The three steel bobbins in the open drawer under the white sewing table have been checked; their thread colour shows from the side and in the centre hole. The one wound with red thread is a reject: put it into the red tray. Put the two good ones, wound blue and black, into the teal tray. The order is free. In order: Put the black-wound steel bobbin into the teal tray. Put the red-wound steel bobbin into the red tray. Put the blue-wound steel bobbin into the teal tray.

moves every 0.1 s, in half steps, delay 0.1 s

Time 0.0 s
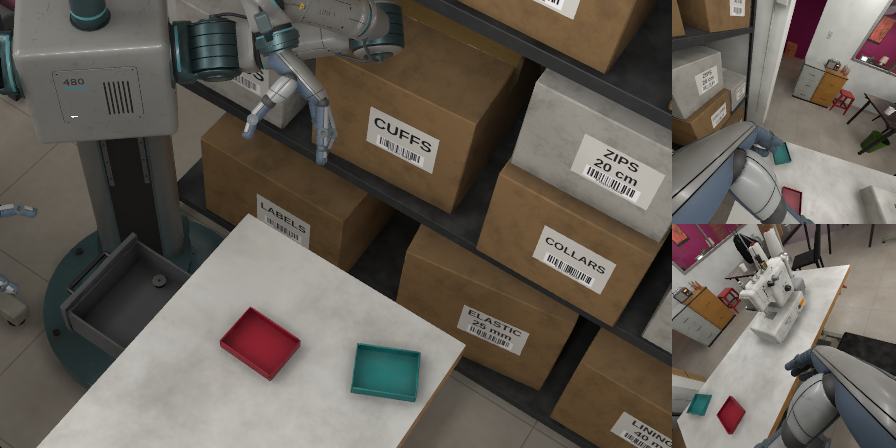C556 R403819447585551513483549415093t515490622i521603619m504605623r487605619l472601598e303811516 L500791479468563429406471516093t515510622i521397619m504395623r487394619l472398598e537813561

hold
Lm500501500
Li498500500m500515501r500508502l500502501
Li496500500m500539494r500536501l501519507
Li495500500m501557477r501558485l504543503
Lm502549466r503559464l508559481
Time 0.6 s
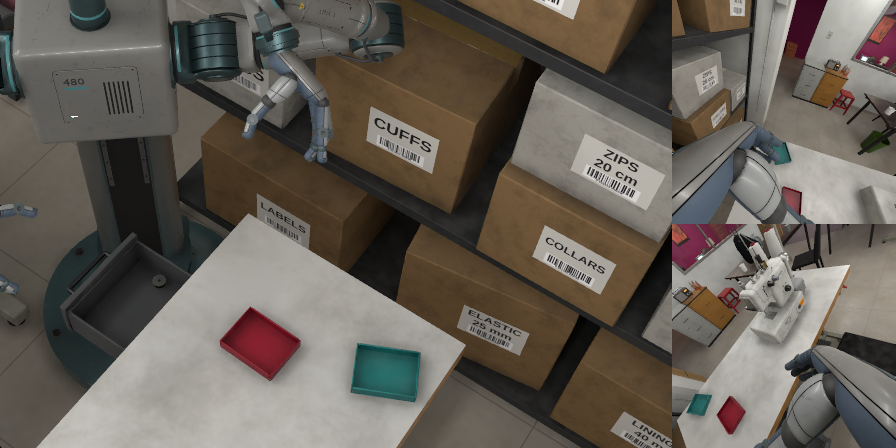C556 R403819447585551513483549415093t515490622i521603619m504605623r487605619l472601598e303811516 L500791479468563429406471516079t515510622i517397619m504436616r487432620l473420605e537813561

Lm502528471r504536463l509547467
Lm501510485r503514474
Lm501503494l502506489
Lt500499500i500501500m500501498r500501494l502502495
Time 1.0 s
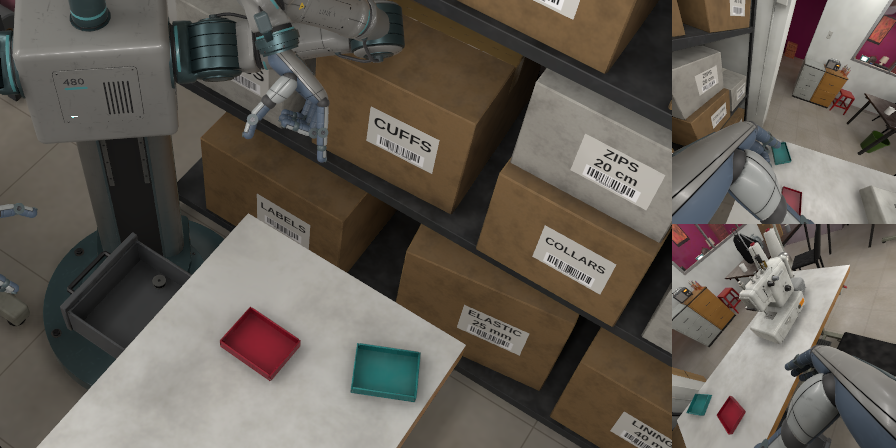C556 R403819447585551513483549415093t515490622i521603619m504605623r487605619l472601598e303811516 L500791479468563429406471516065t515510622i516397619m506463588r491468581l481467574e537813561

L496510496502500500500t500488500i499511503r500501497
L491524493504502498500t500488500l501500497
L485544485508504493500t500489500
L478564478511506491500t500488500i500510502
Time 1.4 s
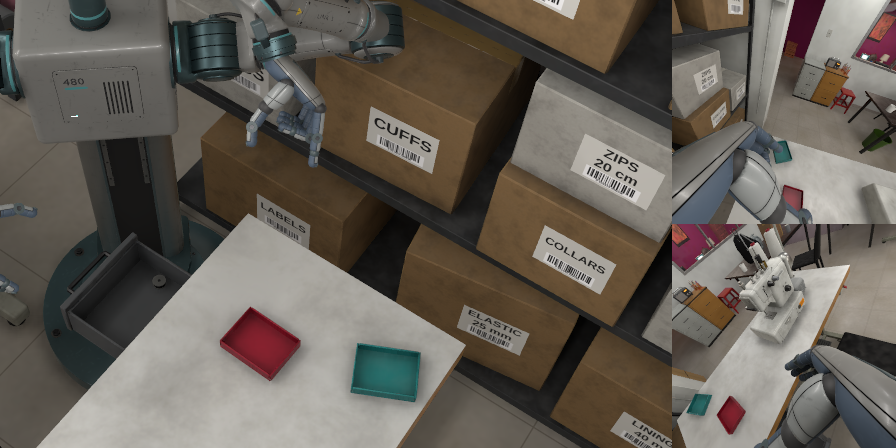C556 R403819447585551513483549415093t515490622i521603619m504605623r487605619l472601598e303811516 L498794478469564430405472517049t515499622i515406621m506464587r491469579l482468571e537813561

L470580474515508491500t500489500i500511502
L466588472517508489500t500491500i500512501
L462590475519510487500t500494500i500506500
L460584481521510486500t500496500i500504500
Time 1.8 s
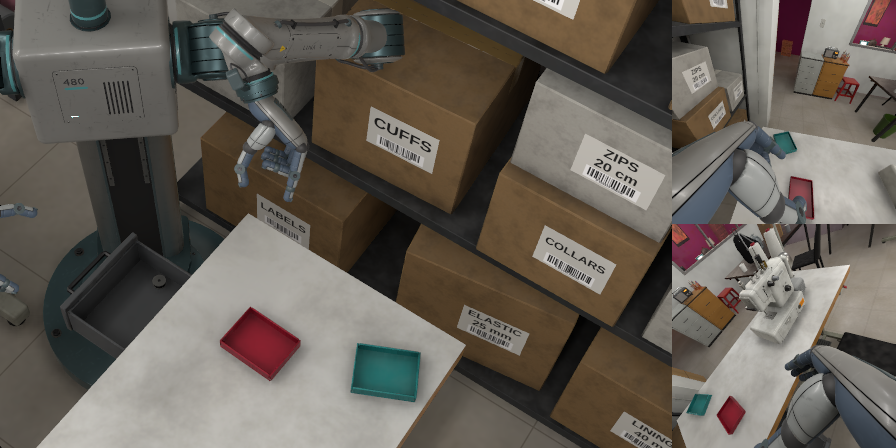C556 R403819447585551513483549415093t515490622i521603619m504605623r487605619l472601598e304811516 L492812473471575440404478519031t515487622i515419623m506464587r491469579l482468571e538814559

L459576491523512486500t500496500i500504500
L458568497525512484500t500502500i500506500r500500499
L458560503529514482500t501488498i502520498m500501497r500501496l501501498
L456554507529514482500t500498500i499500500m500500499r500500499l501500500
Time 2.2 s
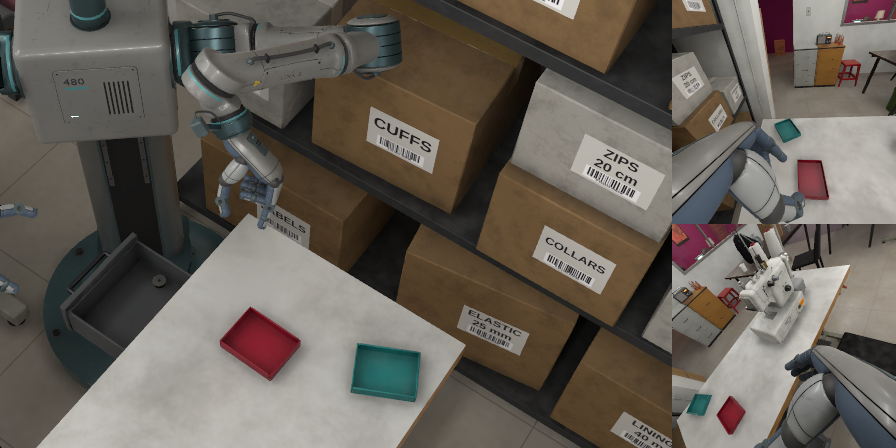C556 R403819447585551513483549415093t515490622i521603619m504605623r487605619l472601598e304811516 L483829472476587457404485524024t515484622i515426623m506464587r491469578l482468570e536811552

L455552511529514482500i500498500
L455550513529514482500t500503500i499491500m500499501e474474450
L455548513527514482500t500501500
L455548513527514482500m500500501
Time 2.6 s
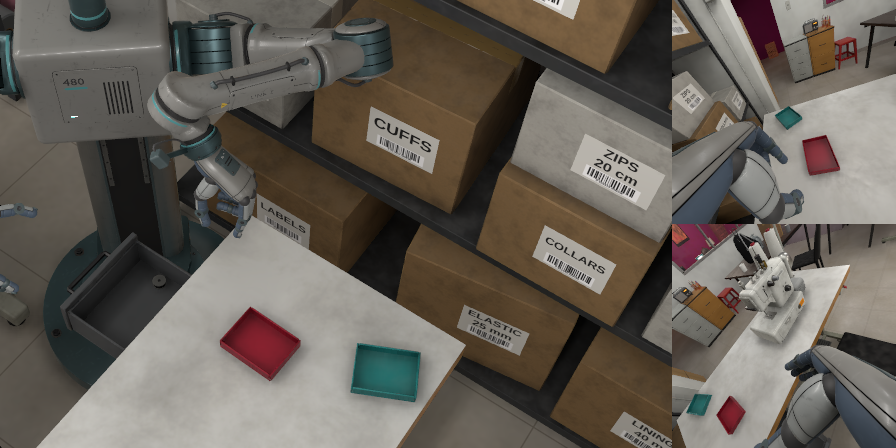C556 R403819447585551513483549415093t515490622i521603619m504605623r487605619l472601598e304811516 L473842476487597481406493533021t515481622i515425623m506463586r492469578l482468570e529803539

L453548515529514482500l500500501
L455548515527512482500
L455548515527512482500
L455548513529514484500
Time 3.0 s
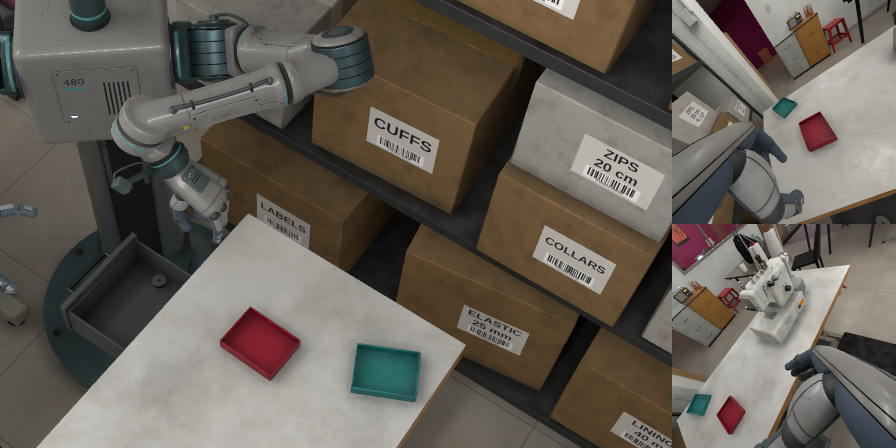C556 R403819447585551513483549415093t515490622i521603619m504605623r487605619l472601598e304811516 L465851480498600499408499540022t515481622i515425622m506464587r492469578l482468570e522799530

L455550513529514484500
L455552515527514482500
L455552515527514482500
L453554515527514482500
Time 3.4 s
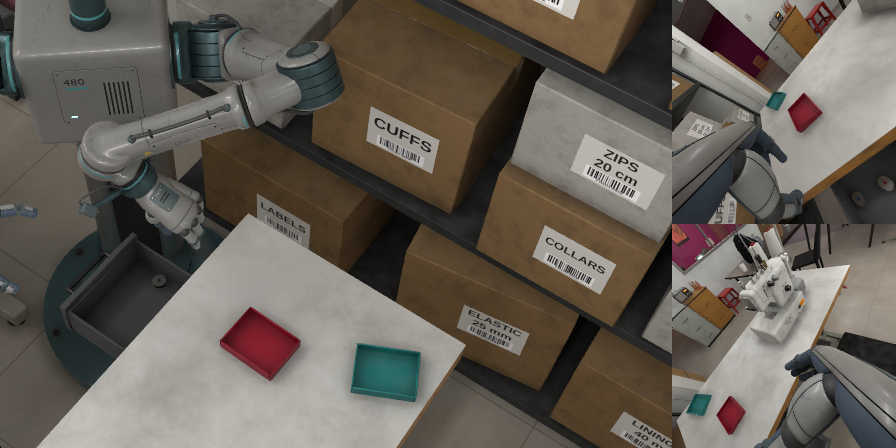C556 R403819447585551513483549415093t515490622i521603619m504605623r487605619l472601598e304811516 L454864484515596522414502551022t515481622i515425622m506464587r492469578l482468571e505795514

L455558513527512482500
L457564513529512482500
L461572513527512484500
L463582515523512486500
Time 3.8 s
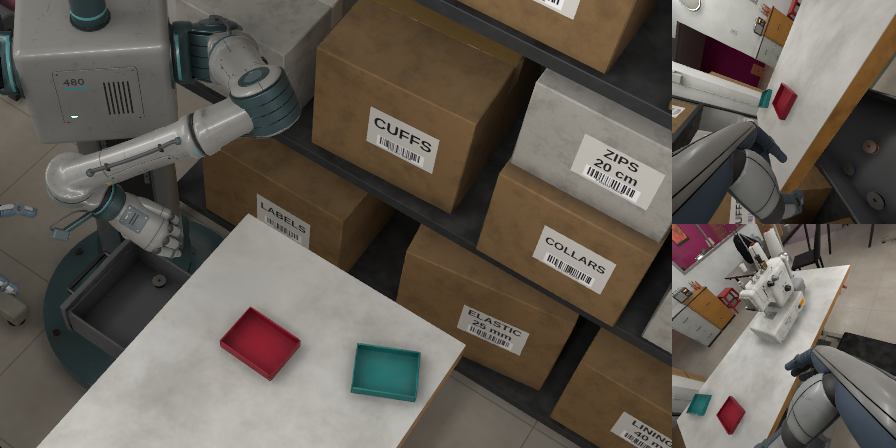C556 R403819447585551513483549415093t515490622i521603619m504605623r487605619l472601598e304811516 L445877488531587539419502559022t515481622i515425622m506464587r492469578l482468571e488799503

L467584512519510489500
L471582512515508491500
L479568510512506493500
L484550507510504495500
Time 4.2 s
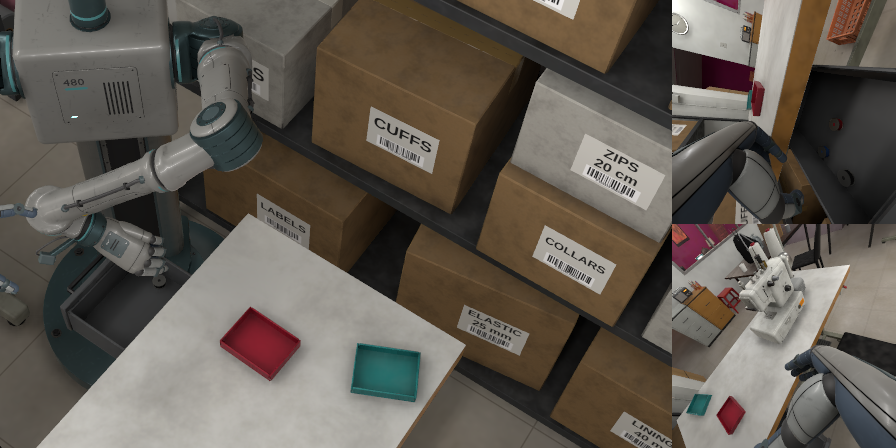C556 R403819447585551513483549415093t515490622i521603619m504605623r487605619l472601598e304811516 L440892491540579547423501564022t515481622i515425622m506464587r492469578l482468571e477808496

L492528503506504498500
hold
L500502500
hold
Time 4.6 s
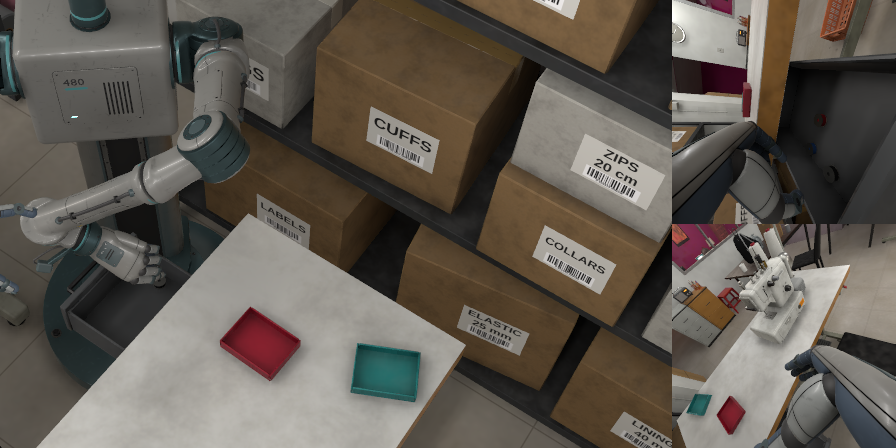C556 R403819447585551513483549415093t515490622i521603619m504605623r487605619l472601598e304811516 L438898492542576549424500565022t515481622i515425622m506464587r492469578l482468571e472813494

hold
L502506500
L502516504
L504528506
L506538506
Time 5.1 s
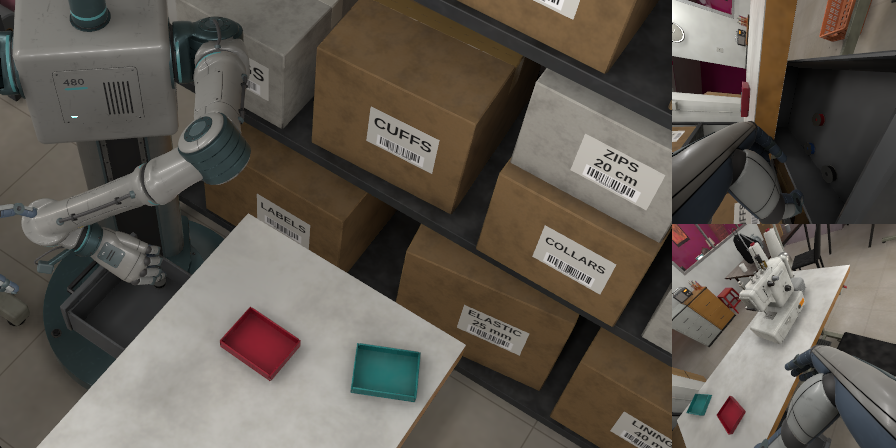C556 R403819447585551513483549415093t515490622i521603619m504605623r487605619l472601598e304811516 L438899492542577549424500565022t515481622i515425622m506464587r492469578l482468571e472814494

L507544508
L507548508
L507548508
L504546506
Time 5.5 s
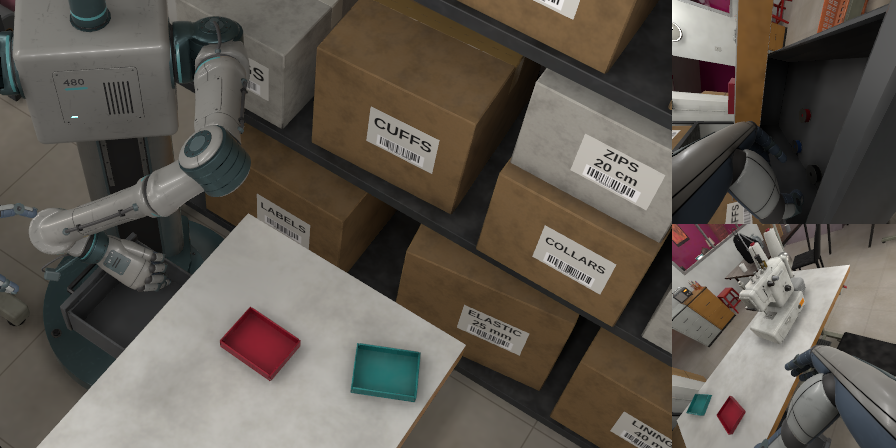C556 R403819447585551513483549415093t515490622i521603619m504605623r487605619l472601598e304811516 L440910494542576549424500565022t515481622i515425622m506464587r492469578l482468571e472823492

L502540504
L502532502
L500518502
L500508502
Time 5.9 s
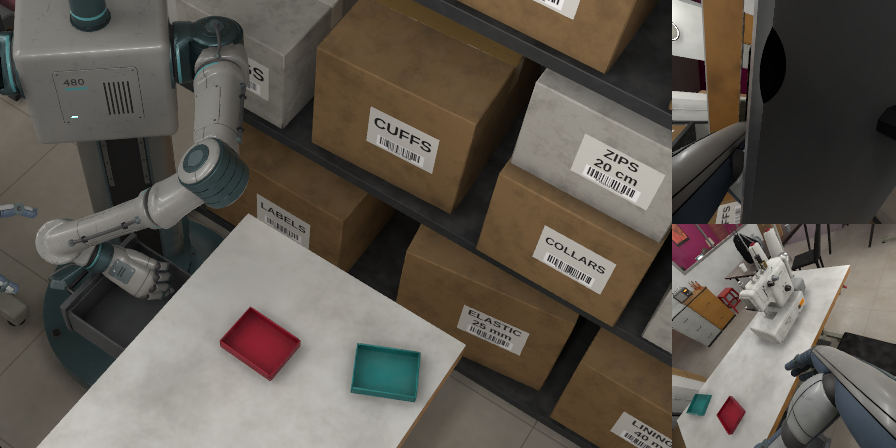C556 R403819447585551513483549415093t515490622i521603619m504605623r487605619l472601598e304811516 L441917494542577549424500565022t514481622i515425622m506464587r492469578l482468571e471827492

hold
Lt504501501i500500501
Lt504500501
L504504502t503496500i500504500
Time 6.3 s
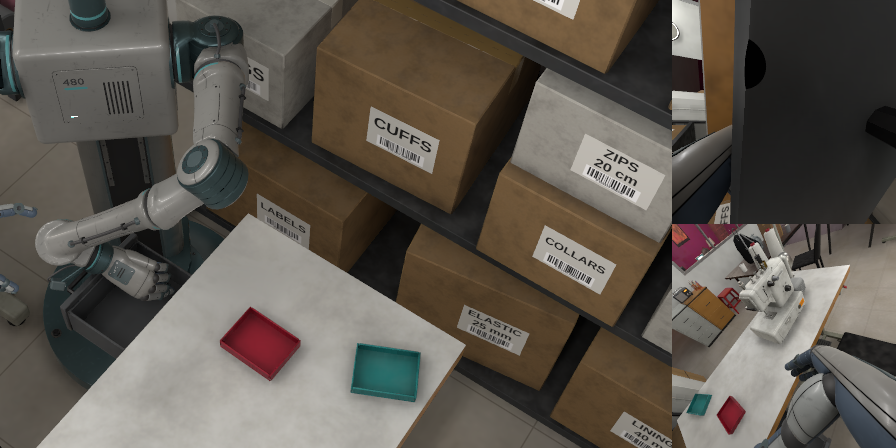C556 R403819447585551513483549415093t515490622i521603619m504605623r487605619l472601598e304811516 L440917494542577549424500565021t512480622i514424623m506464587r492469578l482468571e471828492

L504500502t503496500i501511499
L502498502
Lt503496500i501505500
Lt502496500
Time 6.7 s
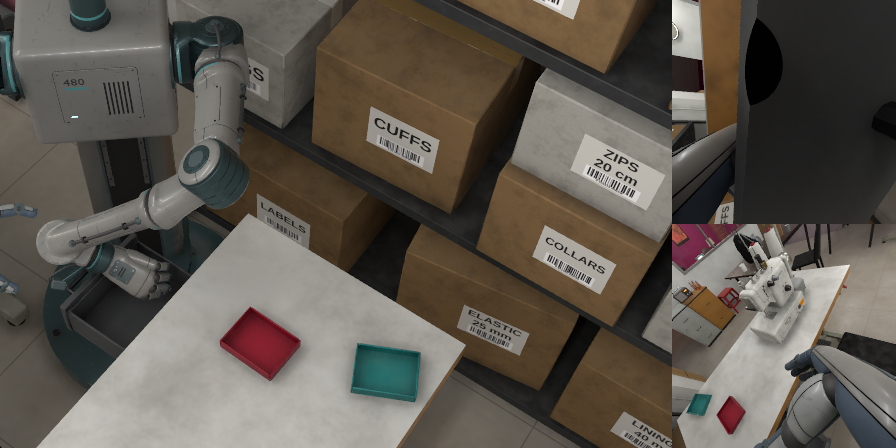C556 R403819447585551513483549415093t515490622i521603619m504605623r487605619l472601598e304811516 L441917495542577549424500565013t513477622i515434623m506464587r492469578l482468571e471827492

Lt502501500i500501500
Li500504499
hold
Li500501500
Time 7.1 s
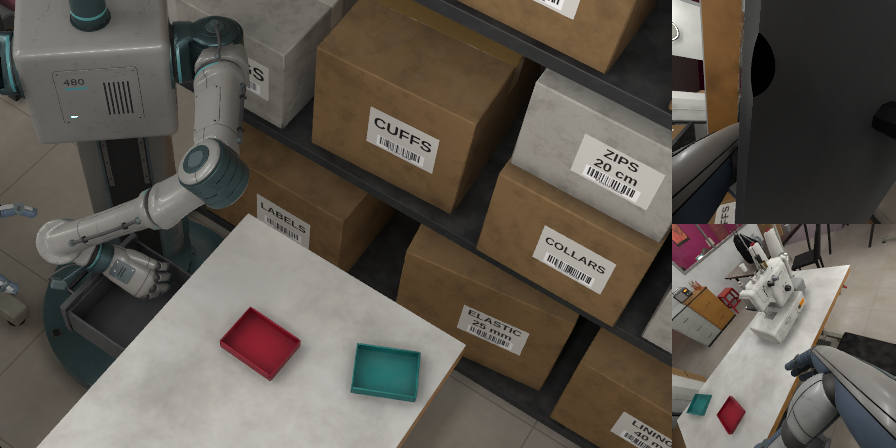C556 R403819447585551513483549415093t515490622i521603619m504605623r487605619l472601598e304811516 L441917495542577549424500565012t514477622i516437622m506464587r492469578l482468571e471827492

Li499498501
Li500499500
Li500502500
Li500502500
Li500501500
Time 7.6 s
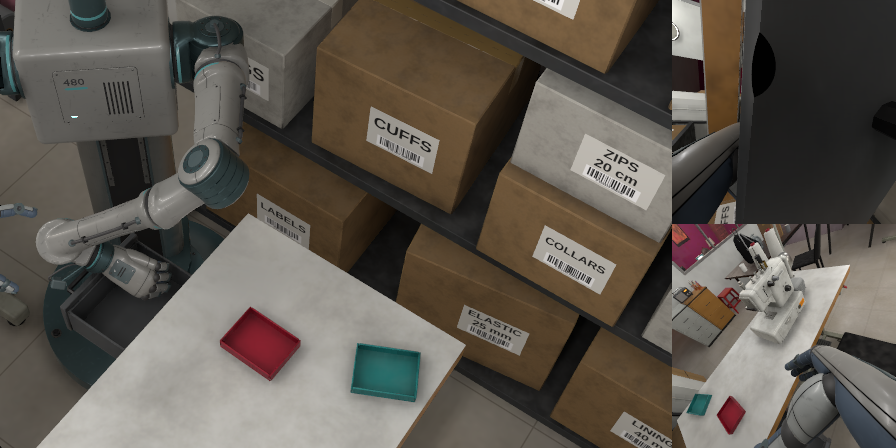C556 R403819447585551513483549415093t515490622i521603619m504605623r487605619l472601598e304811516 L441917495542577549424500565012t514477622i516436622m506464587r492469578l482468571e471827492

Li500503499
Li501504499
L500498500i500501500
L500488498t501497500i499494501
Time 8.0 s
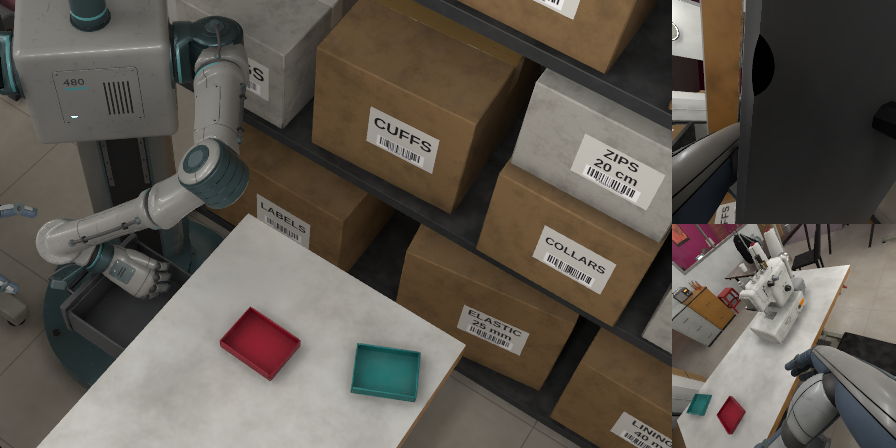C556 R403819447585551513483549415093t515490622i521603619m504605623r487605619l472601598e304811516 L441917495542577549424500565011t514478622i516439622m506464587r492469578l482468571e471827492

L500472498t501491499i500499500m500501498r500501498l501500498
L498454498t501488498i501506499m500502496r500501496l502501496
L496440496t501489498i501509498m500502496r500501496
L496428494t500498501i500498500m500499502r500499502l500499502
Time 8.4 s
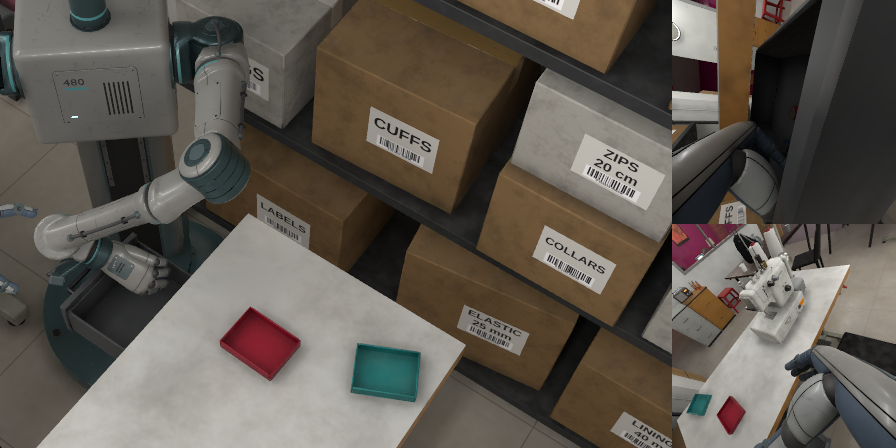C556 R403819447585551513483549415093t515490622i521603619m504605623r487605619l472601598e304811516 L440911494542577549424500565004t515470621i516439622m506465585r492469576l482468568e472823492

L496422494t499500502i500502500
L498424496t499500501i499494501e509446515
L498432496t499496501e507452516
L498450496t500495500i501503499e503464512
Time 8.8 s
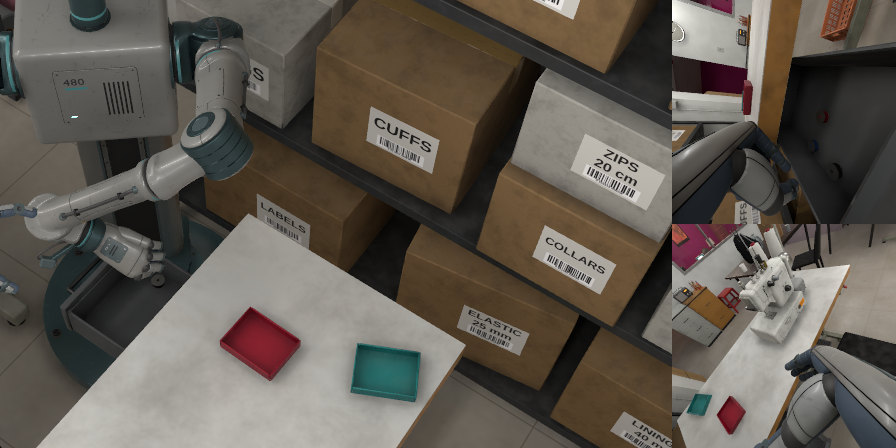C556 R403819447585551513483549415093t515490622i521603619m504605623r487605619l472601598e304811516 L440893493542577548424500565000t515467622i516439622m506464587r492468578l482468570e474808496

L498464496t500495500i501504499
L498482498t500495500i500502500
Lt500496500i499494501
L500500500t500496500i499495501
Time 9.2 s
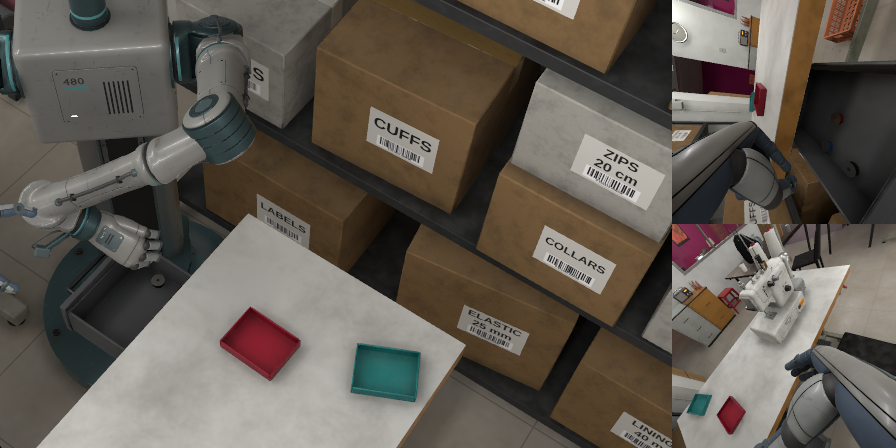C556 R403819447585551513483549415093t515490622i521603619m504605623r487605619l472601598e303811516 L439887493542577549424500565000t515462622i517442621m506464587r492468578l482468570e474805497

Lt500495499i500503499
Li501504499
Lt500496499
Li499495501
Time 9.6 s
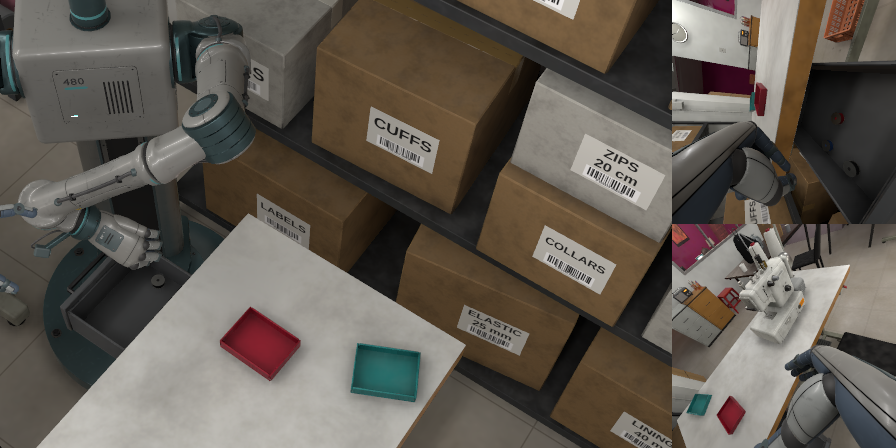C556 R403819447585551513483549415093t515490622i521603619m504605623r487605619l472601598e303811516 L439887493542577549424500565000t515459622i517442621m506463587r492468578l482468570e474805497

Li499494501
Li499496501
hold
Lt499499499
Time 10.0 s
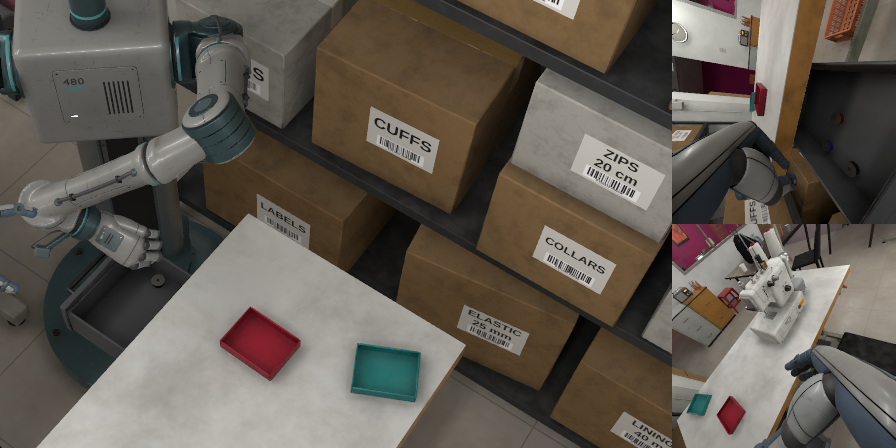C556 R403819447585551513483549415093t515490622i521603619m504605623r487605619l472601598e303811516 L439887493542577549424500565000t516459623i516436622m506463587r492468578l482468570e474805497

Li500503500
Li501504499
Lt499500500i501505499
hold
Li499496501
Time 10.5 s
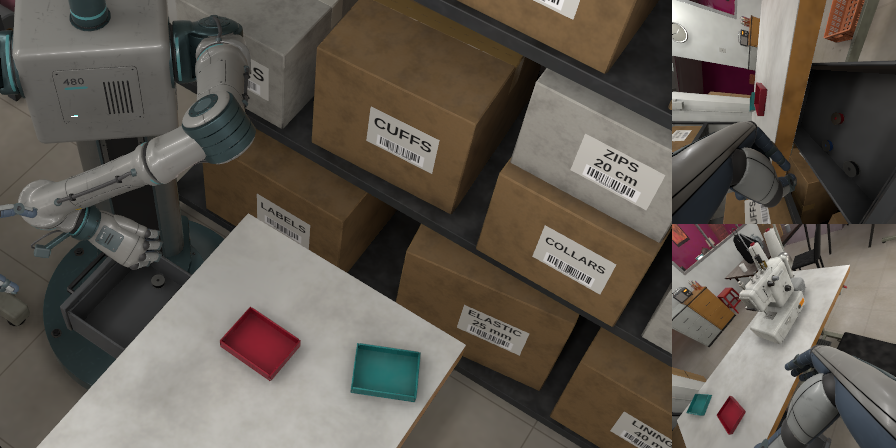C556 R403819447585551513483549415093t515490622i521603619m504605623r487605619l472601598e303811516 L439887493542577549424500565000t515461622i516441622m506463587r492468578l482468570e474805497

hold
Lt500499499i499497500
Li501504499
Li500501500
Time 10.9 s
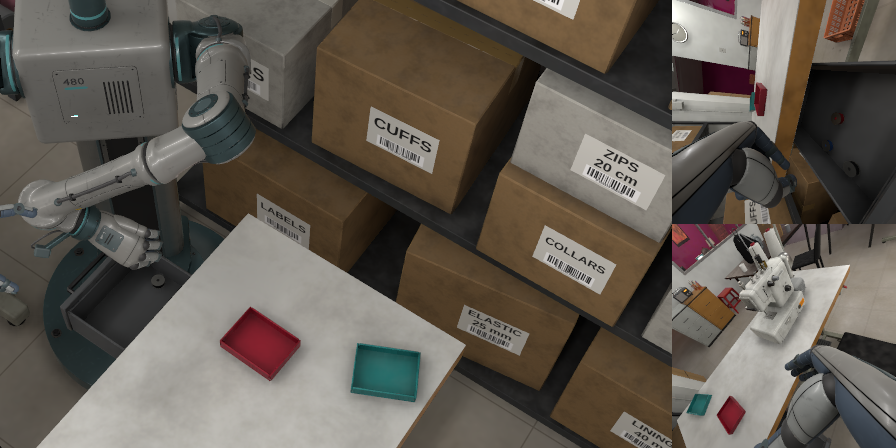C556 R403819447585551513483549415093t515490622i521603619m504605623r487605619l472601598e303811516 L439887493542577549424500565000t515461622i516438622m506463587r492468578l482468570e474805497

Lt500501500i500497501
Li500497501
Li500503499
hold
Li500501500
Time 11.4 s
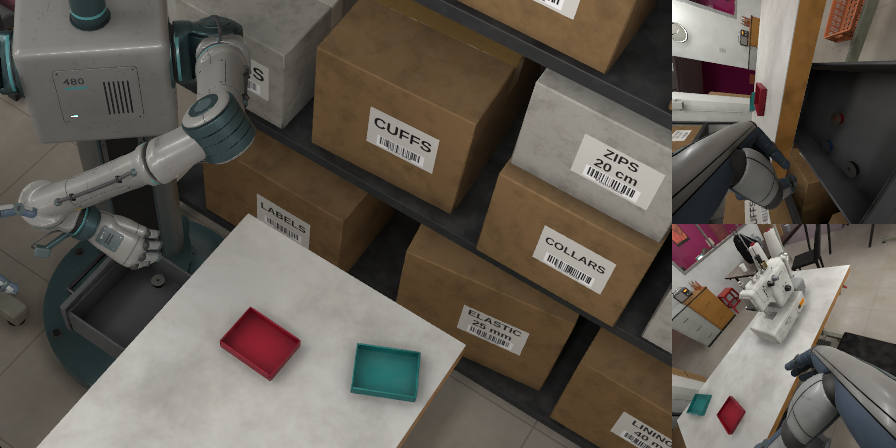C556 R403819447585551513483549415093t515490622i521603619m504605623r487605619l472601598e303811516 L439887493542577549424500565000t515462622i516438622m506464587r492468578l482468570e474805497

Lt500502500i499496501
L500506500t500518500i499486501
L500514502t500517500
L500524502
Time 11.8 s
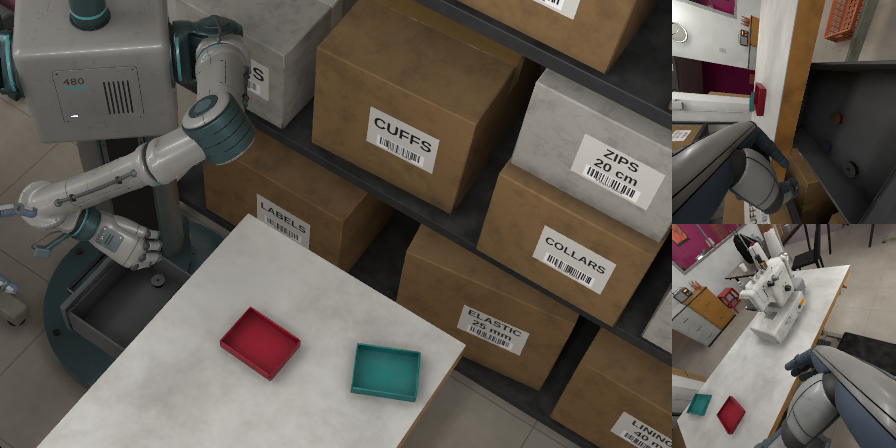C556 R403819447585551513483549415093t515490622i521603619m504605623r487605619l472601598e303811516 L439888493542577549424500565013t515475622i515429623m506464587r492468578l482468570e474806497

L500532502
L502540502
L502546504
L500550504
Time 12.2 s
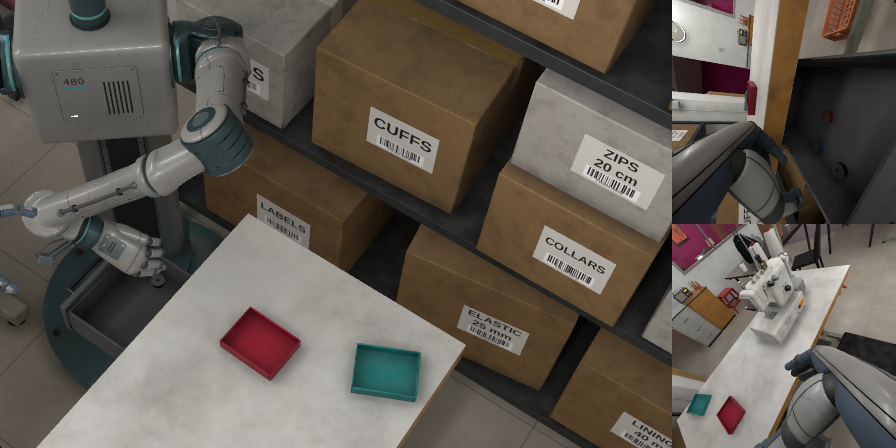C556 R403819447585551513483549415093t515490622i521603619m504605623r487605619l472601598e303811516 L439897493542576549424500565019t515479622i515426623m506464587r492468578l482468570e473812495

L500554504
L502554504
L502552502
L502546502
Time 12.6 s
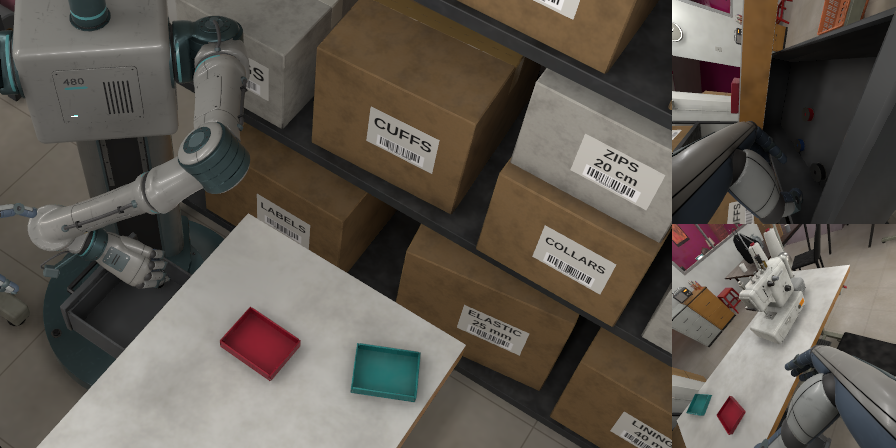C556 R403819447585551513483549415093t515490622i521603619m504605623r487605619l472601598e303811516 L440908494542576549424500565019t515479622i515426623m506464587r492468578l482468570e472820493

L502540504
L502534502
L500526502
L500516502e500520498
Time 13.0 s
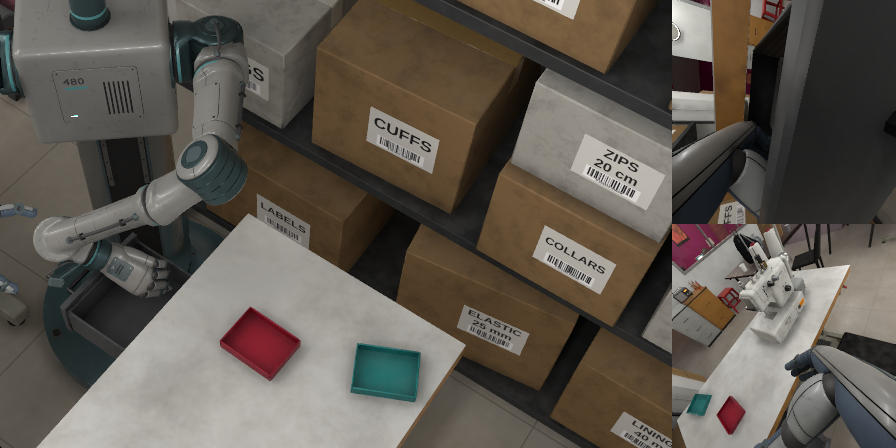C556 R403819447585551513483549415093t515490622i521603619m504605623r487605619l472601598e303811516 L440915495542577549424500565019t515479622i515426623m506464587r492468578l482468570e471826492

hold
hold
hold
Lt500497500i500499500
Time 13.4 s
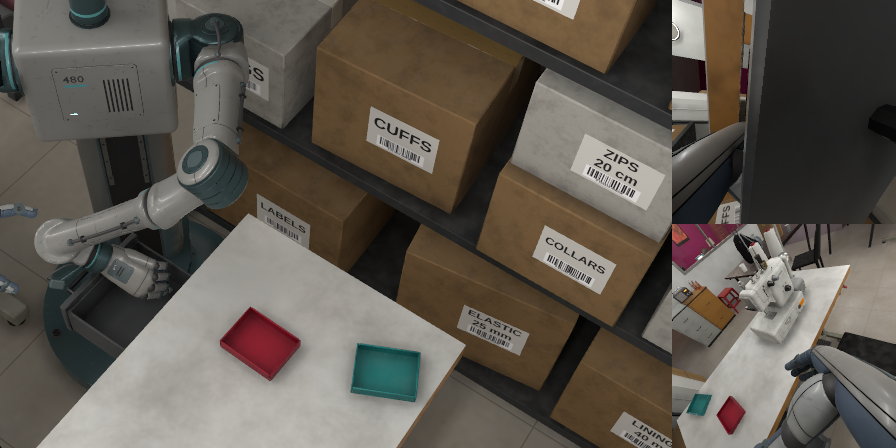C556 R403819447585551513483549415093t515490622i521603619m504605623r487605619l472601598e303810516 L440916495542577549424500565019t515479622i515426623m506464587r492468578l482468570e471827492

Lt500494500i500503500
L500500500t500494500i500503500
Lt500495500
Lt500496500i500502500
Lt500496500
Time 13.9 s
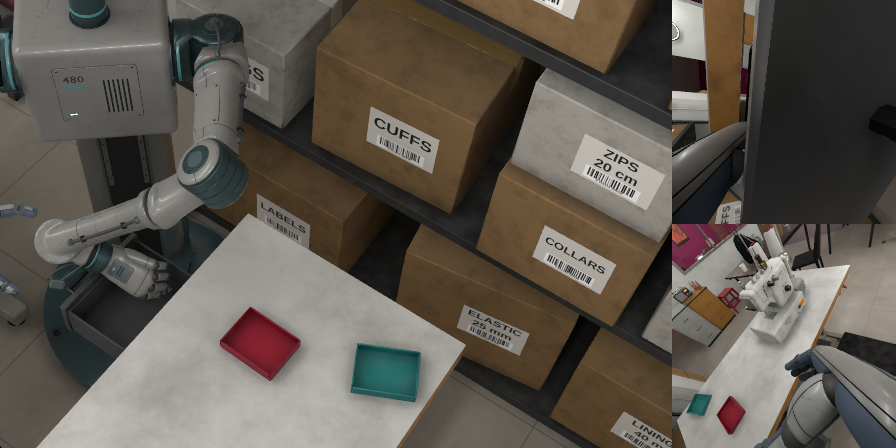C556 R403819447585551513483549415093t515490622i521603619m504605623r487605619l472601598e303810516 L440916495542577549424500565011t515472622i515429623m506464587r492468578l482468570e471827492

Lt500496500i500502500
Lt500496500i500502500
Lt500496500
Lt500499499i500499500
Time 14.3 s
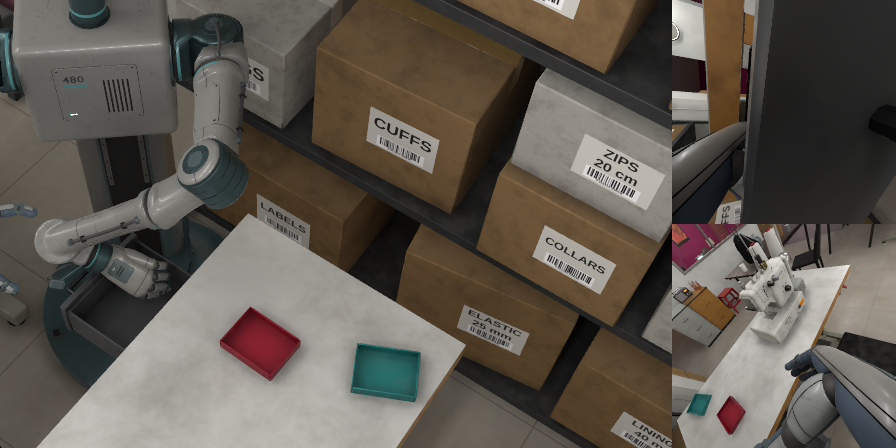C556 R403819447585551513483549415093t515490622i521603619m504605623r487605619l472601598e303810516 L440916495542577549424500565006t515469622i515430623m506464587r492468578l482468570e471827492

Lt501493497i501506499m500501498r500501498l501500499
Lt501487495i501514498m500502496r500501496l501501496
Lt501484494i502518496m500502496l502501496
Lm500502496r500501496l502501496
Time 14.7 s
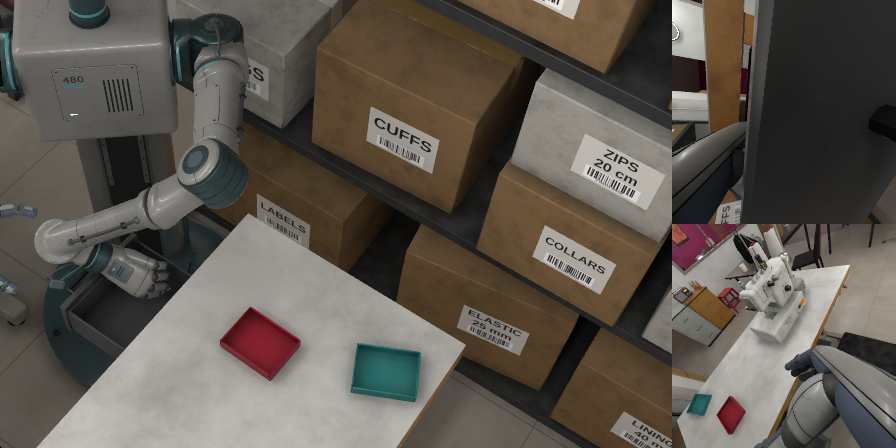C556 R403819447585551513483549415093t515490622i521603619m504605623r487605619l472601598e303810516 L440916495542577549424500565003t515467621i515432623m506465584r492469575l483468567e471827492

Lt502483494i503517496m500502496r500501496l501501496
Lm500502496r500501496l501501496
Lm500501496r500501496l501501496
Lm500501496r500501496l501500496
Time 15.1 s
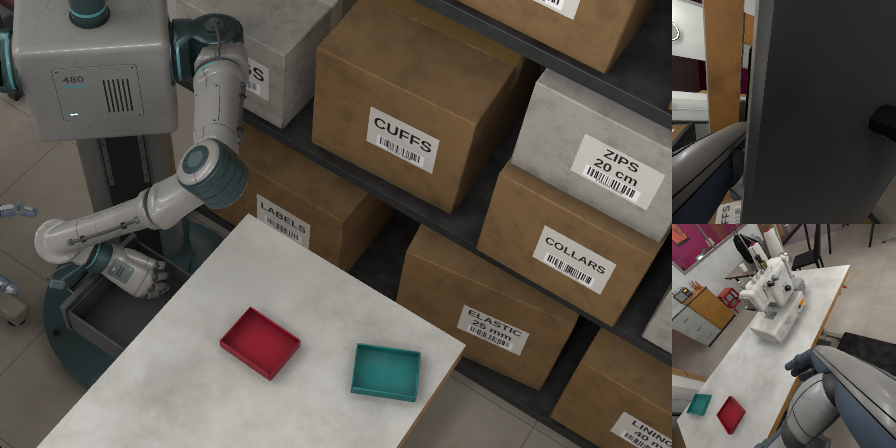C556 R403819447585551513483549415093t515490622i521603619m504605623r487605619l472601598e303810516 L440916495542577549424500565002t515467622i516432623m506467580r492470572l484470562e471827492

L500494498m501501496r500501496
L500482498m501501496r500501496
L498468498m500501496r500501496l500500498
L498458498
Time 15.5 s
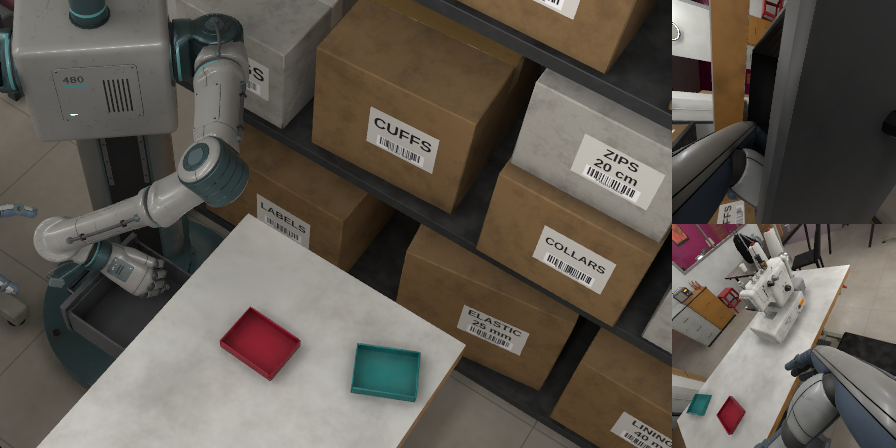C556 R403819447585551513483549415093t515490622i521603619m504605623r487605619l472601598e303810516 L440913494542577549424500565001t515467622i516432623m507468574r492472567l484470558e472824492

L498448498m500500497r500500497l500499499
L498438496
L496432496
L498432496t503483493i501516496m500499498r500499497
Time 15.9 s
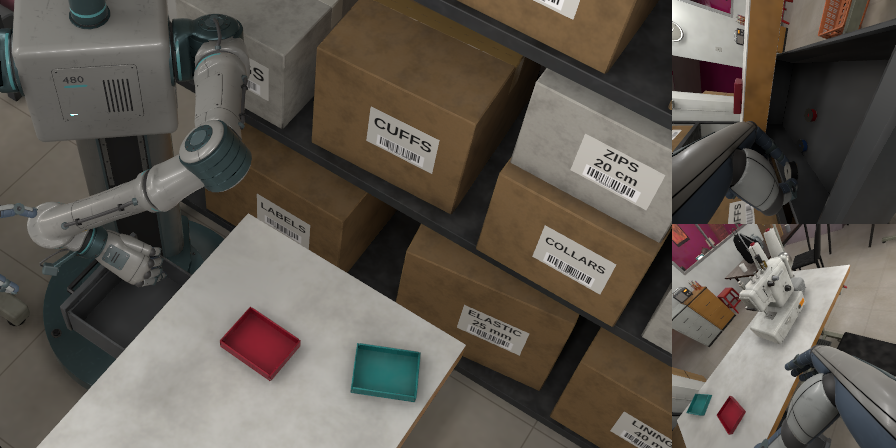C556 R403819447585551513483549415093t515490622i521603619m504605623r487605619l472601598e303810516 L439900494542577548424500565001t515467622i516432623m507468571r492472565l483469556e473814494

L498436498
L498444498
L498456498
L498466498
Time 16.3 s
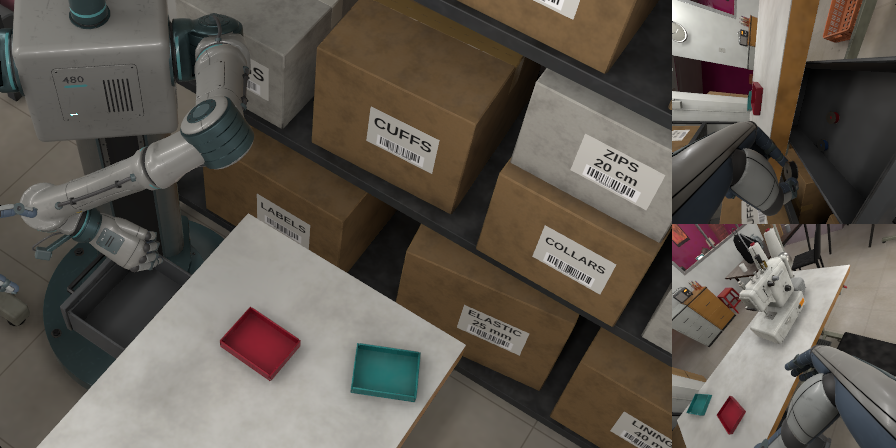C556 R403819447585551513483549415093t515490622i521603619m504605623r487605619l472601598e303810516 L439889493542577549424500565001t516466621i515432623m507468570r492471564l483469556e473806496

L500480498
L500492500
hold
hold
L500498500
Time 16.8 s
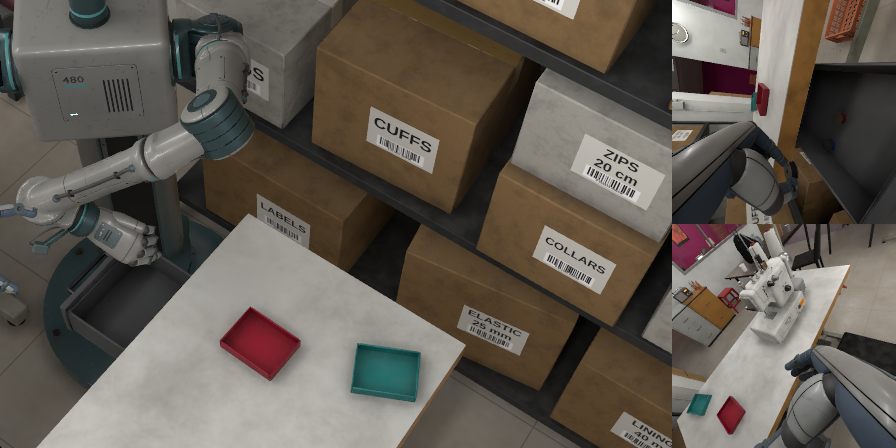C556 R403819447585551513483549415093t515490622i521603619m504605623r487605619l472601598e303810516 L439885493542577549424500565001t516466621i515432623m507468570r492471564l483469556e474802498

L504486498
L510470493t502484494i503517496e515482509
L517452489
L527440484
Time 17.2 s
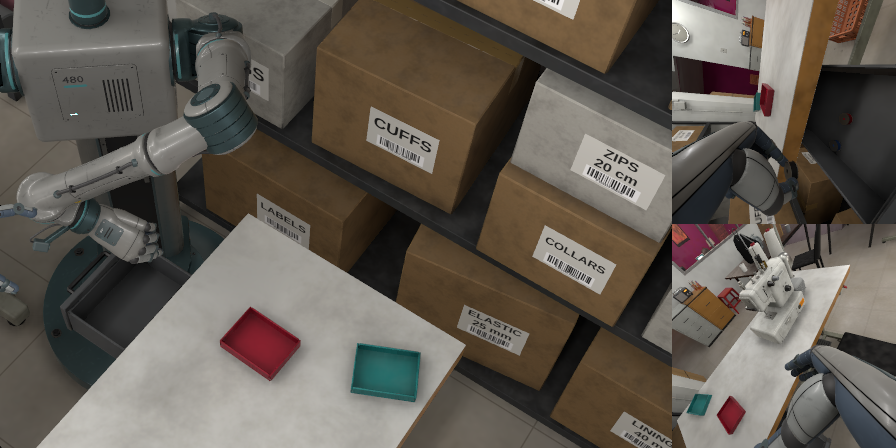C556 R403819447585551513483549415093t515490622i521603619m504605623r487605619l472601598e303810516 L441879492542577549424500565001t516466621i516432623m507468570r492471564l483469556e476798500

L542438477
L556446472500502500500
L571464463500504502500
L583482458502506502500
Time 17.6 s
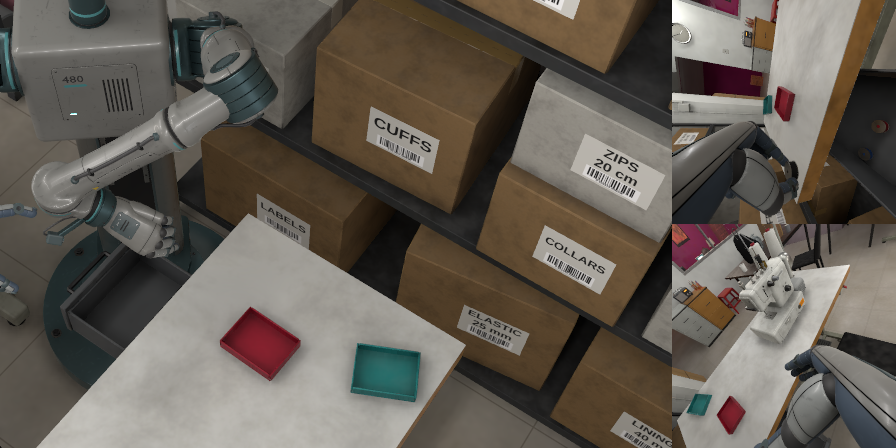C556 R403819447585551513483549415093t515490622i521603619m504605623r487605619l472601598e303810516 L450868486542577548425500566001t516466621i516432623m507468570r492471564l483469556e482790506

L591492453502508502500
L593496453500508502500
L595500453500506500500e560508530
L595500453500506500500
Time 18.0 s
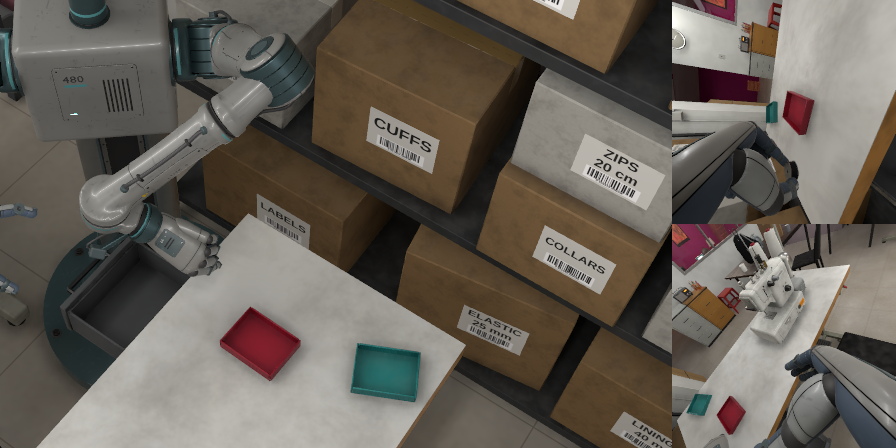C556 R403819447585551513483549415093t515490622i521603619m504605623r487605619l472601598e303810516 L470867476542577547428497570001t516466621i516432623m507468570r492471564l483469556e496788513

L597500451500508502500
L595500451500508502500
L595500451500508502500
L597500449500506502500
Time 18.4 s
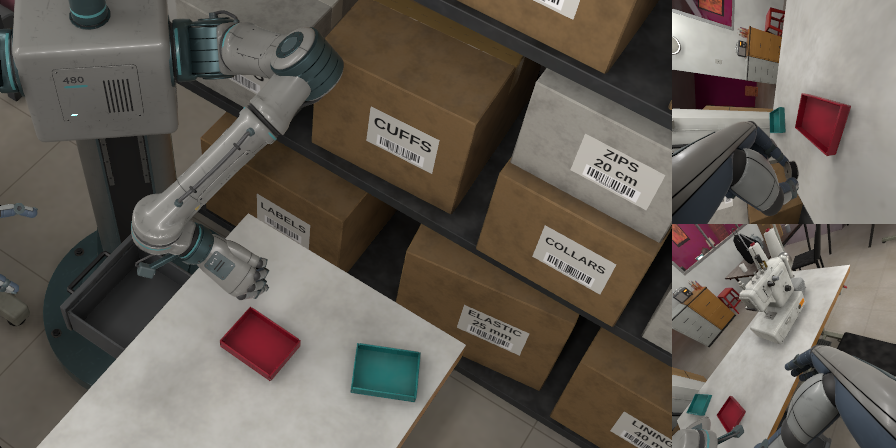C556 R403819447585551513483549415093t515490622i521603619m504605623r487605619l472601598e303810516 L493867464544578546432495573001t516466621i516432623m507468570r492471564l483469556e509791520

L597500451500506502500
L595500453500508500500e535526515
L595500451500508500500
L595500451500508502500
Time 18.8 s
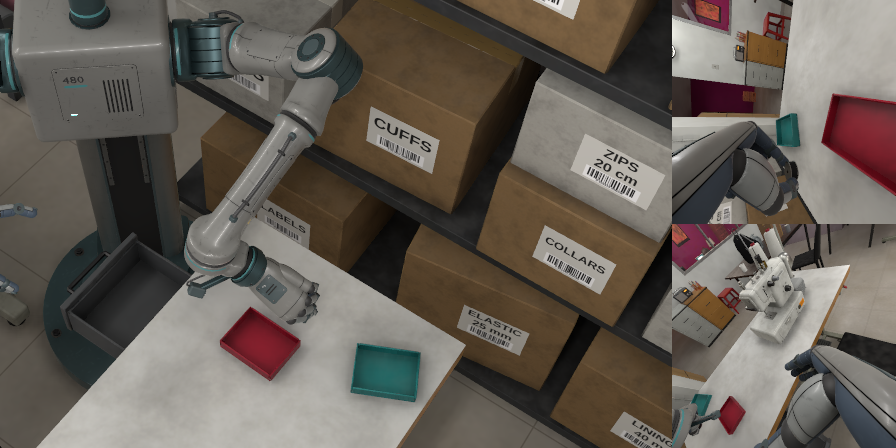C556 R403819447585551513483549415093t515490622i521603619m504605623r487605619l472601598e303810516 L511867455545578544435493576001t516466621i516432623m507468570r492471564l483469556e515795523

L595500451500508502500
L593502451500506502500
L589510453500506502500
L583520456500508500500
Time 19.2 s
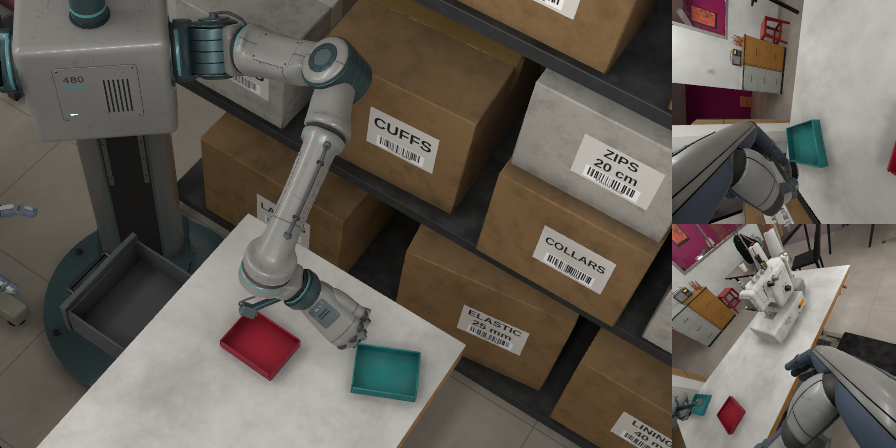C556 R403819447585551513483549415093t515490622i521603619m504605623r487605619l472601598e303810516 L534868443545578543440491579001t516466621i516432623m507468570r492471564l483469556e520802523

L569530463
L554536470498502500500
L536534477
L523528484
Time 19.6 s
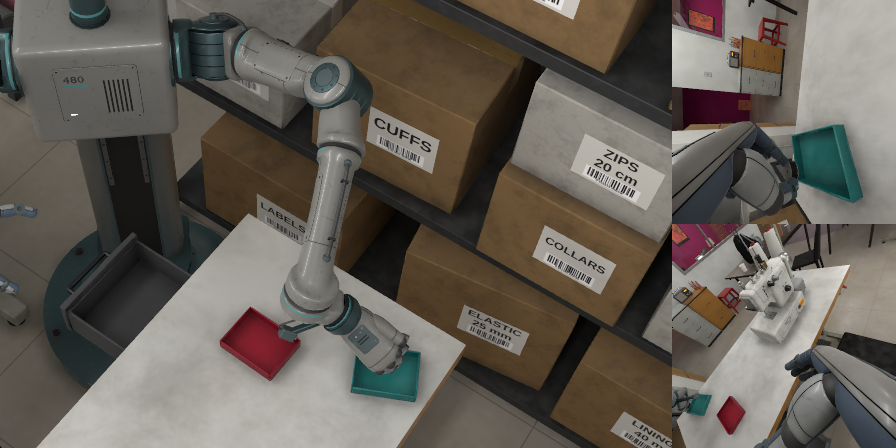C556 R403819447585551513483549415093t515490622i521603619m504605623r487605619l472601598e303810516 L545874437545578542441491580001t516466621i516432623m507468570r492471564l483469556e520807521

L512516493
hold
hold
hold
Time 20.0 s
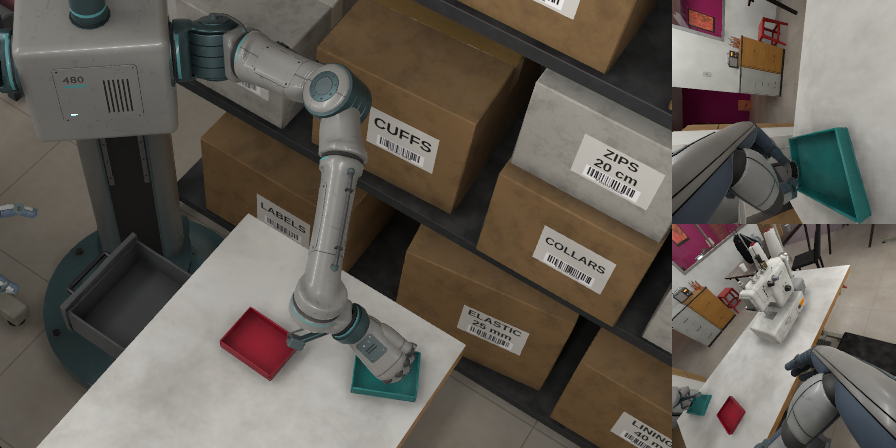C556 R403819447585551513483549415093t515490622i521603619m504605623r487605619l472601598e303810516 L548877435546578542441491581001t516466621i516432623m507468570r492471564l483469556e520810519

L498508498
L498518498
L498526500
L498528500
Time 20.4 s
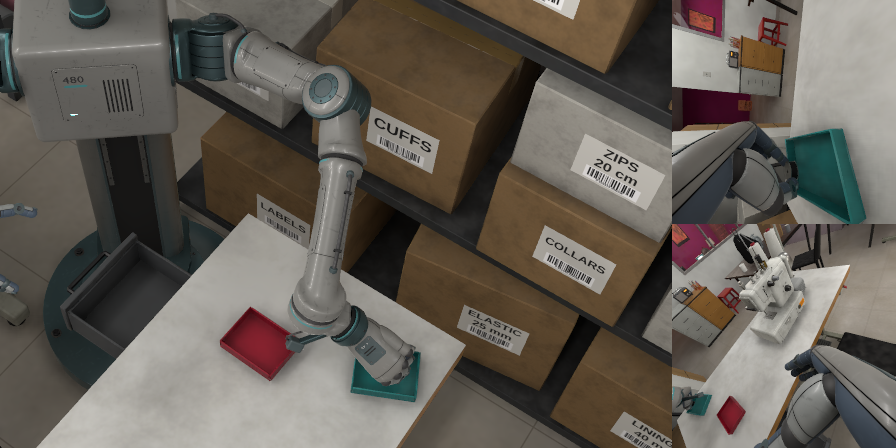C556 R403819447585551513483549415093t515490622i521603619m504605623r487605619l472601598e303810516 L547880435546579542441491581001t516466621i516432623m507468570r492471564l483469556e520811518

L498526500e504518498
L498522500
L500514502
L500504500
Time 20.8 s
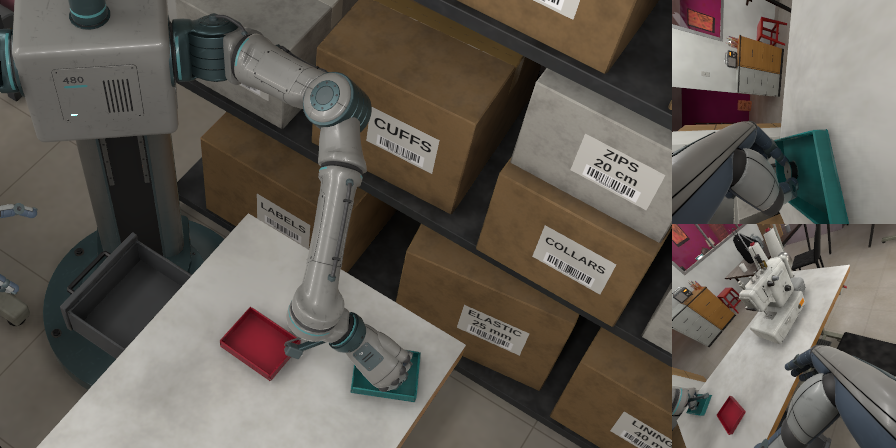C556 R403819447585551513483549415093t515490622i521603619m504605623r487605619l472601598e303810516 L547885435546579542442491581001t516466621i516432623m507468570r492471564l483469556e520814518

Lt502485495
hold
Lt501488496i501513497r499500499
Lt500496499i500504500r500500499
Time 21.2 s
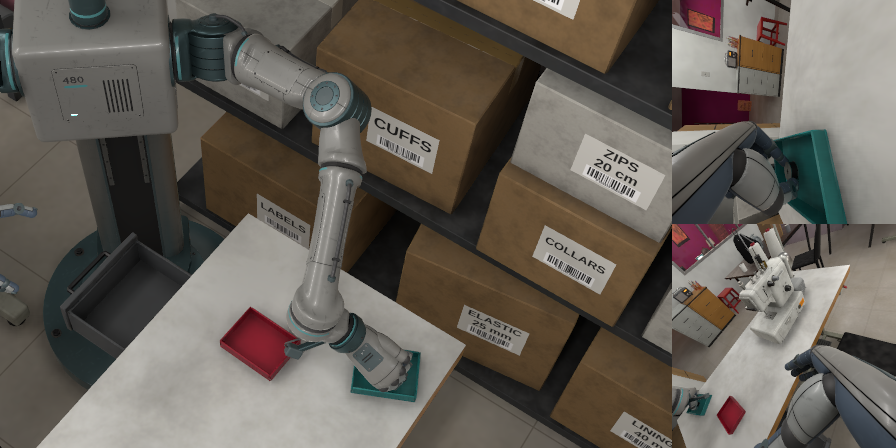C556 R403819447585551513483549415093t515490622i521603619m504605623r487605619l472601598e303810516 L547884435546579542442491581002t516467622i516433623m507468570r492471564l483469556e520814518

Lt500501500i500498500r501500500l501500500
Lt500503500i500497500r501500500l501500500
Lt500504500i500497500r499500500l499500500
Lr499500500l499500500
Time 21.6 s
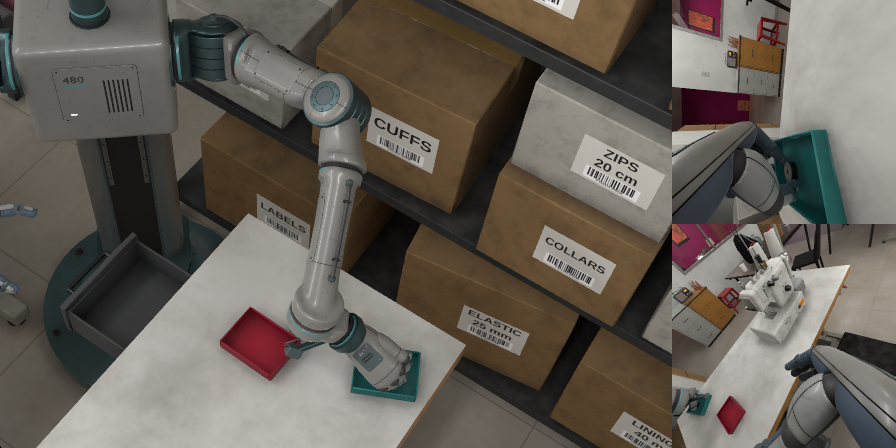C556 R403819447585551513483549415093t515490622i521603619m504605623r487605619l472601598e303810516 L547884435546579542442491581006t515469622i515429623m507468570r493471564l484469556e520814518

Lt500506500m500500503r499500503l499500504
Lt500506500i500501500m499498511r499499507l500500508
Li500501500m500499508r500499505l500500510
Li499500500m500500508r500500503l500501507
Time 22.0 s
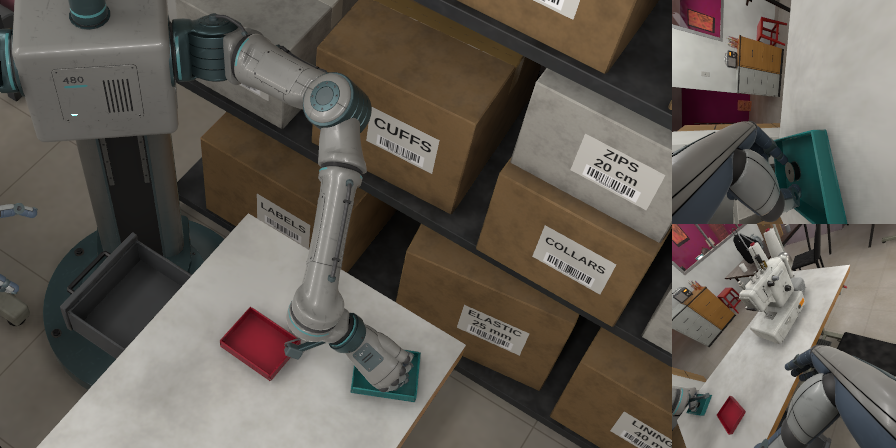C556 R403819447585551513483549415093t515490622i521603619m504605623r487605619l472601598e303810516 L547884435546579542442491581013t515476622i516429623m507467578r492470571l482469563e520814518

Lm500499506r500499503l500499506
Lr499499503l500498505
Lm499499503r499499503
Lm500499503r499499503
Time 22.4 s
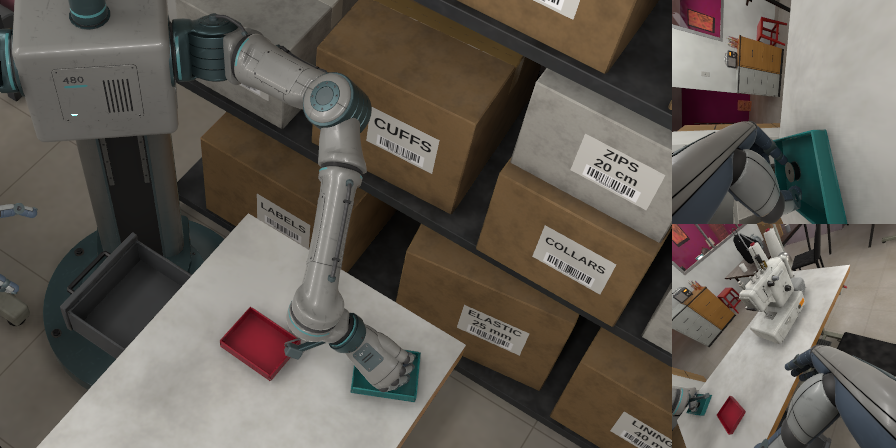C556 R403819447585551513483549415093t515490622i521603619m504605623r487605619l472601598e303810516 L547884435546579542442491581015t515477622i515428623m506466584r491469576l481468569e520814518

Lm500499502
L500498500r500500502l501500501
L498482500m500498501l501500501
L494466502
L482452505500502500500
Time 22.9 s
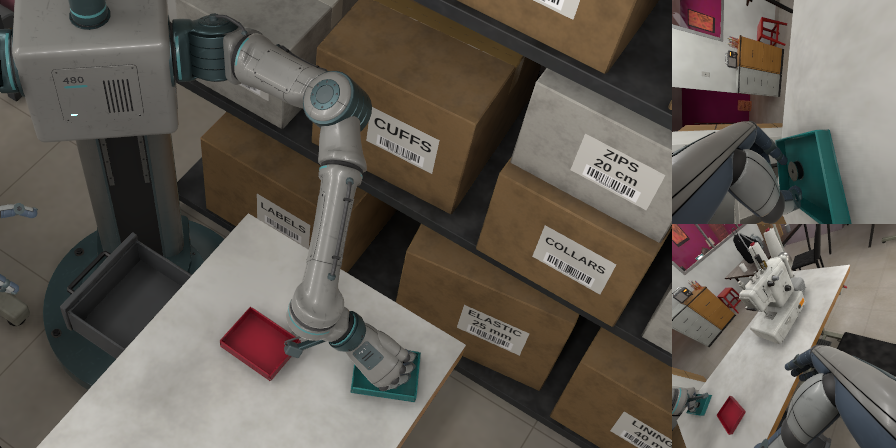C556 R403819447585551513483549415093t515490622i521603619m504605623r487605619l472601598e303810516 L547882435546579542442491581016t515477622i515428623m507464586r491469578l482468570e520813518

L465446513500506500500
L437454523498512498500
L412470533498516498500
L398480538500516498500
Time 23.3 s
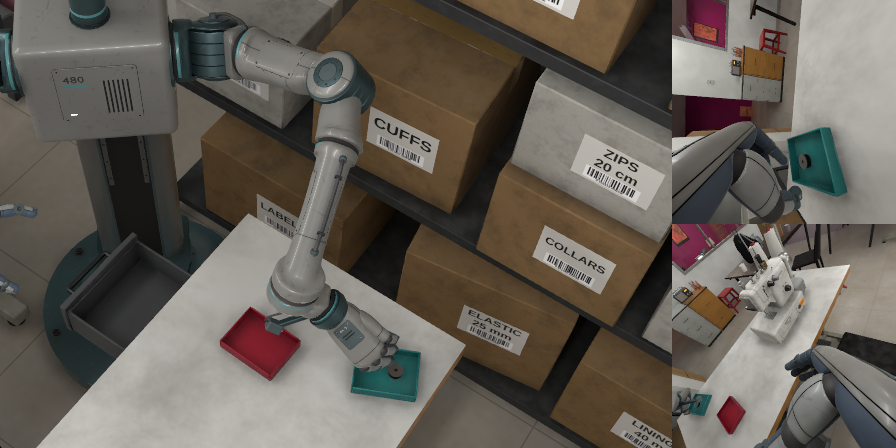C556 R403819447585551513483549415093t515490622i521603619m504605623r487605619l472601598e303810516 L534871440550579536448493585016t515477622i515428623m507463586r491469578l482468570e522804524

L395486540500516498500e499474516
L392486538500518498500e497478512
L393488540500518500500
L395494540500516500500
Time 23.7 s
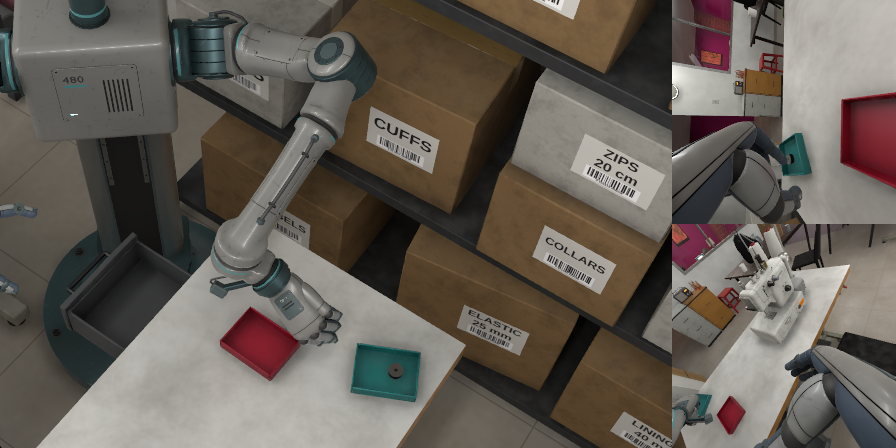C556 R403819447585551513483549415093t515490622i521603619m504605623r487605619l472601598e303810516 L514868447555578530459495591016t515477622i515428623m507463586r491469578l482468570e521800527

L394498538500516498500
L390502538500518498500
L392508538500518500500
L392510538500518500500e466488470
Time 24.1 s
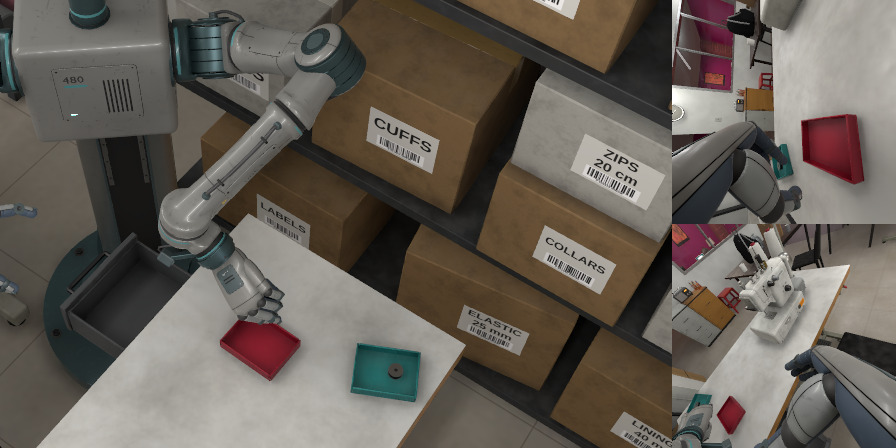C556 R403819447585551513483549415093t515490622i521603619m504605623r487605619l472601598e303810516 L489868457560577520473496596016t515477622i515428623m507463586r491469578l482468570e515793524

L394510538500518498500e459490465
L394510538498518498500
L394508538498518498500
L393510540500518498500
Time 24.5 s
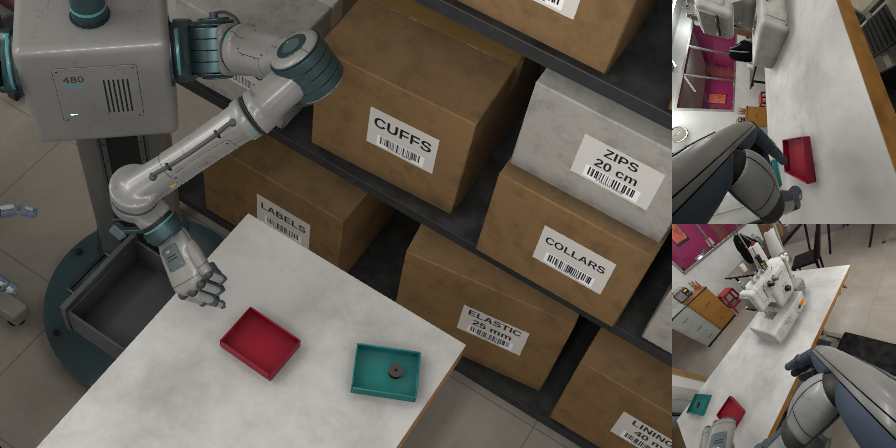C556 R403819447585551513483549415093t515490622i521603619m504605623r487605619l472601598e303810516 L469870464563577512484498599016t515477622i515428623m507463586r491469578l482468570e507791518

L396510538500518498500
L400516535500518500500e433502461
L412526533500518500500e435512463
L436550525498520498500e443524462
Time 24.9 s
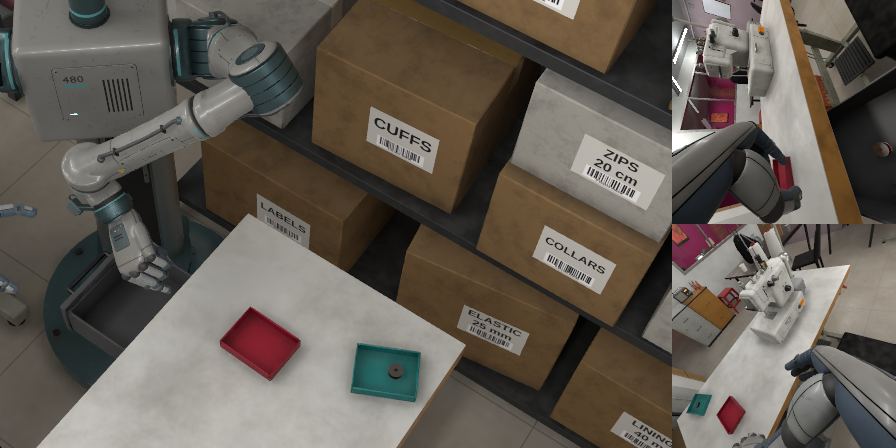C556 R403819447585551513483549415093t515490622i521603619m504605623r487605619l472601598e303810516 L447873472565576502498498600016t515477622i515428623m507463586r491469578l482468570e492789510

L459574515498520498500
L481590509500518500500
L492594505500518500500
L498576502498514500500
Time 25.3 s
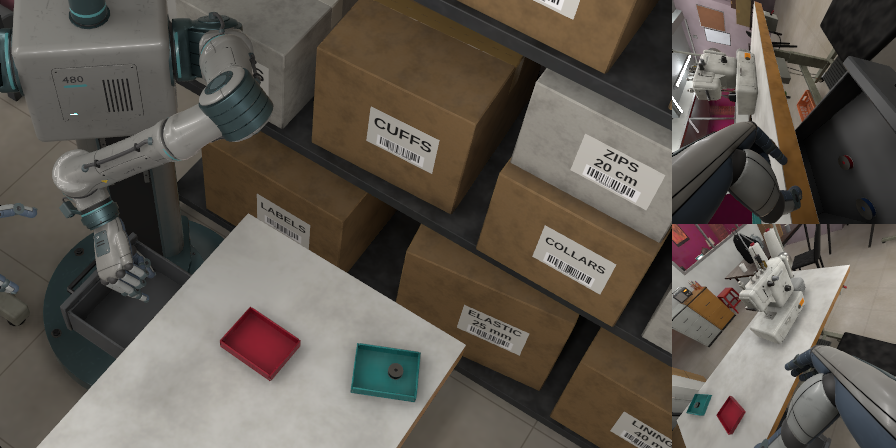C556 R403819447585551513483549415093t515490622i521603619m504605623r487605619l472601598e303810516 L439889475566575492512499599016t515477622i515428623m507463586r491469578l482468570e481796502

L498552502498510500500
L500526502
hold
L500500500500500500500
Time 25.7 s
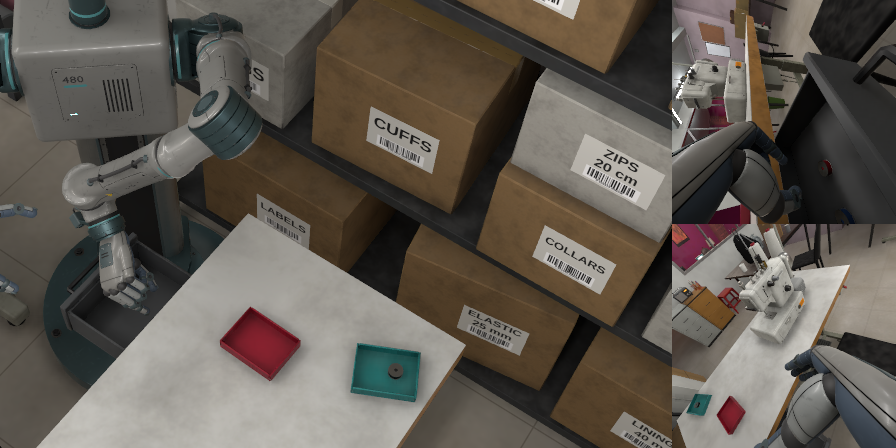C556 R403819447585551513483549415093t515490622i521603619m504605623r487605619l472601598e303810516 L439899475566574488518500598016t515477622i515428623m507463586r491469578l482468570e477802498

hold
Lt500503500i501498500
L502508498
L506518496t500502500i500498500
L508528495e501522492
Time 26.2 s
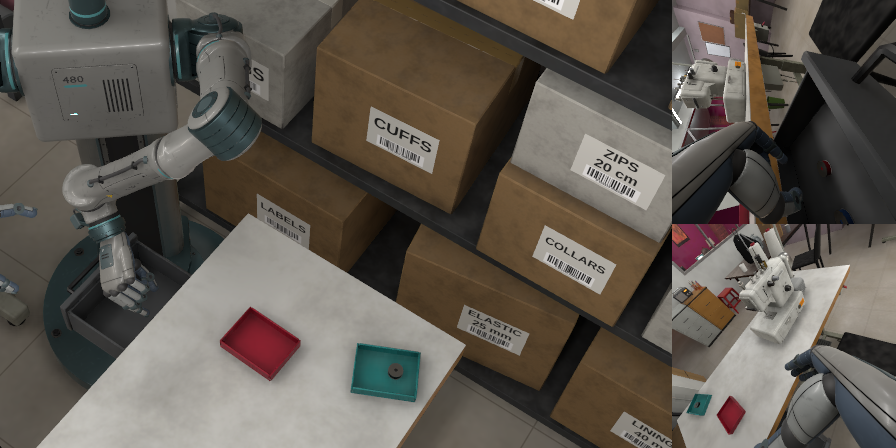C556 R403819447585551513483549415093t515490622i521603619m504605623r487605619l472601598e303810516 L439901475566574488518500598019t515479622i515426623m507463586r491469578l482468570e476804497

L510536495e501528490
L512540495
L510542495
L508542495
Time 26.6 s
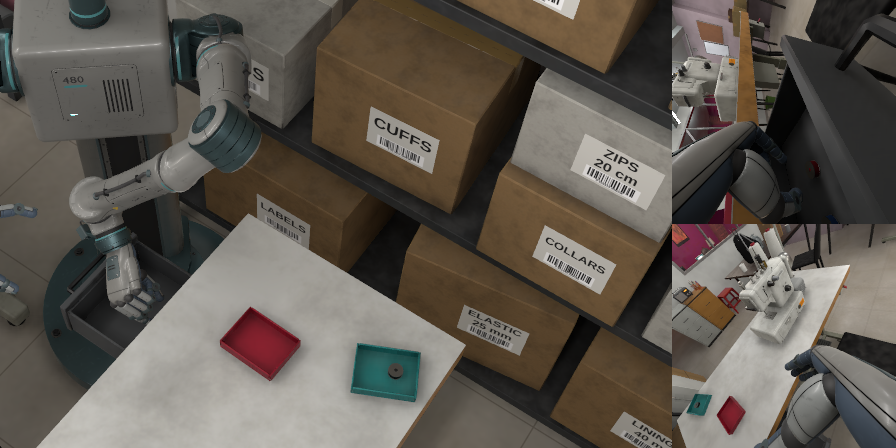C556 R403819447585551513483549415093t515490622i521603619m504605623r487605619l472601598e303810516 L441909474566574488518500598020t515479622i515426623m507463586r491469578l482468570e476810495

L508538495
L506532496
L506522498
L502512500
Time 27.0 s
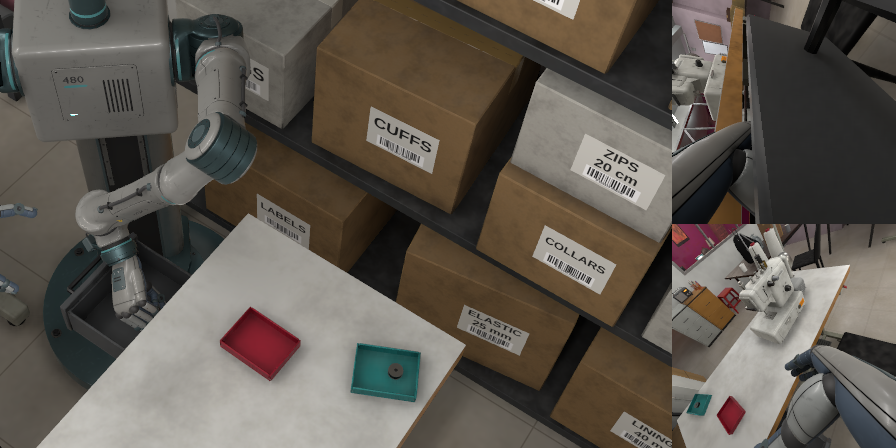C556 R403819447585551513483549415093t515490622i521603619m504605623r487605619l472601598e303810516 L443916473566574488518500598020t515479622i515426623m507463586r491469578l482468570e475814494

L500504500
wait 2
Lt500495500i500507500
hold
Lt500495500i501508499
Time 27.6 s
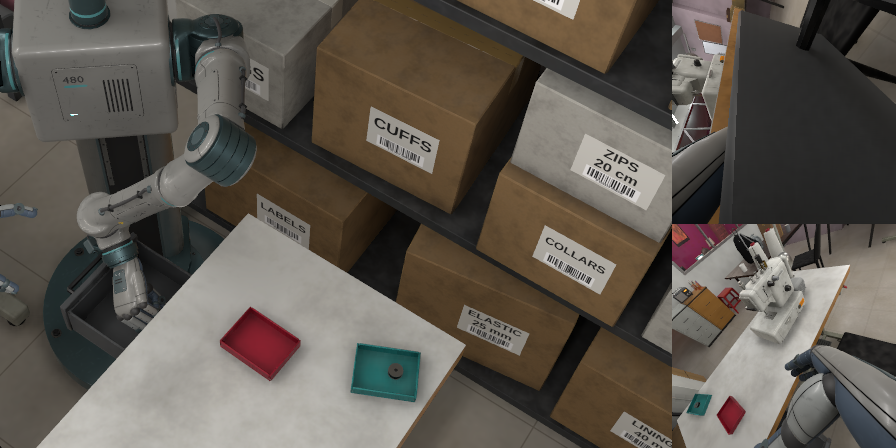C556 R403819447585551513483549415093t515490622i521603619m504605623r487605619l472601598e303810516 L443916473566575488518500598015t515477622i515429623m507463586r491469578l482468570e474814494

Lt500496500i501506499
Lt500496500
Lt500499500i500498500
Lt500495498i500501500m500501499r500500499
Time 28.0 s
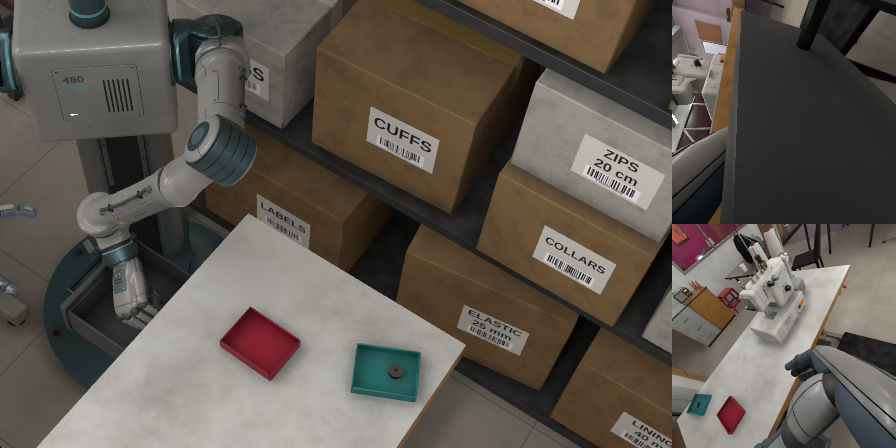C556 R403819447585551513483549415093t515490622i521603619m504605623r487605619l472601598e303810516 L443916473566575488518500598009t515473622i516435622m507463586r491469578l482468570e474814494

Lt501490497i501508499m500502496r500501496l501501496
Lt500494498i500505499l502501496
Lt500494499i500506499m500502496r500501496l502500496
Lt500493499i501507499m500502496r500501496l502500496
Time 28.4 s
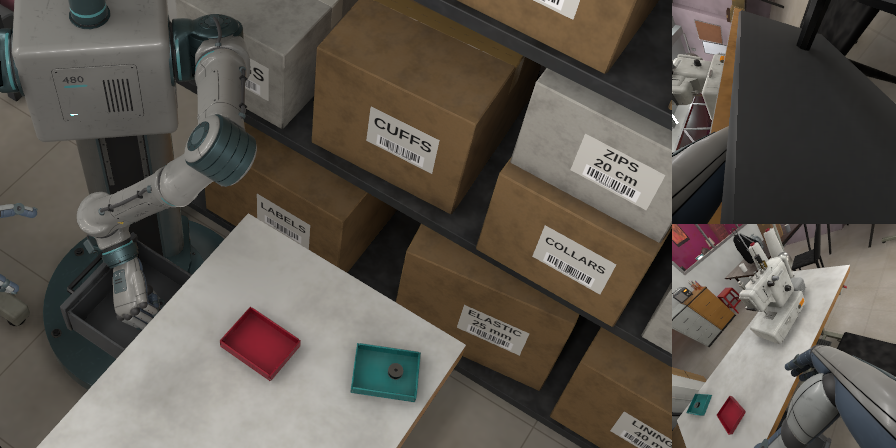C556 R403819447585551513483549415093t515490622i521603619m504605623r487605619l472601598e303810516 L443916473566575488518500598006t515471621i515435623m507465583r491469576l482469567e474814494

Lm500502496r500501496l501501496
Lt501492498i502509499m500501496r500501496l501501496
L500498500t501490497i502511498m500501496r500501496l501500496
L498488500t501489497i501511498m500501496r500501496l501500497
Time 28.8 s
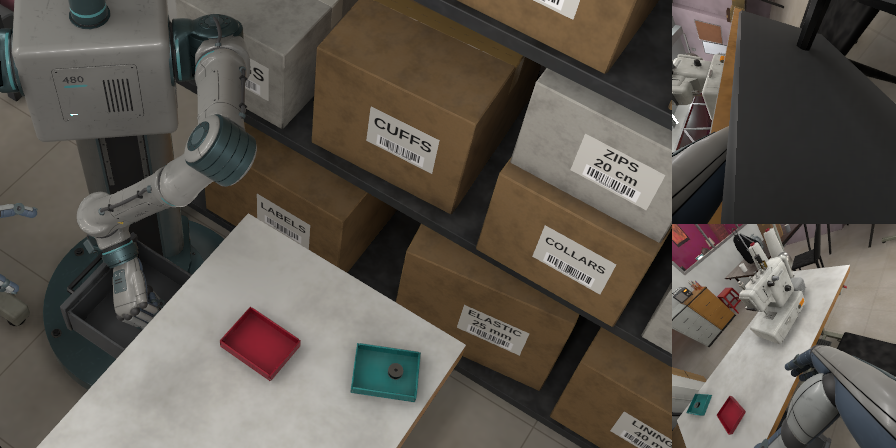C556 R403819447585551513483549415093t515490622i521603619m504605623r487605619l472601598e303810516 L443916473566575488518500598004t515470622i516435623m507467579r492470572l483470562e474814494

L496472502t501488497m500501496r500501496l500500497
L492454505m500501496r500500496e511472509
L490440507500496500500t501487496m500500496r500500496e513464513
L490426507500492500500t502486496i502511498r500500496l500499499e513454517
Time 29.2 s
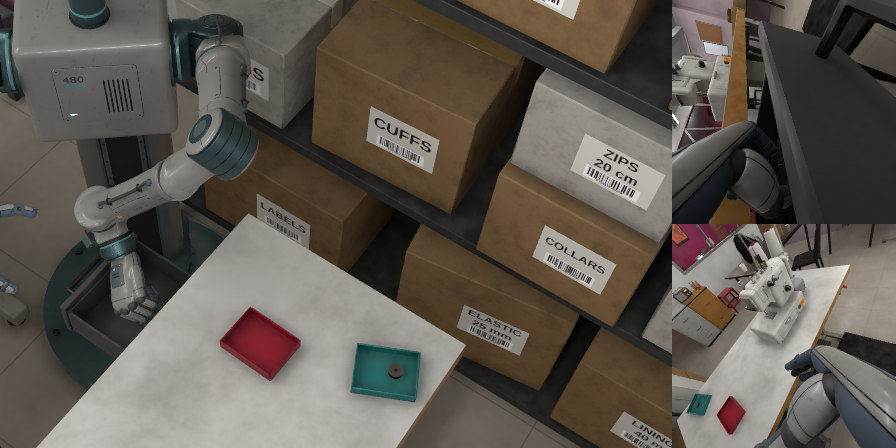C556 R403819447585551513483549415093t515490622i521603619m504605623r487605619l472601598e303810516 L442911473565575488518500598004t515471622i515436622m507468574r492472567l483470558e476811495

L488414507502490500500t502485495i502512497m500499498e514446523
L492404503502484500500t502484495i502513497e518444527
L500400498502480500500t502482494i502515496m500500499e520446531
L509406491502476500500t502481493i502517495e522452530
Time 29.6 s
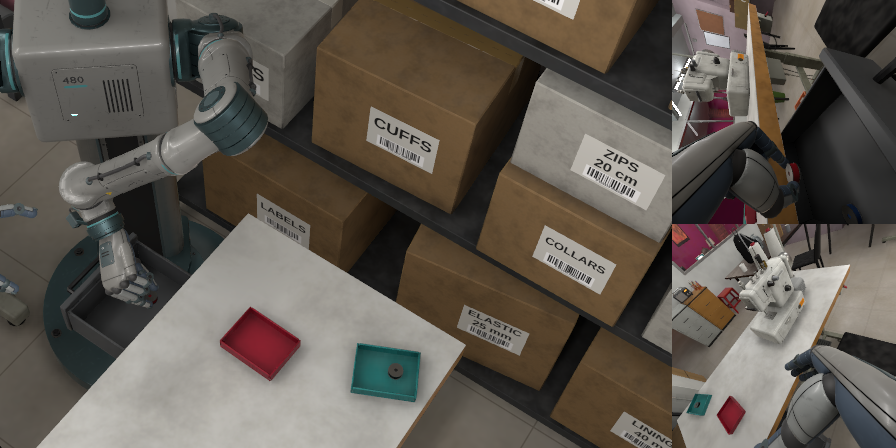C556 R403819447585551513483549415093t515490622i521603619m504605623r487605619l472601598e303810516 L440890475566575495509499600004t515470622i516436623m507467570r492472564l483469556e481797501

L519412487500474500500i502518495
L538430477500476502500
L556452468502478502500
L575472458502480500500
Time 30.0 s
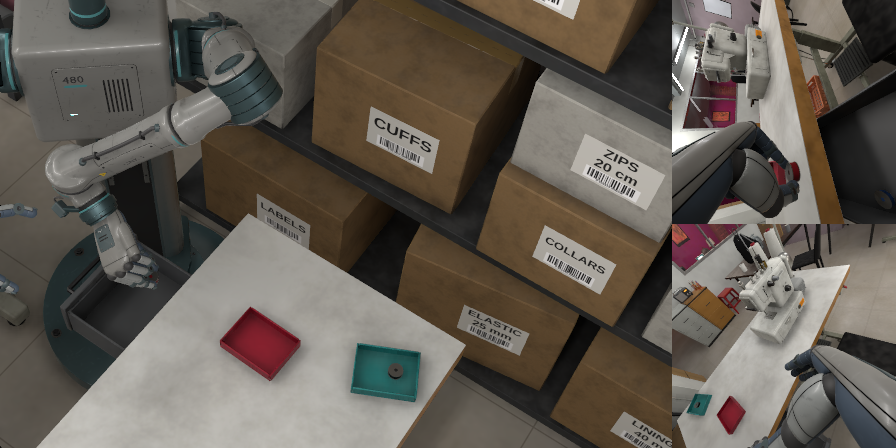C556 R403819447585551513483549415093t515490622i521603619m504605623r487605619l472601598e303810516 L444874472565575505493499600002t515469622i515436622m507468570r492472564l483469556e486790507

L587486454502480500500
L589494453500482500500
L591494453500482500500e549512518
L591494453500482500500e545514517
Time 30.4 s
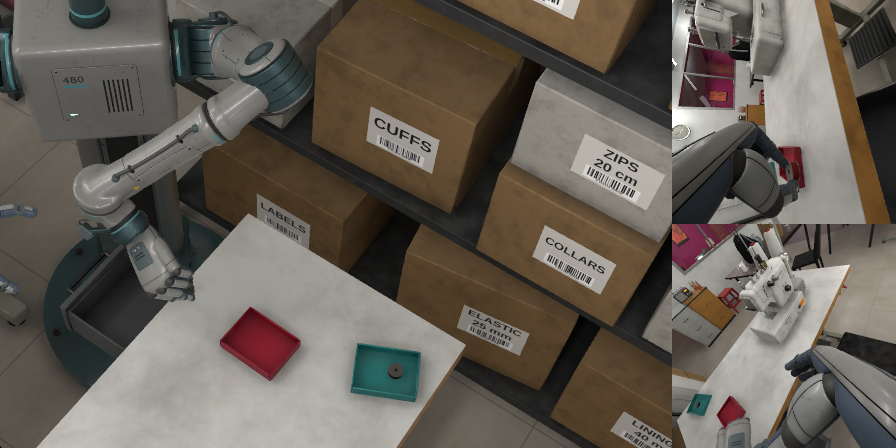C556 R403819447585551513483549415093t515490622i521603619m504605623r487605619l472601598e303810516 L464870462563576517477497597002t515469622i515436622m507468570r492472564l483469556e499790513

L591498453500482500500e537514515
L583504456500484500500e529516508
L575510460502486500500e522520502
L560522468500490498500
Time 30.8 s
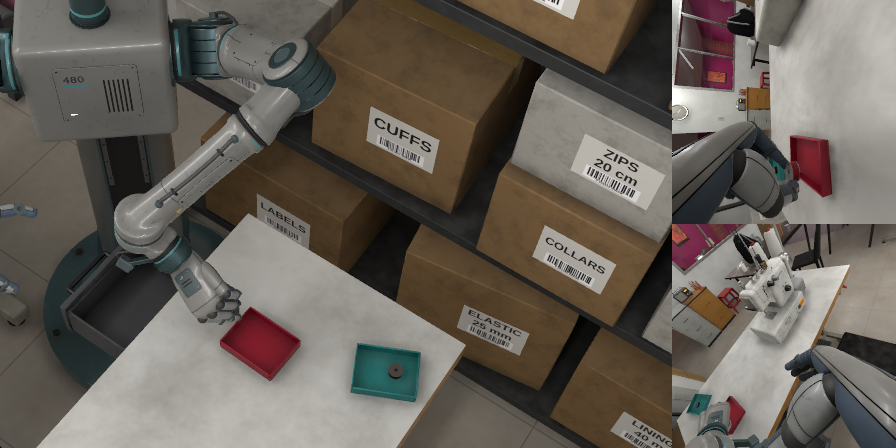C556 R403819447585551513483549415093t515490622i521603619m504605623r487605619l472601598e303810516 L481870453560576525465497594002t515469622i515436622m507468570r492472564l483469556e505793515

L542532477
L527530484
L517524489
L508514495
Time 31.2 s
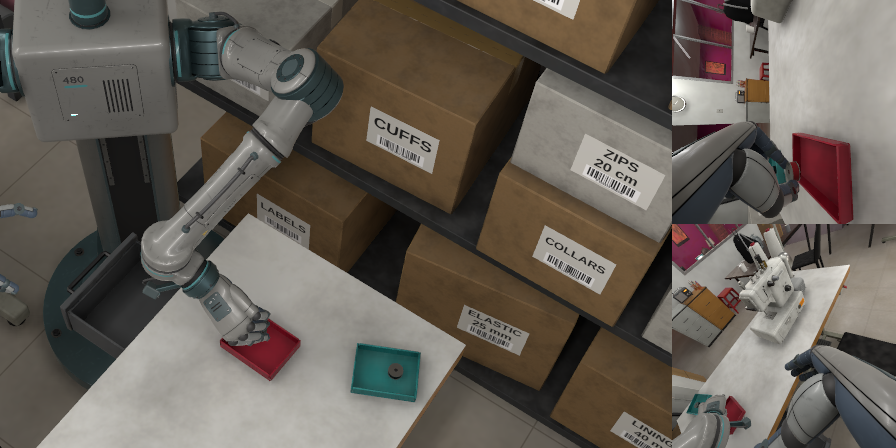C556 R403819447585551513483549415093t515490622i521603619m504605623r487605619l472601598e303810516 L491875447559575528461497592002t515469622i515436622m507468570r492472564l483469556e508797514

hold
hold
L500508500
L500516500
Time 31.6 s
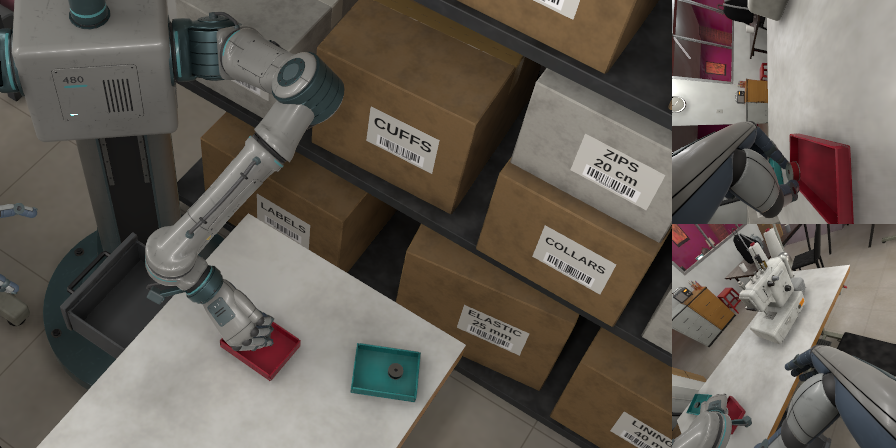C556 R403819447585551513483549415093t515490622i521603619m504605623r487605619l472601598e303810516 L492877447560575528461497592002t515469622i515436622m507468570r492472564l483469556e508798513

L500524500
L500526500
L500522500
L500518500
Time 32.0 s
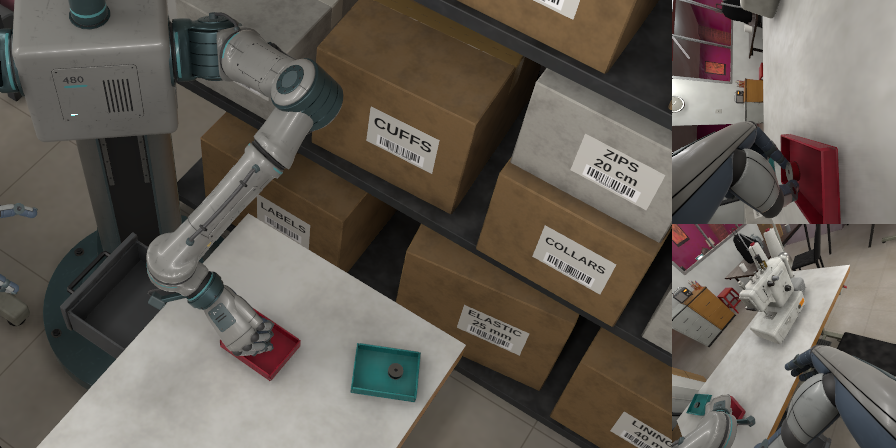C556 R403819447585551513483549415093t515490622i521603619m504605623r487605619l472601598e303810516 L492883447560575528461497592002t515469622i515436622m507468570r492472564l483469556e508801512

L500510498
hold
L498500500
hold
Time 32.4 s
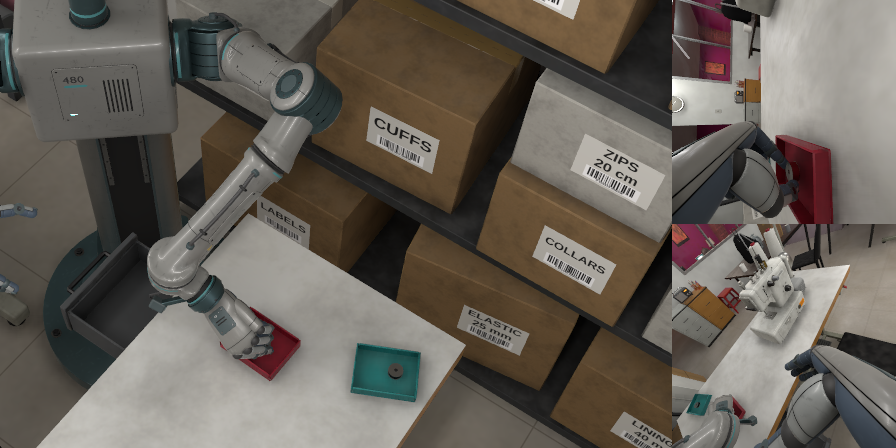C556 R403819447585551513483549415093t515490622i521603619m504605623r487605619l472601598e303810516 L492884447560575528461497592002t515469622i515436622m507468570r492472564l483469556e507802511

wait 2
Lt500491497i501509498
Lt499500500i500501500r500500499
Lt500502500i500498500r500500499
Lt501504500i500496500r499500500
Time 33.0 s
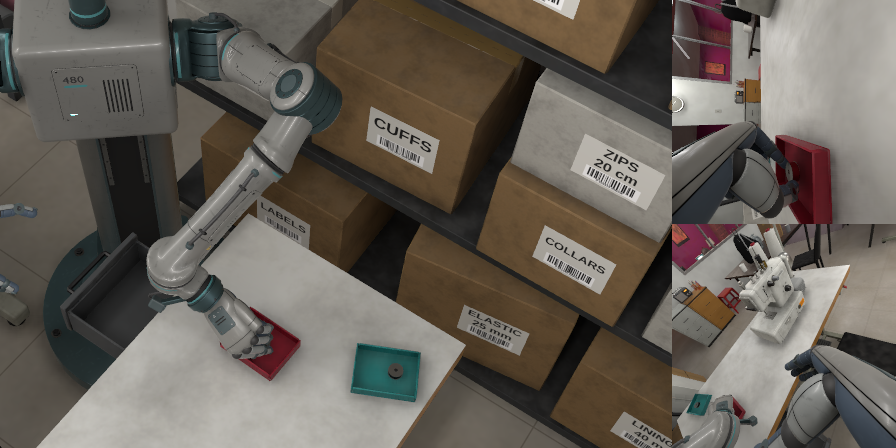C556 R403819447585551513483549415093t515490622i521603619m504605623r487605619l472601598e303810516 L492884447560575528461497592003t515469622i515436623m507468570r492472564l483469556e507802511

Lt501508500i500492500m500500503r500500503l500500503
Lt500507500m500501507r500499506l500500504
Lm500498508l500500506
Lm500499506l500499509
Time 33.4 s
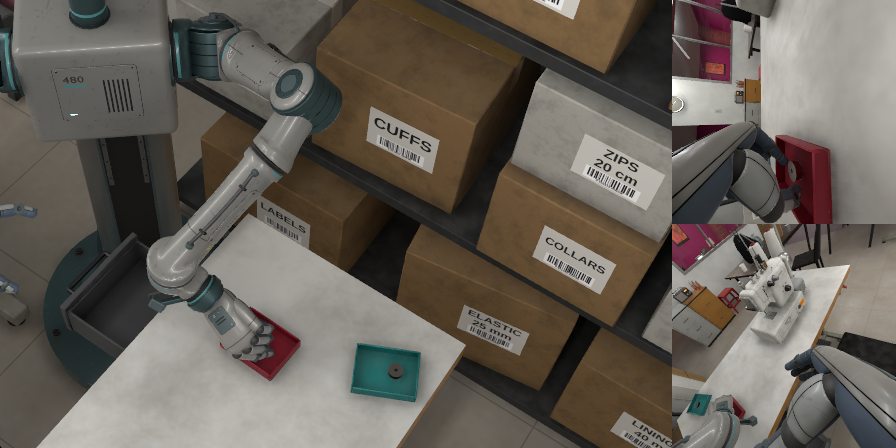C556 R403819447585551513483549415093t515490622i521603619m504605623r487605619l472601598e303810516 L492884447560575528461497592013t515476622i515429623m507468573r492471568l483469558e507802511

Lm500499504r500499504l500500506
Lm499497505
Lm499497505r500499503l500499502
Lm500497505r499499503l500499502
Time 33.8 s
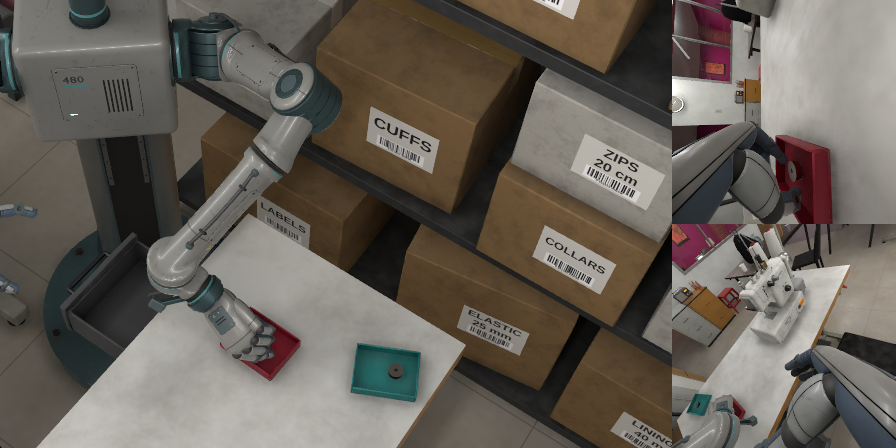C556 R403819447585551513483549415093t515490622i521603619m504605623r487605619l472601598e303810516 L492884447560575528461497592016t515478622i515427623m507466580r492470574l482469566e507802511

Lm500499503r499499503l500499502
L500492500t500506500i500494500r500499503l500499502
L500476500m500500502l500500502
L496458504l500500503
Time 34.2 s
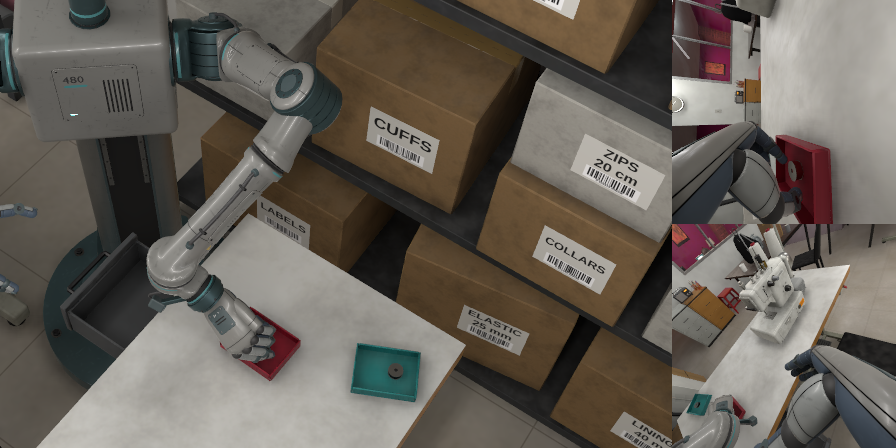C556 R403819447585551513483549415093t515490622i521603619m504605623r487605619l472601598e303810516 L492884447560575528461497592019t515479622i515426623m506464585r491469577l482468568e507801511

L489444509e503474518
L474444522500496502500e497472516
L453460540498492502500e484472507
L436478553496488502500e474476498
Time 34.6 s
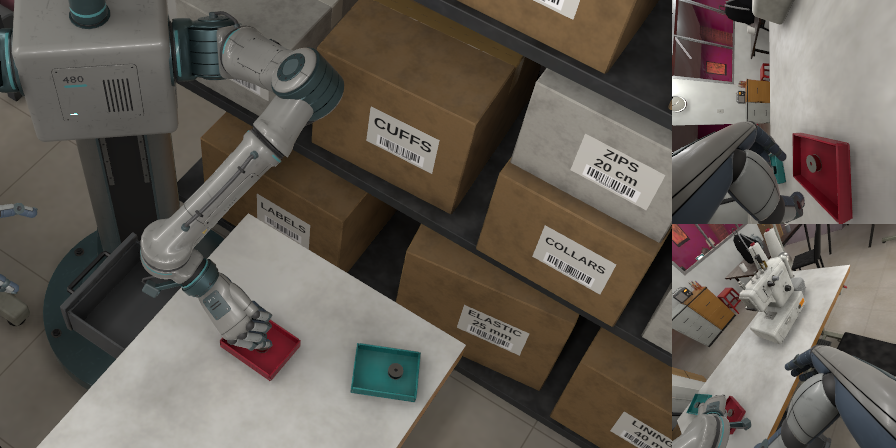C556 R403819447585551513483549415093t515490622i521603619m504605623r487605619l472601598e303810516 L488872450558576528460497591026t515484622i516421623m506464587r492468579l482468570e507795515

L424492564496486502500e465480491
L421498566496486502500e461484485
L417498568498486502500
L419500568498486504500
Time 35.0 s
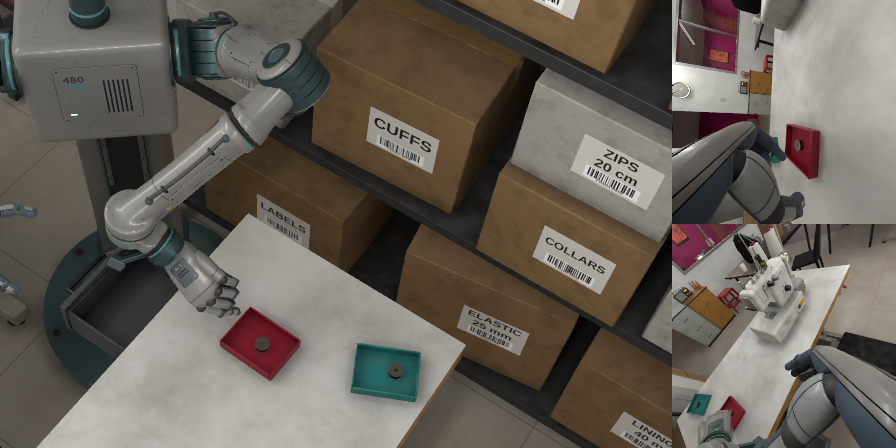C556 R403819447585551513483549415093t515490622i521603619m504605623r487605619l472601598e303810516 L474870462555578530452499588026t515484622i516421623m506464587r492468579l482468570e501791513

L419502568496486504500
L421504566496486504500
L424508564498484502500
L440528553498486502500
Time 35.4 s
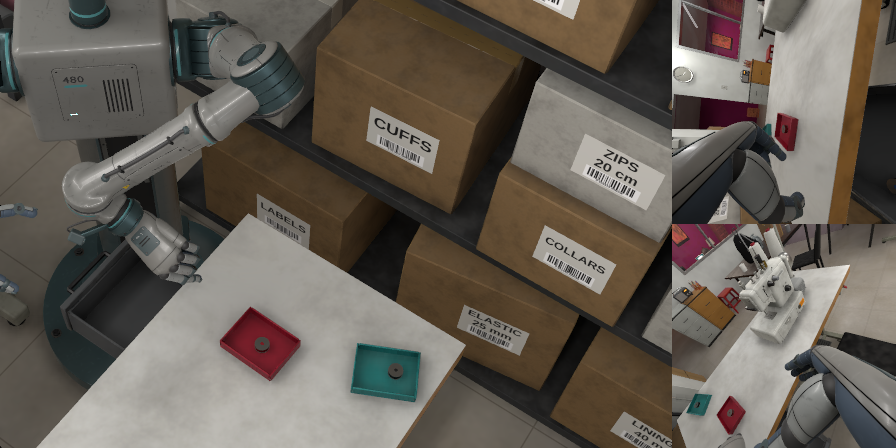C556 R403819447585551513483549415093t515490622i521603619m504605623r487605619l472601598e303810516 L454870479549580534443501582026t515484622i516421623m506464587r492468579l482468570e488789508

L457554537498490502500
L478578522500494502500e481562457
L491596511500496502500
L498600506498496502500
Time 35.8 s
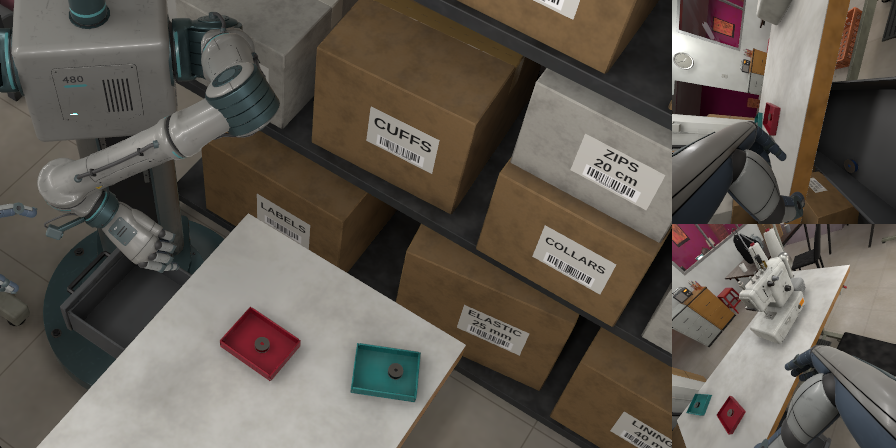C556 R403819447585551513483549415093t515490622i521603619m504605623r487605619l472601598e303810516 L446881486547581536438501578026t515484622i516421623m506464587r492468579l482468570e483797502

L500594504498496502500
L498578504
L500556502498498502500
L500536502
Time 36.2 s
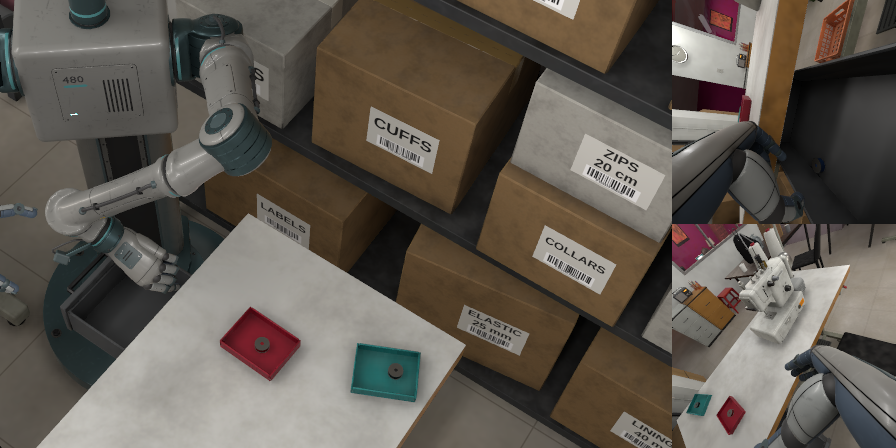C556 R403819447585551513483549415093t515490622i521603619m504605623r487605619l472601598e303810516 L446900487545582536436501577026t515484622i516421623m506464587r492468579l482468570e480811495

L500514500
hold
L500498500500500500500
hold
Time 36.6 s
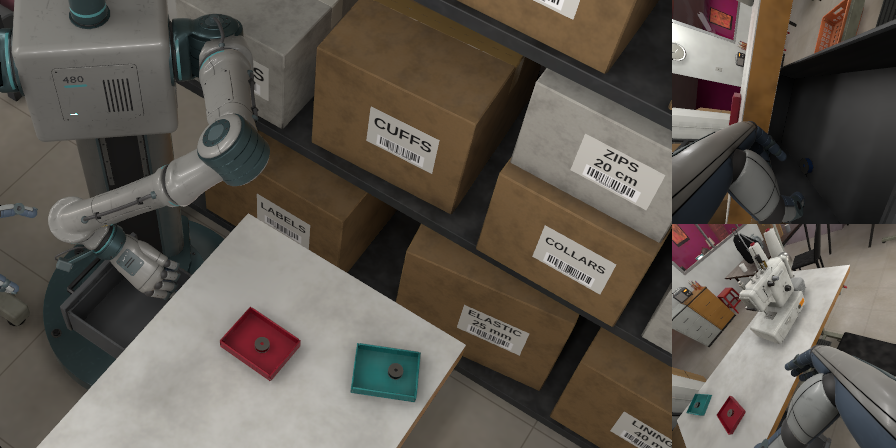C556 R403819447585551513483549415093t515490622i521603619m504605623r487605619l472601598e303810516 L446905488544582536435501576026t515484622i516421623m506464587r492468579l482468570e480815494

L502504500
L506510498
L508516497
L510522497
L512524499
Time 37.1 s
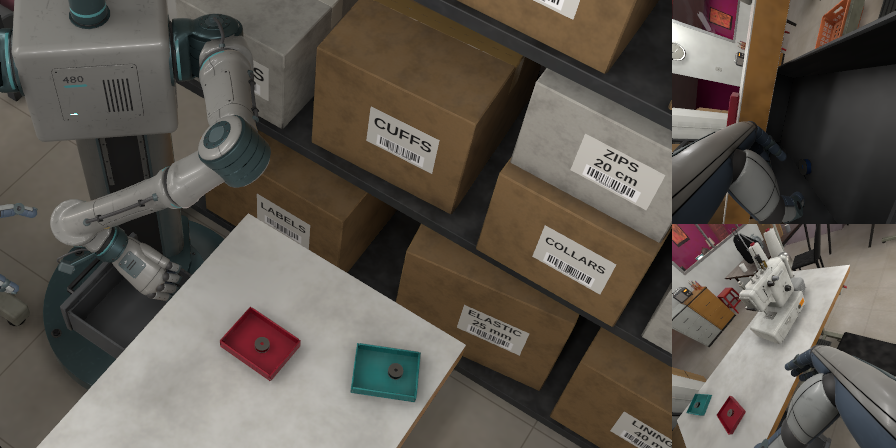C556 R403819447585551513483549415093t515490622i521603619m504605623r487605619l472601598e303810516 L447907487544582536435501576026t515484622i516421623m506464587r492468579l482468570e480816494

L514524499
L514524499
L514524501
L512522501
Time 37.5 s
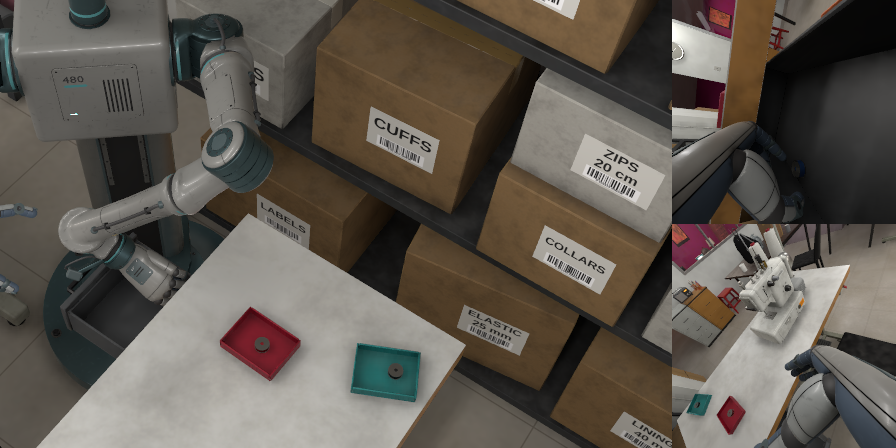C556 R403819447585551513483549415093t515490622i521603619m504605623r487605619l472601598e303810516 L450913487544582536435501576026t515484622i516421623m506464587r492468579l482468570e482820494

L510518501
L506512502
hold
hold
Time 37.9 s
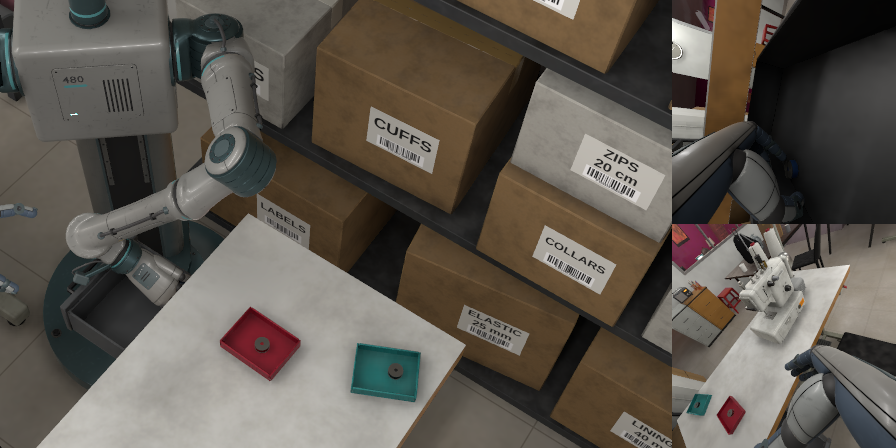C556 R403819447585551513483549415093t515490622i521603619m504605623r487605619l472601598e303810516 L452916487544582536435501576026t515484622i516421623m506464587r492468579l482468570e482821494

hold
Lt499496500i499507500
hold
hold
Li500503500
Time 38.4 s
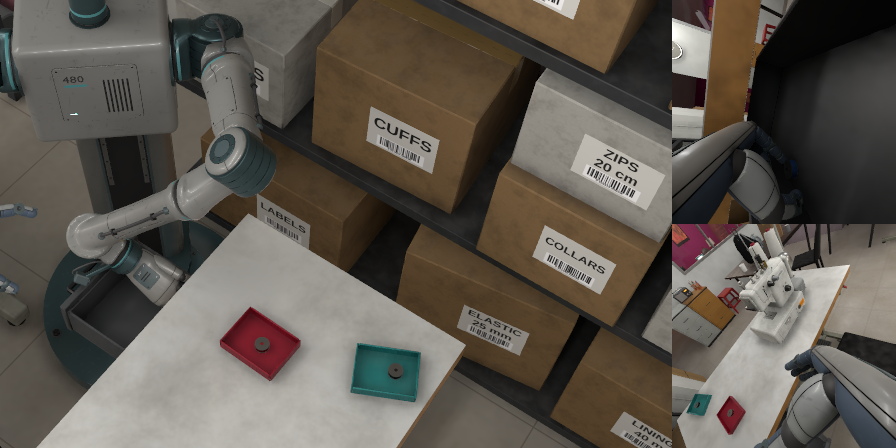C556 R403819447585551513483549415093t515490622i521603619m504605623r487605619l472601598e303810516 L452916487544582536435501576019t515480622i515428623m507464587r492468579l482468570e482821494

Lt500498500i500502500
Lt500497500
Lt500496500i500502500
Lt500496500
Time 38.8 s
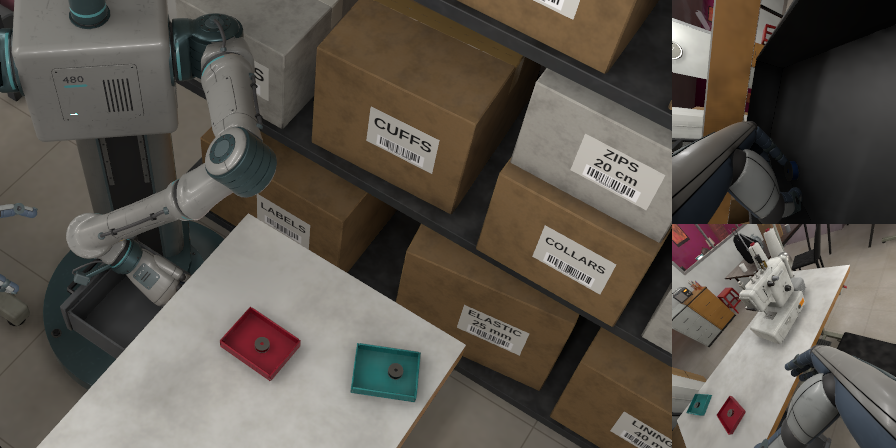C556 R403819447585551513483549415093t515490622i521603619m504605623r487605619l472601598e303810516 L452916487544582536435501576016t515477622i515430623m507464587r492468579l482468570e482821494

Lt500496500i500502500
Lt500496500i500502500
Lt500496500i500502500
Lt500496500i500502500
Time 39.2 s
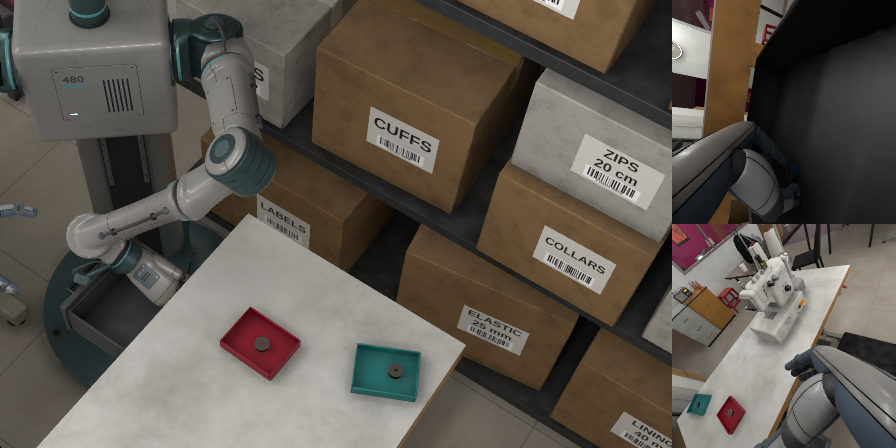C556 R403819447585551513483549415093t515490622i521603619m504605623r487605619l472601598e303810516 L452916487544582536435501576010t515473622i515432623m507464587r492468579l482468570e482821494

Lt500496500i500503500
Lt500496500
Lt500498500i500502500
Lt501492497i501509498m500501498r500501497l501500498
Lt502485495i503515497m500502496r500501496l501501496
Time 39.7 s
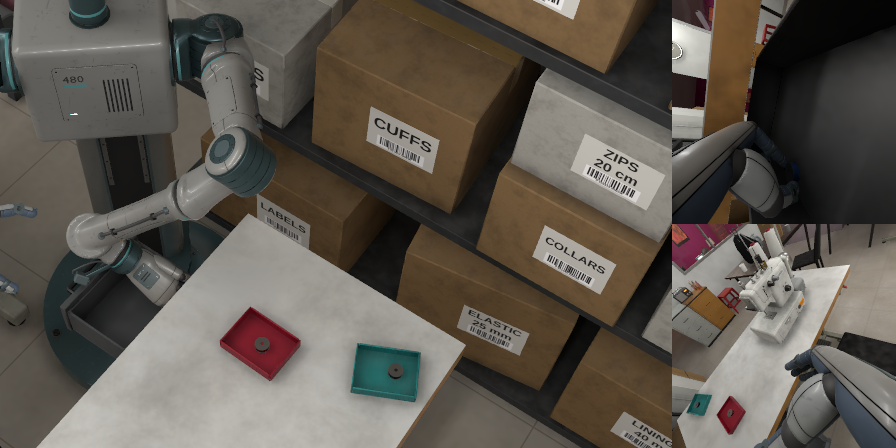C556 R403819447585551513483549415093t515490622i521603619m504605623r487605619l472601598e303810516 L452916487544582536435501576007t515470622i515433623m506464587r492468579l482468570e482821494

Lt502483494i503517496m500502496r500501496l502501496
Lm500502496r500501496l502501496
Li502517496m500502496r500501496l501500496
Lm500501496r500501496l501501496
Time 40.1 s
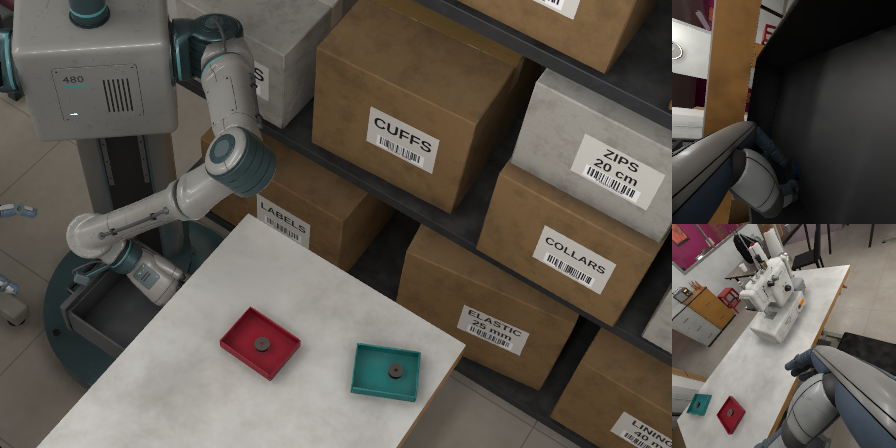C556 R403819447585551513483549415093t515490622i521603619m504605623r487605619l472601598e303810516 L452916487544582536435501576003t515469621i516435623m507466582r492470574l483469565e482821494

Lm500501496r500501496l501501496
Lt502483494m500501496r500501496l501500496
L498496500m500501496r500501496
L492484501m500501496r500501496l500500498
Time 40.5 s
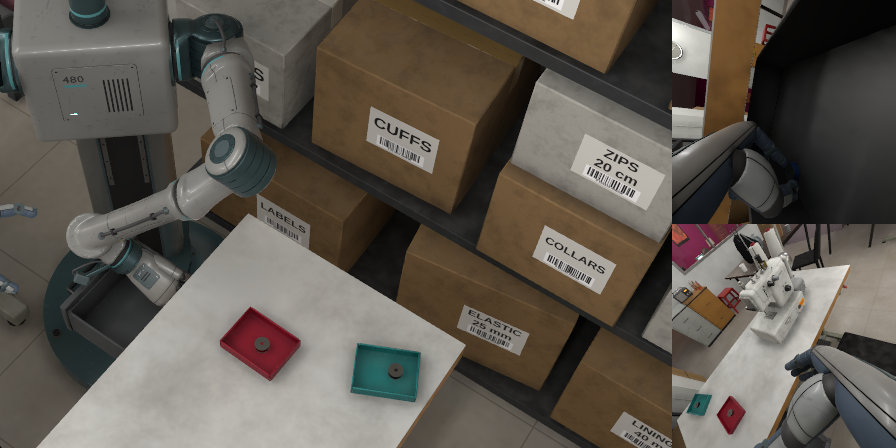C556 R403819447585551513483549415093t515490622i521603619m504605623r487605619l472601598e303810516 L452916487544582536435501576003t515469622i516435623m507468577r492471569l484470560e482821494

L486470501m500501496r500501496l500500498e498486502
L480458501
L480446501m500500497r500500497
L480432501
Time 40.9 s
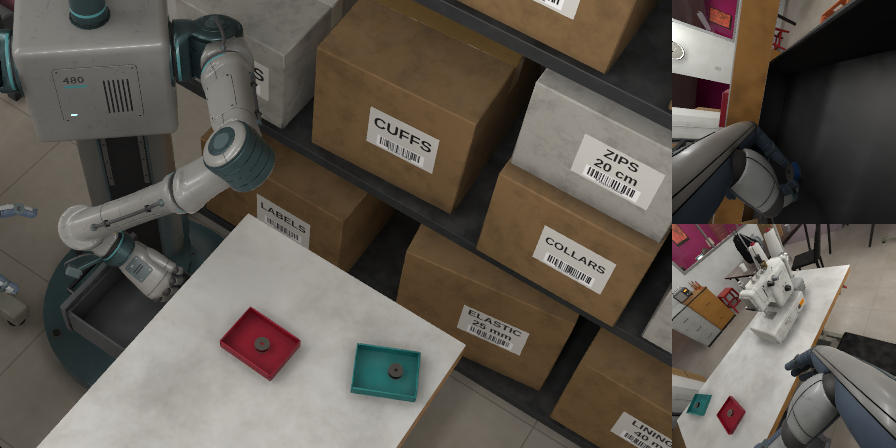C556 R403819447585551513483549415093t515490622i521603619m504605623r487605619l472601598e303810516 L448909488544582536435501576002t515469622i516435623m507469572r492472566l483470557e482818494

L488420503502502500500
L496408502
L504402502502502500500
L508398501502502500500e525432536
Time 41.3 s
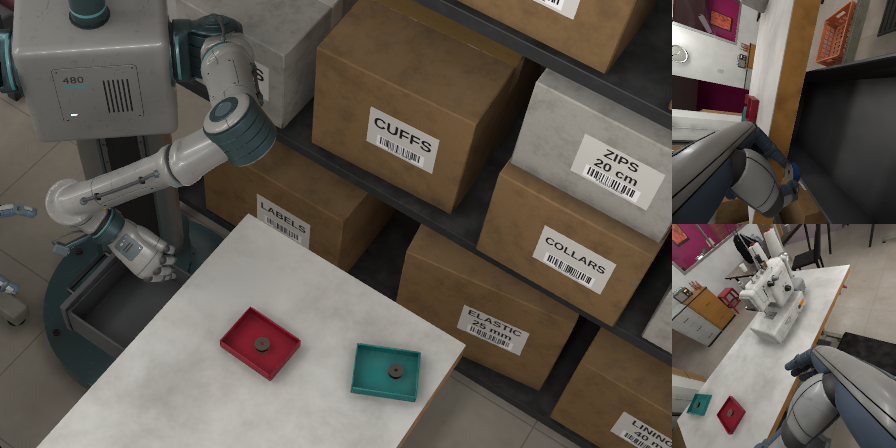C556 R403819447585551513483549415093t515490622i521603619m504605623r487605619l472601598e303810516 L447891488544582536436501577002t515469622i516435623m507468571r492472565l483469557e482806498

L514406497502504500500
L523416490
L543440481502504500500
L566466465502504500500
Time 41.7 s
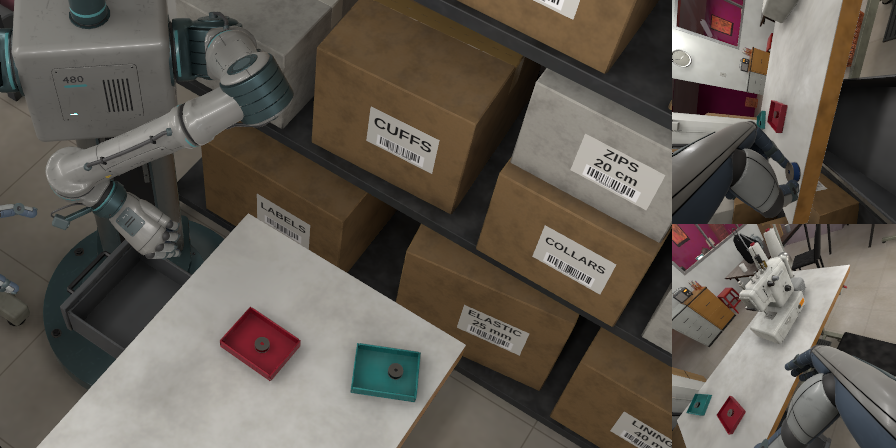C556 R403819447585551513483549415093t515490622i521603619m504605623r487605619l472601598e303810516 L451871487545582536438500579002t515469622i516435623m507468571r492472565l483469557e488792506

L581488456502504500500
L589498451502504500500
L591500449502504500500e561512534
L591500449502504500500
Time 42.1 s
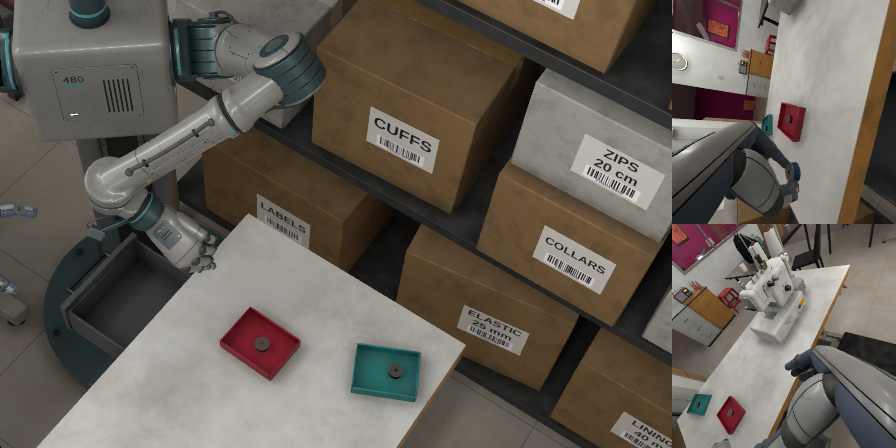C556 R403819447585551513483549415093t515490622i521603619m504605623r487605619l472601598e303810516 L468869477545582536440498580002t515469622i516435623m507468571r492472565l483469557e501789515

L591500451502506500500
L591500451500506500500
L591500449500504500500
L589500449502504500500
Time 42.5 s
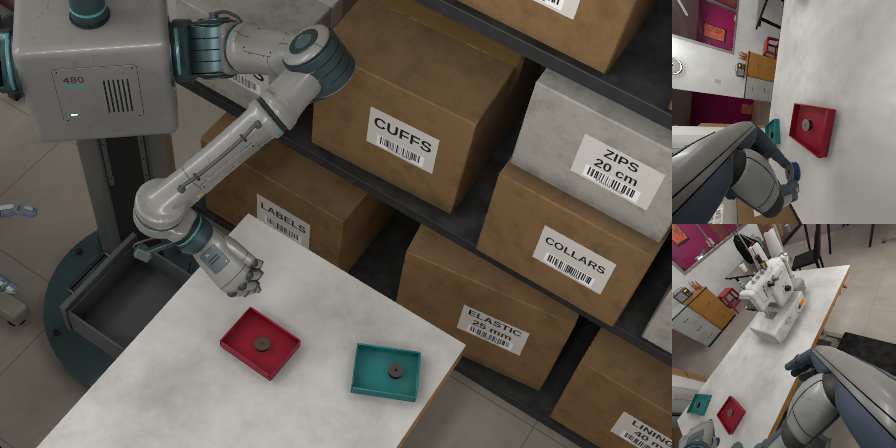C556 R403819447585551513483549415093t515490622i521603619m504605623r487605619l472601598e303810516 L490869464546581536444496582002t515469622i516435623m507468571r492472565l483469557e514793523

L591500449500506500500
L591500449500506500500e533526518
L591500451500504500500e529528512
L591500449502504500500
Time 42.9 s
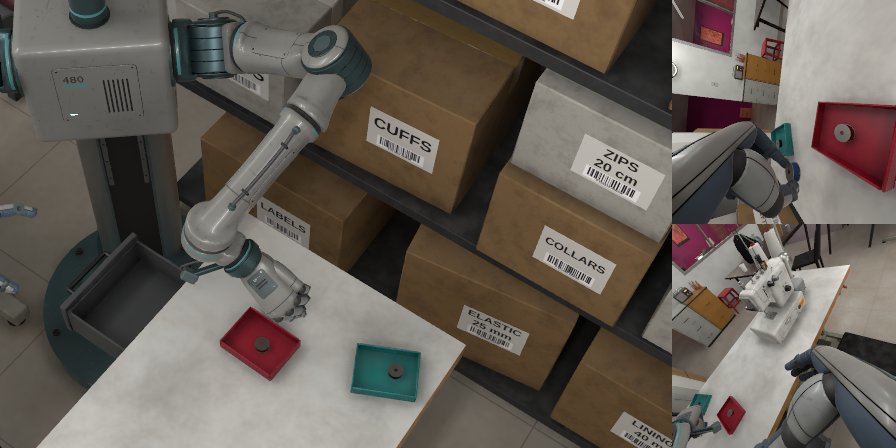C556 R403819447585551513483549415093t515490622i521603619m504605623r487605619l472601598e303810516 L510868453547581535446495584002t515469622i516435623m507468571r492472565l483469557e520798527

L591500449502506500500
L589502451500506500500
L581506456500504500500
L569514461500504500500t503483494m500499499r499499498
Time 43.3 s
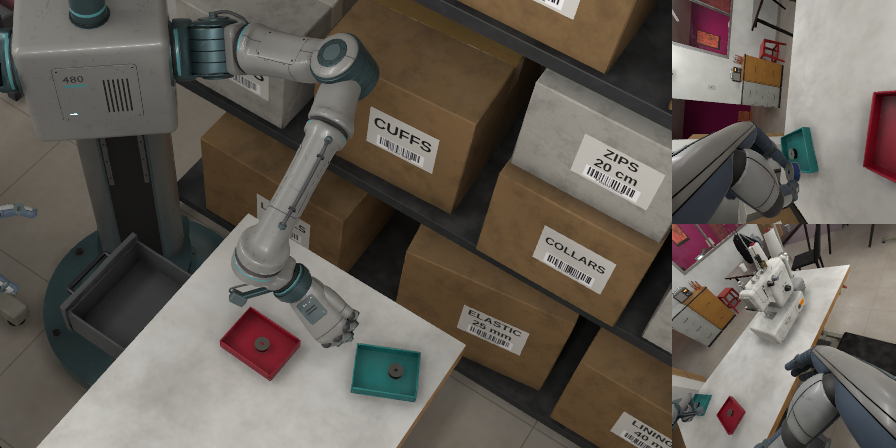C556 R403819447585551513483549415093t515490622i521603619m504605623r487605619l472601598e303810516 L527869444547581535449493586002t515469622i516435623m507468571r492472565l483469557e523801527

L554524468
L540534475
L529534482
L517528489
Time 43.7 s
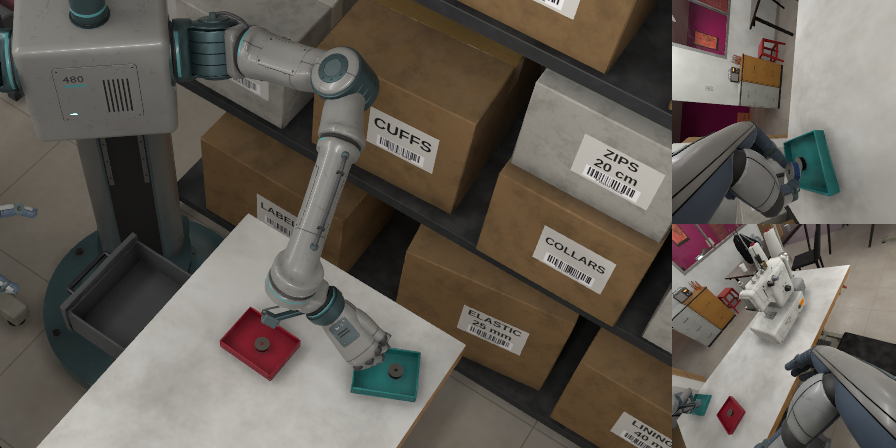C556 R403819447585551513483549415093t515490622i521603619m504605623r487605619l472601598e303810516 L538875437548581535450492586003t516469622i516435623m507467570r492471565l483469556e523806525

L510520493
L504508498
hold
hold
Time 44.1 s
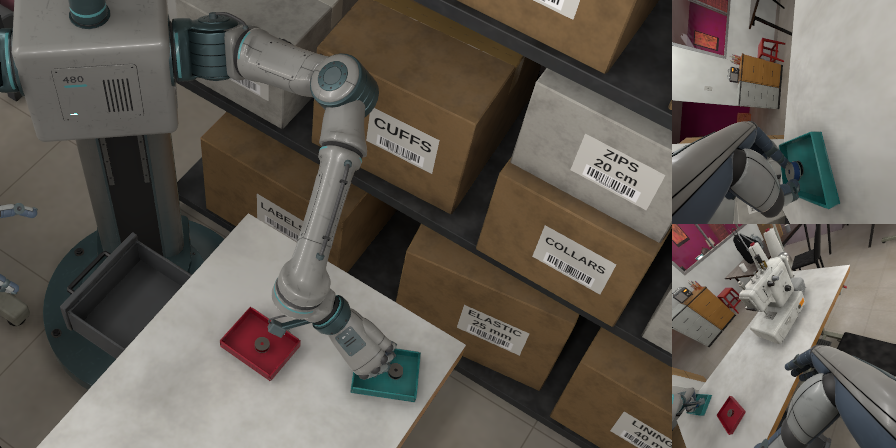C556 R403819447585551513483549415093t515490622i521603619m504605623r487605619l472601598e303810516 L540878436548581534450493586003t516469622i516435623m507467570r492471565l483469556e523809523

hold
L500508500500502500500e500510502
L498516500500504500500e502514502
L498524500500504500500
L498526500500506500500
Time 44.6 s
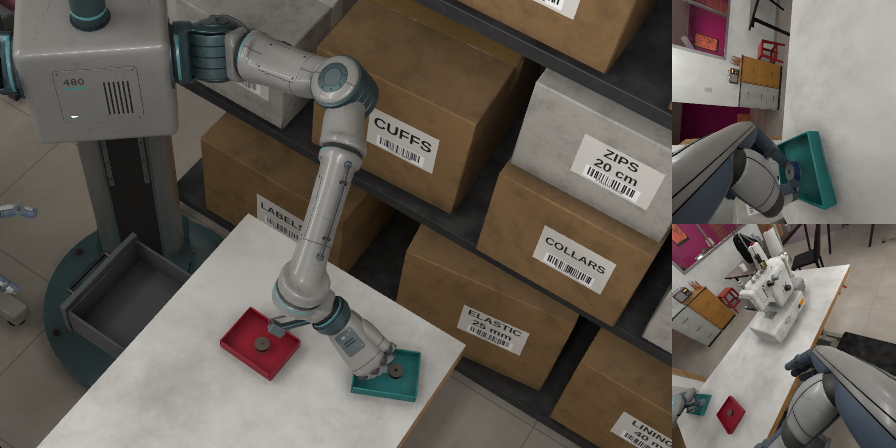C556 R403819447585551513483550415093t515490622i521603619m504605623r487605619l472601598e304811516 L540880436548581534451493587003t516469622i516435623m507467570r492471565l483469556e523810524

L498526502500506500500
L498520500
L498512500500502500500
hold
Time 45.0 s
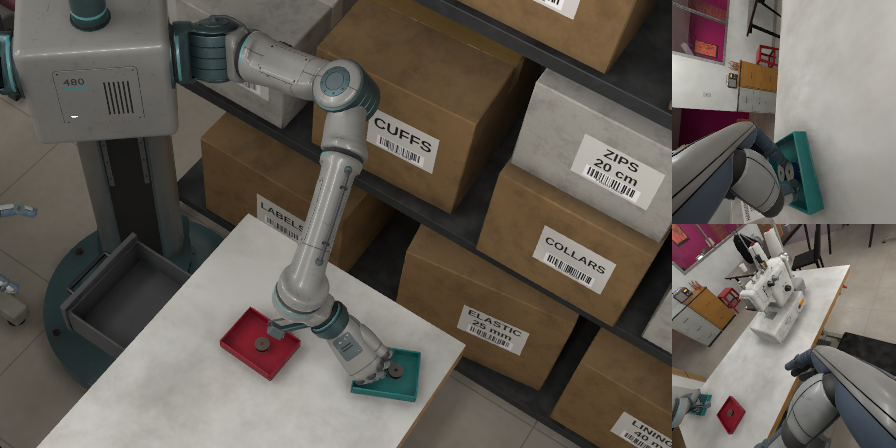C556 R403819447585551513483549415093t515490622i521603619m504605623r487605619l472601598e304811516 L539885436550581532455493589003t516469622i516435623m507467570r492471565l483469556e524812523

hold
hold
Lt501492497i501509498r500500499
Lt500499500i500499500r500501500l501500500
Lt500502500i500498500r499500500l499500500
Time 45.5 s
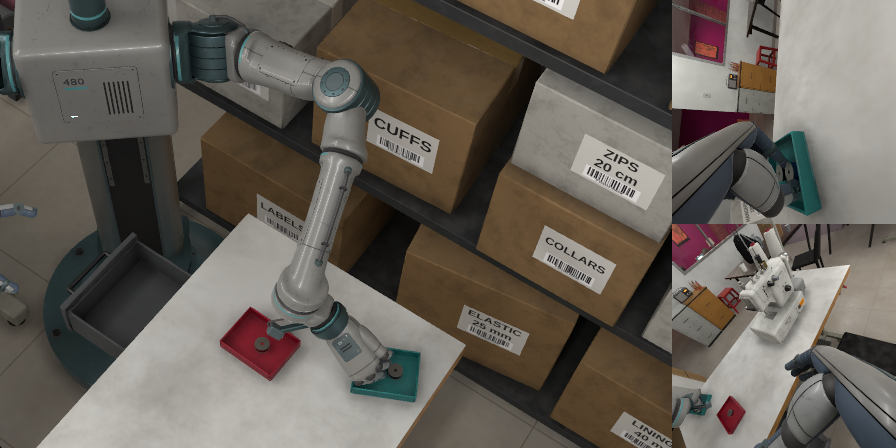C556 R403819447585551513483549415093t515490622i521603619m504605623r487605619l472601598e304811516 L539885436550581531455493589003t517469622i515435623m507467570r492471565l483469556e524812523

Lt500504500i500496500r500499500l499500500
Lt500506500i500495500m500500503r500500503l500500502
Lt499505500m500499510r500499507l500499505
Li500496500m500499507l500499510
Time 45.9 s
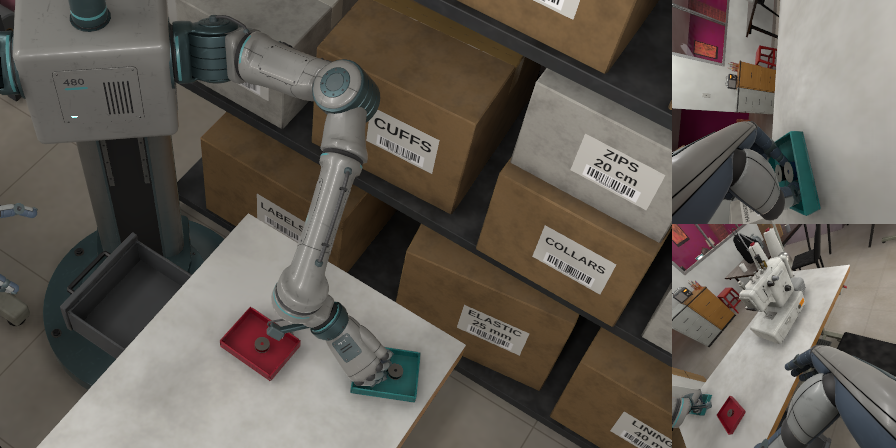C556 R403819447585551513483549415093t515490622i521603619m504605623r487605619l472601598e304811516 L539885436550581531455493589011t516474622i515430623m507467572r492471567l482469557e524812523

Lm499497510r500498508l500499510
Li499500500m499498507r500498506l500499508
Lm500498507r500499503
Li500501500m500499503r500499502
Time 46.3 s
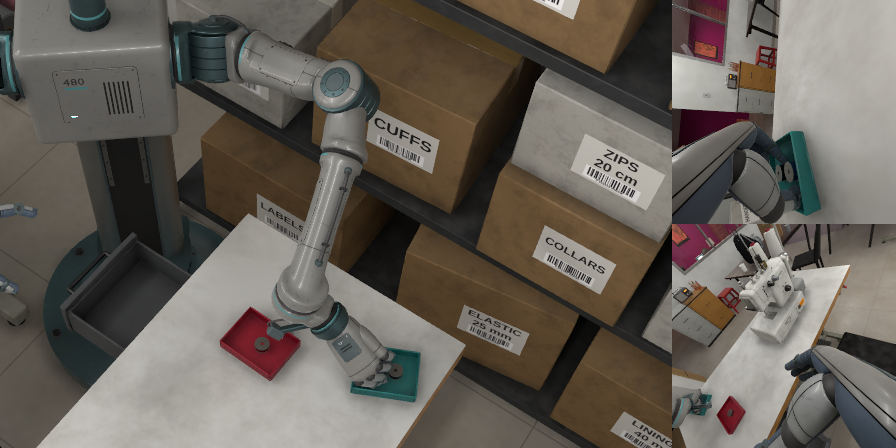C556 R403819447585551513483549415093t515490622i521603619m504605623r487605619l472601598e304811516 L539885436550581531455493589015t516476622i515427623m506465583r492469577l482468568e524812523

Li500501500m500499502l500499502
hold
L500492500
L500478500m500500501l500500501
L498460502
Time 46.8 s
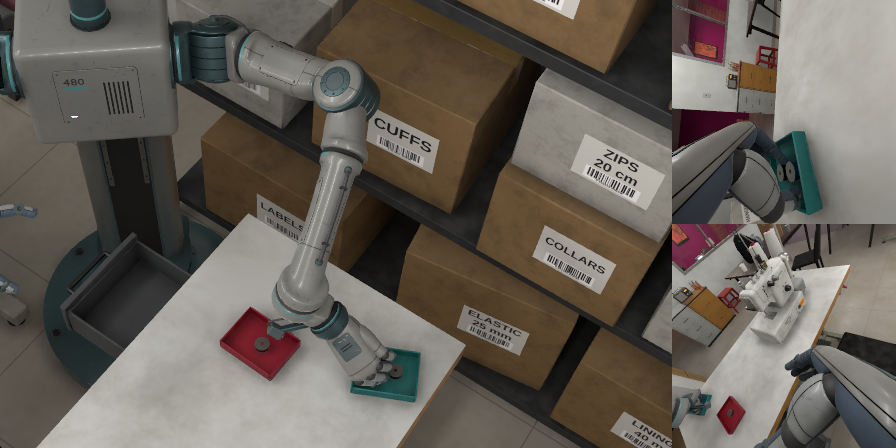C556 R403819447585551513483549415093t515490622i521603619m504605623r487605619l472601598e304811516 L539883436550581531455493589015t516476622i515428623m506464586r492468578l482468570e524811524

L496442504
L489430509496500500500
L477424518488500501500
L466422527482502503500e522480553
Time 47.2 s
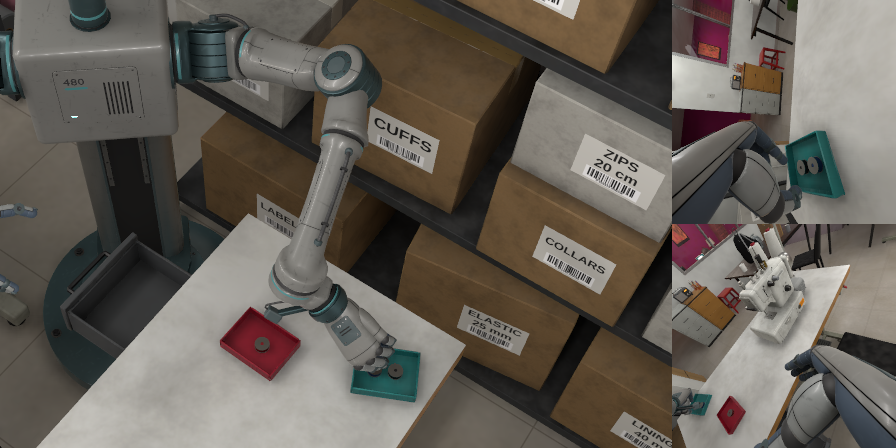C556 R403819447585551513483549415093t515490622i521603619m504605623r487605619l472601598e304811516 L537871437550582529455495589015t516476622i515428623m506464587r492468578l482468571e524807527

L460424533480502503500
L462428533480502501500
L464434529482500501500
L470448524486500503500
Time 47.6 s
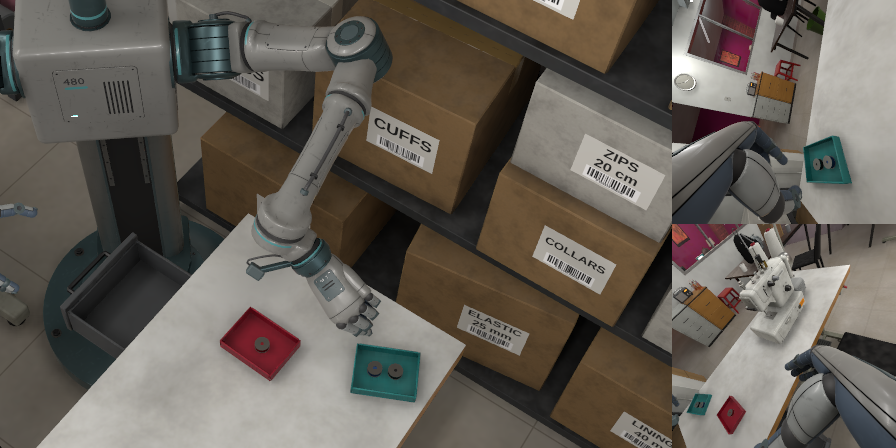C556 R403819447585551513483549415093t515490622i521603619m504605623r487605619l472601598e303811516 L529853444549586514457510590015t516476622i515428623m506464587r492468578l482468571e529802541

L477462518490500503500
L487476511494500500500
L494490504498500500500
hold
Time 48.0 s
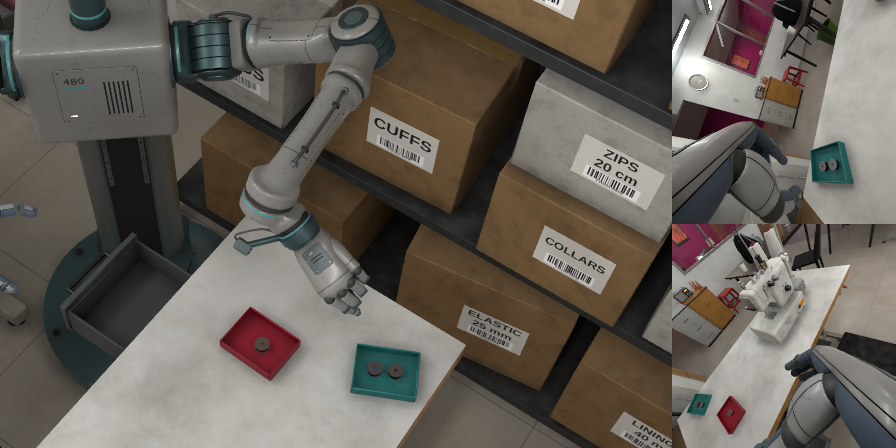C556 R403819447585551513483549415093t515490622i521603619m504605623r487605619l472601598e303811516 L525847447548587509457514589015t516476622i515428623m506464587r492468578l482468571e530801544

hold
hold
hold
hold
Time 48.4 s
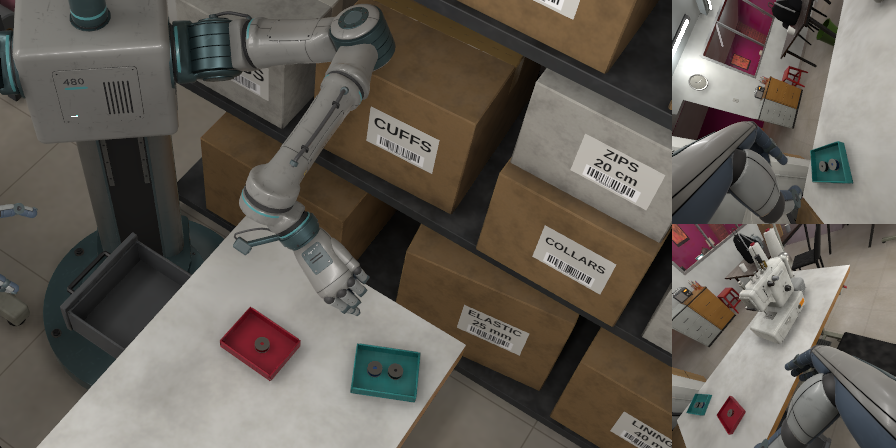C556 R403819447585551513483549415093t515490622i521603619m504605623r487605619l472601598e303811516 L525847447548587510457514589015t516476622i515428623m506464587r492468578l482468571e530801544

hold
hold
hold
hold
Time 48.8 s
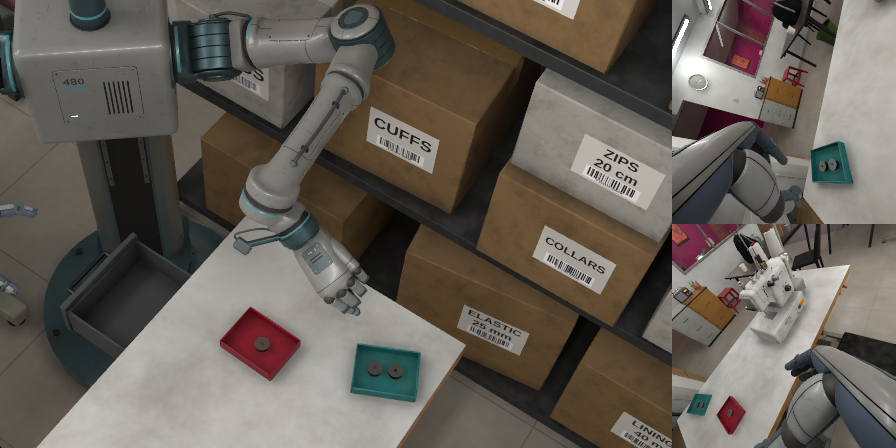C556 R403819447585551513483549415093t515490622i521603619m504605623r487605619l472601598e303811516 L525847447548587510457514589015t516476622i515428623m506464587r492468578l482468571e530801544

done
